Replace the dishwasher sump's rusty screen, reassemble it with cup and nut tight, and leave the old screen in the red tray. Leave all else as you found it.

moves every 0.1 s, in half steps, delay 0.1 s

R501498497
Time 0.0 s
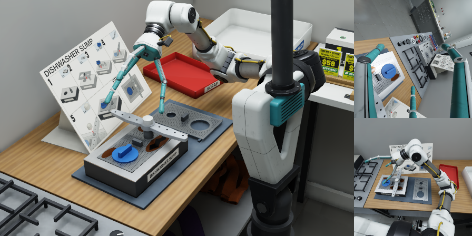C533 R463694575470548418410458508175t500404700i583548700m417548700e539723671

hold
B500502502
B500504503
B500506504
B499508506
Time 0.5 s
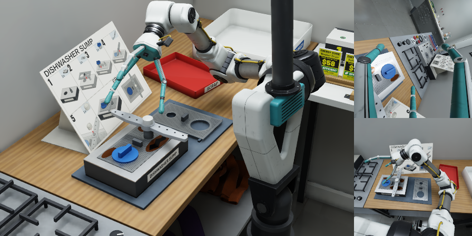C533 R462694574470548418410458508175t500404700i583548700m417548700e538723671

B499509507
B499510507
B500510508
B500510508
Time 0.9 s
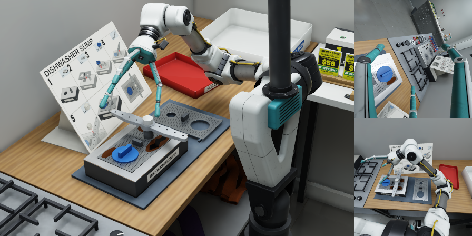C533 R459694569472548417410458506175t500404700i583548700m417548700e533723667

B500509507
B499508507
B499507506
B499506505
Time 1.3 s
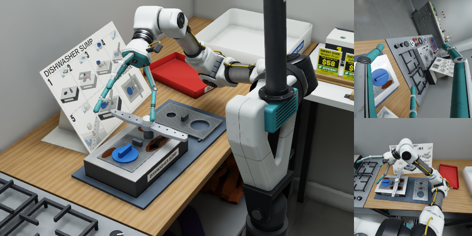C533 R456694563474548416409458504175t500404700i583548700m417548700e528723663

B500505503
B500502502
hold
hold
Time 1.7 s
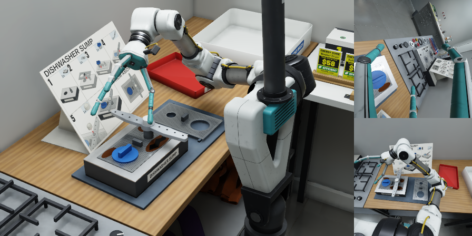C533 R455694560475548416409458503175t500404700i583548700m417548700e526723661

hold
hold
hold
hold
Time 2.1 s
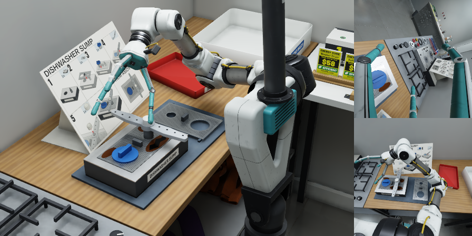C533 R456694561475548416409458503175t500404700i583548700m417548700e526723662

hold
hold
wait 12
R501500497493514477500t500503500i498499500m502499500
R501500497486528453500t500508500i493496500m507496500
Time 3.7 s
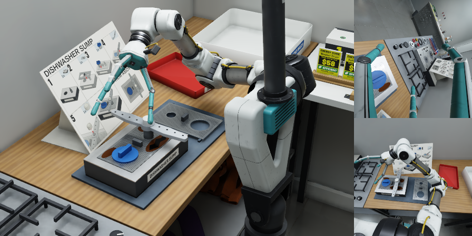C533 R455694561475548416409458503175t500404700i583548700m417548700e526723661

R505500496480540432500t500512500i490494500m510494500
R506500495478544422500t500511500i490495500m510494500
R513502496482548417500t500511500i491495500m509495500
R518508500489550417500t500511500i491495500m510495500
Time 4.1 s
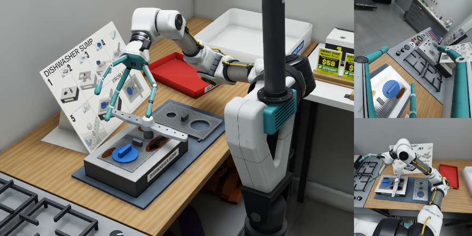C533 R456695561475549416404498528152t500418700i571541700m429541700e527720664

R527522514500552418500t500511500i491494500m509495500
R535534526512552419500t500511500i491494500m509494500
R540544541524554422500t500511500i491494500m509494500
R541548553538556426500t500511500i490495500m510494500
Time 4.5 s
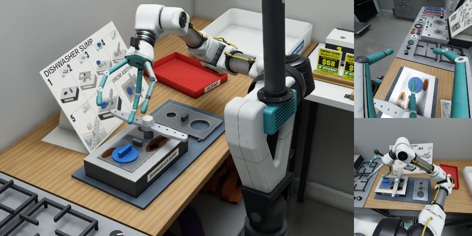C533 R461700564477562425427541555124t500433700i560534700m441534700e530712668

R540546565547558433500t500511500i490495500m510495500
R539540572555558440500t500511500i490495500m510495500
R537528582566554448500t500511500i490494500m510494500
R534516588575546457500t500512500i490494500m510494500e487350486
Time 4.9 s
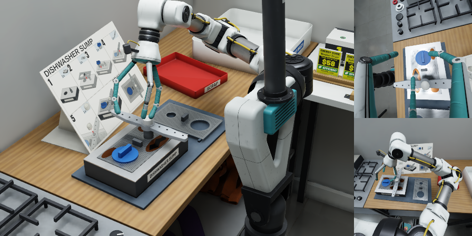C533 R468710578486587452469542586095t500448700i547527700m453527700e531694672

R526504585576532468500t500505500i490494500m509495500e493334477
R520500575567518477500t500505500i496497500m504498500e505344473
R512510548545508487500e512388479
R505524524523502493500t500509499i492495499m508495499e513434489
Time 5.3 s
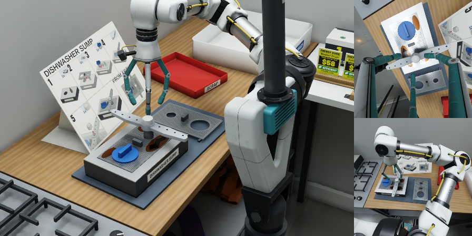C533 R474712595498600494491506599074t500457700i537521700m462522700e530668669

R501528506t500501500i498499500m502499500e514468498
R500522500e512484501
R501510497e510490502
R500504496
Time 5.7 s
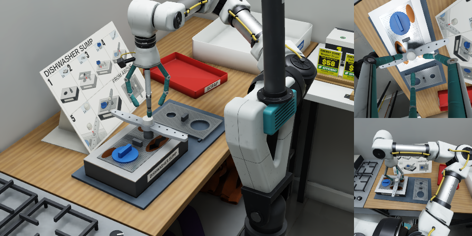C533 R474717598500600500492500600068t500459700i535520700m465520700e532658667

hold
hold
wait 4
R502496495
hold
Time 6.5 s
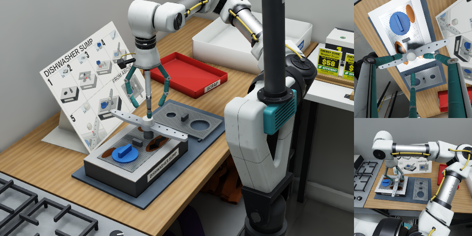C533 R474717598500600500492500600069t500459700i535520700m465521700e532658667

hold
R500498496
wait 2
R498506492t500506500i495497500m505497500
R496514487t500512500i490494500m510494500
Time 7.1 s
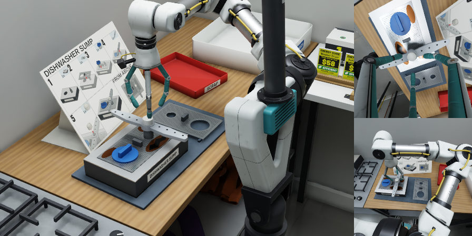C533 R474717597500600500492500600069t500459700i535520700m465521700e532657667

R495526485t500512500i489494500m511494500
R495532485t500504499i494497499m506497499
R498534487t500512497i485492496m514492496
R498530492t500504499i496498499m504498499
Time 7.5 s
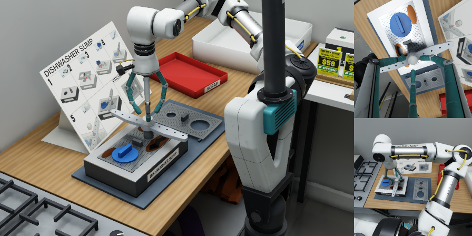C533 R473722595500600500492500600045t500470699i524514699m476514699e530659666

R500524496t500510498i489494497m511494497
R501516497t500495502i507504502m494503502
Ri507504502m494503502
R500504496i508504503m492504503
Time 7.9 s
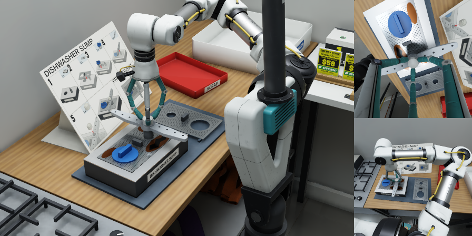C533 R473726595500600500492500600030t500478698i518511698m482511698e529662667

Ri503501501m497502501
Ri499500500
Ri498499499m501499499
Rt500503500i496498500m503498500
Rt500509500i492496500m508495500
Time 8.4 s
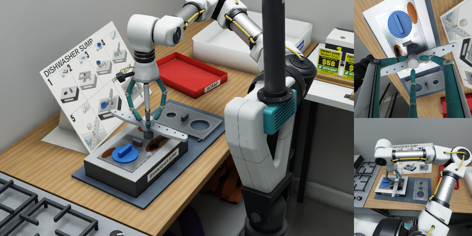C533 R473726595500600500492500600043t500473700i524514700m476514700e529662667

Rt500513500i489494500m511494500
R501498497502498499500t500502499i498498499m503499499
R501498497502496499500t500506497i491494496m510495496
R501498497500490500500t500515494i480489492m520489492
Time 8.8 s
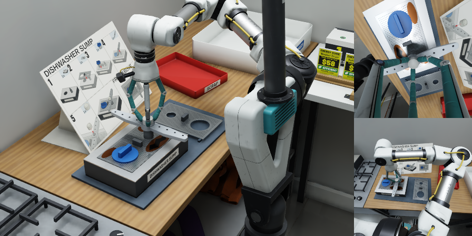C533 R473726595500600500491500600029t500480700i519511700m481511700e529662667

R501496497500478500500m519489493
R501496497500454500500
R501496497500428500500
R501496497500400500500t500515495i482487492m521491492
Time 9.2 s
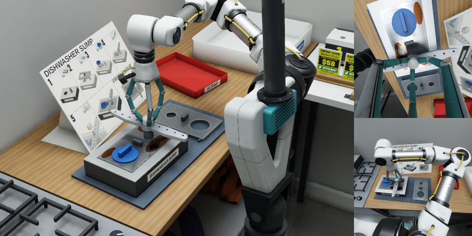C533 R473727595500600500474500597026t500482698i515512699m481508699e528663667

R503496496500382500500t500517494i481483491m526492490
R502496499500370500500t500519493i482478490m530494489
R499496498500366500500t500520493i482472489m531498489e495526503
R498496496500364500500i485467489m531503491e501504502
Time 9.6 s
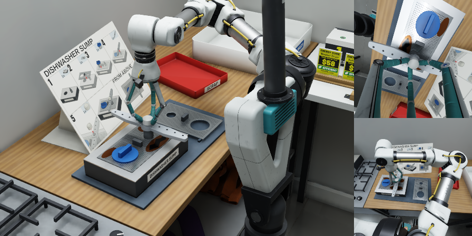C533 R473727595500600500418500557025t500483698i510518698m482500698e527669667

R498494496501364502500i486466489m531505491
R499496494500362500500e501504502
R497496490500362500500e503496501
R500496487502364499500t500519494i476472487m525497491e499496498
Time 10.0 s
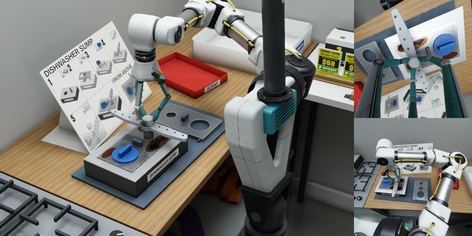C533 R473726596500600500402500480025t500483698i520511700m487508698e527670668

R502496486502364499500e498506501
R505496487501364497500i474474487m523496492e501502502
R506496488499364498500e504504503
R508496489499364498500e505498502
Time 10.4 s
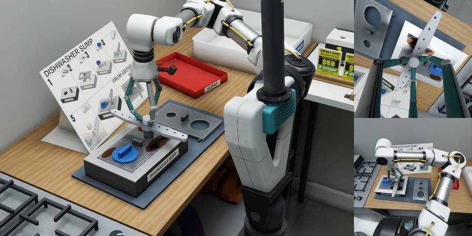C533 R472726596500600500447500415025t500482698i521511700m487508698e526670667

R508498489500364500500e505498502
R509498491500364500500e504504503
R510498493502364499500e504500503
R510498497502364499500e507500505
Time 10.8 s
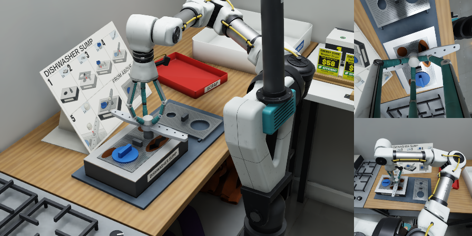C533 R472726595500600500525500403025t500482698i521510700m488508698e526669667

R508498498502364499500e502510504
R509498500502364499500i473475486m521497492e504506505
R508498503501364497500e504502503
R506498504502364499500
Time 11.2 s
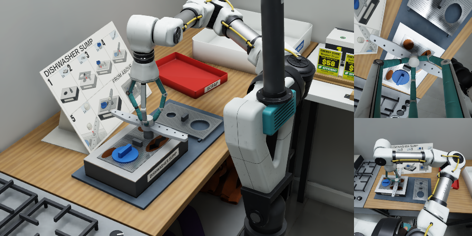C533 R472726594500600500588500452025t500482698i521510700m488508698e526670667

R504498505500366500500e509494505
R503498505500366500500t501520493m520497493e506498504
R501496506500368500500
R498498505500382500500
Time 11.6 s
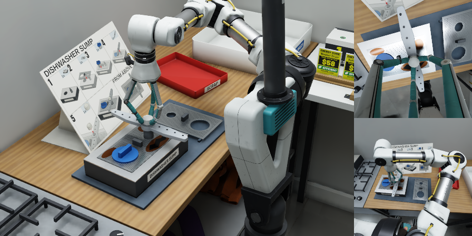C533 R473726594500600500595500531025t500482698i521510700m488508698e526669667

R498498505500404500500e493524499
R495498504500440500500
R495498503503470501500t501519494i472476486m519498494
hold
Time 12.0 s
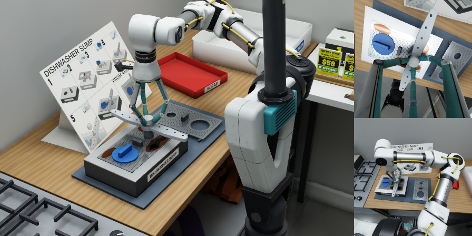C533 R474726594500600500566500575025t500482698i521510700m488508698e525673667

hold
R495498503500502500500
R499498498500500500500t501519494m518498494
hold
Rt501519494m517498494
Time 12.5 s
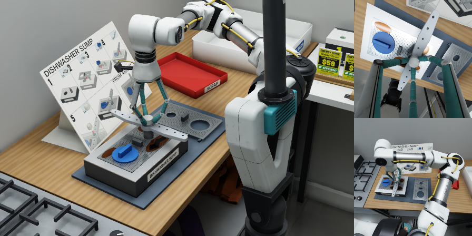C533 R474726594500600500564500577025t500482698i520511700m487508699e525673667

Rt501519493
R501498497500500500500t501519493
Rt501519493
Rt501518494
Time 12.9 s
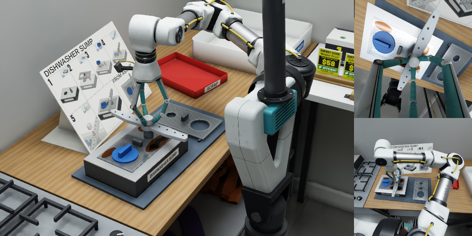C533 R474726594500600500563500577025t500483698i521511700m488508698e525673667

Rt501518494i471475485
Rt501517494i471478486m514497495
R497498499500508500500t501508498i486488495m507499498
R495498503500518500500t500499500i500500501m500501500
R493498503500540500500i501500500m499501500
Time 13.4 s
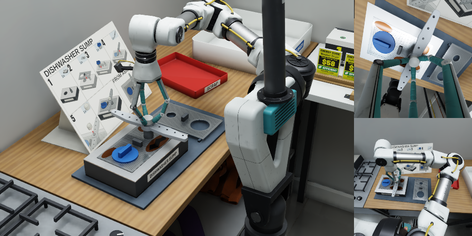C533 R474726594500600500564500577025t500482698i521511700m488509698e525673667

R493498503500568500500t500499500i502500500m499501500
R496498502500594500500t500499500i502501500m500501500
R499498498501614502500t500498500i503502500m500500499e518466505
R501498497501626502500t500492500i504503499m492503499
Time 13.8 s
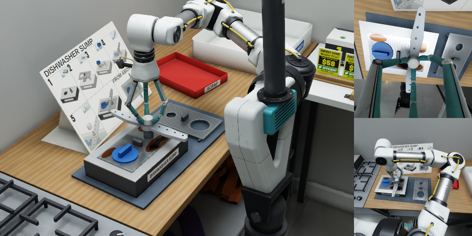C533 R473726595501600500586500550032t500479699i523512700m484512699e526671667

R500498496501630502500t500491501i502502500m490502500
R500498496500632500500t500495501i500501500m491503501
R501498497500632500500m497501501e514466498
R501498497500632500500
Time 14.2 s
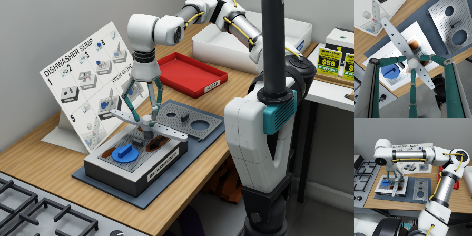C533 R473726595500600500597500477046t500471699i526514700m475515699e528665667

R503498496500632500500m501499500e518458496
R500498496500632500500
R501498497500634500500
R501498497500634500500e517462494
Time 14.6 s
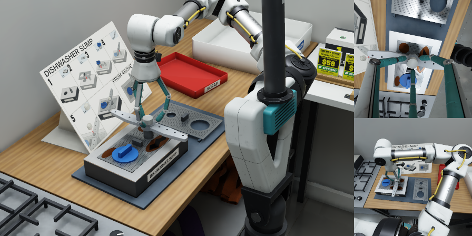C533 R473726595500600500551500414045t500471700i525514700m475515699e530657666

R501498497500632500500
R501498497501632502500
R501498497500632500500e514462489
R500498496500632500500
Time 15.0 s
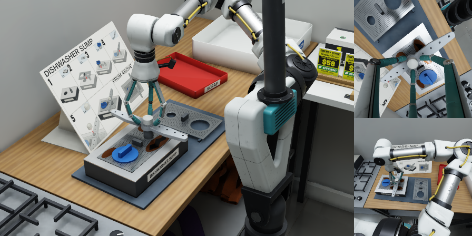C533 R473726595500600500474500403045t500471700i525514700m475514699e532651664

R500496496500632500500e517456485
R498498496501632502500
R499498498501632502500
R501498497500632500500e517456481
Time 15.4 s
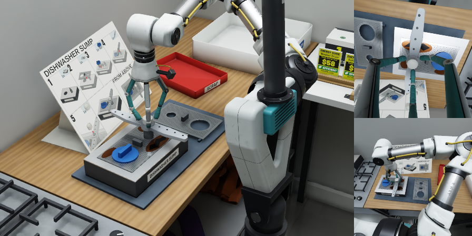C533 R473726595500600500413500451045t500471700i525514700m475514699e535643661

R501498497500632500500
R501498497500634500500
R501498497501634502500e518452473
R501498497501632502500
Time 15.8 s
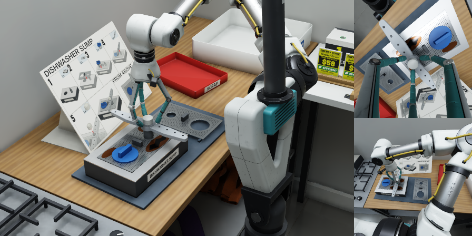C533 R473726595500600500404500528045t500471700i525514700m475514699e537635657

R501496497501632502500e518448464
R501498497500622500500
R499498498500606500500
R499498498500574500500e511472477
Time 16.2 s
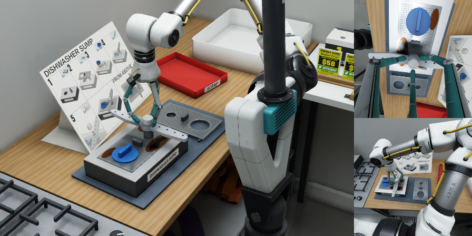C533 R473726595500600501444500583045t500471700i525514700m475514699e540626651

R501498497501540502500
R501498497501516502500
hold
hold
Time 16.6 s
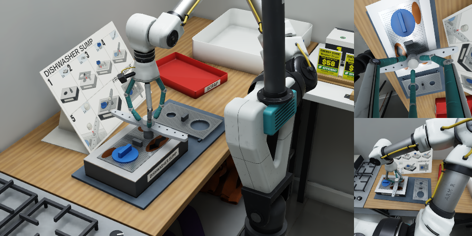C533 R473726595500600500483500599045t500471700i525514700m475514699e541622647

Ri499500500
R501498497500494500500t500506500i494497500m505497500
R501498497500484500500t500512500i489494500m510494500
R501498497500458500500t500512500i489494500m510494500
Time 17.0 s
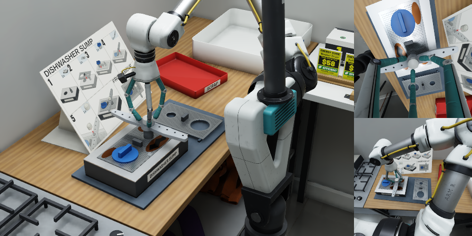C533 R473726595500600500482500598038t500475700i522513700m477513699e541622647

R500498496500432500500t500501499i498499499m502499499
R501498497500404500500t500505498i492494496m508496497e488542535
R501498497500388500500t500511496i485489493m516493494
R501498497500378500500t500515495i481486492m520491493
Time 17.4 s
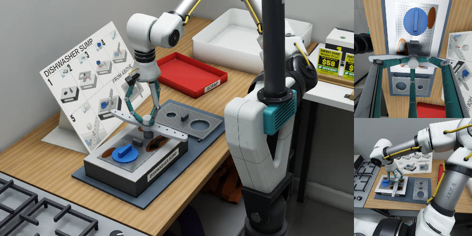C533 R473726595500600500450500587028t500480699i517511700m481510699e540627651

R501498497500374500500e485552534
R498498496502372499500
R498496496502372499500t500513496m519491493
R498496496500374500500t500514495i480486492m521490492e486550527
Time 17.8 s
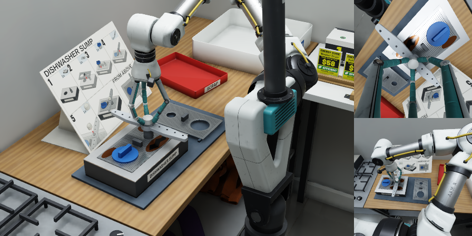C533 R473726595500600500402500520026t500482698i516510699m482509699e537635657

R498496496499374498500t500517495i478485491m524489491
R500496496500372500500t500519493i475484489m526488489e488546521
R500496496500372500500t500520493i475483489m527488489
R500496496500372500500e490540516
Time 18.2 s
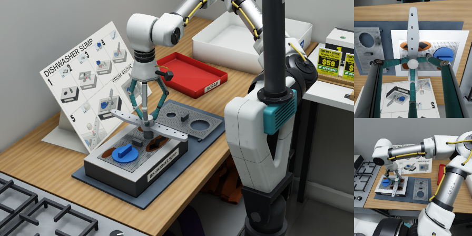C533 R473726595500600500415500447025t500481698i516510699m483509699e535643661

R500496496500374500500
R500496496502374499500
R500496496500372500500e490544516
R500496496500372500500
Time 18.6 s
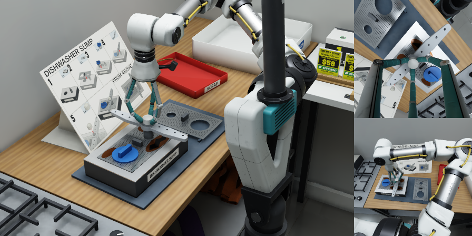C533 R473726595500600500475500403025t500482698i517509699m483509699e533650664

R502496495500372500500e493538512
R502496495500372500500
R502496495502372499500
R502496495502372499500e488540508
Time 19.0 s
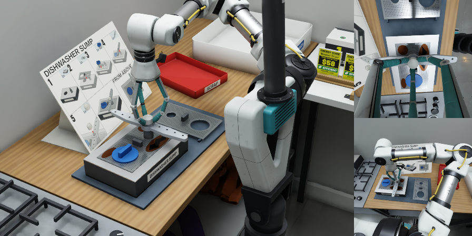C533 R473726595500600500550500413025t500481698i517509699m483509699e530657666

R502496495500374500500
R502496495500374500500e495532507
R502496495500372500500
R502496495500372500500i473485488m525487489
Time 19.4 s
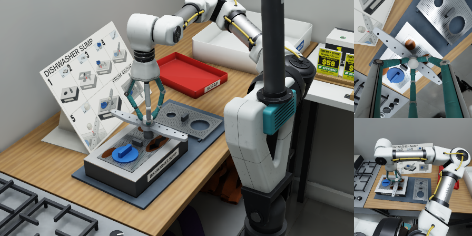C533 R473726595500600500596500471025t500481698i517509699m484509699e528664667

R501498497500374500500
R501496497500388500500e492532502
R503496496500406500500
R501496497500440500500
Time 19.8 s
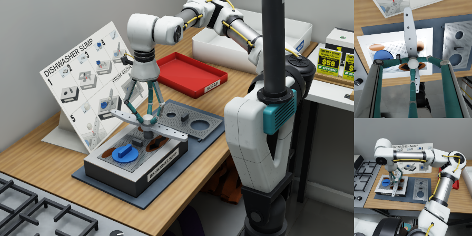C533 R473726595500600500591500541025t500482698i517509699m484509698e526670667

R501498497500470500500
hold
hold
hold
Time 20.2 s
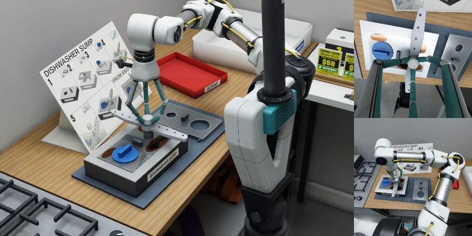C533 R473726595500600500581500558025t500482698i517509699m484509698e525672667

R501496497500510500500t500515495i480488492m519490493
R501496497500522500500t500505499i493496498m507497498
R501496497500548500500t500499500i500501500m499500500
R501498497500576500500t500499500i500501500m499500500e512476501
R501498497500602500500t500498500i501501500m498500500
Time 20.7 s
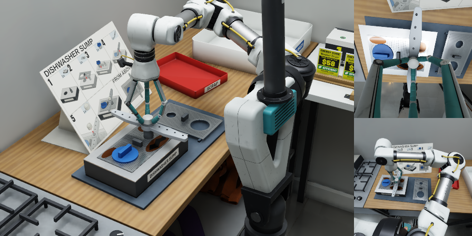C533 R473726595500600500588500548028t500481699i519509699m483510699e526671667

R501498497500618500500t500498500i501502500m498500500
R500498496500626500500t500495500i505504500m495502500
R500498496500628500500t500493500i505504500m494503500e514464498
R501498497502630499500
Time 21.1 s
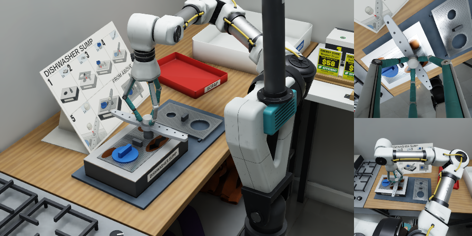C533 R473726595500600500599500484034t500477699i521512700m480511699e528666667

R501498497502630499500
R501498497500630500500t500499501e516464497
R501498497501630502500m499501501
R501498497501630502500
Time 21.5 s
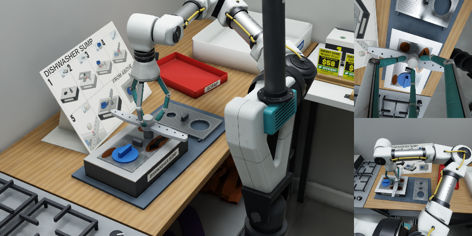C533 R473726595500600500559500420045t500471699i525515700m475514699e529659666

R501498497500630500500e517462494
R500498496500630500500
R499496498500630500500
R501498497500628500500e518462491
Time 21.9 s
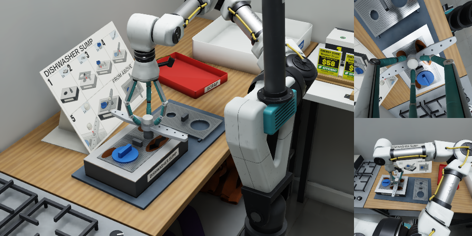C533 R473726595500600500485500401046t500471700i525515700m474515700e532652664

R501498497500630500500
R501498497500630500500
R500498496501630502500e517458485
R500498496501630502500
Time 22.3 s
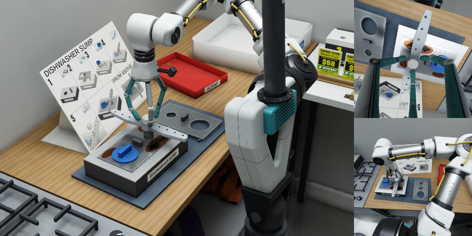C533 R473726595500600500420500440046t500471700i525515700m474515700e534645662

R501498497501630502500e518452478
R501498497500630500500
R501498497500630500500
R499498498500628500500e516456474
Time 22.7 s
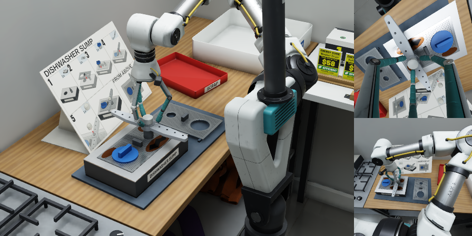C533 R473726595500600501401500514046t500471700i525515700m474515700e537636658

R501498497500628500500
R501496497501630502500e522448467
R501496497501628502500
R501498497501614502500
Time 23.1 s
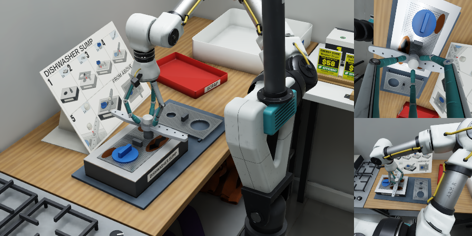C533 R473726595501600500439500579046t500471700i525515700m474515700e539628653

R498498496500594500500e511464468
R498498496500560500500
R499498498500530500500
hold
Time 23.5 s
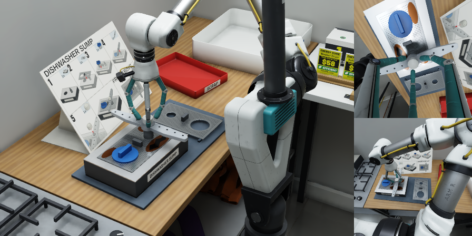C533 R473726595500600500494500600046t500471700i525515700m474515700e541621646

hold
R501498497
Rt500503500i497498500m503498500
R501498497501494502500t500509500i493496500m508495500
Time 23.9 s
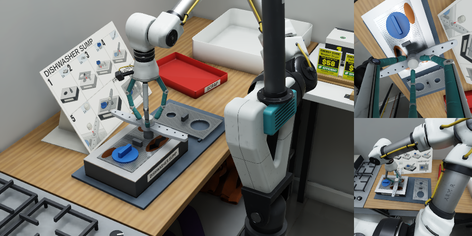C533 R473726595500600500498500600046t500471700i525515700m475515700e541621646

R501498497500484500500t500513500i489494500m511494500
R501498497500460500500t500512500i490494500m511494500
R500498496500432500500t500505498i493496497m507496497
R501498497500404500500t500512494i484489492m518491492e489542537
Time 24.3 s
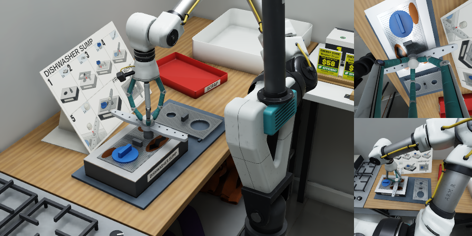C533 R473725595500600500484500599028t500481701i518511701m482510701e541622647

R501498497500384500500t500520491i474483487m528485486
R500496496500374500500t500521492i474483488
R500496496500370500500t500520493m527485488e487552537
R498496496500370500500
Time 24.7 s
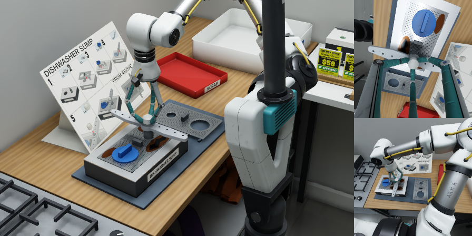C533 R473726595500600500425500566025t500482698i517510699m483509699e539630654

R500496496500370500500
R500496496500370500500e487550528
R500496496500370500500
R500496496500368500500e488544521
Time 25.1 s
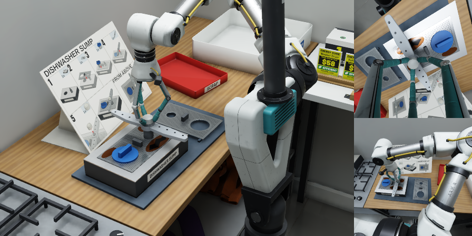C533 R473726595500600500400500494025t500482698i516510699m483509699e536638659

R500496496502368499500
R500496496502368499500i475484489m528487488
R500496496500370500500e486548518
R500496496499370498500
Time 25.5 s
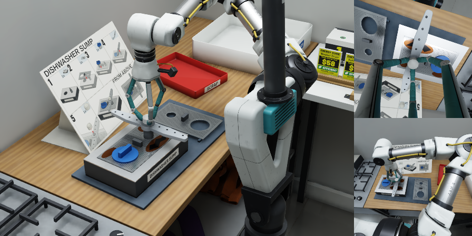C533 R473726595500600500434500425025t500482698i516510699m483509699e534646663

R499496494500370500500e489542514
R499496494502370499500
R501496493500368500500
R502496495500368500500e493540512
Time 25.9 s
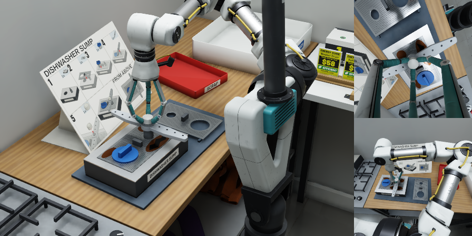C533 R473726595500600500506500400025t500481698i517509699m484509699e531653665

R502496495500368500500
R502496495502370499500
R502496495502370499500e491538509
R502496495502370499500
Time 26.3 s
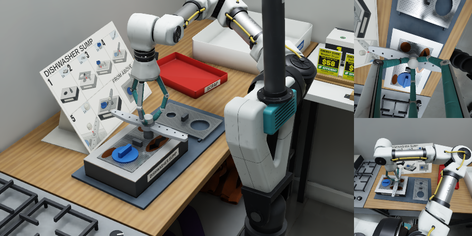C533 R473726595500600500575500434025t500481698i517509699m484509699e529660666

R502496495500368500500
R502496495500368500500e492540506
R501496497500372500500i473485489m526485489
R503496496500386500500
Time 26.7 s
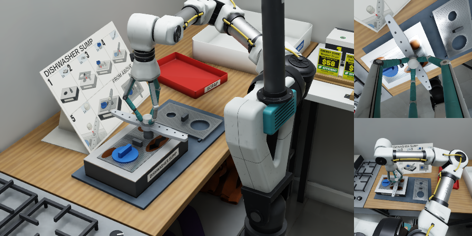C533 R473726595500600500600500506025t500482698i517509699m484510699e527667667

R501496497500404500500
R501496497500438500500
hold
hold
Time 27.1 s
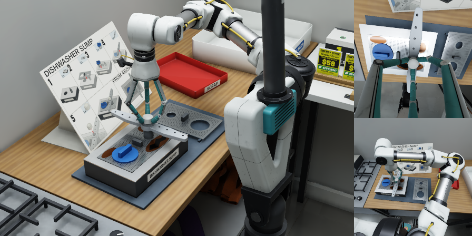C533 R473725595500600500583500555025t500482698i517510699m484509699e525672667

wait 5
R503494496
hold
hold
R501494497500508500500t500515495i479488492m520489492e504492500
R501494497500522500500t500505499i493496498m507496498e507488501
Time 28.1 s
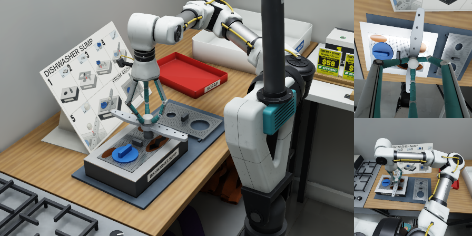C533 R473725595500600500583500556025t500481698i517510699m484509699e525672667

R501494497500548500500t500499500i500501500m499500500
R501496497500576500500t500499500i501501500m499500500
R501496497500602500500t500499500i501502500m498500500
R501498497500618500500t500498500i501501500m498500500e513468498
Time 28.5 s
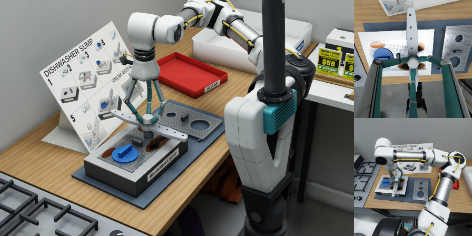C533 R473725595500600500594500535029t500479699i519510699m482511699e526670667

R501498497500628500500t500495500i504503500m494503500
R501498497500630500500t500493500i505503500m494504500e518462500
R500498496500632500500
R500498496500632500500
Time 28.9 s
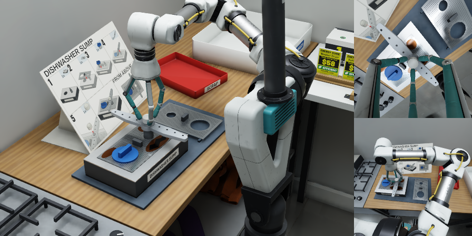C533 R473725595500600500593500463040t500474699i523513699m477513699e528664667

R501498497502632499500i501501500e516464497
R501498497500632500500
R501498497500632500500t500500501e519456493
R501498497500632500500
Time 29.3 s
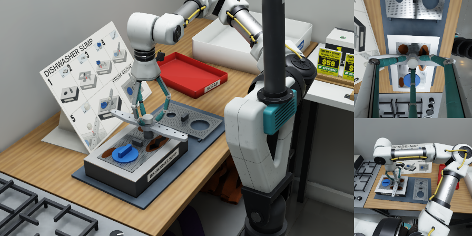C533 R473725595500600500539500408045t500471699i525514699m475514699e530657666

R501498497500632500500
R501498497500630500500e514462489
R499498498500630500500
R500498496501632502500
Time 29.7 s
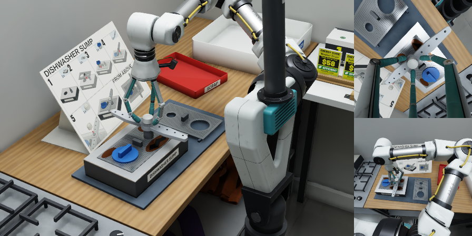C533 R473725595500600500462500408045t500471700i525514699m475514699e533650664

R500498496501632502500e517456485
R501498497500632500500
R501496497500632500500
R501498497500632500500e517456481
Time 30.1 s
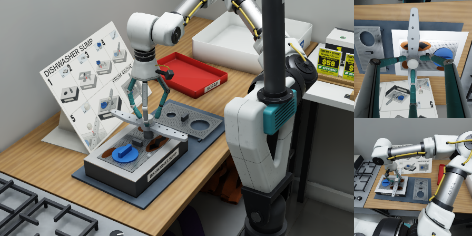C533 R473725595500600500407500462045t500471700i525514699m475514699e535642661

R501498497500632500500
R500498496501632502500e518452473
R500498496501632502500
R499498498501630502500e519450466
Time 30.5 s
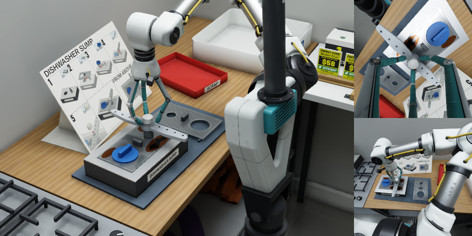C533 R473725595500600500408500540045t500471700i525514699m475514699e538634657

R501498497500630500500
R501496497500628500500e519448462
R501498497500616500500
R501498497501596502500
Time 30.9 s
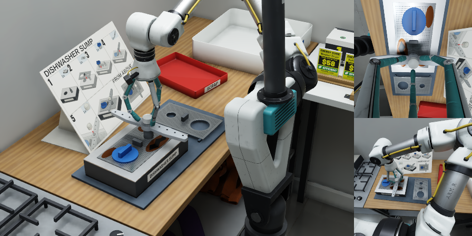C533 R473725595500600500463500593045t500471700i525514699m475514699e540625650

R501498497501562502500
hold
hold
hold
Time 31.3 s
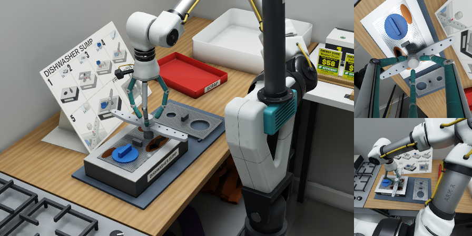C533 R473725595500600500506500600045t500471700i525514699m475514699e542620645

hold
hold
hold
R500500496
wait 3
R501498497500494500500t500504500i498499500m502499500
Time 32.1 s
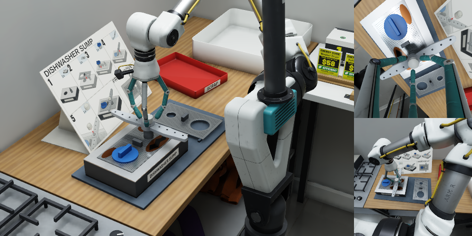C533 R473725595500600500507500600045t500471700i525514699m475514699e542620645

R501498497500484500500t500509500i493496500m507496500
R499498498500460500500t500513500i490494500m510494500
R499498498500432500500t500507500i490494500m510494500e493528528
R501500497500402500500t500502500i501500500m501500500
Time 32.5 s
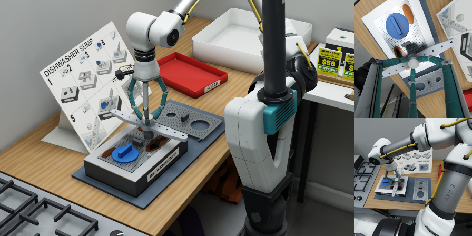C533 R473725595500600500497500600030t500480700i519511700m481511700e542621647

R501500497500382500500t500509496i491494496m511495496
R501500497502372499500t500518493i481487491m521490491e485554543
R499498498502370499500t500523491i472482487m529484487
R499498498500368500500e484552532
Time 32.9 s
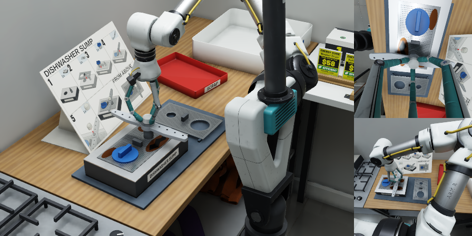C533 R473725595500600500438500578026t500482699i518511699m482510699e539629653

R498498496499368498500i473484489m528485488
R498496496499366498500i474483489
R498496496500366500500e487552528
R498498496500366500500
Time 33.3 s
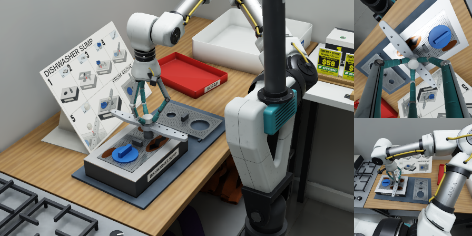C533 R473725595500600500401500510025t500483699i517511699m482509699e537637659

R498498496500368500500e488546521
R497496495500368500500
R499496494500368500500
R499496494500366500500e488544517
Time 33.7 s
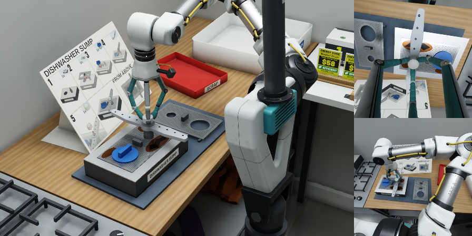C533 R473725595500600500423500436025t500482699i517510699m483509699e534645662

R499498494500366500500
R499498494500366500500
R501498493500366500500e487542511
R501496493502366499500
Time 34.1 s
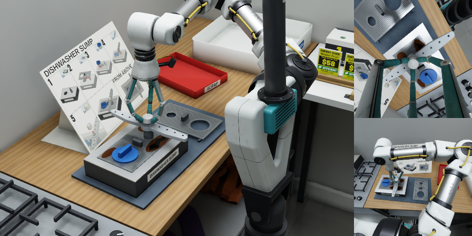C533 R473725595500600500493500400025t500482699i517510699m483509699e532653665

R501496493502366499500
R501498493500366500500
R502498495499368498500e491542509
R502498495499368498500
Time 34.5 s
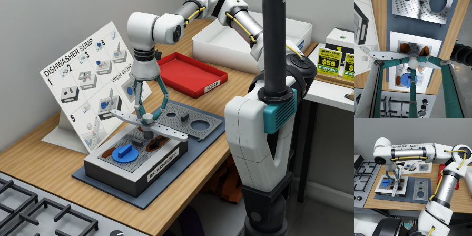C533 R473725595500600500567500425025t500482699i518509699m484510699e529660666

R502498495502366499500
R502498495500366500500i472486489e492538506
R503498496500370500500
R503498496500384500500
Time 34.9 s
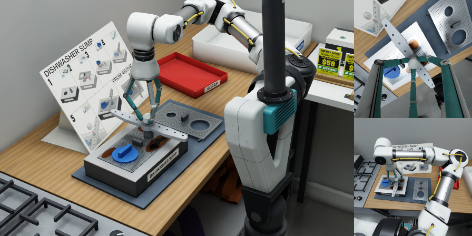C533 R473725595500600500600500496025t500483699i518509699m484510699e527667667

R503498496500404500500
R503492496502438499500
R503486496
R501480497
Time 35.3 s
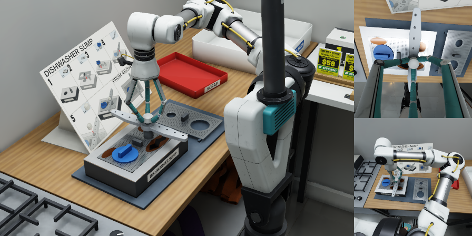C533 R473725595500600500585500553025t500483699i518509699m484510699e525672667

R501476497500498500500t500521493i471486488m525483489e507484501
R501478497e512476503
R501482497e512476501
R501488497e510482502
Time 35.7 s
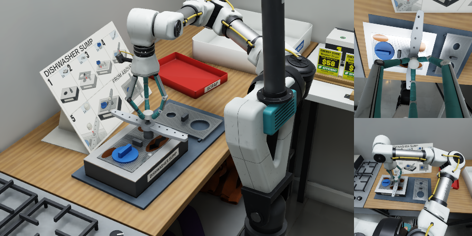C533 R473721595500600500582500557025t500483699i518510699m483510699e525669666

hold
Rm527484488
hold
hold
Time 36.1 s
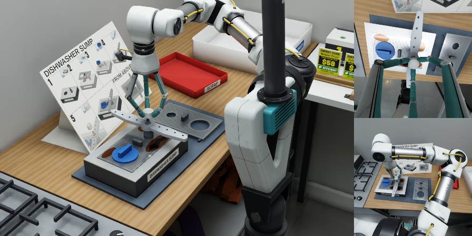C533 R473720595500600500582500557025t500483699i518511699m483510699e526667666

R499468512501504502500
R497438530501512506500
R499420567502524523500
R506422599506534539500
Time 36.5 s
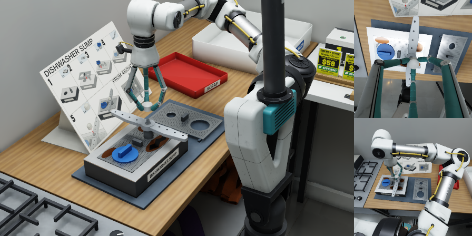C533 R473714598498600500585501553025t500483699i518511699m484510699e528665667

R516436625509544551500e646498567
R524452637511550555500e657512562
R529468639510556544500e649524550
R535480641507558532500e634530538
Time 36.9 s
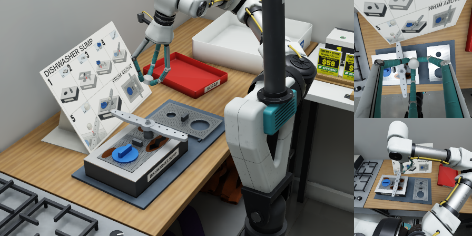C533 R473704621470595509592526530025t500483699i518511699m484510699e550663677

R540488638500560518500e621530526
R550498636496562511500
R562506632495562507500
R571514630494564505500
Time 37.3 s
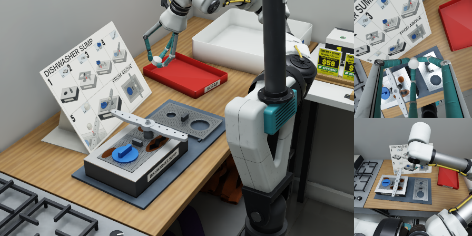C533 R479702643464591520593536501025t500483699i518511699m484510699e571668682

R581520623492564506500
R591526614493564508500
R600532605493562508500
R606538595495560507500
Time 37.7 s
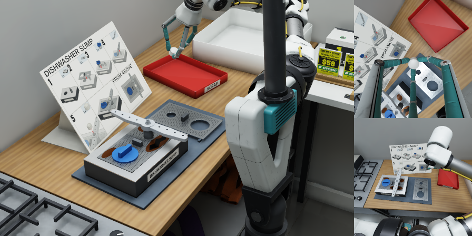C533 R495706669470591528583540460025t500483699i518511699m484510699e590675682

R611544588495560507500
R613552579493558503500
R616558571486556498500
R615564564476552492500
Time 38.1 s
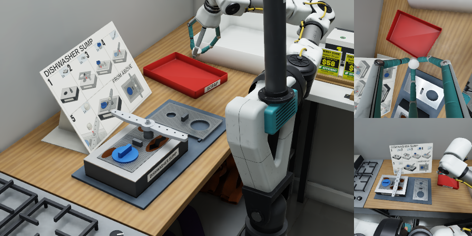C533 R512713683477591533564540435025t500483699i518511699m484510699e611681678

R615572558464550486500
R614580552455546484500
R609592541455542484500
R600604532460536486500t500520494m527483488
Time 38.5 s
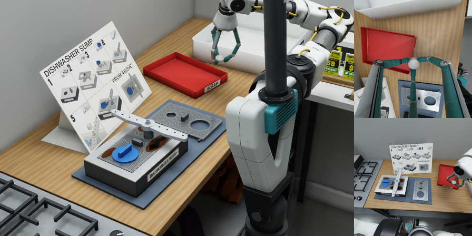C533 R536728694493598516540518410025t500483699i518511699m484510699e626685671

R580616519473528491500
R558618510484520494500e543512470
R532602502
R513576500
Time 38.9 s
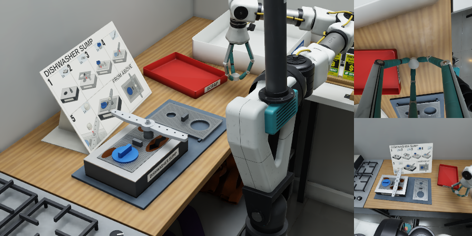C533 R550749697500600500525500403025t500483699i518511699m483510699e635686665

R504546498
R501526497
hold
R498504496i471484487
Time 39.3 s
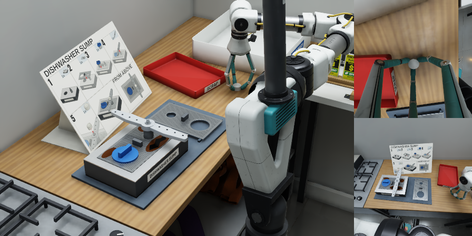C533 R551758697500600500525500403025t500483699i518511699m483510699e637687664

hold
R500498496
hold
Rt500515495i478488491m521488491
Rt500505499i492496498m507496498
Rt500499500i501500500m499500500
Rt500499500i501501500m499500500
R501496497t500499500i501501500m499501500
R501494497t500498500i501501500m499501500
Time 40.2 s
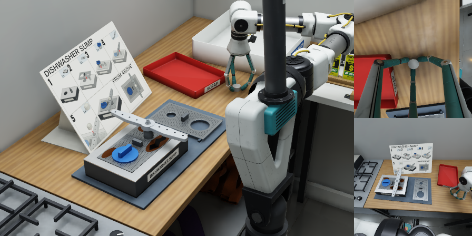C533 R550758697500600500525500403030t500480699i519511699m481511699e637687664

R499486498t500493500i505503500m495503500
R499468498t500488500i509505500m490505500
R496446497t500484500i513508500m487507500
R484416494503502501500t500483500i515509500m485508500
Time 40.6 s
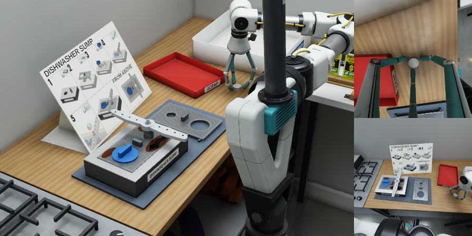C533 R550755697500600500525500403047t500470700i526515699m474515699e637687664

R466392490505504502500t500484500i515508500m486508500
R440382482516508506500i509505500
R423382473528512511500
R406392461536516518500m499501500e452488530
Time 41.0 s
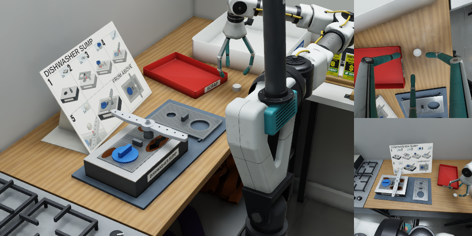C533 R544738696497600506522506403083t500452700i542524699m459524699e632687667

R397402452541518525500e451484528
R391414444534518530500
R388422438526518532500
R388428434512518530500
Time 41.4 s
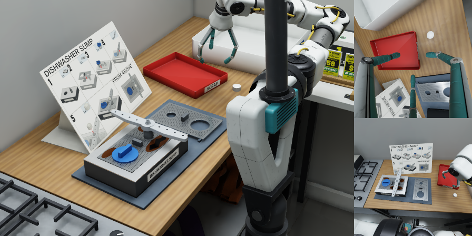C533 R525721690485595529508530405084t500452700i542524699m458524699e623684673

R387434428501518526500
R390440420491518522500e404456531
R393444412485520520500e402446523
R399448402483522519500e406446517
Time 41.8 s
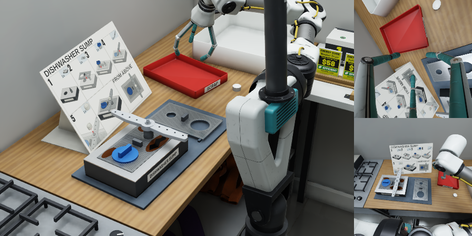C533 R505710678475591532493531405084t500452700i542524699m458524699e604681680

R404454393483522519500e400460513
R411462385480520519500e401464506
R418468380479520517500e403466502
R427474371477520516500e408466493
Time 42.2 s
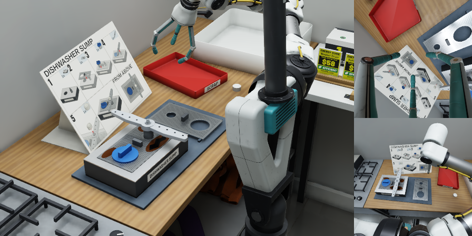C533 R488702660468591526477519405084t500452700i542524699m458524699e585672683

R436482367476522514500
R446488361477522511500
R454496358474520506500
R461504355471520492500
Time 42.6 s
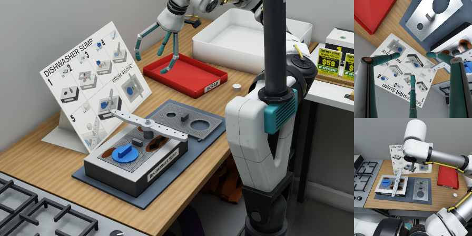C533 R476700636464592518464504407084t500452700i542524699m458524699e567665681

R466514356468520475500e384460458
R473526357471522458500e373464448
R482540362476520450500e370472438
R494560376483518455500
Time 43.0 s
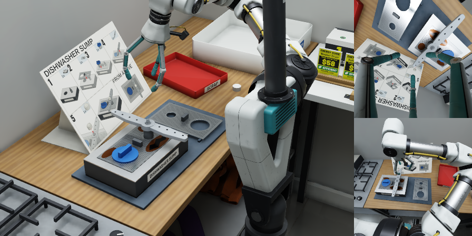C533 R471703611481598505452495412084t500452700i542524699m458524699e546658674

R501576400491514467500
R504576436
R505562469
R504540489
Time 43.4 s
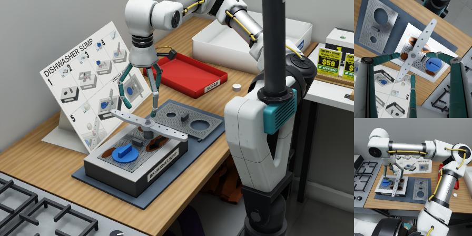C533 R472716595500600501445501417084t500452700i542524699m458524699e528658665

R503524496
R501512497
hold
hold
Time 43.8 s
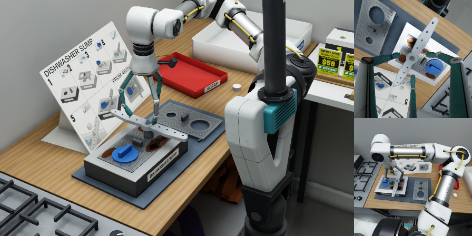C533 R473721594500600500445500417084t500452700i542524699m458524699e527661666

hold
R499506498t500503500i498499500m502499500
R499516498t500505500i496497500m504498500
R499528498499502498500t500503500i496498500
R501536497t500507499i491495499m509495499
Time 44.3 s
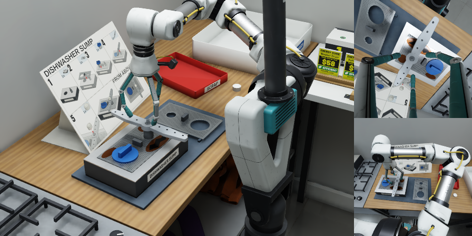C533 R472721594500600500445500417082t500453700i541524699m459524699e527662666

R501538497t500502500i498499500m502499500
R501534497t500499500i501500500m499500500
R500524496t500497501
R500516496t500499500
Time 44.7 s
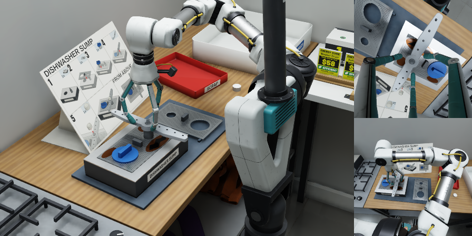C533 R472728594501600500444500417071t500458699i536521699m464521699e527666667

hold
R501504497
R501500497
hold
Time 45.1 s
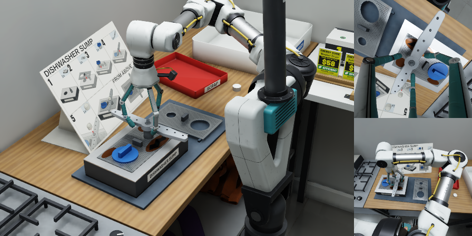C533 R472731594500600500444500417074t500457699i538521699m463521699e527668667

hold
Rt500506500i495498500m505498500
R501498497500498500500t500511500i490495500m510495500
Rt500512500i490494500m510494500
R501498497500500500500t500512500i490494500m510494500
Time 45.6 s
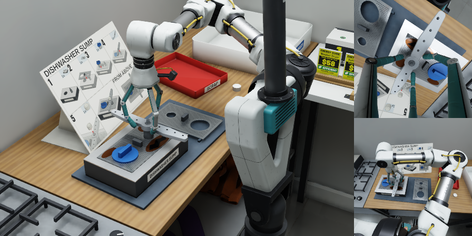C533 R472731594500600500445500417058t500465699i531518699m469518699e527668667

Rt500512500i490494500m510494500
Rt500499500i490494500m510494500
Rt500503499i499498499m502498499
Rt500508497i495495497m505495497
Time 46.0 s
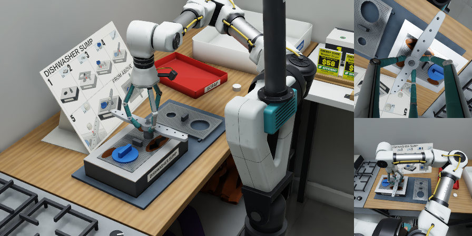C533 R472731594500600500444500417042t500469700i521514700m479514700e527668667

R501496497t500515497i490492496m510492496
R501492497t500515496i488491496m512491496
R501482497t500515496i489491496m511490496
R501472497i492491497
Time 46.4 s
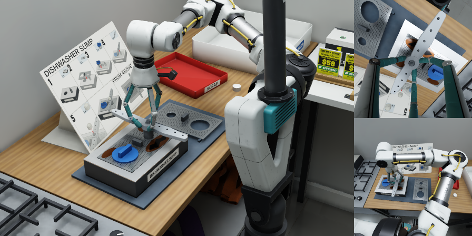C533 R473730594500600500444500417036t500471699i517514698m483514698e527668667

R500462496
R500456496e508472498
R500460496
R499470498
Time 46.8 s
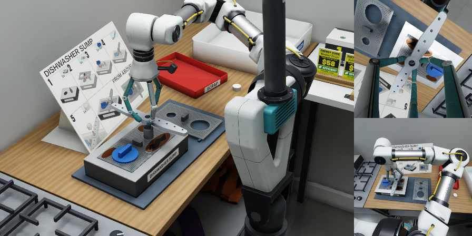C533 R472724594500600500444500417036t500472699i517515698m483514698e527664666

R499482498
Rt500514497i493489497
hold
hold
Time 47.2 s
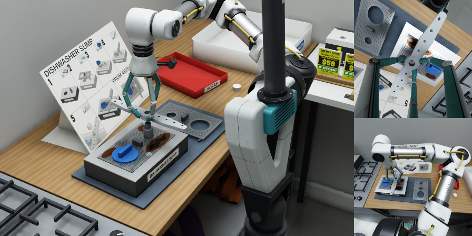C533 R472721594500600500444500417036t500471699i517515698m484514698e528662666

R490482483501500511500
R475468467501500526500
R457466452501500548500
R442476444500502564500
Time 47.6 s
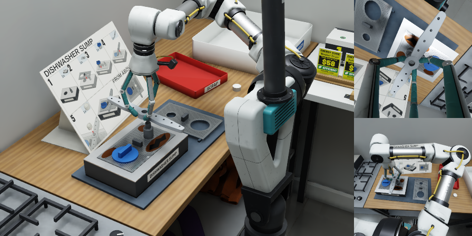C533 R469718591491600500445495417036t500471699i517514698m484514698e527661665

R419488439496502560500
R400498435493502546500
R379508438491504527500
R372518446492506515500
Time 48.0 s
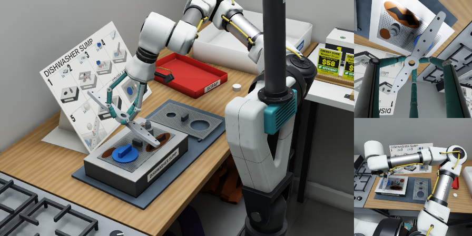C533 R453716582460592499448476418036t500471699i517514698m484514698e524662663

R366528458493510508500e433530453
R367536469492512506500
R368548479493514503500
R371554491492516497500
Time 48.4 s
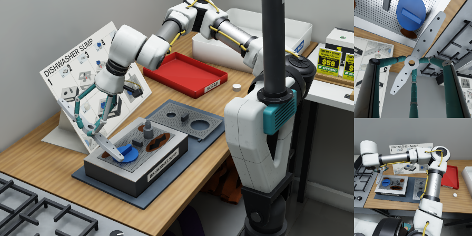C533 R429721574456590496444470422035t500471699i517514698m484514698e511666654

R380558500497518479500m506491498
R392558506499518461500
R409556504501516451500
R430554503501512451500
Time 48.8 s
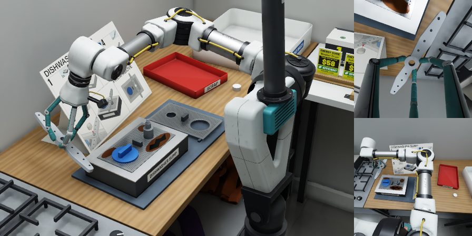C533 R409732575470595499433478429036t500471699i517514698m484514698e499672641

R444552505502510454500
R454554507503510461500
R463572507503510470500
R474588506502508481500
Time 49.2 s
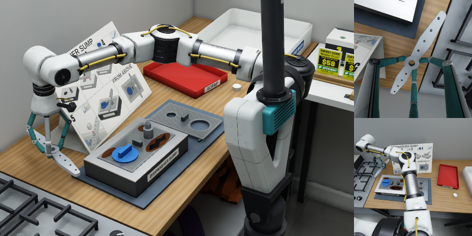C533 R401742576497600500425498434036t500471699i517514698m484514698e487675619

R485582505503506492500e484544448
R495562503e491532478
R500538500e497518493
R502522499
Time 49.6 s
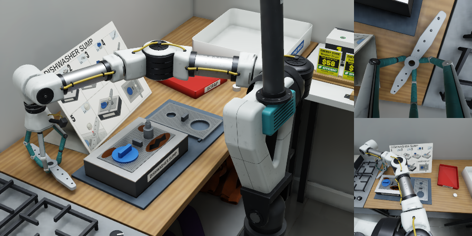C533 R398756577504600501423504436036t500471699i517514698m484514698e483683607

R502510499
hold
Ri493489497m506490497
hold
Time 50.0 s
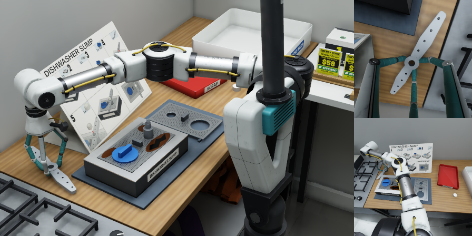C533 R398758577503600501423503436036t500471699i517514698m484514698e483684607

hold
Rt500508499i497494499m503495499
Rt500501500i499500500m500500501
Rt500499500i501501500m499501500
R502498499t500499500i502501500m498501500
R502496499t500498500i503500500
R502488499t500498500i503501500m497501500
R504470498t500496500i508502501m492502501
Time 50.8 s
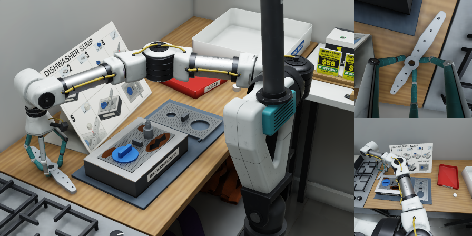C533 R398758577503600501423503436040t500469700i519516698m482515698e483684607

R505450497499502503500i508501501m491502501
R514436498499508512500t500499500m493501501
R526430499498514523500t500501500i503500501
R540432501496518533500m498500501e547460626
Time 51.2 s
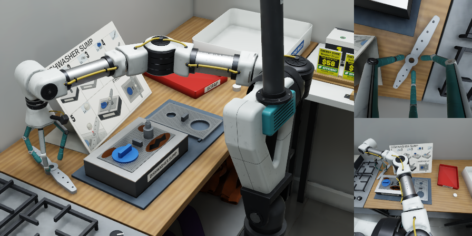C533 R399750576499600501421500438053t500465700i527517699m473517699e484681610

R551440500492522544500m499500500
R557450499489524552500
R573452494484532550500i501500500
R592446489477546540500
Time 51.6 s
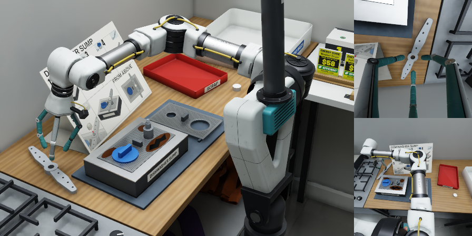C533 R405740577472596500417476450054t500466700i528517700m472517699e494675634

R615440485470560526500
R628438485465570510500e560484569
R634444484463576498500m499500500e553478554
R636450483463578491500
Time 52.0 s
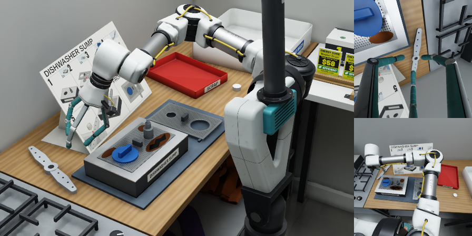C533 R424729575457590496411457487054t500466700i529517700m472517699e506673651

R628462485468576480500
R611472486477570462500
R585480488486560444500
R565488487496550431500
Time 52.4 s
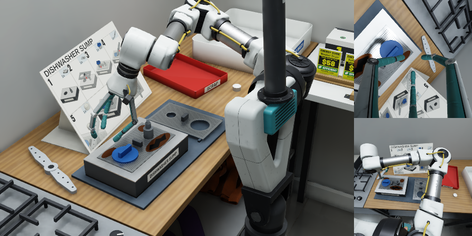C533 R446723573467594497411470535055t500466700i529517700m471517699e512668656

R547500486501538437500
R532514489502524457500
R521522492501512479500
R512522497
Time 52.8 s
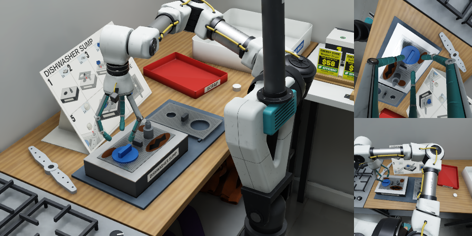C533 R455724572498600500416499554055t500466700i529517700m471517699e507664648

R504514498
R501508497
hold
R501500497
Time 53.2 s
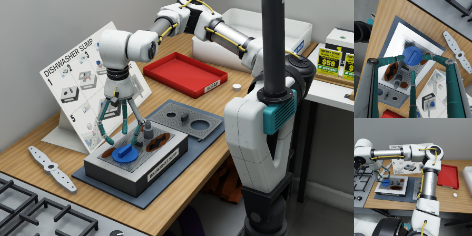C533 R456727572500600500416500555055t500466700i529517700m471517699e506665648

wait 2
R498506496500502500500t500506500i495497500m504497500
R498516496t500511500i490494500m509494500
R500528496t500504499i495497499m504497499
R500536496t500508498i490494498m510494498
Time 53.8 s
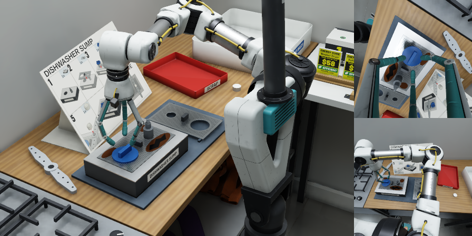C533 R456728572500600500417500555044t500472700i524514700m475514699e506666648

R500538496t500503500i498498500m502499500
R501534497t500503500i497498500m502499500
R501526497t500506499i493496498m506497499
R501516497t500500501i501501501m500500501
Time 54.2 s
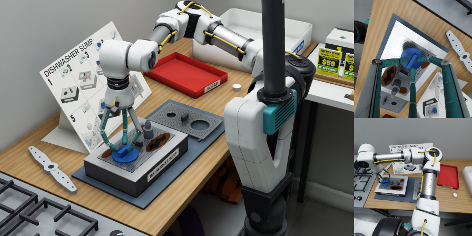C533 R456735572500600500417500555031t500478699i518510699m481511699e505670649

R501508497t500498501i503502501
hold
Rt500499500
hold
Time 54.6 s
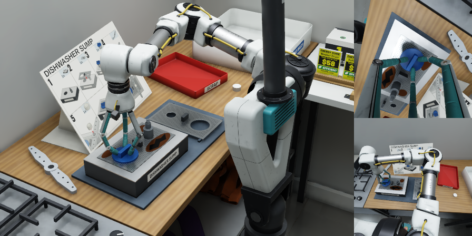C533 R456737572500600500417500555032t500477700i519511699m481511700e505671649

hold
Rt500506500i495497500m505497500
Rt500511500i490494500m510494500
R500498496502498499500t500511500i490494500
R500498496502496499500t500504498i495497498m505497498
R498498496500490500500t500507497i493495497m508495496
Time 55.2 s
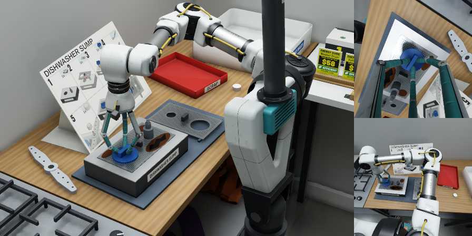C533 R456737572500600500416500555016t500485700i512507700m488507700e505671649

R499500498500478500500t500509496i492494496m509493495
R500498496500454500500t500510497i493493497m507493497
R500496496500428500500m504494499
R499496494500404500500i497492498e495516498
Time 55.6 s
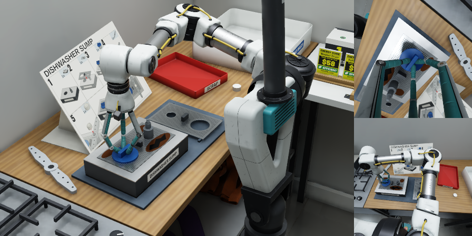C533 R456737572500600500410500544010t500486699i508507698m492506698e505672649

R501496493500388500500t500509497i499491498m504494498
R501496493500378500500
R501496493500374500500
R504496494500372500500
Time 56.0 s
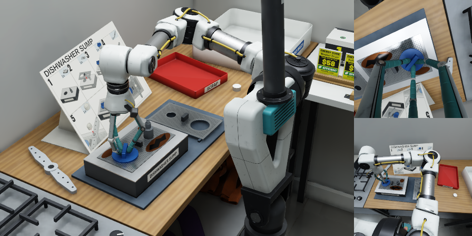C533 R456737571500600500400500492010t500486699i508507698m492505698e504675648

R504496494500372500500i499491498m502494498e497518499
R504496494500374500500
R505496496500374500500e502488499
R505496496500374500500e503486501
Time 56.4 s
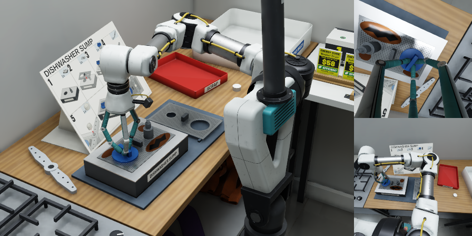C533 R456737570500600500441500420010t500486699i508507698m492505698e503678648

R505496497500372500500
R505496497500372500500
R506496499500372500500t500510497i499491498m501494499e498518501
R504496500500374500500e507484505
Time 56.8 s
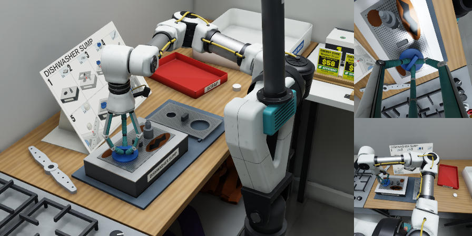C533 R457737570500600500513500401010t500485699i508507698m492505698e503678648

R504496500500374500500
R504496500500374500500e504494503
R503496501500374500500
R501496502500372500500e503508505
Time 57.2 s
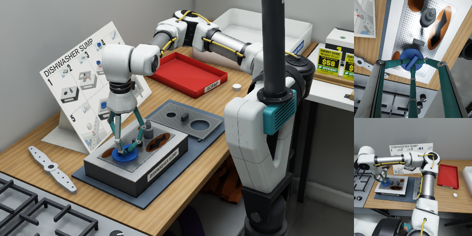C533 R458736570501600500577499437011t500485699i508506698m492505698e504677648

R501496502500376500500e507484505
R501496502500388500500
R501496502500406500500
R500492500500440500500
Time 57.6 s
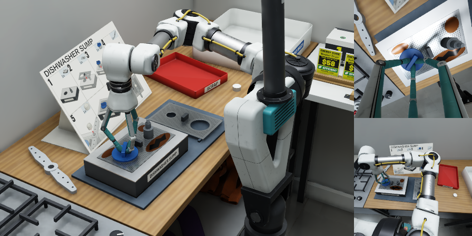C533 R458736571501600500600499505011t500485699i509506698m492505698e504676649

R499486498500470500500
R501472497
R503462496
R501450497e506464499
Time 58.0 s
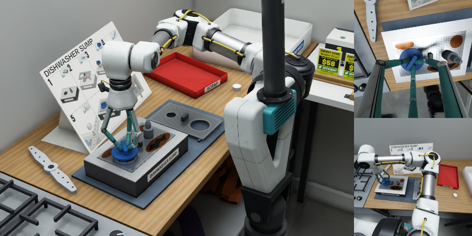C533 R458734571501600500595499532011t500485699i509506698m492505698e504676649

R500446496e511446499
R500450496e513442498
R500460496e513450500
R501472497
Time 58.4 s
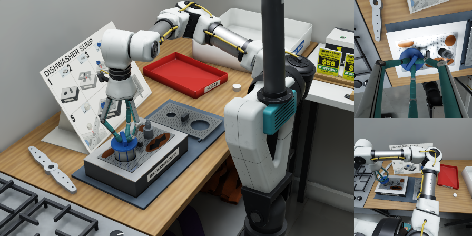C533 R458726571501600500595499532011t500485699i509506698m492505698e505668648

R501482497
R501490497
hold
hold
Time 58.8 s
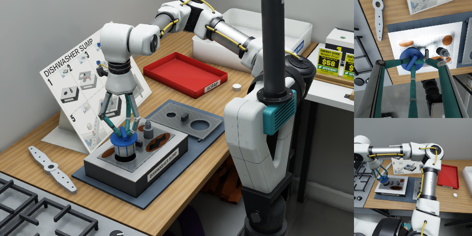C533 R458722571501600500595499531011t500485699i509506698m492505698e506664647

Rt500511496i499493498m500493498
hold
R502494499501500502500
R510472515499504507500
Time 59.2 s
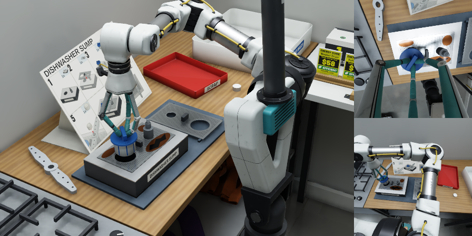C533 R458722571501600500595499531011t500485699i509506698m492505698e506664647

R518446538499508516500
R532436576498516537500
R540442610499522554500
R543458635502526559500e661512622
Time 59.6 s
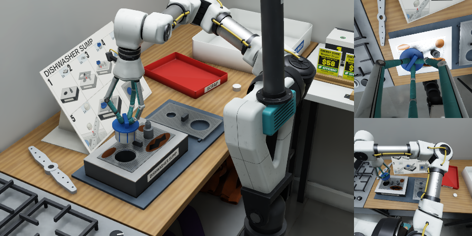C533 R460714580487599500596513526011t500485699i509506698m492505698e513661654

R538470644504528549500e663522608
R530480645507528532500
R525486643507530514500
R525492643506530504500
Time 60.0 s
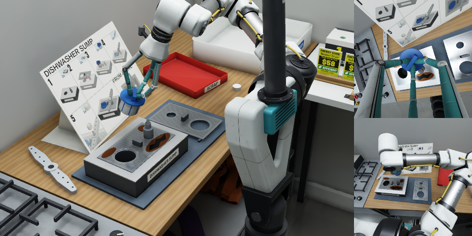C533 R465708606460592506592539510011t500485699i509506698m492505698e540664673

R527496643504532500500
R534500644504532500500
R542504642506532499500e608528526
R554510639505532497500e612530521
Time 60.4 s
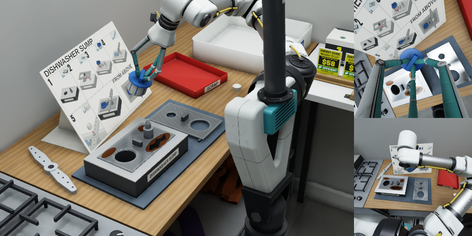C533 R470708632462591515592540494011t500485699i509506698m492505698e559669680

R563514634504532498500e616532515
R578522625504532498500e622532508
R589528615503532496500
R603532599498532492500
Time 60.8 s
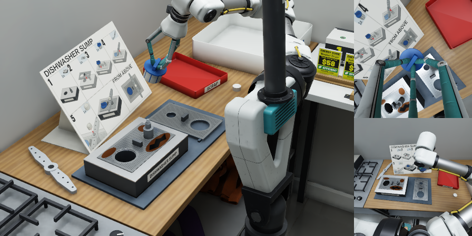C533 R482712657466591523589539477011t500485699i509506698m492505698e578674683

R614536585490532485500
R623542567479528475500
R627548552468526466500
R629556533463522465500
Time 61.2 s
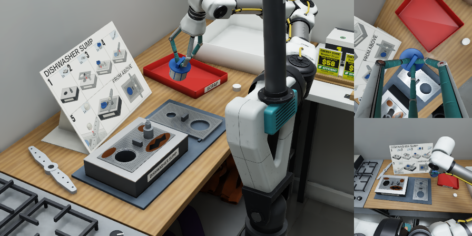C533 R503719671480596521587527459011t500485699i509506698m492505698e598679682

R627564519463520469500
R614578505472514478500
R596588496482512486500
R561584493
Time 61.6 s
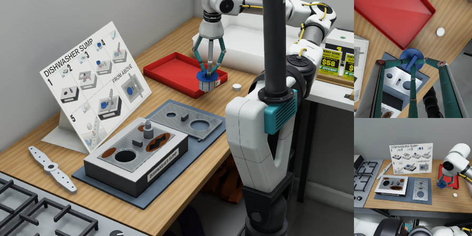C533 R525732674497600502584503446011t500485699i509506698m492505698e613683677

R530570492
R506546495
R500528496
hold
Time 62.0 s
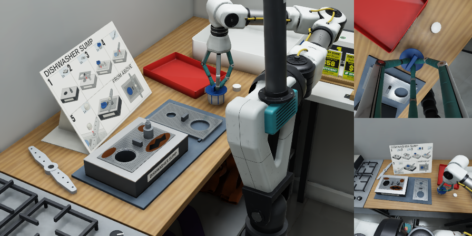C533 R531743673500600500583500444011t500485699i509506698m492505698e621686674

R499502498
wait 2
Rt500506499i499496500m500497500
Rt500499500i500499500m500500501
Ri501500500m499500500
Rt500498500i502501500m498500500
R501496497t500498500i503501500m497501500
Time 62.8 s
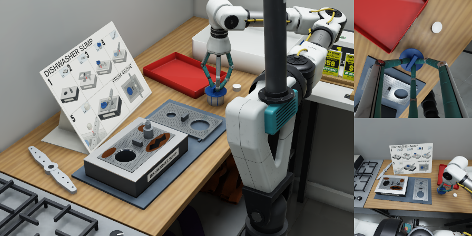C533 R531745673500600500583500444012t500484699i509506698m492506698e621687674

R501488497t500498500i503501500m496501500
R498468496t500492500i509505501m490505501
R492446497t500487500i514508501m485508501
R465422501504506503500t500487500i515508501m485508501
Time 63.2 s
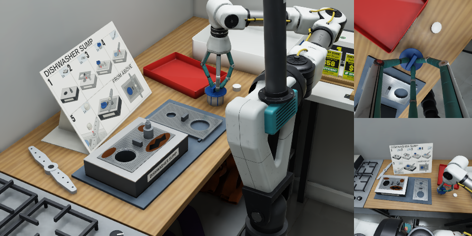C533 R531743673500600500583500444022t500480699i514509698m487508698e621686674

R436406504510512506500e438474528
R403406502519522515500m495503500e424470530
R386412493528528526500e419468526
R376422478532534538500
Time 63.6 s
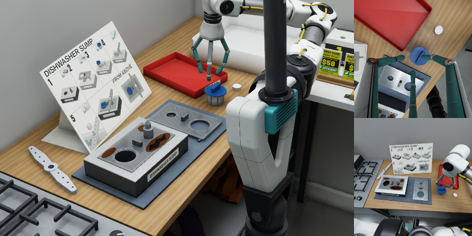C533 R521729675496600505579507439053t500467699i528516699m472516699e611682678

R373430463529538546500
R376438445515542546500
R380442427500546542500
R390448406486550536500e401472510
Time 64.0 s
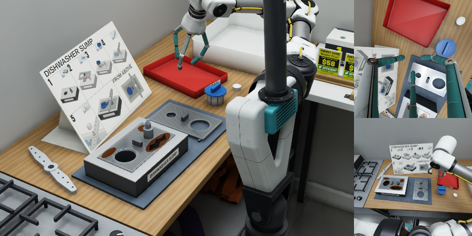C533 R498716671476594524559534427054t500467699i528516699m471517699e596678682

R403452391476552529500e397462503
R422462375470552526500
R437468364467552523500
R450478355463550520500
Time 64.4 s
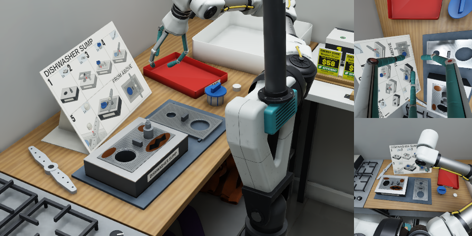C533 R480708654466591524527533410054t500467699i528516699m471517699e577672683

R461484350464550517500
R471492348462548514500
R479498346462548509500
R482506347461548501500e410466466
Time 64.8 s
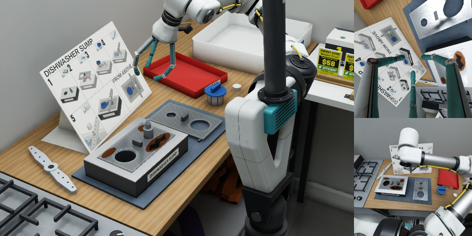C533 R471705628462591515496515401054t500467699i528516699m471517699e559666680

R482516349463548487500e398462454
R475530352466548466500e372460433
R469546362472548447500
R465568381481544447500
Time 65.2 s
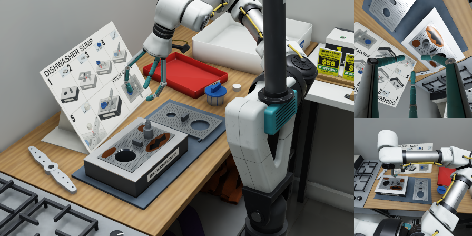C533 R469708602470595505467495406054t500467699i528516699m471517699e539659671

R469588404490536456500
R480586441494522474500
R491570471
R500546491
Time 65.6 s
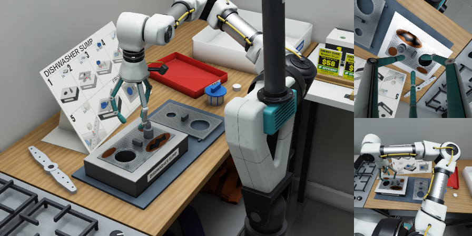C533 R465722584499600500446500416054t500467699i528516699m471517699e518660658

R504526498
R501512497501500502500
hold
hold
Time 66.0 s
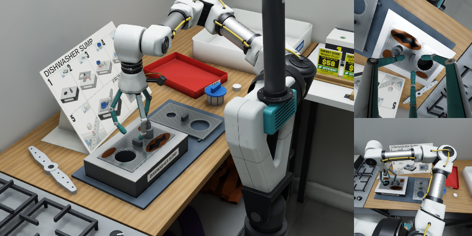C533 R465729583500600499445499417054t500467699i528516699m471517699e517664658

R501500497
hold
hold
hold
R501506497t500502500i498499500m502499500
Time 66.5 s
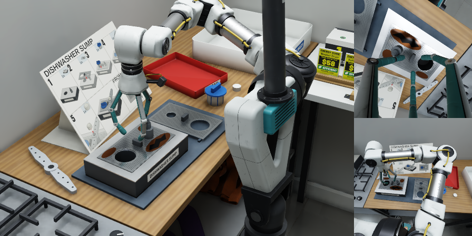C533 R465729583500600500445500417054t500467699i528516699m471517699e516664658

R501516497t500508500i493496500m507496500
R501528497t500511500i490494500m510494500
R501534497499500498500t500501500i498499500m502499500
R501536497t500506499i492495498m508495498
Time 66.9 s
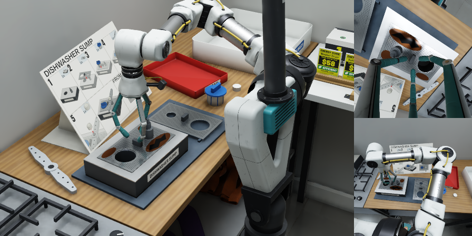C533 R465732583500600500445500417036t500476699i521512699m479512699e516665658

R501534497t500503500i498499500m503498500
R501526497t500505499i494497499m505497499e502508504
R501518497t500499501i501501501m499501501e500504500
Rt500502500i497498500m503498500e501504502
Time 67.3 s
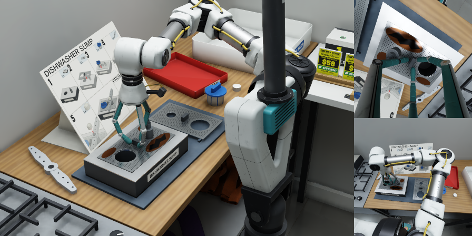C533 R465738583500600499445500417027t500480698i517510698m483510698e516669659

Rt500506498i491495497m509495497
Rt500498501i502501501m499500501
hold
Rt500494502i508504502m493504502
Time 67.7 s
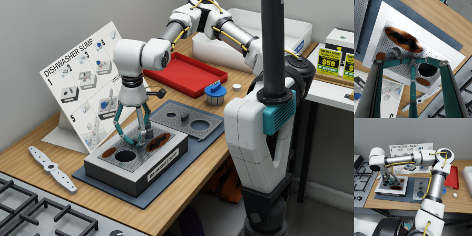C533 R465739583501600500445500417022t500482698i514509698m485508698e515669659

Rt500500501i498499500m502499500
Rt500507500i491495500m508495500
Rt500501499i497498499m503499499
Rt500508498i492495497m508496497
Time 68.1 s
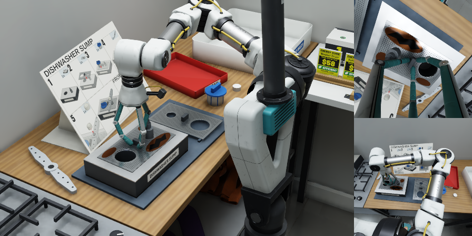C533 R465739583501600500445500417018t500484699i513508700m487508700e515669659

Rt500512496i487492494m513492494
Rt500515496i483490494m517490494
Rt500514495i489491495m511491495
R500496496t500515495i494490497m507490497
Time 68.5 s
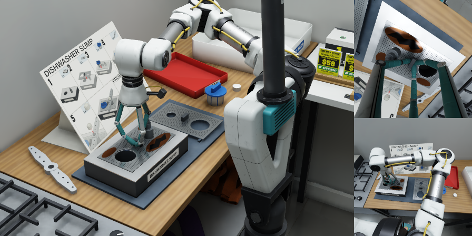C533 R465739583501600500445500417007t500486698i505506697m495506696e516669659

R500490496m506490497
R501478497i494489497
R501464497
R501448497t500514495i495489496m505489496
R499436498
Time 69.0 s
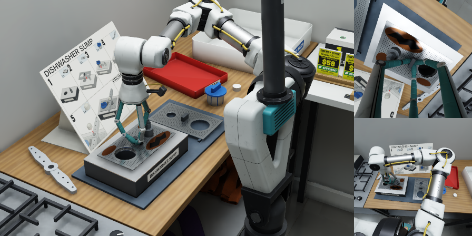C533 R465736583500600499445500417007t500486698i505506697m495506697e516667659

R500432496502500499500
R500434496i490492495m510492495
R500448496
R501462497
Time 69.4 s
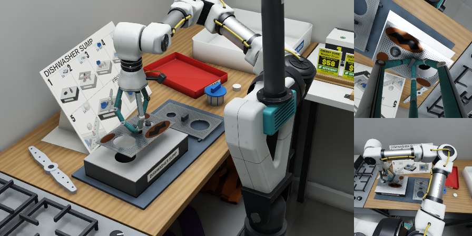C533 R465725583500600500444500417007t500486698i505505697m495506697e517662657

R501478497
hold
hold
hold
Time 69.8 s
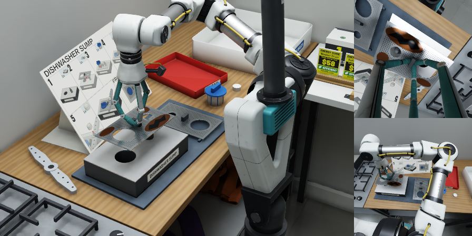C533 R465721583501600500445500417007t500486698i505506697m495506697e517659657

hold
R501474515500496504500
R500452538502488513500e542482527
R508440576506480530500
R516446606511470546500
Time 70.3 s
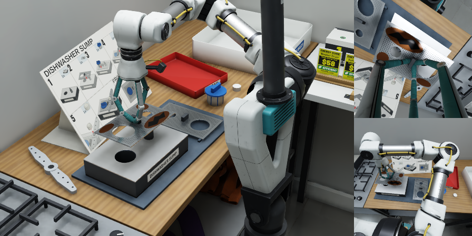C533 R464718585498600500447499415007t500486698i505506697m495506697e519658658

R521458627519466553500
R523472635525464548500
R521482636529464533500
R521488636532464516500e620540551
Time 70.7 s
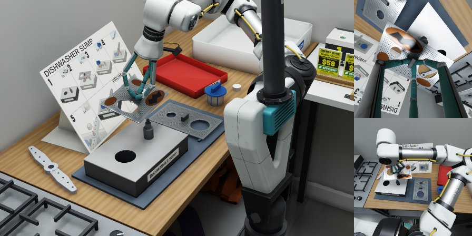C533 R466710607470595506465494407007t500486698i505506697m495506697e542661673

R521492636532464502500e607534537
R525496635533466495500e600526527
R528502635531466490500
R530504636531466487500
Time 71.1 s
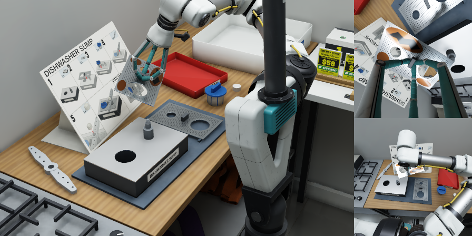C533 R469708631462591515486510401007t500486698i505506697m495506697e561667680

R535508636529466486500
R538510635528466484500
R542514633528466484500
R544516632527466482500e579528502
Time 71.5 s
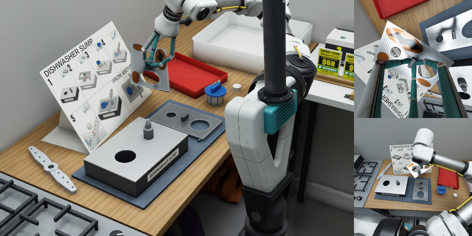C533 R475710656465591522508527404007t500486698i505506697m495506697e575672683

R545522629527466482500e577524498
R546526629524468482500
R550530627521468479500
R552534626514466473500
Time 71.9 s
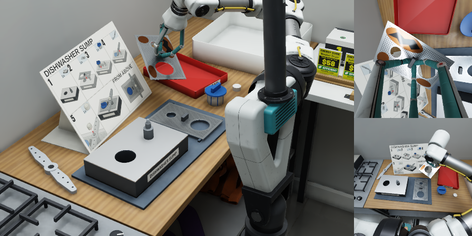C533 R483714680469591529530538413007t500486698i505506697m495506696e588677683

R554538625500466467500
R554546625484466463500
R554556621470466461500e486504502
R552568613463466465500
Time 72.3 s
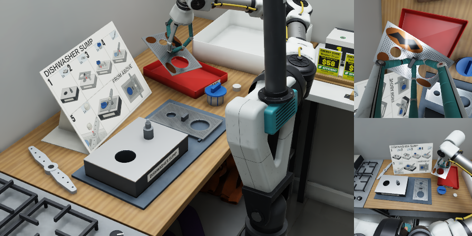C533 R492721703481595525554531422007t500486698i505506697m495506696e594680683

R546580591469472473500
R537590567479478484500
R525578537
R511560514
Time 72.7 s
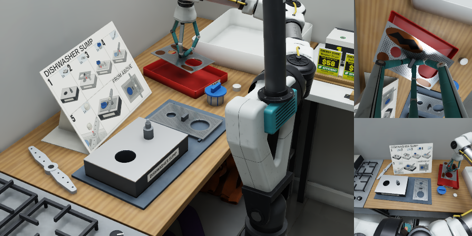C533 R502736719496600503570505429007t500486698i505506697m495506696e589682683

R503536501502498499500
R501520497
R501508497
hold
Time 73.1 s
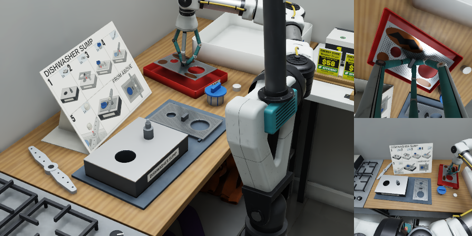C533 R503745721497600502572503431007t500486698i505506697m495506696e589685683

hold
hold
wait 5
R500518496
R500542496501500502500
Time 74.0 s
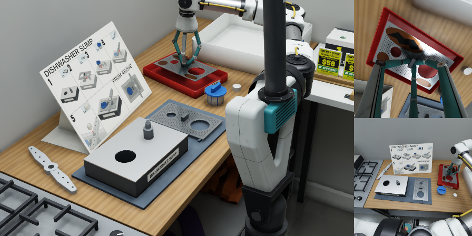C533 R503745721497600502572504431007t500486698i505506697m495506696e590685683

R502554495
R502546495
R502528495503498501500
R500516496e500500500
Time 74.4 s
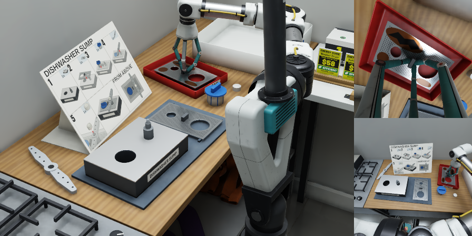C533 R503753721496600502572504431007t500486698i505506697m495506696e591688683

R500506496
hold
R500500496
hold
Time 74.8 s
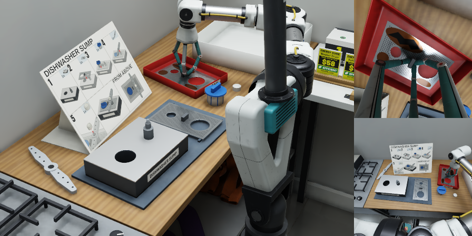C533 R503756721496600503573505432007t500486698i505506697m495506696e592688683

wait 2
Rt500507498i495496498m505496498
Rt500499500i500500501m500500501
Ri501500500m499500500
R501496497t500499500i501500500m498500500
R501494497t500498499i502501499m498501499
R501486497t500498500i503501500m498501500
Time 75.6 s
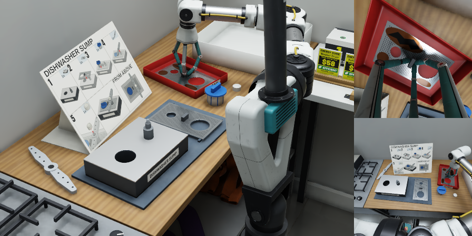C533 R503756721496600503573505432010t500484699i506507697m494507697e592688683

R501468497t500491500i512505501m489505501
R499448494t500486501i517507502m483507502
R493422477509500505500t500486501i518508502m482508502
R485408456519498511500m488505501
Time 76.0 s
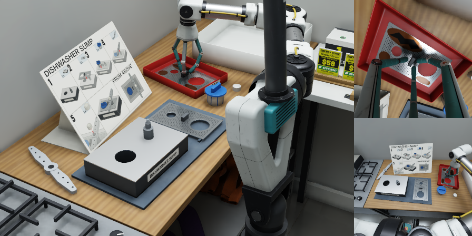C533 R503752721496600503573505432031t500475699i517512698m484512698e591687683

R468412424538498524500m494502501
R450428400551496533500
R430448383545494534500i501500500
R419460377529492528500e490498503
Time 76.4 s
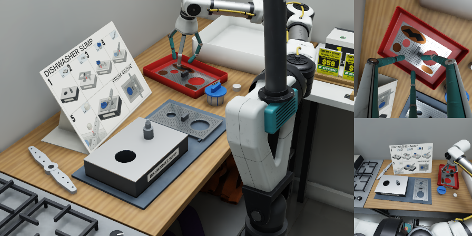C533 R498738712485596522572526435053t500467699i528517699m472517699e598685682

R412468378511492519500e453490509
R414476377499490512500
R421480374493490508500
R434486368492490506500
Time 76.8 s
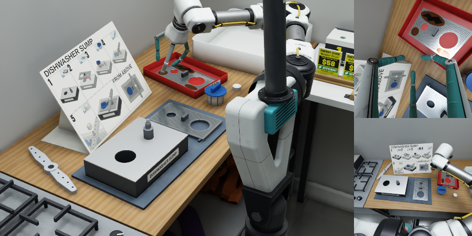C533 R482731692471590533570543443053t500467699i528517699m471517699e592684683

R457490361491490504500
R483496355489490501500e454492502
R522502361481490493500e482486500
R555506374471488485500
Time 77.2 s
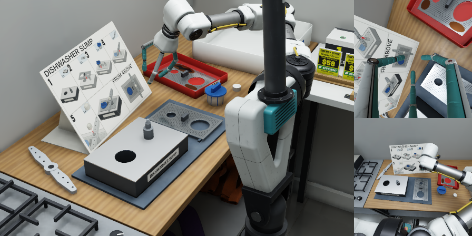C533 R473730668467591526572543445053t500467699i528517699m471516700e579683684

R585512395454488473500
R603518415443488465500
R610522434447490468500
R608528448457492476500
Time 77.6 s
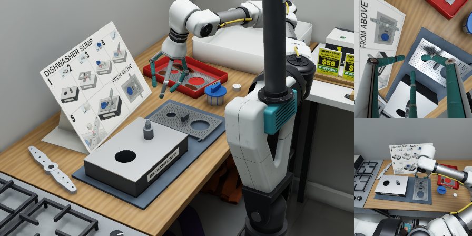C533 R486733647477597503580521443053t500467699i528517699m471516700e582681684

R583532464473494486500
R550536478
R520530490494498496500
R505522496
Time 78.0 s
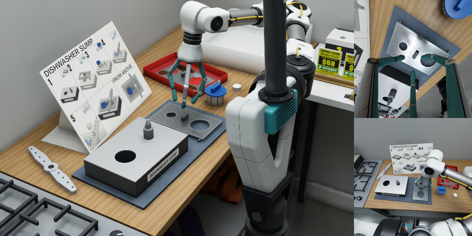C533 R502738639487598484583501444053t500467699i528517699m471516700e594684683

R501512497
hold
hold
hold
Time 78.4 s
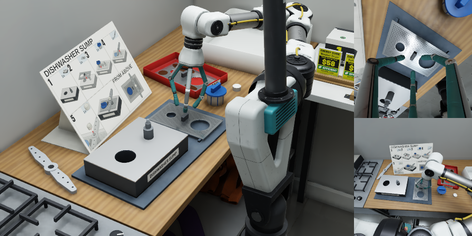C533 R502742639488598482583500444053t500467699i528517699m471516700e595685683

R500506496t500503500i498499500m502499500
R500516496t500508500i493496500m507496500
R500528496t500503500i499499500m501499500e513506498
R500534496t500505499i494496499m507496499
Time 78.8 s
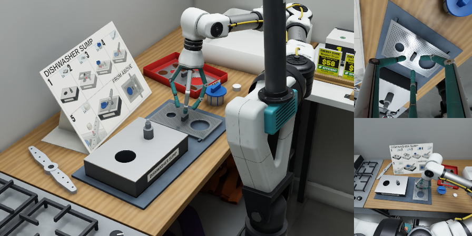C533 R502744638489598482583500444044t500472699i524514699m475514700e595686683

R500536496t500502500i499499500m502499500
R500534496t500504500i497498500m504498500
R501526497t500503501i497498501m503498501
R501516497t500504500m503498500
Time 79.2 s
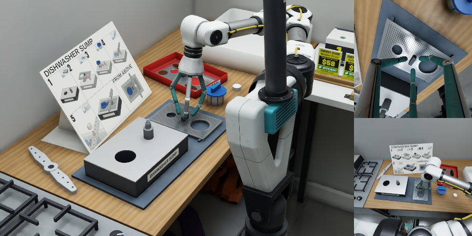C533 R502750638489598482583500444037t500476699i522513699m479512699e595687683

Ri497498499m503498499
Rt500509498i490494497m511494497
Rt500501500i499500500m500500501
Rt500498500m498502501
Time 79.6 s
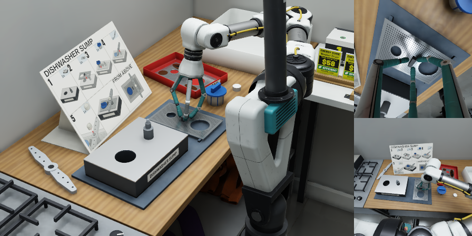C533 R502752638488598482583500444020t500483698i514508698m486508698e596688682

Rt500495501m494503501
Rt500502501i499499501m503498500
Rt500509500i493496500m508495500
Rt500501500i498499500m502499500
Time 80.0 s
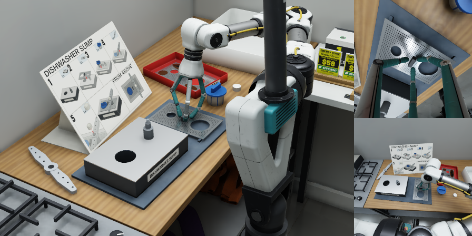C533 R502752638488598483583500444026t500481700i517510700m484509699e596688682

Rt500506498i491495497m508495497
Rt500511496i485491494m514492494
Rt500516495i481489493m518489493
Rt500515495i488491495m512490495
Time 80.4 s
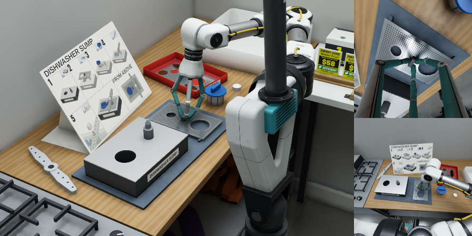C533 R502752638488598483583500444008t500485699i506506697m494506697e596688682

Rt500516495i493491497m508490497
R501492497t500515495i494490497
R501480497t500514495m507489496
R499468498i493489496
R498466496
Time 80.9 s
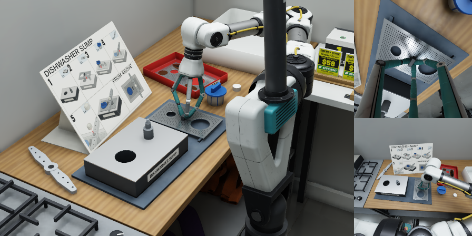C533 R502750638488598483583500444007t500486699i505506697m495506697e596688682

R500470496i494488496m506488496
R500478496
hold
Ri495489496m505488496
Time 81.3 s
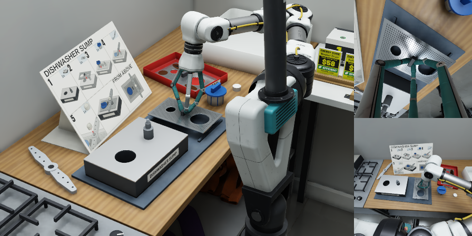C533 R502746638488598483583500444006t500485699i505505697m495505697e595686683

hold
R501498497
Ri489492495m511493495
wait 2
R499500498m510491495
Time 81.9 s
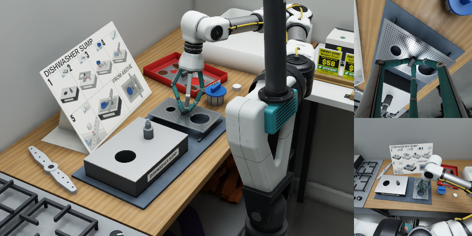C533 R502746638488598483583500444006t500485699i505505697m495505697e595686683

hold
hold
hold
R498462492
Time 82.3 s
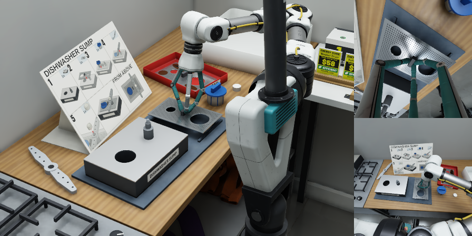C533 R502746638489598482583500444006t500485699i504505697m495505697e595686683

R492428484
R476396460502504499500e456452506
R461388437502508499500
R442396412501516497500
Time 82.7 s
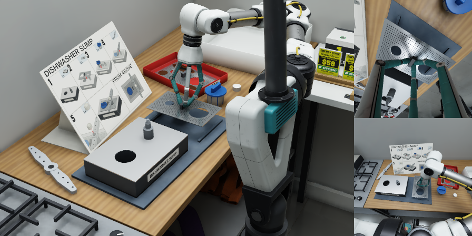C533 R501739637488598483583500444006t500485699i504505697m495505697e592682683

R431412393501524497500
R425434381502540495500
R421450374505554496500e354426468
R423466377505570496500e363420455
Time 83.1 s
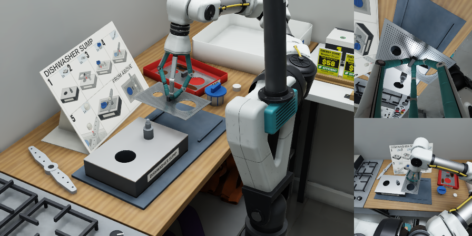C533 R489721620488598486574500433006t500485699i504505697m495505697e569671682

R429478385505582496500
R438488399504588498500
R447494412503590501500
R456500423502592504500
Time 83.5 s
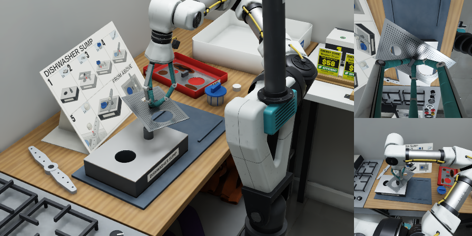C533 R476717601487599495537500407006t500485699i504505697m495505697e545657673

R461502432503592505500e433440435
R464506440502592508500
R469508446503588510500
R476518456501578511500
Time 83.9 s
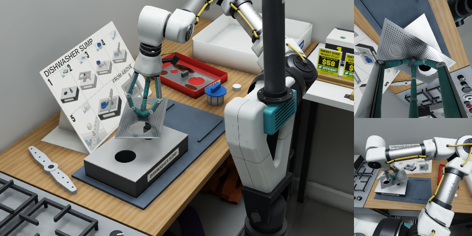C533 R469717589484599505483503401006t500485699i504505697m495505697e531646661

R483530468503564510500
R490540480502540508500
R497546488
R500538496
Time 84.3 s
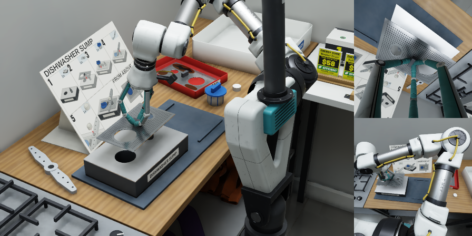C533 R465722584483598513446502416006t500485699i504505697m495505697e523642652

R501526497
R501512497
hold
R501500497
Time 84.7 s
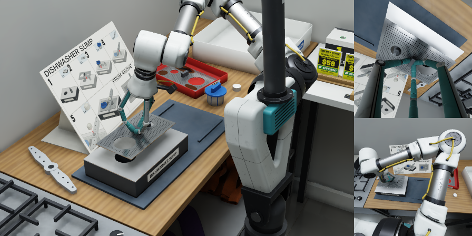C533 R465728584482597514444501417006t500485699i504505697m495505697e522644653

hold
hold
hold
R499498494
R499500489
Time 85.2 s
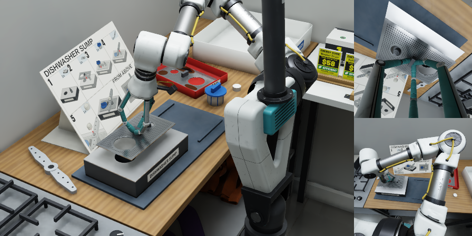C533 R465728584482597514444501417006t500485699i504505697m495505697e522644653

R500502487502500499500
R501506488
R501508493
R501510497e501502502
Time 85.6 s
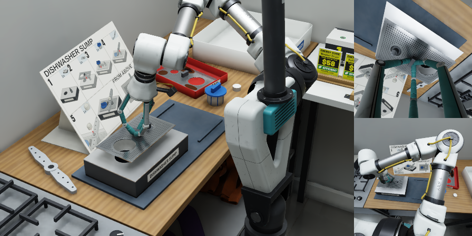C533 R465729582482597514444502417006t500485699i504505697m495505697e520644652

R499510498
R499510498
R501512497
R501512497
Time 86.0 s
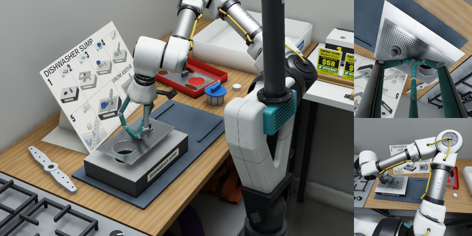C533 R465731582483597514444502417006t500485699i504505697m495505697e520645651

R501512497
R501510497
R501510497
R501510497
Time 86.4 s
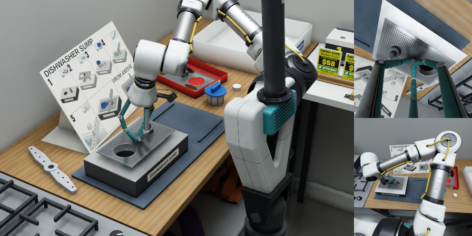C533 R465734582483597514444502417006t500485699i504505697m495505697e519646652

R500512496
R500512496
R501512497
R501510497
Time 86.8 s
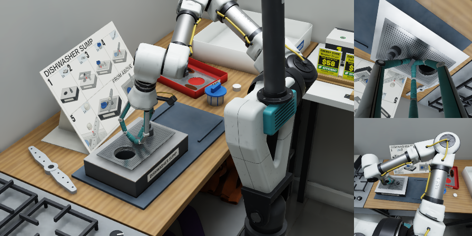C533 R465736582483597514444502417006t500485699i504505697m495505697e518647652

R501510497
R501510497
R501510497
R501510497
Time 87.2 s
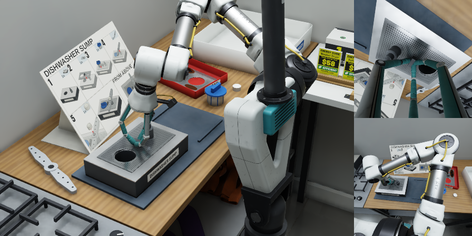C533 R465738582482597514444502417006t500485699i504505697m495505697e518648652

R501510497
R501498497
hold
hold
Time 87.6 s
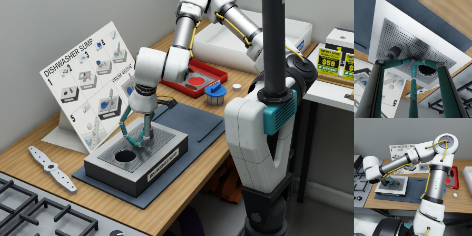C533 R465738582482597514444502417006t500486698i504506697m495506697e517649652

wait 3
Rt500510497i493493496m508493496
R500498496500498500500t500503499i497498499m503498499
Rt500499500i501500500m499500500
R501496497500500500500t500499500i501501500m499500500
R499494498t500499500i502501500m498501500
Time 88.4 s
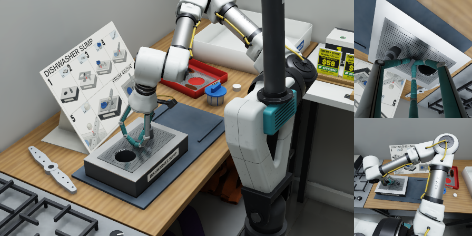C533 R465738582482597514445502417009t500484699i505506697m494506698e518649652

R499488498t500498500i502501500m498501500
R501470497t500494500i507503500m493503500
R501448502500498500500t500488500i514506501m485506501
R496424529499490503500t500484501i519508502m481509502
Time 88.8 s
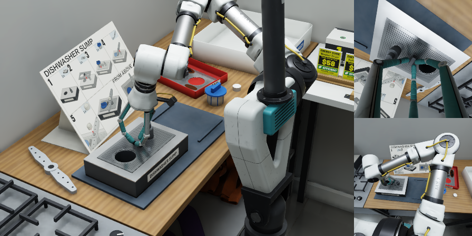C533 R465735582483597514444502417019t500479699i510509697m490509698e518648652

R491412564497482508500t500489501i515507502
R491412602497470517500t500496501m492504501
R497420623501462524500e644524599
R507432634510456526500i502500500m498500500e651532592
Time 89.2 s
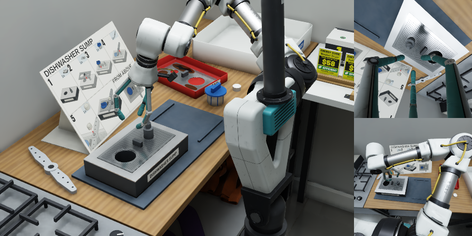C533 R463721594475596510455497411053t500466700i528517700m473517700e530646660

R513440638519454522500i501500500e642536574
R524448637528454511500e625532553
R530452636533454500500e615526540
R545456634536452492500e606520527
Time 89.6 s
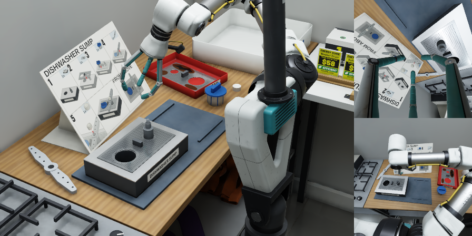C533 R465711619462592510481503402054t500467700i529517700m471517700e555652674

R556462631538450486500e603522521
R572468625538448482500e607528519
R584474619537448480500e609532514
R598482611536448478500e613538510
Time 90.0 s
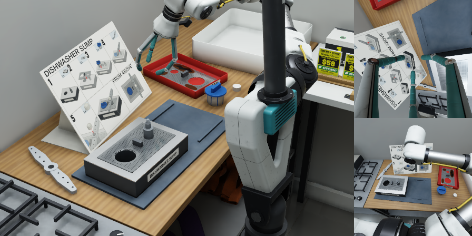C533 R475705643464591519512525404054t500467700i529517700m471517700e573655678

R609492601534448475500e616544506
R619502589531448472500e615546498
R624512578522450467500
R628524567508450461500
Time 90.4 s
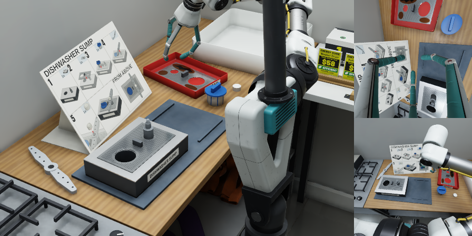C533 R494704661470592526545537419054t500467700i529517700m471517700e593662679

R626536559491452453500
R624554549475456452500
R617572539466460457500
R597594526469468468500
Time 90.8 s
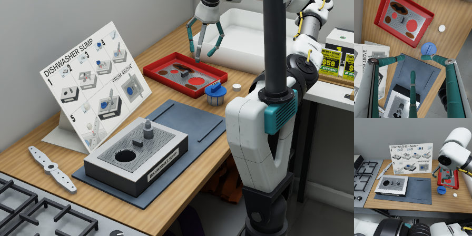C533 R518712671489598513574517435054t500467700i529517700m471517700e608671678

R575606513479478479500
R546596502490488489500
R523572498
R507546497499498498500
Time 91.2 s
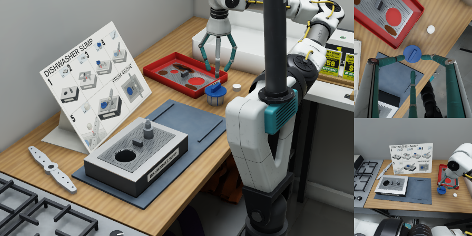C533 R531729673500600500583500444054t500467700i529517700m471517700e618680675

R501526497
R499512498
hold
hold
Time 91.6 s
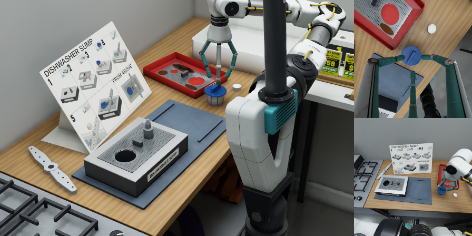C533 R531734673501600499583499444054t500467700i529517700m471517700e620682674

R500498496
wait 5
R498496496
hold
hold
R501496497
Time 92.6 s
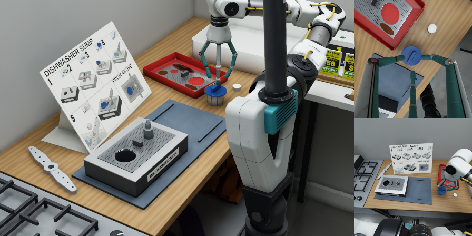C533 R531734673501600499583499444054t500467700i529517700m471517700e620682674

hold
R501498497t500504500i497498500m503498500
R499506498t500506500i493496500m508496500
R497516499t500506500i495497500m505497500
R497528499501502502500t500506500i495497500m505497500
R497534499t500503499i498498499m502498499
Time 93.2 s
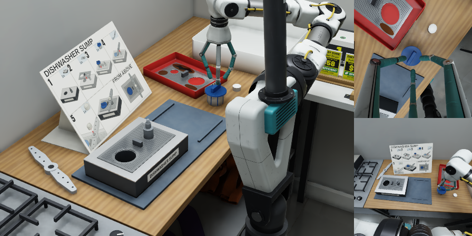C533 R531736673501600499583499444041t500473700i523514700m477513700e620682674

R499536498t500507498i492495498m508495498
R499534498t500501500i499499500m501500500
R499526498t500504499i495498499m505498499
R501516497t500499501i502501501m498501501
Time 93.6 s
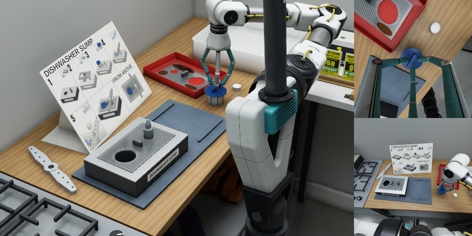C533 R530742673500600500582500443028t500479699i518510698m482510698e621684674

R500506496i501501501
Rt500498501
hold
hold
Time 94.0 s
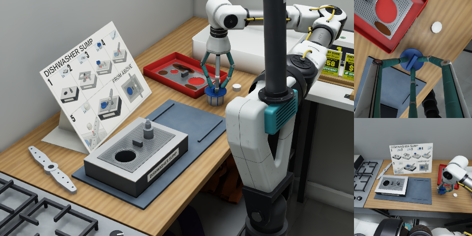C533 R530744673500600500582500443032t500478700i519511700m481511699e621684674

Rt500503500i497498500m502499500
Rt500509500i492496500m507496500
Rt500512500i490494500m510494500
Rt500503499i496498499m504498499
Rt500505497i492495496m507496497
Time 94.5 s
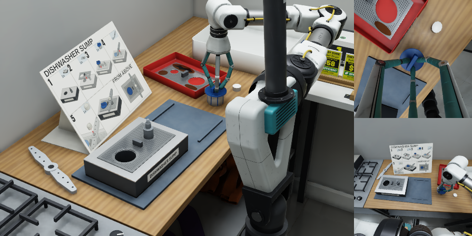C533 R530744673500600500582500443017t500485700i513508700m487508700e621684674

R501498497502500499500t500508496i491493495m508494496
R501496497i493494497
R501490497t500509497m505495498
R501482497i497494499m503495499
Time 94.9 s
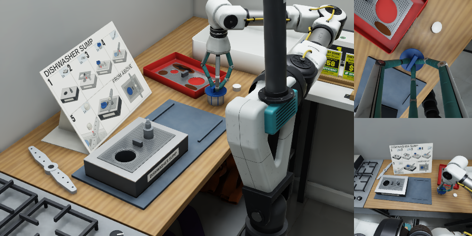C533 R530744673500600500582500443011t500486698i508506698m491506698e621684674

R501474497m503494499
R501472497t500508498i497493498
R500474496
R498482496m502493498
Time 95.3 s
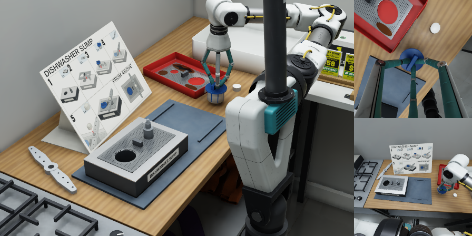C533 R531741673500600500582500443011t500486698i508506698m491506698e621684674

hold
hold
Ri498493499
hold
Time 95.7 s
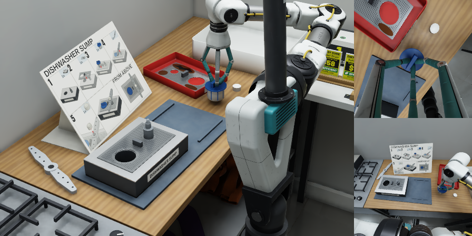C533 R530739673500600500582500443011t500485699i508506698m491505698e620683674

R499492498
R484468499i499493498m501493498
R462440500504498503500
R427420500511496510500
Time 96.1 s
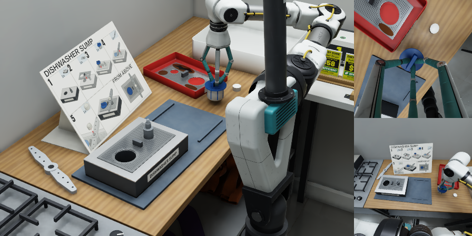C533 R530738674500600500582500443011t500485699i509505698m491505698e619683675

R399416493521494516500e432450520
R380422482532494525500e429446519
R373428468536492534500
R375438452533490537500
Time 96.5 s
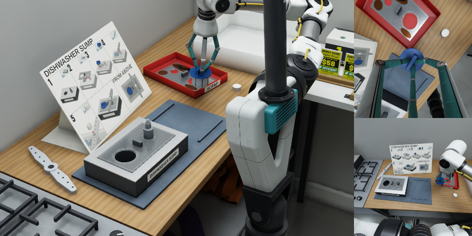C533 R514725674492599511583513446011t500485699i509505698m491505698e607675679

R377444437526488536500
R382448421514488529500
R390454405502486519500e411458505
R402460389496484511500e406452499
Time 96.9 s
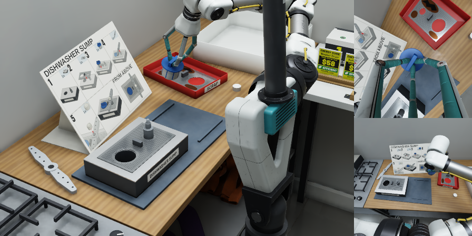C533 R491715666471592526581538456011t500485699i509505698m491505698e593668681

R416464376493484508500e404450491
R430470365492484506500
R441474360490484507500
R452480354489484505500
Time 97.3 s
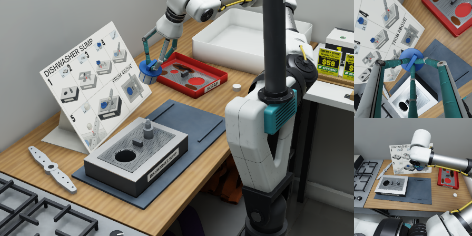C533 R474708645464591520583541462011t500485699i509505698m491505698e575659680

R462486352488486503500t500510497m500494499e414466475
R469492348488486503500e417466471
R474496346487486502500e416466465
R477500347488484494500e406468457
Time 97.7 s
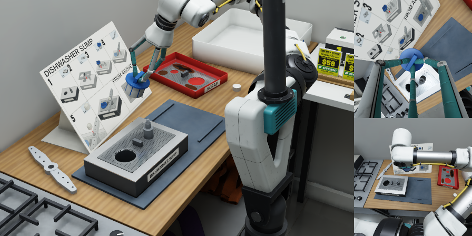C533 R466706620461591512585541467011t500485699i508505698m491505698e558652675

R475504348488486484500e391468444
R469512348489486463500e364468421
R464522351490488447500e344478398
R461542363495488443500e343496387
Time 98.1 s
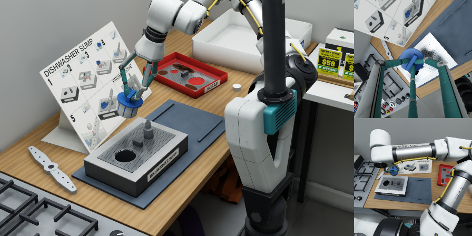C533 R462707593469595502591531471011t500485699i508505698m491505698e538645664

R461560383499490452500
R475566425500494469500
R489560463
R499542489
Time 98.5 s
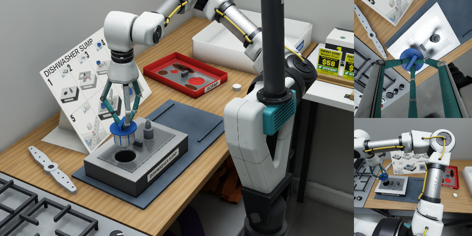C533 R458717572499600500597501477011t500485699i508505698m490505698e514646646

R504526498
R502512499
hold
hold
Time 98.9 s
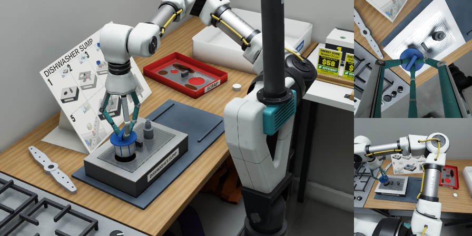C533 R458723571500600499597500477011t500485699i508505698m490505698e511649646

R500500496
hold
hold
hold
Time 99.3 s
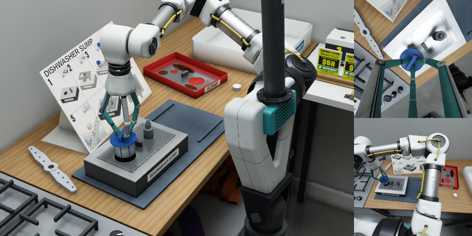C533 R458723571500600499597500477011t500485699i508505698m490505698e511649646

hold
R498500496503498501500
R497502495
R497506495
R500508496
R501510497
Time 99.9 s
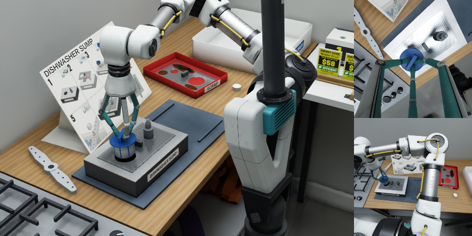C533 R457724571500600500597500478011t500485699i508505698m490505698e510649645

R501510497
R501512497
R501512497
R501512497e502502504
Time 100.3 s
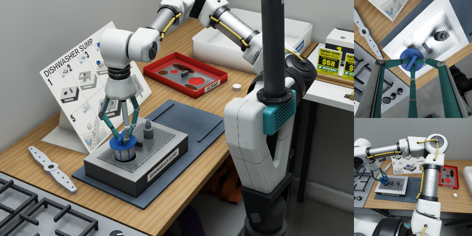C533 R457726571500600500597500478011t500485699i508505698m490505698e510650645

R501512497
R501512497
R501512497
R499512498
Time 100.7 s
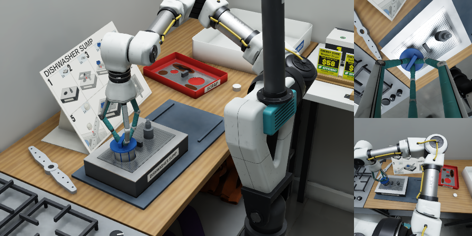C533 R457728571500600500597500478011t500485699i508505698m490505698e510651645

R501510497
R501510497
R501512497
R501512497
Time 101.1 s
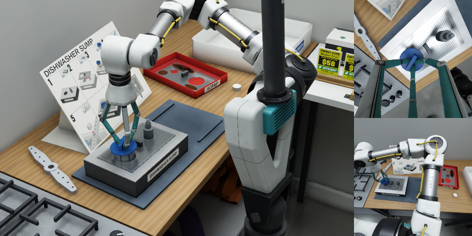C533 R457731571500600500597500478011t500485699i508505698m490505698e510652646

R501512497
R501510497
R501512497
R499512498
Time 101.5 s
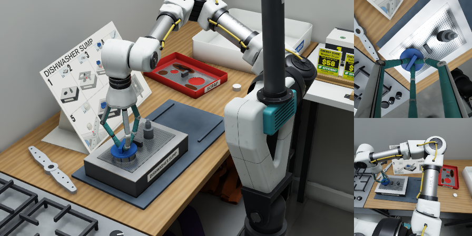C533 R457733571500600500597500478011t500485699i508505698m490505698e509653646

R499512498
R498512496
R499512498
R499512498
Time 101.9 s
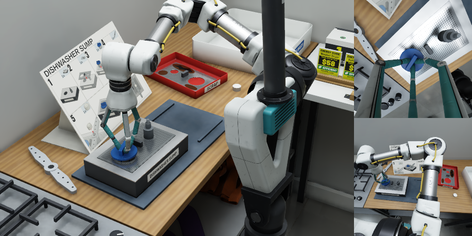C533 R457735571500600500597500478011t500485699i508505698m490505698e509655646

R499512498
R499498498500500500500t500507498i493494497m507496497
hold
hold
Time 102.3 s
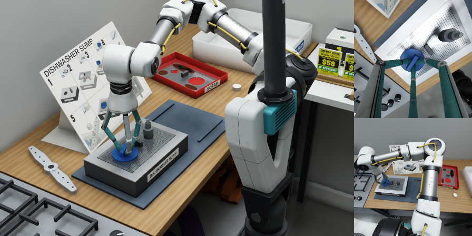C533 R458737571500600500598500478011t500487698i508507698m491507698e508656646

Rm505493498
hold
hold
R498498496500522500500
R497500495500548500500t500507498i495492497
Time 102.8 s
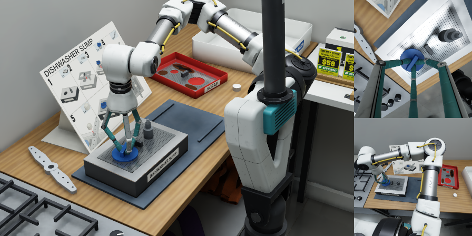C533 R458737571500600500598500478010t500487698i507508698m492507698e508656646

R496500495500578500500e502480490
R496502495501600502500m503492498
R496502495501616502500e506466486
R496502495500626500500m502490498
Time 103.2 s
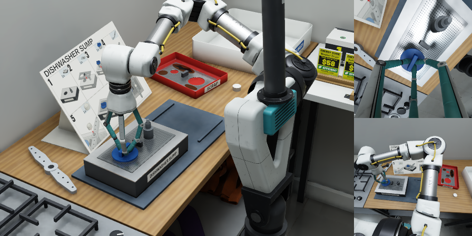C533 R457737570500600500582500443010t500487698i507507698m493508698e509653645

R494500496500630500500e508458480
R494502496500632500500
R494500496500634500500m500490498e511454477
R495502498500634500500
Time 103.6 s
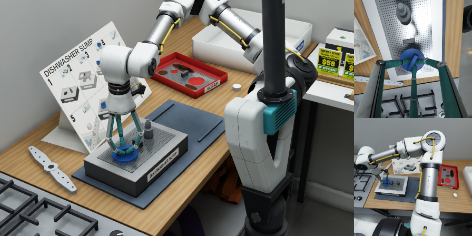C533 R457737570500600500520500402009t500487699i508507698m494507698e510645642

R494502501500634500500i495495498e513456476
R496500500501632502500
R496500502501632502500e516450468
R496502502501634502500i497496498m499491498
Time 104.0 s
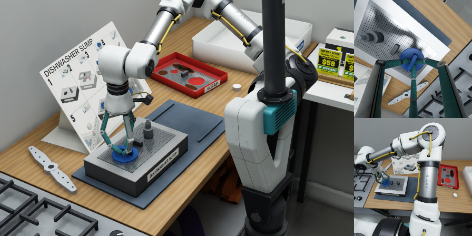C533 R456737570500600501445501417009t500485699i507506698m494506697e512638637

R496502502498634501500e518450463
R499502503498632501500
R501500502500632500500e519450456
R501500502500630500500i499496499m500492499
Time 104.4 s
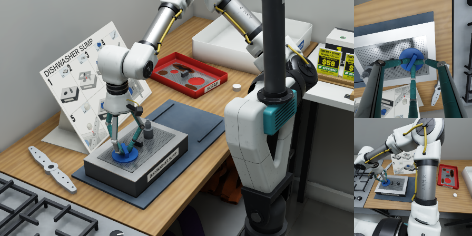C533 R455738571500600500402500481009t500484699i506505697m493505697e515629631

R501500502501620502500e518454449
R502500499501602502500
R502500499501574502500
R501500497500548500500
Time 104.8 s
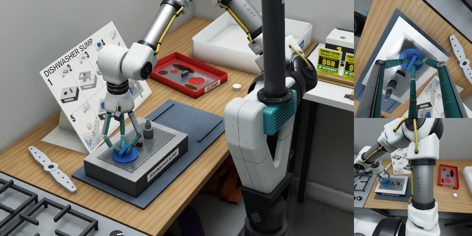C533 R456738572500600500414500551009t500484699i506505697m492505697e518621622

R499498498500500500500
R498498496
hold
hold
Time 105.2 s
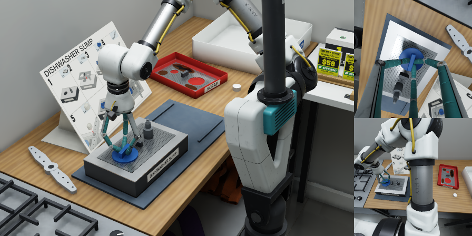C533 R456738572500600500421500562009t500484699i507504697m494506697e518620621

hold
R500498496500502500500
R501498497500510500500
R501498497500524500500e504490485
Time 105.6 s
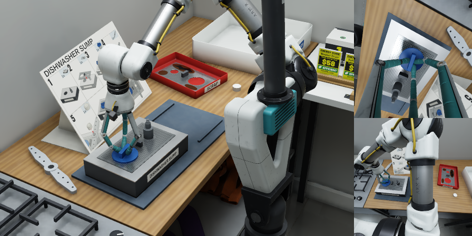C533 R456738572500600500420500561009t500484699i507504697m494506697e518620621

R501500497501538502500
R501500497501550502500t500510497i498498500m498491499
R501498497501552502500
R500498496500550500500e502492486
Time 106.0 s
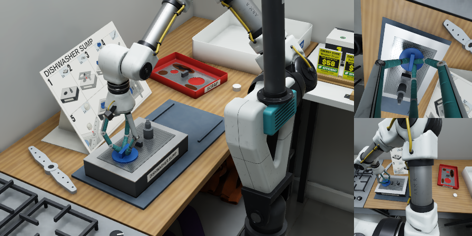C533 R456738572500600500433500575009t500484699i508503697m496507697e520618618

R498498496500546500500e498502501
R498498496500540500500
R501498497500500500500i496499499m493488500e499502503
hold
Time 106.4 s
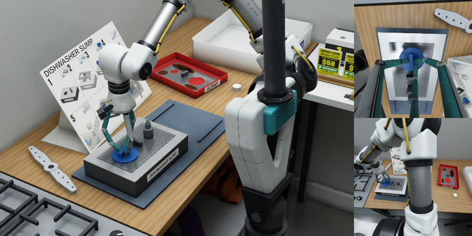C533 R457738573501600500456500590011t500484699i509503698m500510696e520617617

Ri495500498
hold
hold
Rt501510497m495492500
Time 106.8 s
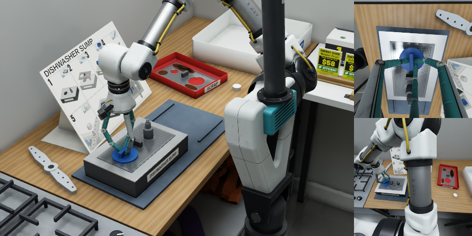C533 R457738573501600500450500587010t500485699i508504698m499510697e520617617

Rt500505499i498500500m497496500
Rt500499500i501500500m500499500
R498498496i501500500m499500500
Rt500498500i501501500m497500500
R499494498t500498500i502501500
R501488497t500497500i503502500m496501500
R501470497t500491500i510506501m483504502
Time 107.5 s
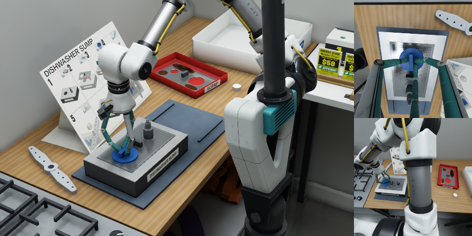C533 R456737573500600500451500587016t500481699i510505698m498511696e520616616

R498452496501498502500t500485500i515509501m474507502
R487442500500484518500t500483500i517511501m467510502
R474446501499470534500t500484500i517510500m471509500
R460458504503456552500t500485500i516510500m484507500
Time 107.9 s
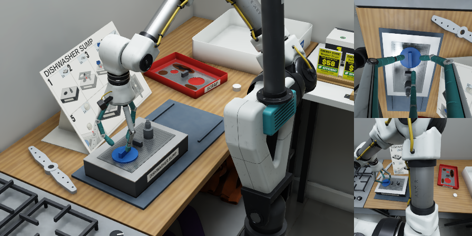C533 R454730573495600500447497585059t500463700i527516699m467520699e524614618

R449472505507446561500i512507500m495503500e558476528
R434482501514434553500t500496500m501501501e521510548
R420490499523424538500
R402498503530418521500
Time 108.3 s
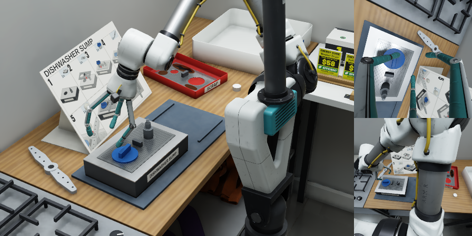C533 R443724574464593498426473562084t500451700i541524699m458525699e533610623

R393502505536416514500
R393510503540416510500e430558512
R392516506541416507500e428560503
R392526506540416501500e421572498
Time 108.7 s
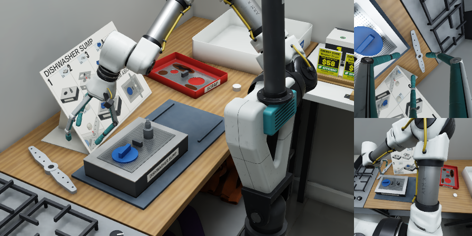C533 R424725575458591497410458512084t500452700i542524699m458525699e523620628

R394532507536420492500e413584491
R405534506530430474500e404600475
R419530503523444460500e396614455
R438534496517454452500e391634439
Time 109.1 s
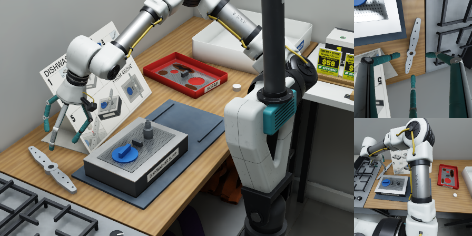C533 R407731577467594498413469463084t500452700i542524699m458525699e508634626

R451542495511462453500e399644429
R457550498508466456500e412648409
R470554501504474467500e431628413
R482556500504484480500e461596441
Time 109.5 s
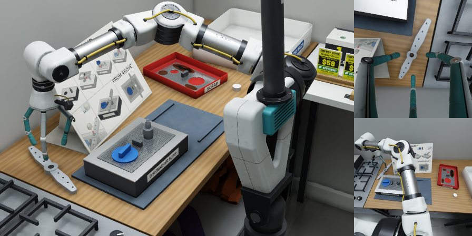C533 R399739577495600500419496441084t500452700i542524699m458525699e490657614

R494548501
R500534500
R503518501
R502508499
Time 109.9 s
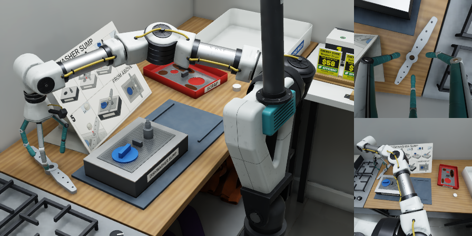C533 R398747577501600501422501438084t500452700i542524699m458525699e485670607

hold
hold
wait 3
R504498500
hold
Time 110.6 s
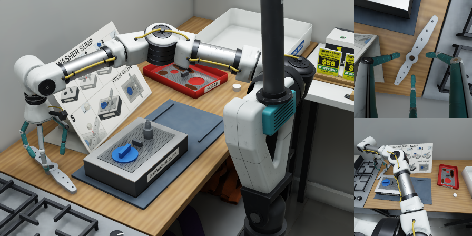C533 R398748577500600501422501438084t500452700i542524699m458525699e485670607

R504498500
hold
hold
R504506500498500501500t500503500i498499500m502498500
R504516500t500505500i496498500m504497500
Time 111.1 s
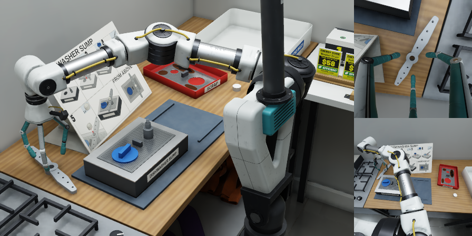C533 R398748577500600501422501438084t500452700i542524699m458525699e485670608

R504526500498498501500t500502500i498499500m502498500
R504534498t500506499i492495499m508495499
R503536496t500502500i498499500m502499500
R504534498t500507499i493496499m508496499
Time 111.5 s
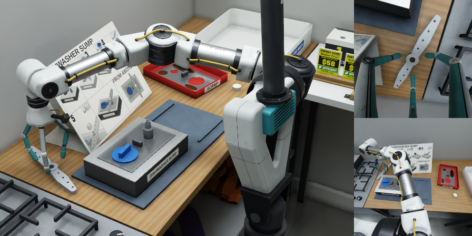C533 R399752577500600500422500437075t500456699i538522699m462522699e485672610

R504524498t500498501i503502501m497502501
R502516499
hold
R502502499t500499500
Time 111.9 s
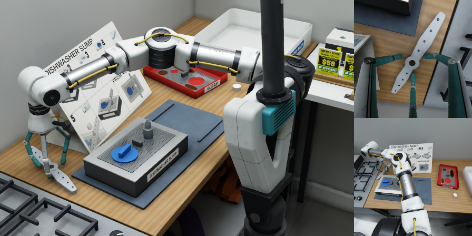C533 R399757577500600500422500437072t500458700i536521700m464521700e485675611

hold
hold
hold
Rt500506500i495497500m505497500
Rt500512500i490494500m510494500
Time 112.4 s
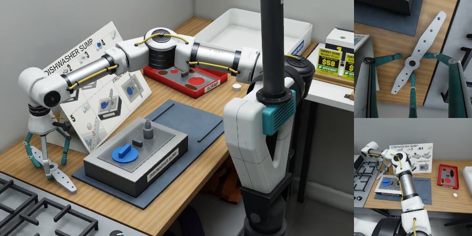C533 R399758577500600500422500437074t500457700i538522700m462522700e485675611

Rt500512500i489494500m511494500
Rt500513500i489494500m511494500
Rt500513500i489493500m511493500
Rt500502499i498498499m502498499
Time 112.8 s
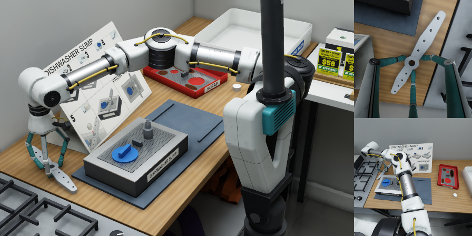C533 R399758577500600500422500437047t500471700i525516700m475516700e485675611

Rt500506497i495495497m506495497
Rt500511496i489491495m511491495
R502496499t500514496i486490495m514490495
R502492499
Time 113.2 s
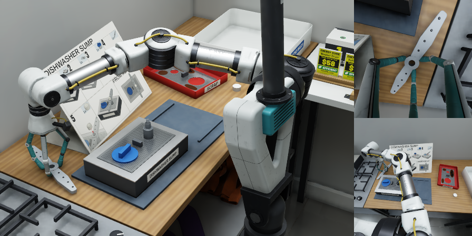C533 R399758577500600500422500437039t500471699i519515698m481514698e485676611

R502482499t500515496
R504474498i492490497
R504472498e498486492
R504476498
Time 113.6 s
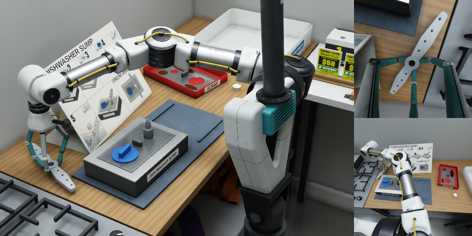C533 R399755577500600500422500437036t500472699i517515698m483514697e485675611

R502482499
hold
hold
hold
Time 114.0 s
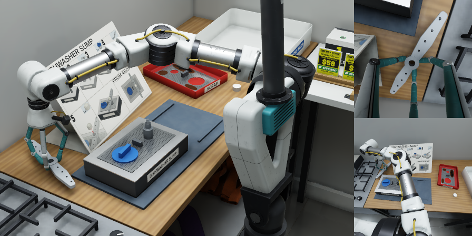C533 R399753577500600500422500437036t500472699i517515698m483514697e485672610

R510464493499498503500t500514497i492488497m507490497
R520434486499494507500
R534418483501492520500e536432565
R549424481500490531500e551424591
R558434481499488538500e565422602
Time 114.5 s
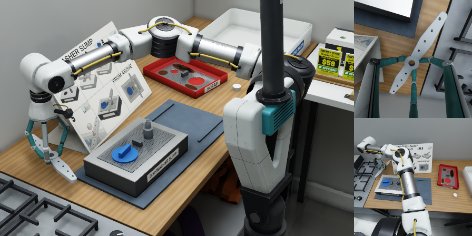C533 R401745576495600500424496435036t500471699i517514698m483513697e488666615

R569438482497486544500
R585438483498482550500
R605434487499480549500
R626434495501478535500
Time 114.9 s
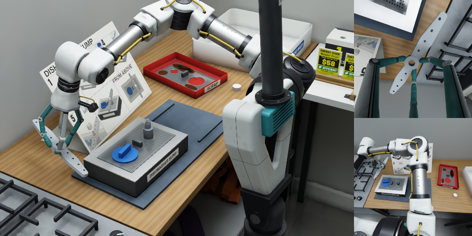C533 R410733573469595498433477429036t500471699i517514698m483513697e501652634

R637436507505478515500
R639444526510482502500i493488497m507491498e597452567
R638452542511484495500e600456560
R637462554512488492500e606462560
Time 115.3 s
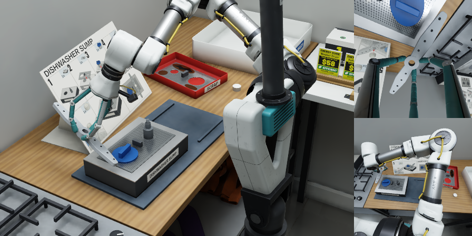C533 R431722574455589496447469421036t500471699i517514698m484513698e519643649

R635470564512490488500
R622478570512494470500
R610484567511496448500
R590492554506498430500
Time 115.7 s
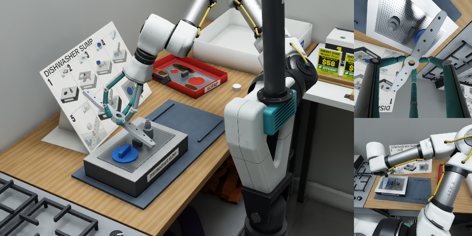C533 R455716585460592499450478416035t500471699i518514698m484513698e537637659

R572502539503498428500
R550516520500498445500
R529530506500498469500e478512495
R513530500
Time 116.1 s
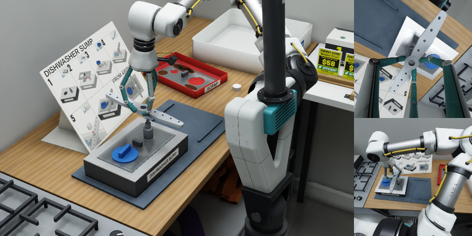C533 R470717594496600501446499416035t500471699i518514698m484513698e537637658

R505522497
R501512497
Ri493487497m505490497
hold
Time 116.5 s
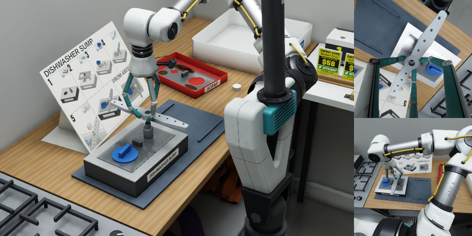C533 R472722594501600501447502415035t500471699i518514698m484513698e535638658

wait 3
R500498496
hold
hold
R498500496502500499500
R497500495503502496500
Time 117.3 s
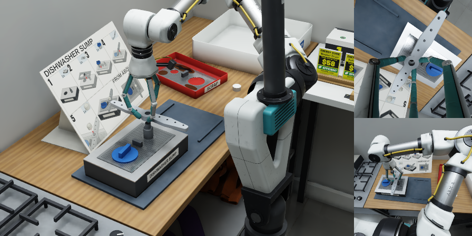C533 R472722594501600501447502415035t500471699i518513698m484513698e535638658

R497504495505502496500
R497508495
R498510496
R501512497
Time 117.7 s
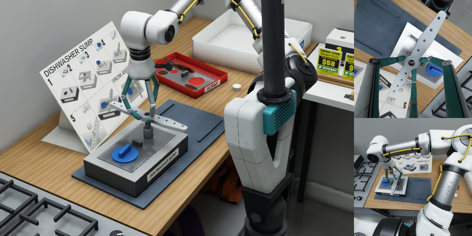C533 R472723594503600503446504416035t500471699i518513698m484513698e533638657

R501512497
R501512497
R501512497m504490498
R501512497
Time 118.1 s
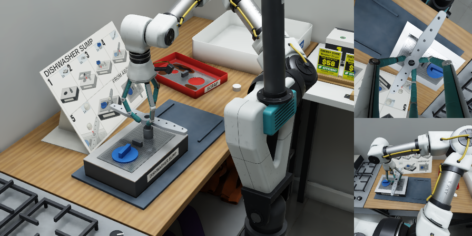C533 R472725594504600503446505416035t500471699i518513698m484513698e532639657

R501512497
R500512496
R500512496
R501512497
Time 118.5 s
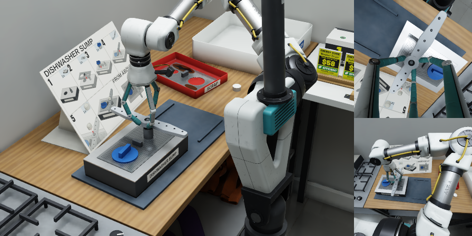C533 R472728594504600503446505416035t500470700i517513698m483512698e531640657

R501512497
R499512498
R501512497
R501512497
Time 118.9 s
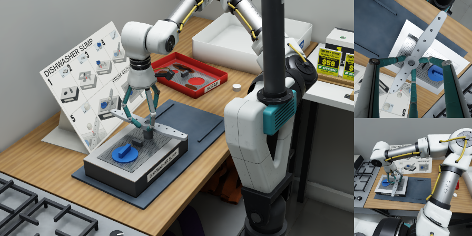C533 R472731594504600503446505416035t500470700i517513698m483512698e530642658

R501510497
R501498497
Ri495488497m503492498
hold
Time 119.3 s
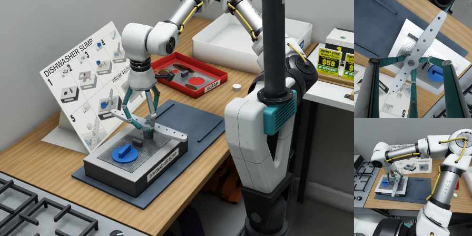C533 R472731594503600503446504416035t500470700i517513698m484512698e530642658

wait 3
Rt500511498i496492498m502494499
Rt500503500i499497500m501498500
Rt500499500i501500500m499500500
R501498497t500499500i501501500m499501500
R501494497t500499500i502501500m498501500
R501488497t500498500i503501500m497501500
R499470498t500494499i509503500m491504500
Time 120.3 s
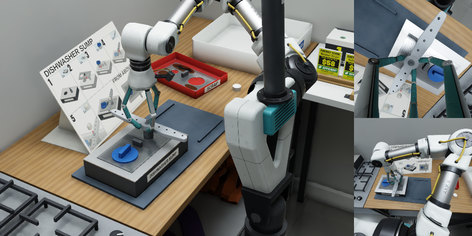C533 R472731594504600503446505416039t500468700i518514698m482514698e530642658

R499450503t500489499i515506501m485506501
R498424523501496506500t500492500i514505501m486506501
R498408552500490513500t500497500e569482529
R503408585504484531500t500501500e611492551
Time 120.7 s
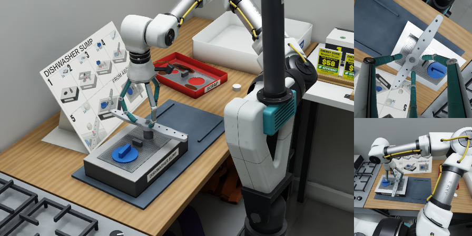C533 R472724595503600503447504416065t500458699i532520699m468519699e533640658

R511420610510480544500m498500500e644510568
R518438625518476551500e659530572
R526450632525474548500
R530462632529474533500
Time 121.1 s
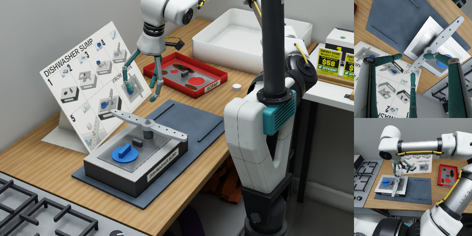C533 R471709613480598507456497410069t500458699i535520699m465520699e555640668

R535470632530474517500
R541478631529474500500e599546526
R549484630527474491500e594546519
R561490626527474487500e591546514
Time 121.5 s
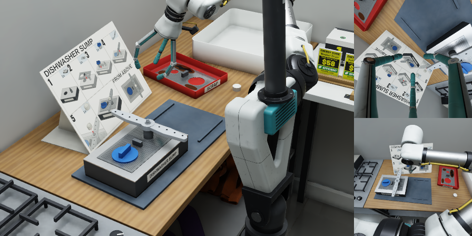C533 R476704638464592517472507404069t500458699i535520699m464520699e577649676

R571496624526474485500e592552511
R582504618524474482500e592554507
R590508612524474480500
R599516603523474478500
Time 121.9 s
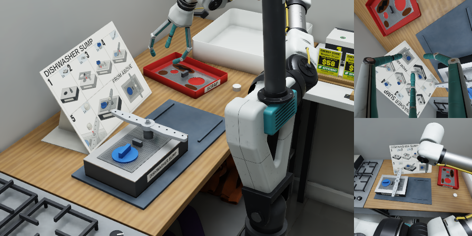C533 R488703661468591525489523403069t500458699i535520699m464520699e593657678

R603522594521474479500
R608530586518474478500
R613536579516476477500
R616542571507476472500
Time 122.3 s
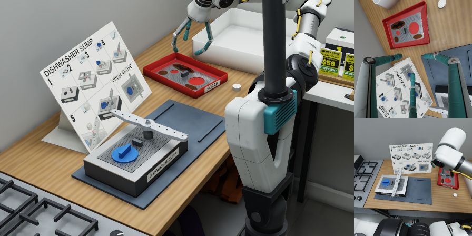C533 R506707679475592531508534406069t500458699i535520699m464520699e609668677

R618548565493476468500
R616556557479476466500
R614566552466478466500
R609580543459480471500
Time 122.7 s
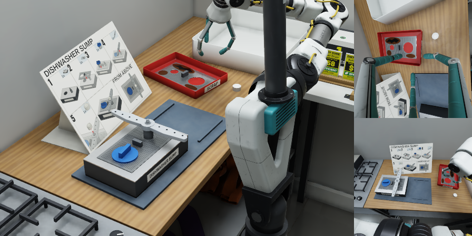C533 R527716691486595526527529408069t500458699i535520699m464520699e622680673

R601590535460482477500
R584602522472484487500
R563606512485488492500
R537592502494494496500
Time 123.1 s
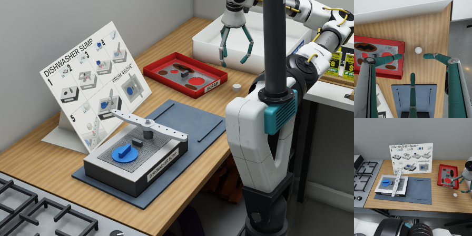C533 R546732697499600503541503409069t500458699i535520699m464520699e630687669

R517568498
R505542497
R501524497
hold
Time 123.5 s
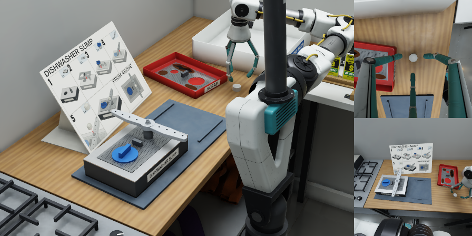C533 R551746697501600499543499410069t500458699i535520699m464520699e635690666

R498502496
hold
hold
R501498497
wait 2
R501506497t500505500i496497500m504498500
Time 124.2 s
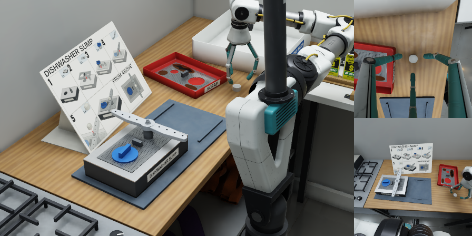C533 R551747697500600500543500410069t500458699i535520699m464520699e635691665

R501516497t500511500i491495500m509495500
R501528497t500512500i490494500m510495500
R501534497t500502500i498499500m502499500
R501536497t500509498i489494498m511494498
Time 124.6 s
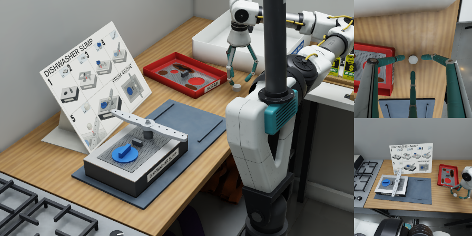C533 R551750697501600500543500410051t500468699i528516699m472516699e636691665

R503534496t500503500i497499500m503498500
R501526497501500502500t500506499i493496499m507496499
R501516497t500513497i485491496m515491496
Rt500499501i502501501m498501501
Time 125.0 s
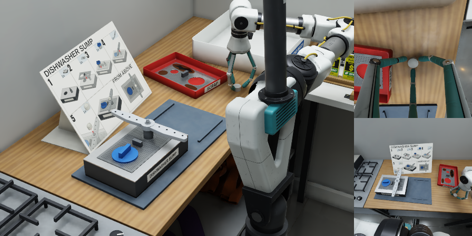C533 R551756697500600500543500410038t500474699i521513698m478513698e636691664

hold
Rt500493502i508505502m492504502
Rt500497501i504502501m497502501
Rt500499500i501500500
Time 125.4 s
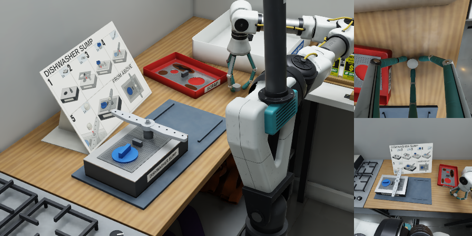C533 R551758697500600500543500410041t500473700i523513699m477513699e637691664

Rt500501500m501500500
hold
Rt500506500i495497500m505497500
Rt500511500i490495500m510494500
Rt500513500i490494500m511494500
Rt500503499i497498499m504498499
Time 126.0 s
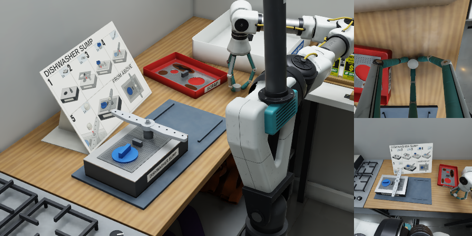C533 R551758697500600500543500410029t500480700i518511700m482511700e637691664

Rt500510496i487493495m513492495
Rt500518493i477487490m523486490
Rt500522492i472484488m527484488
R501494497i473484488
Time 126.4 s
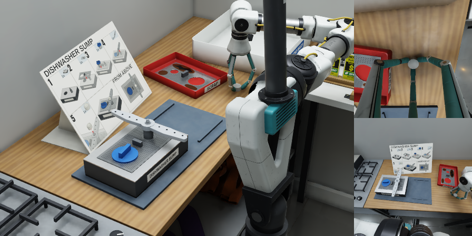C533 R551758697500600500543500410026t500482699i517510699m483510700e637691664

R501488497m527484488
R501478497t500519493
R500472496
R498472496
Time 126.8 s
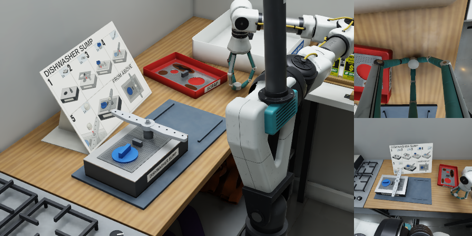C533 R551756697500600500543500410025t500483698i517510699m483510699e637691664

R498480496
hold
R501494497
hold
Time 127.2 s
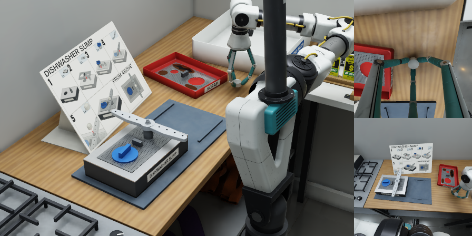C533 R551753697500600500543500410025t500483698i517510699m483510699e636691664

R501496497
hold
R495480498500498500500i474483488m528484487
R487452500
R465420501504492500500
R438400501510488502500
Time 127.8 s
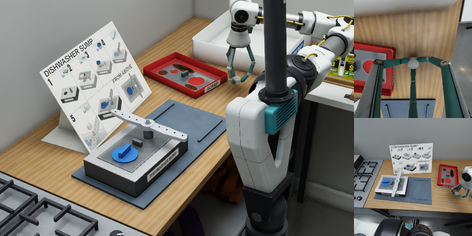C533 R550748698500600500544500410025t500482698i517510699m484510699e635690665

R414396497520482506500
R399400489529476510500
R392406479538470515500
R390412469542466518500
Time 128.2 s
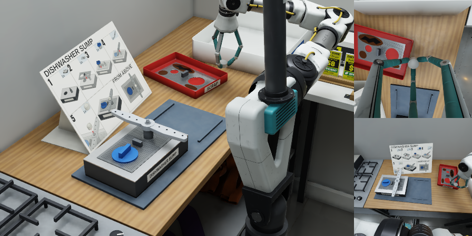C533 R535731698495599513554513417025t500482698i517510699m484510699e626685671

R388420456542462518500
R389426445534460515500i472485488m526484488e449462518
R392430432525456510500e442454519
R397432421515454504500e435446518
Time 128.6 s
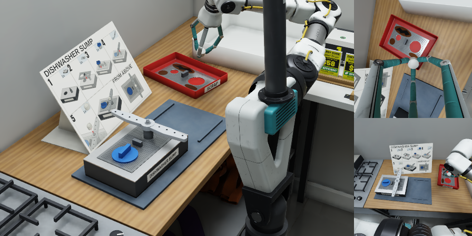C533 R514717692481593532568536436025t500482698i517510699m484510699e616679676

R406438407510450497500
R415444397506450495500
R425450385504448494500
R436456376504448494500e436448502
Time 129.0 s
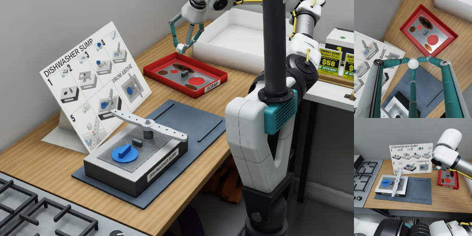C533 R497707677473591531584538461025t500482698i517510699m483510699e602669679

R445462369504448494500
R452468363505448496500
R460474362505448496500
R465482359504448494500e438458490
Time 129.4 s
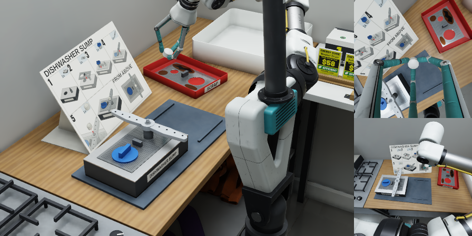C533 R487701654467591525593536490025t500482698i517510699m483510699e589659679

R469486357502448495500e438456486
R473492356501450493500t500519494i473484488m528485488
R473500356498450486500
R472508358494450474500
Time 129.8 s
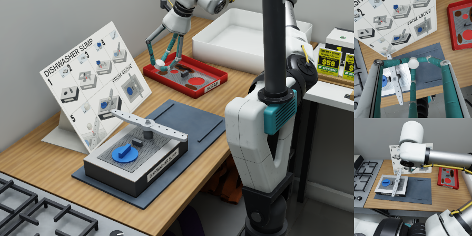C533 R481699629465592516593532520025t500482698i517510699m484510699e576650676

R464520362489450459500e363468460
R458534367487452446500e342478448
R459556382490456447500e344496444
R464580406494466461500e372524460
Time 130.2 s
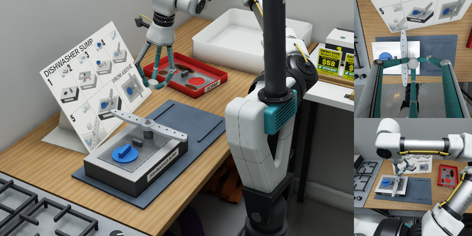C533 R476704605486599503588511546025t500482698i517510699m484510699e552643669

R476586441496476478500e414538477
R490574469
R499552489
R503530496
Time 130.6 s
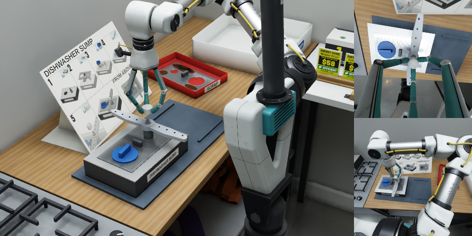C533 R473717595501600500582499557025t500482698i517510699m484510699e533647663

R502516499
hold
hold
hold
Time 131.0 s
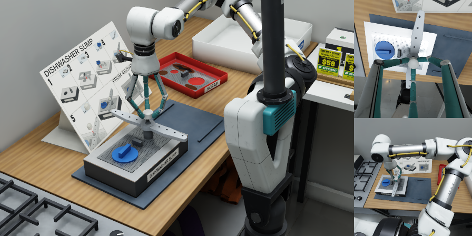C533 R473721595500600500582500557025t500482698i517510699m484510699e533650664

hold
R500500496t500518494i472485488m527484488
R498502496
R498504496502502499500
R498508496
R500510496
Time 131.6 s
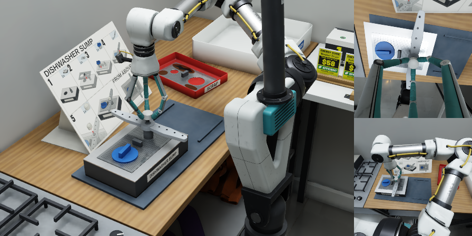C533 R473722595500600500582500557025t500482698i517510699m484510699e532650664

R500512496
R501510497
R501512497
R501512497
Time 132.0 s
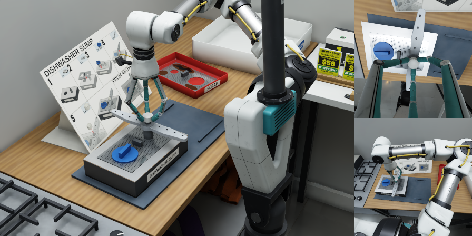C533 R473724595500600500582500557025t500482698i517510699m484510699e532651664

R500514496
R500510496
R501498497
hold
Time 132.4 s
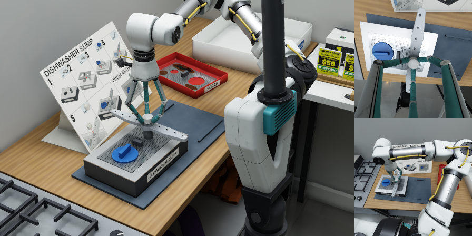C533 R473725595500600501582500557025t500482698i517510699m484510699e531652664

R500498496
hold
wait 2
R500500496501524502500
R500500496501552502500
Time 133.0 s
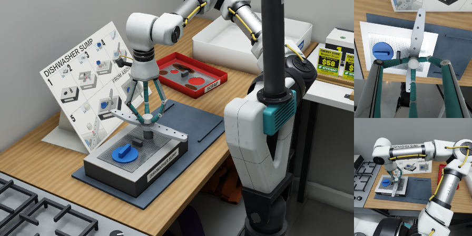C533 R473725595500600500582499557025t500482698i517510699m484510699e531652664

R500500496501588502500e513474494
R500500496500614500500m526483488
R500500496500630500500e516460488
R500500496500636500500i471486487e521456488
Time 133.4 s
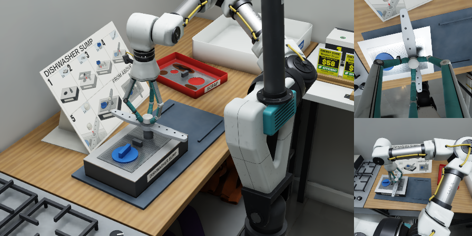C533 R473725595500600501599500516025t500482698i518509699m485511699e533648663

R500500496501636502500
R500500496501638502500e520454481
R500500496501638502500e521452479
R500500496499638503500
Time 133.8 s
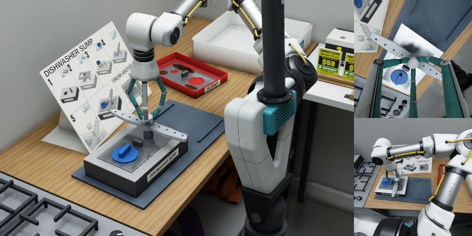C533 R473725595500600501580500440025t500481699i518509699m485510698e535640659

R500500496499638503500i471488488m525484489e520450473
R500500496498638501500
R500498496500638500500e518446463
R499500494500638500500
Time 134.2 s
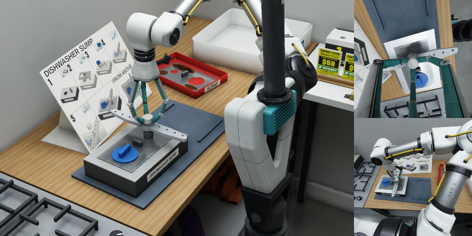C533 R473725595500600500509501400025t500481699i517509698m484509699e538631654

R499500494500638500500e518444454
R499500494501636502500
R500498496501636502500e520444444
R500500496501638502500e515458457
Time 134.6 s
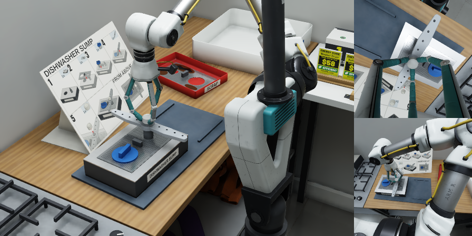C533 R473725595500600501433501426025t500480699i516509698m483508699e541622646

R500498496498638501500i474486489m528487488e511474472
R500500496498638501500e506488488
R498500496498638501500e504498498
R500498496501638502500e500506509
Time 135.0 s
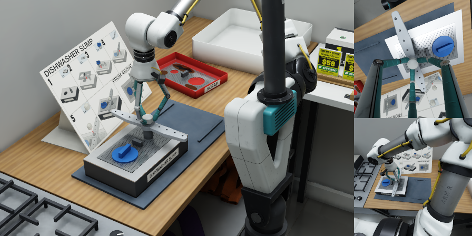C533 R473725595500600500400500498025t500481699i515510698m482508699e543615640

R500498496501638502500i475485489m529486488e501508511
R500498496501636502500e502502504
R500500496500636500500e502498499
R500500496500634500500e501500502
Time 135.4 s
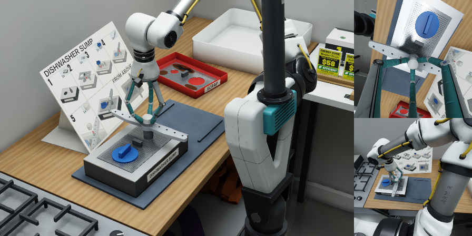C533 R473726595500600501431500572025t500481699i516510698m483509699e543616640

R500498496501620502500
R500498496501598502500
R500498496501562502500
hold
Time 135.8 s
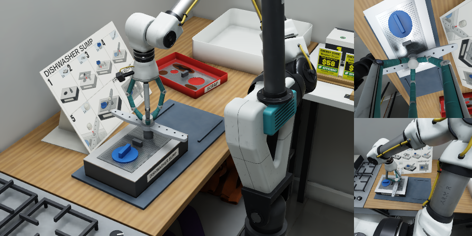C533 R473726595500600501497499600025t500482698i516510698m483510699e543614637

hold
hold
R500498496500500500500
R500500496500498500500t500514496i480488492m521488491
R500500496500492500500t500505499i493496498m507496498
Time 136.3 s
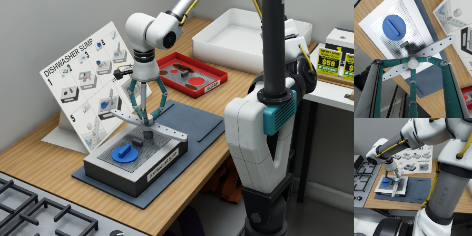C533 R473726595500600501510499599025t500482698i517510698m483510699e543612636

R500498496500478500500t500499500i501500500m499500500
R500498496500452500500t500498500i501500500m499501500
R501500497500424500500t500498500i502500500m499501500
R499500498500396500500t500497500i502500500m499501500
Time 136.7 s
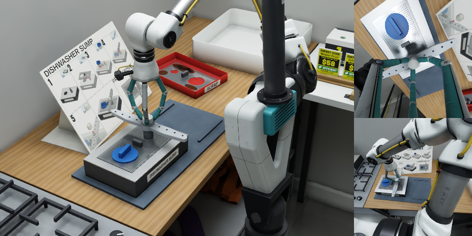C533 R473725595500600501498499600029t500481699i518512699m481511699e543614638

R499498498500378500500t500494500i505502500m496503500e487556560
R499498498500368500500t500493500i505503500m495504500
R501498497500364500500m496503500e485558552
R503498496501362497500t500497501i502501501
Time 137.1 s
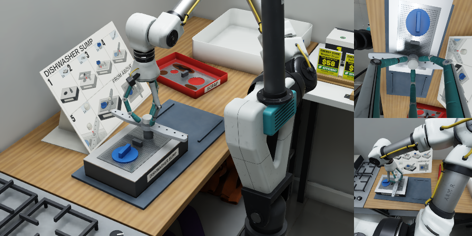C533 R473726595500600500436499577040t500474699i523513699m477514699e541623648

R501498497501362497500e483556544
R500500496502362499500m500499500
R498500496500364500500e486554536
R500498496500364500500
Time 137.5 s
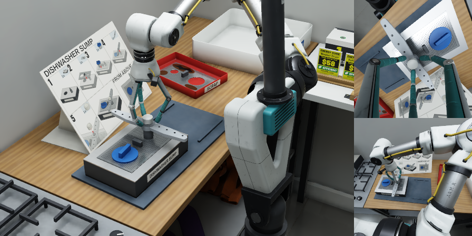C533 R473726595500600501400500504045t500471700i525514700m475515699e538632655

R501498497499362498500e488552530
R501498497501362497500
R501498497502362499500
R500498496500362500500e487552524
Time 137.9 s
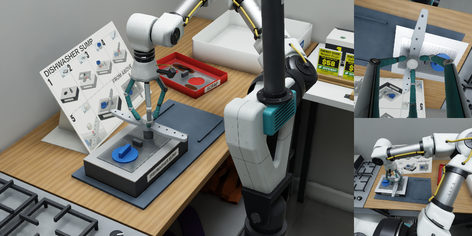C533 R473726595500600500429500429045t500471700i525514700m475514699e535641660

R501498497500362500500
R501498497502364499500e489546519
R501500497502364499500
R501500497502362499500e488542512
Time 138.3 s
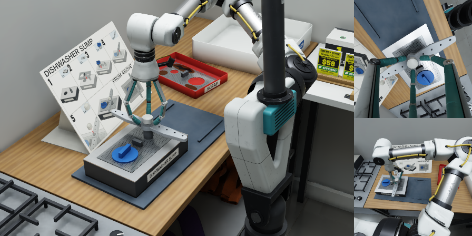C533 R473725595500600500504500400045t500471700i525514700m475514699e532650664

R500500496501362497500
R498498496500362500500
R498498496500362500500e490544511
R501498497500362500500
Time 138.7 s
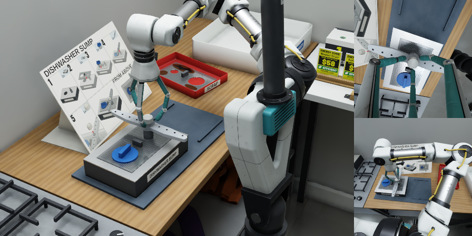C533 R473726595500600500576500435045t500471700i525514700m475514699e530657665

R501498497502362499500
R501498497502362499500e489538505
R501500497502366499500
R501498497500382500500
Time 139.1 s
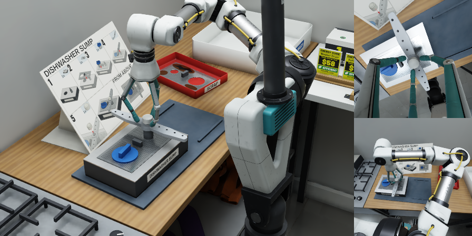C533 R473726595500600501599500513045t500471700i525514700m475514699e527664666

R501498497500404500500
R501498497500438500500
hold
hold
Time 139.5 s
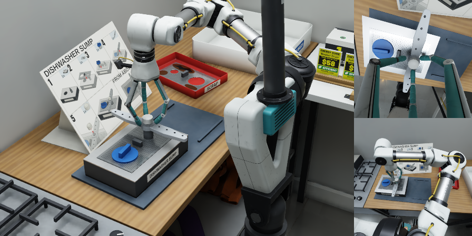C533 R473726595500600500574500567045t500471700i525514700m475514699e526670667

hold
hold
R499498498500506500500t500506500i495497500m504498500
R499498498500516500500t500511500i490494500m509495500
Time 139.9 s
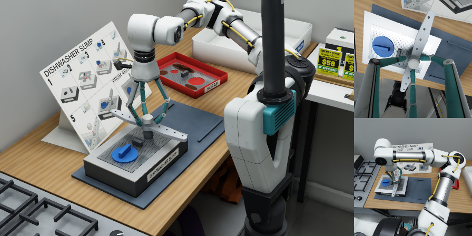C533 R473726595500600500571500570045t500471700i525514700m475514699e526670667

R501498497500540500500t500512500i489494500m510495500e507488501
R500498496500568500500t500505500i495497500m510495500
R500498496500598500500t500504499i494497498m504498499e513468500
R500500496500616500500t500512496i482492493m512491495
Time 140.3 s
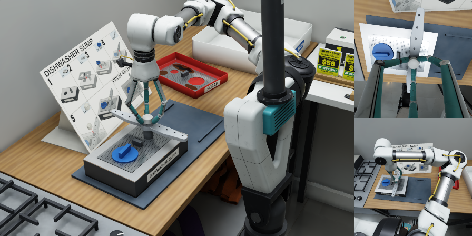C533 R473726595500600500588500548028t500481700i520510701m483511700e526668667

R501500497500628500500t500516494i475489490m517487492
R501498497500630500500
R502498495500632500500
R502498495501632502500t500517494i474489490m519486492e517456494
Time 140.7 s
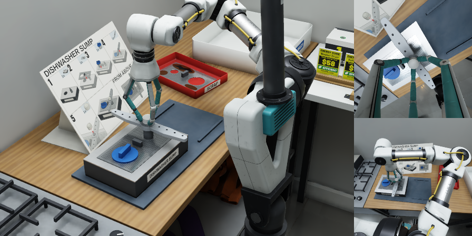C533 R473726595500600500597500475026t500482699i518509700m484510699e528662666

R502498495501632502500t500520493i472488489m522485490
R502498495501632502500t500522492i469486487m524484489
R502498495500632500500e515460490
R499498494500632500500i469487487m524484489
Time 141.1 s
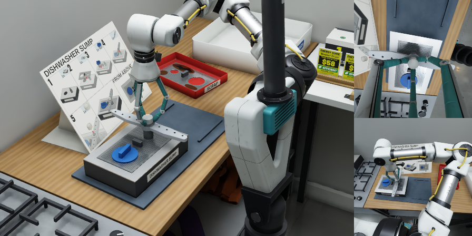C533 R473726595500600501550501414025t500482699i518509699m484510699e530655665

R499496494500632500500
R501496493499632503500e516460488
R499498494499632503500
R499496494501632502500e520454486
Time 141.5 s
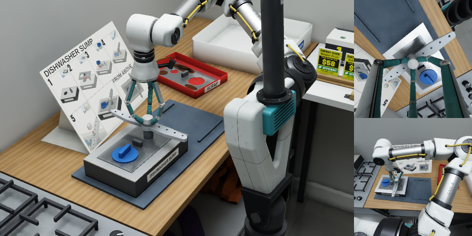C533 R473726595500600501474501404025t500481699i517509699m483509699e533648663

R499496494500632500500
R499496494500634500500i471487488e519452480
R499496494499634503500
R497496495499632503500e520454477
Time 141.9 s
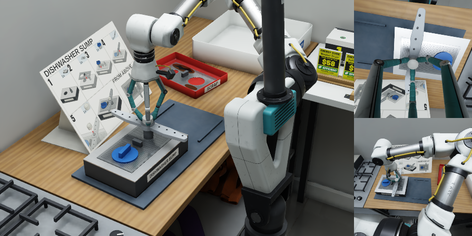C533 R473726595501600501413501451025t500482699i516510699m482509699e535640659

R497496495501632502500i473485488m527485488
R497496495500632500500e518450469
R498496496501632502500
R498496496501632502500
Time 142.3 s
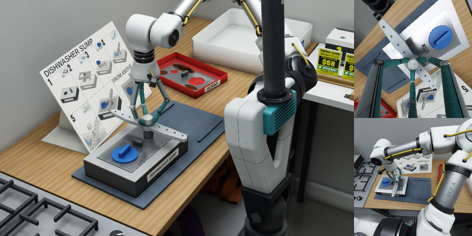C533 R473726595501600501404500528025t500482699i516510699m482509699e538631654

R498496496501632502500e519448462
R498496496501632502500t500518494i477487491m523487491
R500496496501632502500t500516495i480489492m521488492e520444448
R500496496501630502500
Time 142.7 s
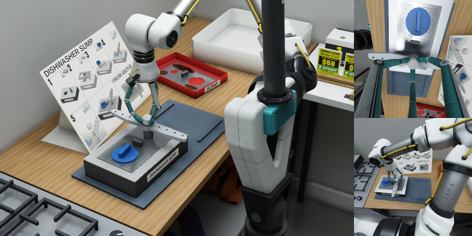C533 R473726595500600501453500588025t500482699i516510699m482510699e540622647

R498496496501616502500i479488492
R500496496501596502500e514462455
R501496497501562502500t500515495
hold
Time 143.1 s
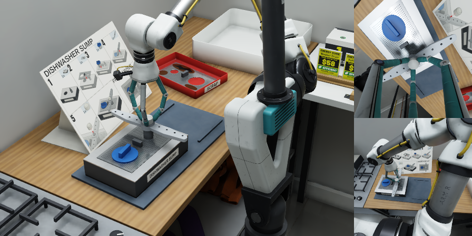C533 R473726595500600501517499598026t500483699i517510700m483510699e543614638

Rt500514495i479489492m519488492
Rt500514496
R501496497500500500500
hold
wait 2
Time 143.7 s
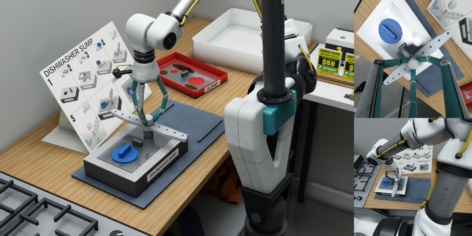C533 R473726595500600501525499597026t500482699i517510700m483510699e543612635

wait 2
R501496497500492500500t500507498i489495497m509494497
R501496497500478500500t500501500i500500501m500500501
R501496497500450500500t500499500i501500500m499501500
R501496497500424500500t500499500i501500500m499501500e493532541
R501498497500398500500t500498499i502500499m499501499
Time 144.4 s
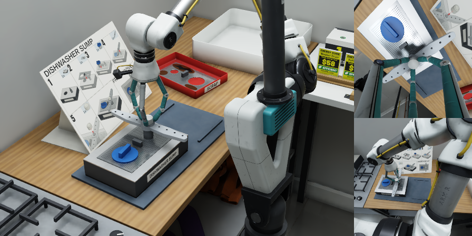C533 R473726595500600501513499599029t500481699i519511701m481511700e543614638

R501498497499382498500t500498499i502501499m499501499
R501500497501374497500t500492500i506504499m494504499e485556556
R499498498502370499500i505503500m495503500
R500498496500370500500e487554546
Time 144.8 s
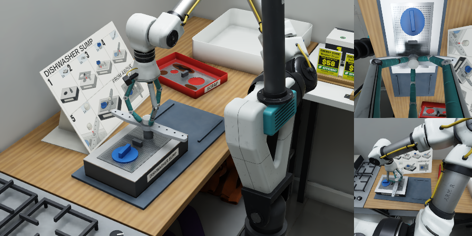C533 R473726595500600500449500586036t500477699i522512699m479512699e541622647

R500498496500370500500
R501498497499370498500e486552540
R501498497502368499500
R499498498502368499500
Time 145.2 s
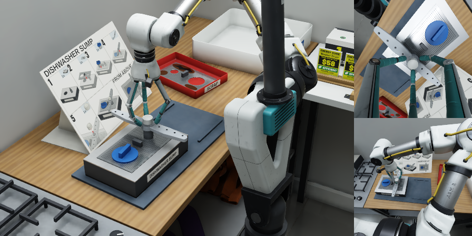C533 R473726595500600500403500525044t500472699i525514700m475515699e538631654

R501500497502368499500e485550529
R499500498499370498500
R500498496499370498500
R500498496500370500500e490548525
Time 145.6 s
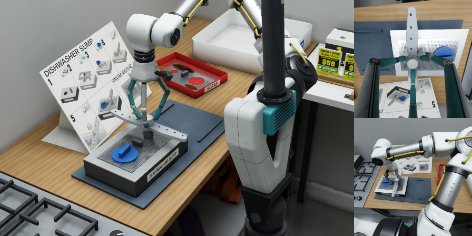C533 R473726595500600501414500449044t500472699i525514700m475515699e536639659

R501498497502370499500
R501498497502368499500
R501498497502368499500e488544517
R499498498500368500500
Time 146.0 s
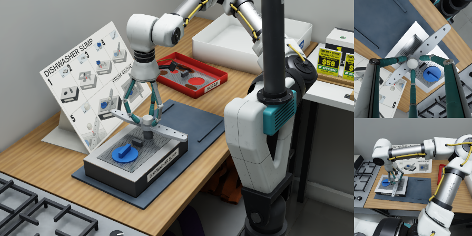C533 R473726595500600501475501403044t500472699i525514700m475515699e533648663

R501498497500370500500
R502498495500370500500e488544512
R500500496502370499500
R501498497502368499500e489536510
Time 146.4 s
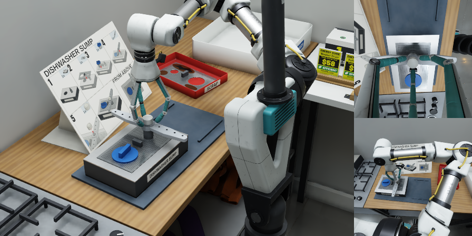C533 R473726595500600500551500414044t500472699i525514700m475515699e531655665

R500498496502368499500
R501498497500368500500
R501500497500370500500e489542505
R501500497499370498500
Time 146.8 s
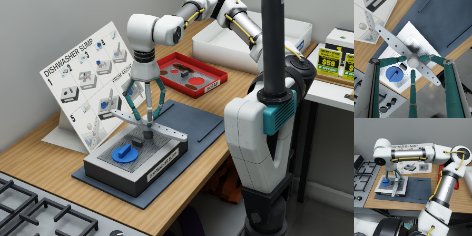C533 R473726595500600501594500467044t500472699i525514700m475515699e528662666

R501498497502372499500
R500498496502384499500e491534504
R500498496500404500500
R501498497500440500500
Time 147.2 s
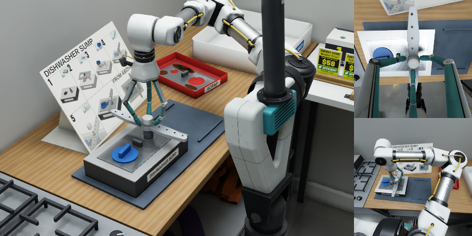C533 R473726595500600500587500550044t500472699i525514700m475515699e526669667

R501498497500470500500
hold
hold
hold
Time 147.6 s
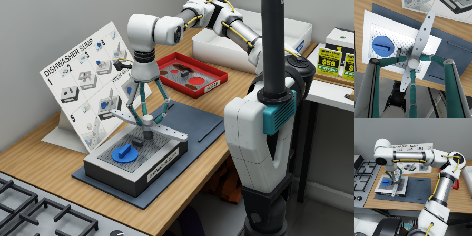C533 R473726595500600500570500571044t500472699i525514700m475515699e525671667

hold
hold
hold
R499500498
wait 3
R500498496500506500500t500502501i497499500m502499501
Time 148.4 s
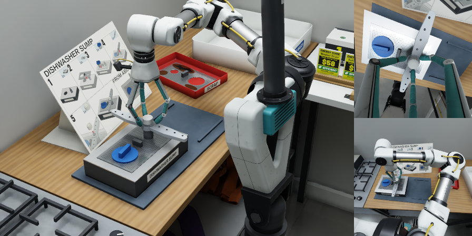C533 R473726595500600500570500571044t500472699i525514700m475515699e525671667

R500498496500516500500t500507501i492496500m506496501
R501498497500540500500t500511500i489494500m510494500
R501498497500568500500t500512500i490494500m511493500e512476501
R501498497500598500500t500504499i494497498m506497498
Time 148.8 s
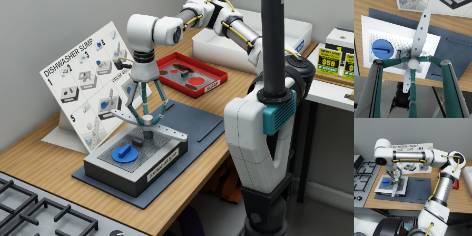C533 R473726595500600500580500560029t500481700i519510700m482511700e525670667

R500498496501618502500t500509496i486493494m513492494
R500500496501628502500t500513494i479490491m518489492
R500498496501630502500i480491492m517489493e514464498
R502496495500632500500
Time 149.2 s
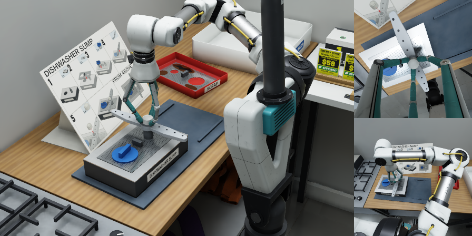C533 R473726595500600501600500495026t500482699i518509699m484510699e527665667

R502496495500632500500i480492493m516489494
R502496495500632500500e518460496
R500496496501632502500t500515495i477492492m518488493
R500496496501634502500t500518494i475490490m521487491
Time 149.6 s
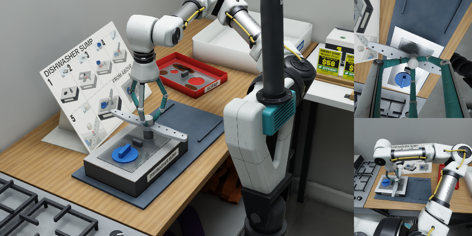C533 R473726595500600501567500426026t500481699i518508699m484509699e529658666

R502496495499634503500t500520493i472488489m524486490e519462493
R500496496498634501500
R500496496498632501500e518456487
R499496494500632500500m524486489
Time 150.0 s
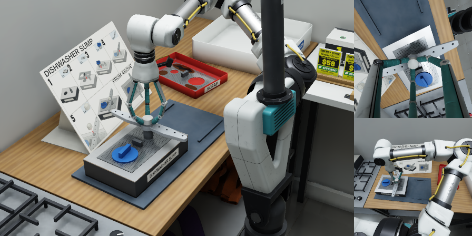C533 R473727595500600500493500400025t500481699i517509699m483509699e532651664

R499496494501632502500
R499496494501632502500e517458485
R499496494501632502500
R499496494500634500500e516454479
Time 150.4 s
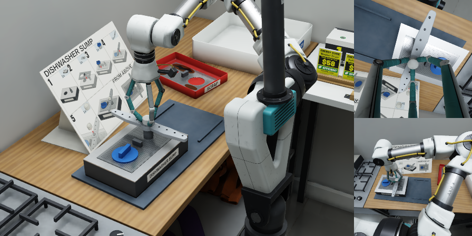C533 R473727595500600501424500435025t500481698i517509699m483509699e534643661

R499496494500634500500
R498496496499634503500i476487490m526487489e519454475
R498496496501632502500
R498496496501632502500e519448466
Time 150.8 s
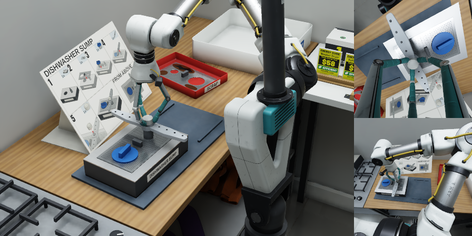C533 R473727595500600500400500509025t500482698i516510699m482508699e537635656

R498496496501632502500
R500496496501632502500t500517494i479488491m525489490
R500496496501632502500t500515495i481489492m522491492e519448457
R498496496501634502500t500513496i482490493m521491492
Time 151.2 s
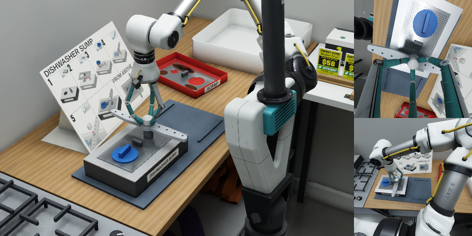C533 R473727595500600501436500577025t500482698i516510699m482510699e539626650

R498496496501630502500t500512496i483490493m519490493e520446448
R500496496500616500500t500514496i480489492m521488492
R501496497498596501500t500516495i477487491m524486490
R501496497500562500500t500518494i474486489m527485489
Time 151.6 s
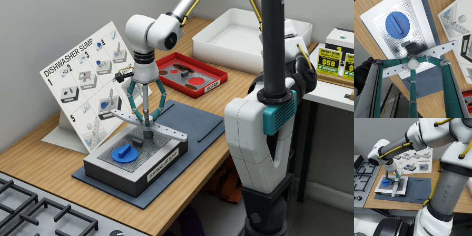C533 R473727595500600501506499600026t500482698i517510699m483510699e542617641

Rt500514495i478488491m522487491
Rt500511497i482490493m518490493
hold
hold
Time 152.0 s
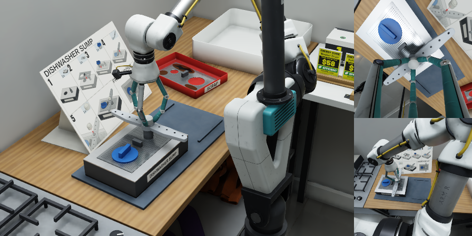C533 R473727595500600501525499597026t500482698i517510699m483510699e543614637

Ri481491493
hold
R500494496
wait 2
R500494496501492502500t500506498i491495497m509495497
R501494497501478502500t500499500i500499500m500499500e503506510
R501494497500452500500i501500500m499500500
R501496497500424500500t500498500i502500500m499501500
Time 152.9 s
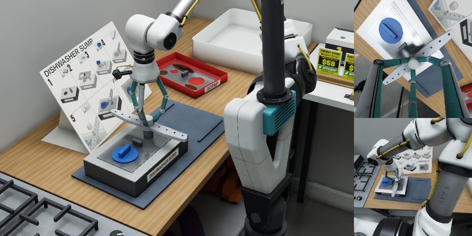C533 R473726595500600501521499598027t500482698i518511699m482510699e543614638

R501498497499400498500t500498500i502500500e489544552
R501500497499384498500t500497500i502501500m499502500
R501498497500376500500t500493501i505503500m495504500
R500500496500372500500e485556552
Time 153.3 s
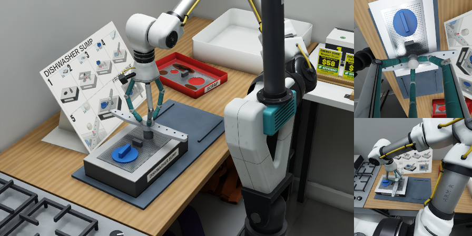C533 R473726595500600500468500595032t500479699i520511699m480512700e541620645

R501498497500370500500t500495501i503502500
R501498497502370499500t500498500m499500500e486552540
R501498497502370499500
R499498498502372499500e485552534
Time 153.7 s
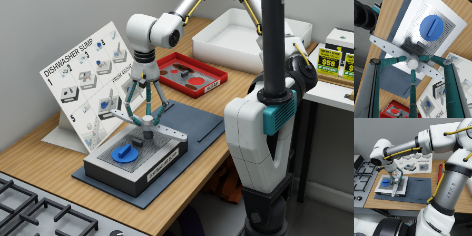C533 R473726595500600500411500545044t500472700i524514700m475515700e539630653

R500498496499372498500
R500498496499372498500e486548527
R501500497501372497500
R499500498502370499500
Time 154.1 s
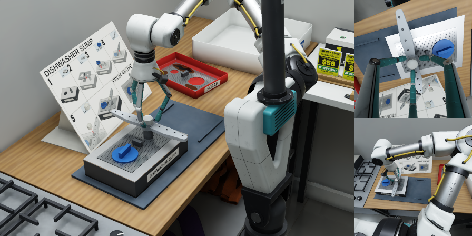C533 R473726594500600500405500470044t500472699i524514700m475514700e536639659

R501498497500370500500e488546521
R501498497500370500500
R501498497500372500500
R500500496502372499500e487542515
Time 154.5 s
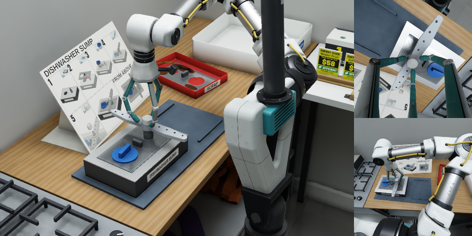C533 R473726595500600500453500411044t500472699i524514700m475514700e534646662

R498498496502372499500
R501498497502372499500
R501498497500386500500e490540511
R501498497500406500500
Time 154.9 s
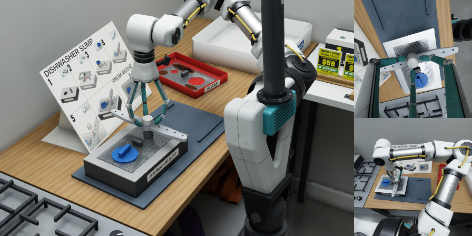C533 R473726595500600500528500404044t500472699i524514700m475514700e531654665

R501498497500440500500
hold
R501498497502490499500
R501498497
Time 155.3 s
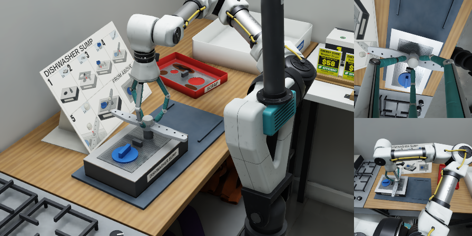C533 R473726595500600500566500425044t500472699i524514700m475514700e530658666

hold
hold
hold
R501500497
hold
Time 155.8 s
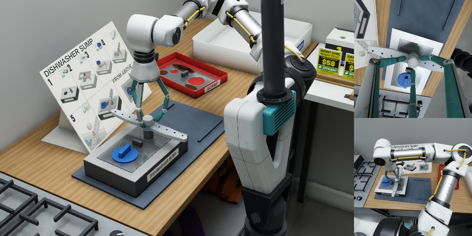C533 R473726595500600501567500426044t500472699i524514700m475514700e530657665

hold
R501500497500506500500t500505500i495497500m505497500
R501500497500516500500t500511500i490495500m510494500
R501498497500540500500t500512500i489494500m511494500
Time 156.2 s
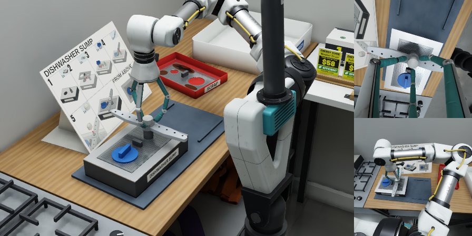C533 R473726595500600501566500425042t500473699i524513700m476514700e530658665

R500498496500568500500t500501500i498499500m502499500e513476498
R500498496500592500500t500506497i491495496m508495496
R500498496501608502500t500513495i481489492m516490493
R501498497501616502500t500520493i475487489m522487490e515470495
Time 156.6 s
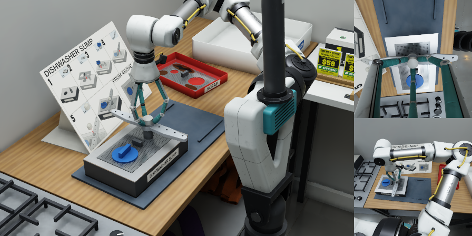C533 R473727595500600501529500404028t500479699i518510699m483510699e531654665

R501498497501618502500i476487490
R501496497500618500500i477485490m521487491e517462490
R500496496500618500500
R500496496500618500500i478484490
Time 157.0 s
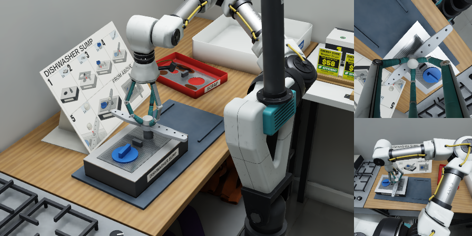C533 R473727595500600501460501408026t500480698i516511699m484509698e533648663

R502496495501618502500t500520493i476483489m523486490e518460487
R502496495501620502500
R502496495501620502500
R502496495499620503500i477483489e518460482
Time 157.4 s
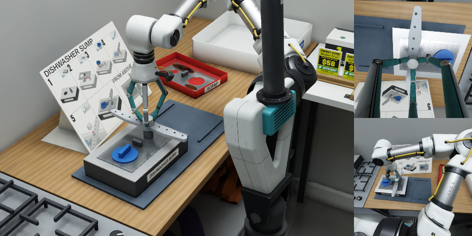C533 R473727595500600501410501457026t500480698i516510699m484509699e535641660

R502496495498618501500
R502496495500618500500m521482490e517456476
R500496496500612500500i474488490m519478490
R499496494501586502500i472491490m518475490
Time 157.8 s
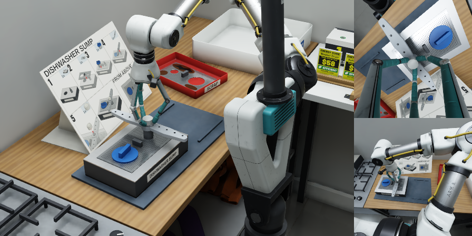C533 R473727595501600501403500526026t500481698i519504698m487514698e537634656

R499496494501554502500i471494490m516475490
R500496496500530500500i471495490m516473490
R501498497500490500500
Ri470496490m515471490
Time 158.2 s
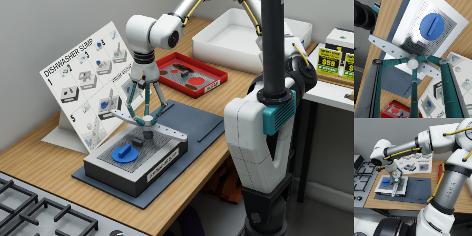C533 R473727595501600501417500555025t500481698i518504698m487514698e538629653

hold
R501498497i470496490m516471489
Rm519474489
R501498497500504500500
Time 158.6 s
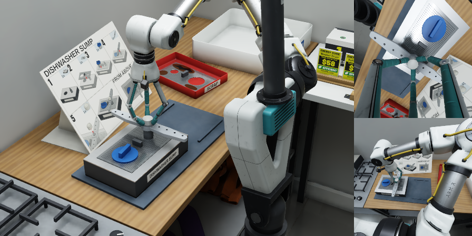C533 R473727595500600501412500547025t500481698i517506698m483510699e538631654

R501498497500512500500i470496490
R501498497500518500500
R501498497500524500500i470497489m519475488
R501498497500524500500
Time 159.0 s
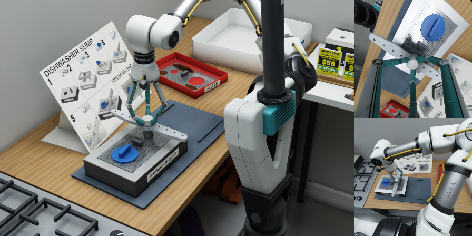C533 R473727595500600501415500552025t500481698i517506698m483510699e538630654

R501498497500498500500i468499489m518474488
hold
hold
Ri468499489m519473488
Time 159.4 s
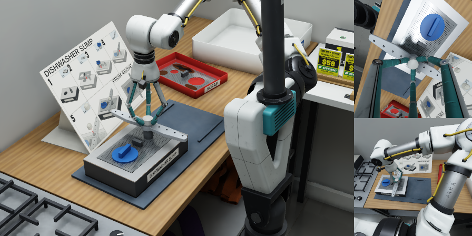C533 R473727595500600501415500553025t500481698i517507698m483510699e538631654

hold
Rt500515495i473498491m518478490
Rt500506498i489499497m507490497
Rt500499500i501500500m499500500
Rt500499500m499500500
Rt500499500i501501500m498500500
R501494497t500498500i501502500m498500500
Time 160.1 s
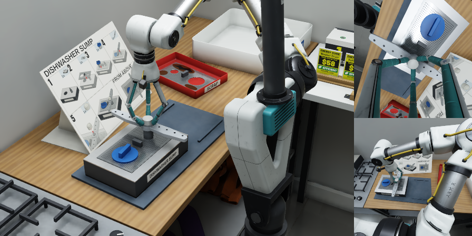C533 R473727595500600501415500553029t500479698i519507699m482511699e538631654

R501490497t500496500i503503500m495502500
R500466496t500488501i509508500m490505500
R500440496502500504500t500483501i513510500m487508500
R505410496503500521500t500481501i515511500m485509500e560466500
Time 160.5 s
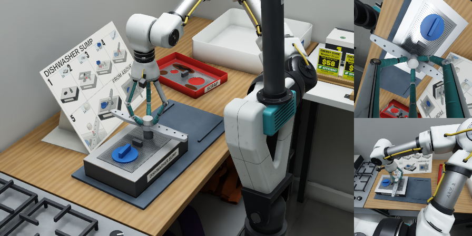C533 R473725595500600501415500553040t500474698i523511699m476513699e539630654

R511394495505500542500t500482500i515510500m485509500e603458510
R515392495505500556500t500488500i512507500m488507500e628462516
R515404495504500558500
R509426496504500545500
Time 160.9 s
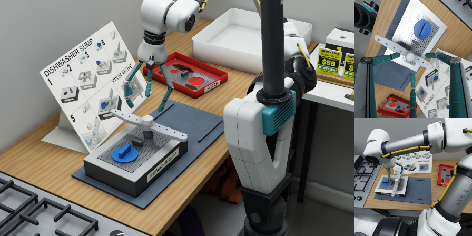C533 R473709595481598503417482553085t500450699i542524699m458524699e553623654

R503446496502500528500
R500466496
hold
hold
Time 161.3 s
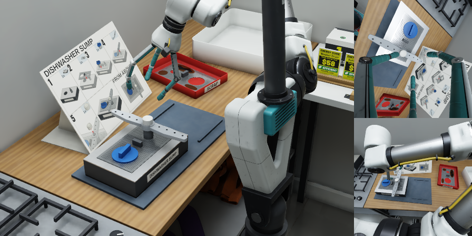C533 R473698595461592504423464553090t500449699i545526699m455526699e565622656

hold
hold
hold
hold
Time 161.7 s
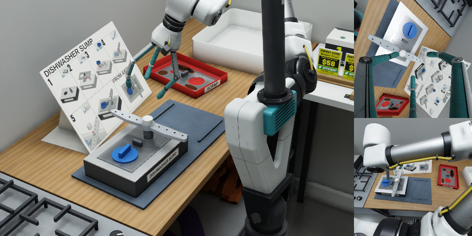C533 R473697595460592504423464553090t500449699i545526699m455526699e566621656

hold
hold
hold
hold
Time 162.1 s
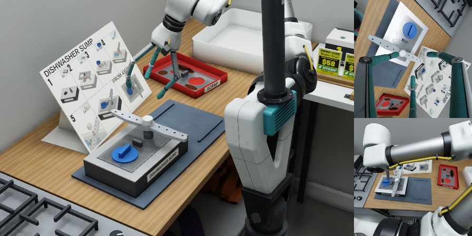C533 R473697595461592504423464553090t500449699i545526699m455526699e565621656

done
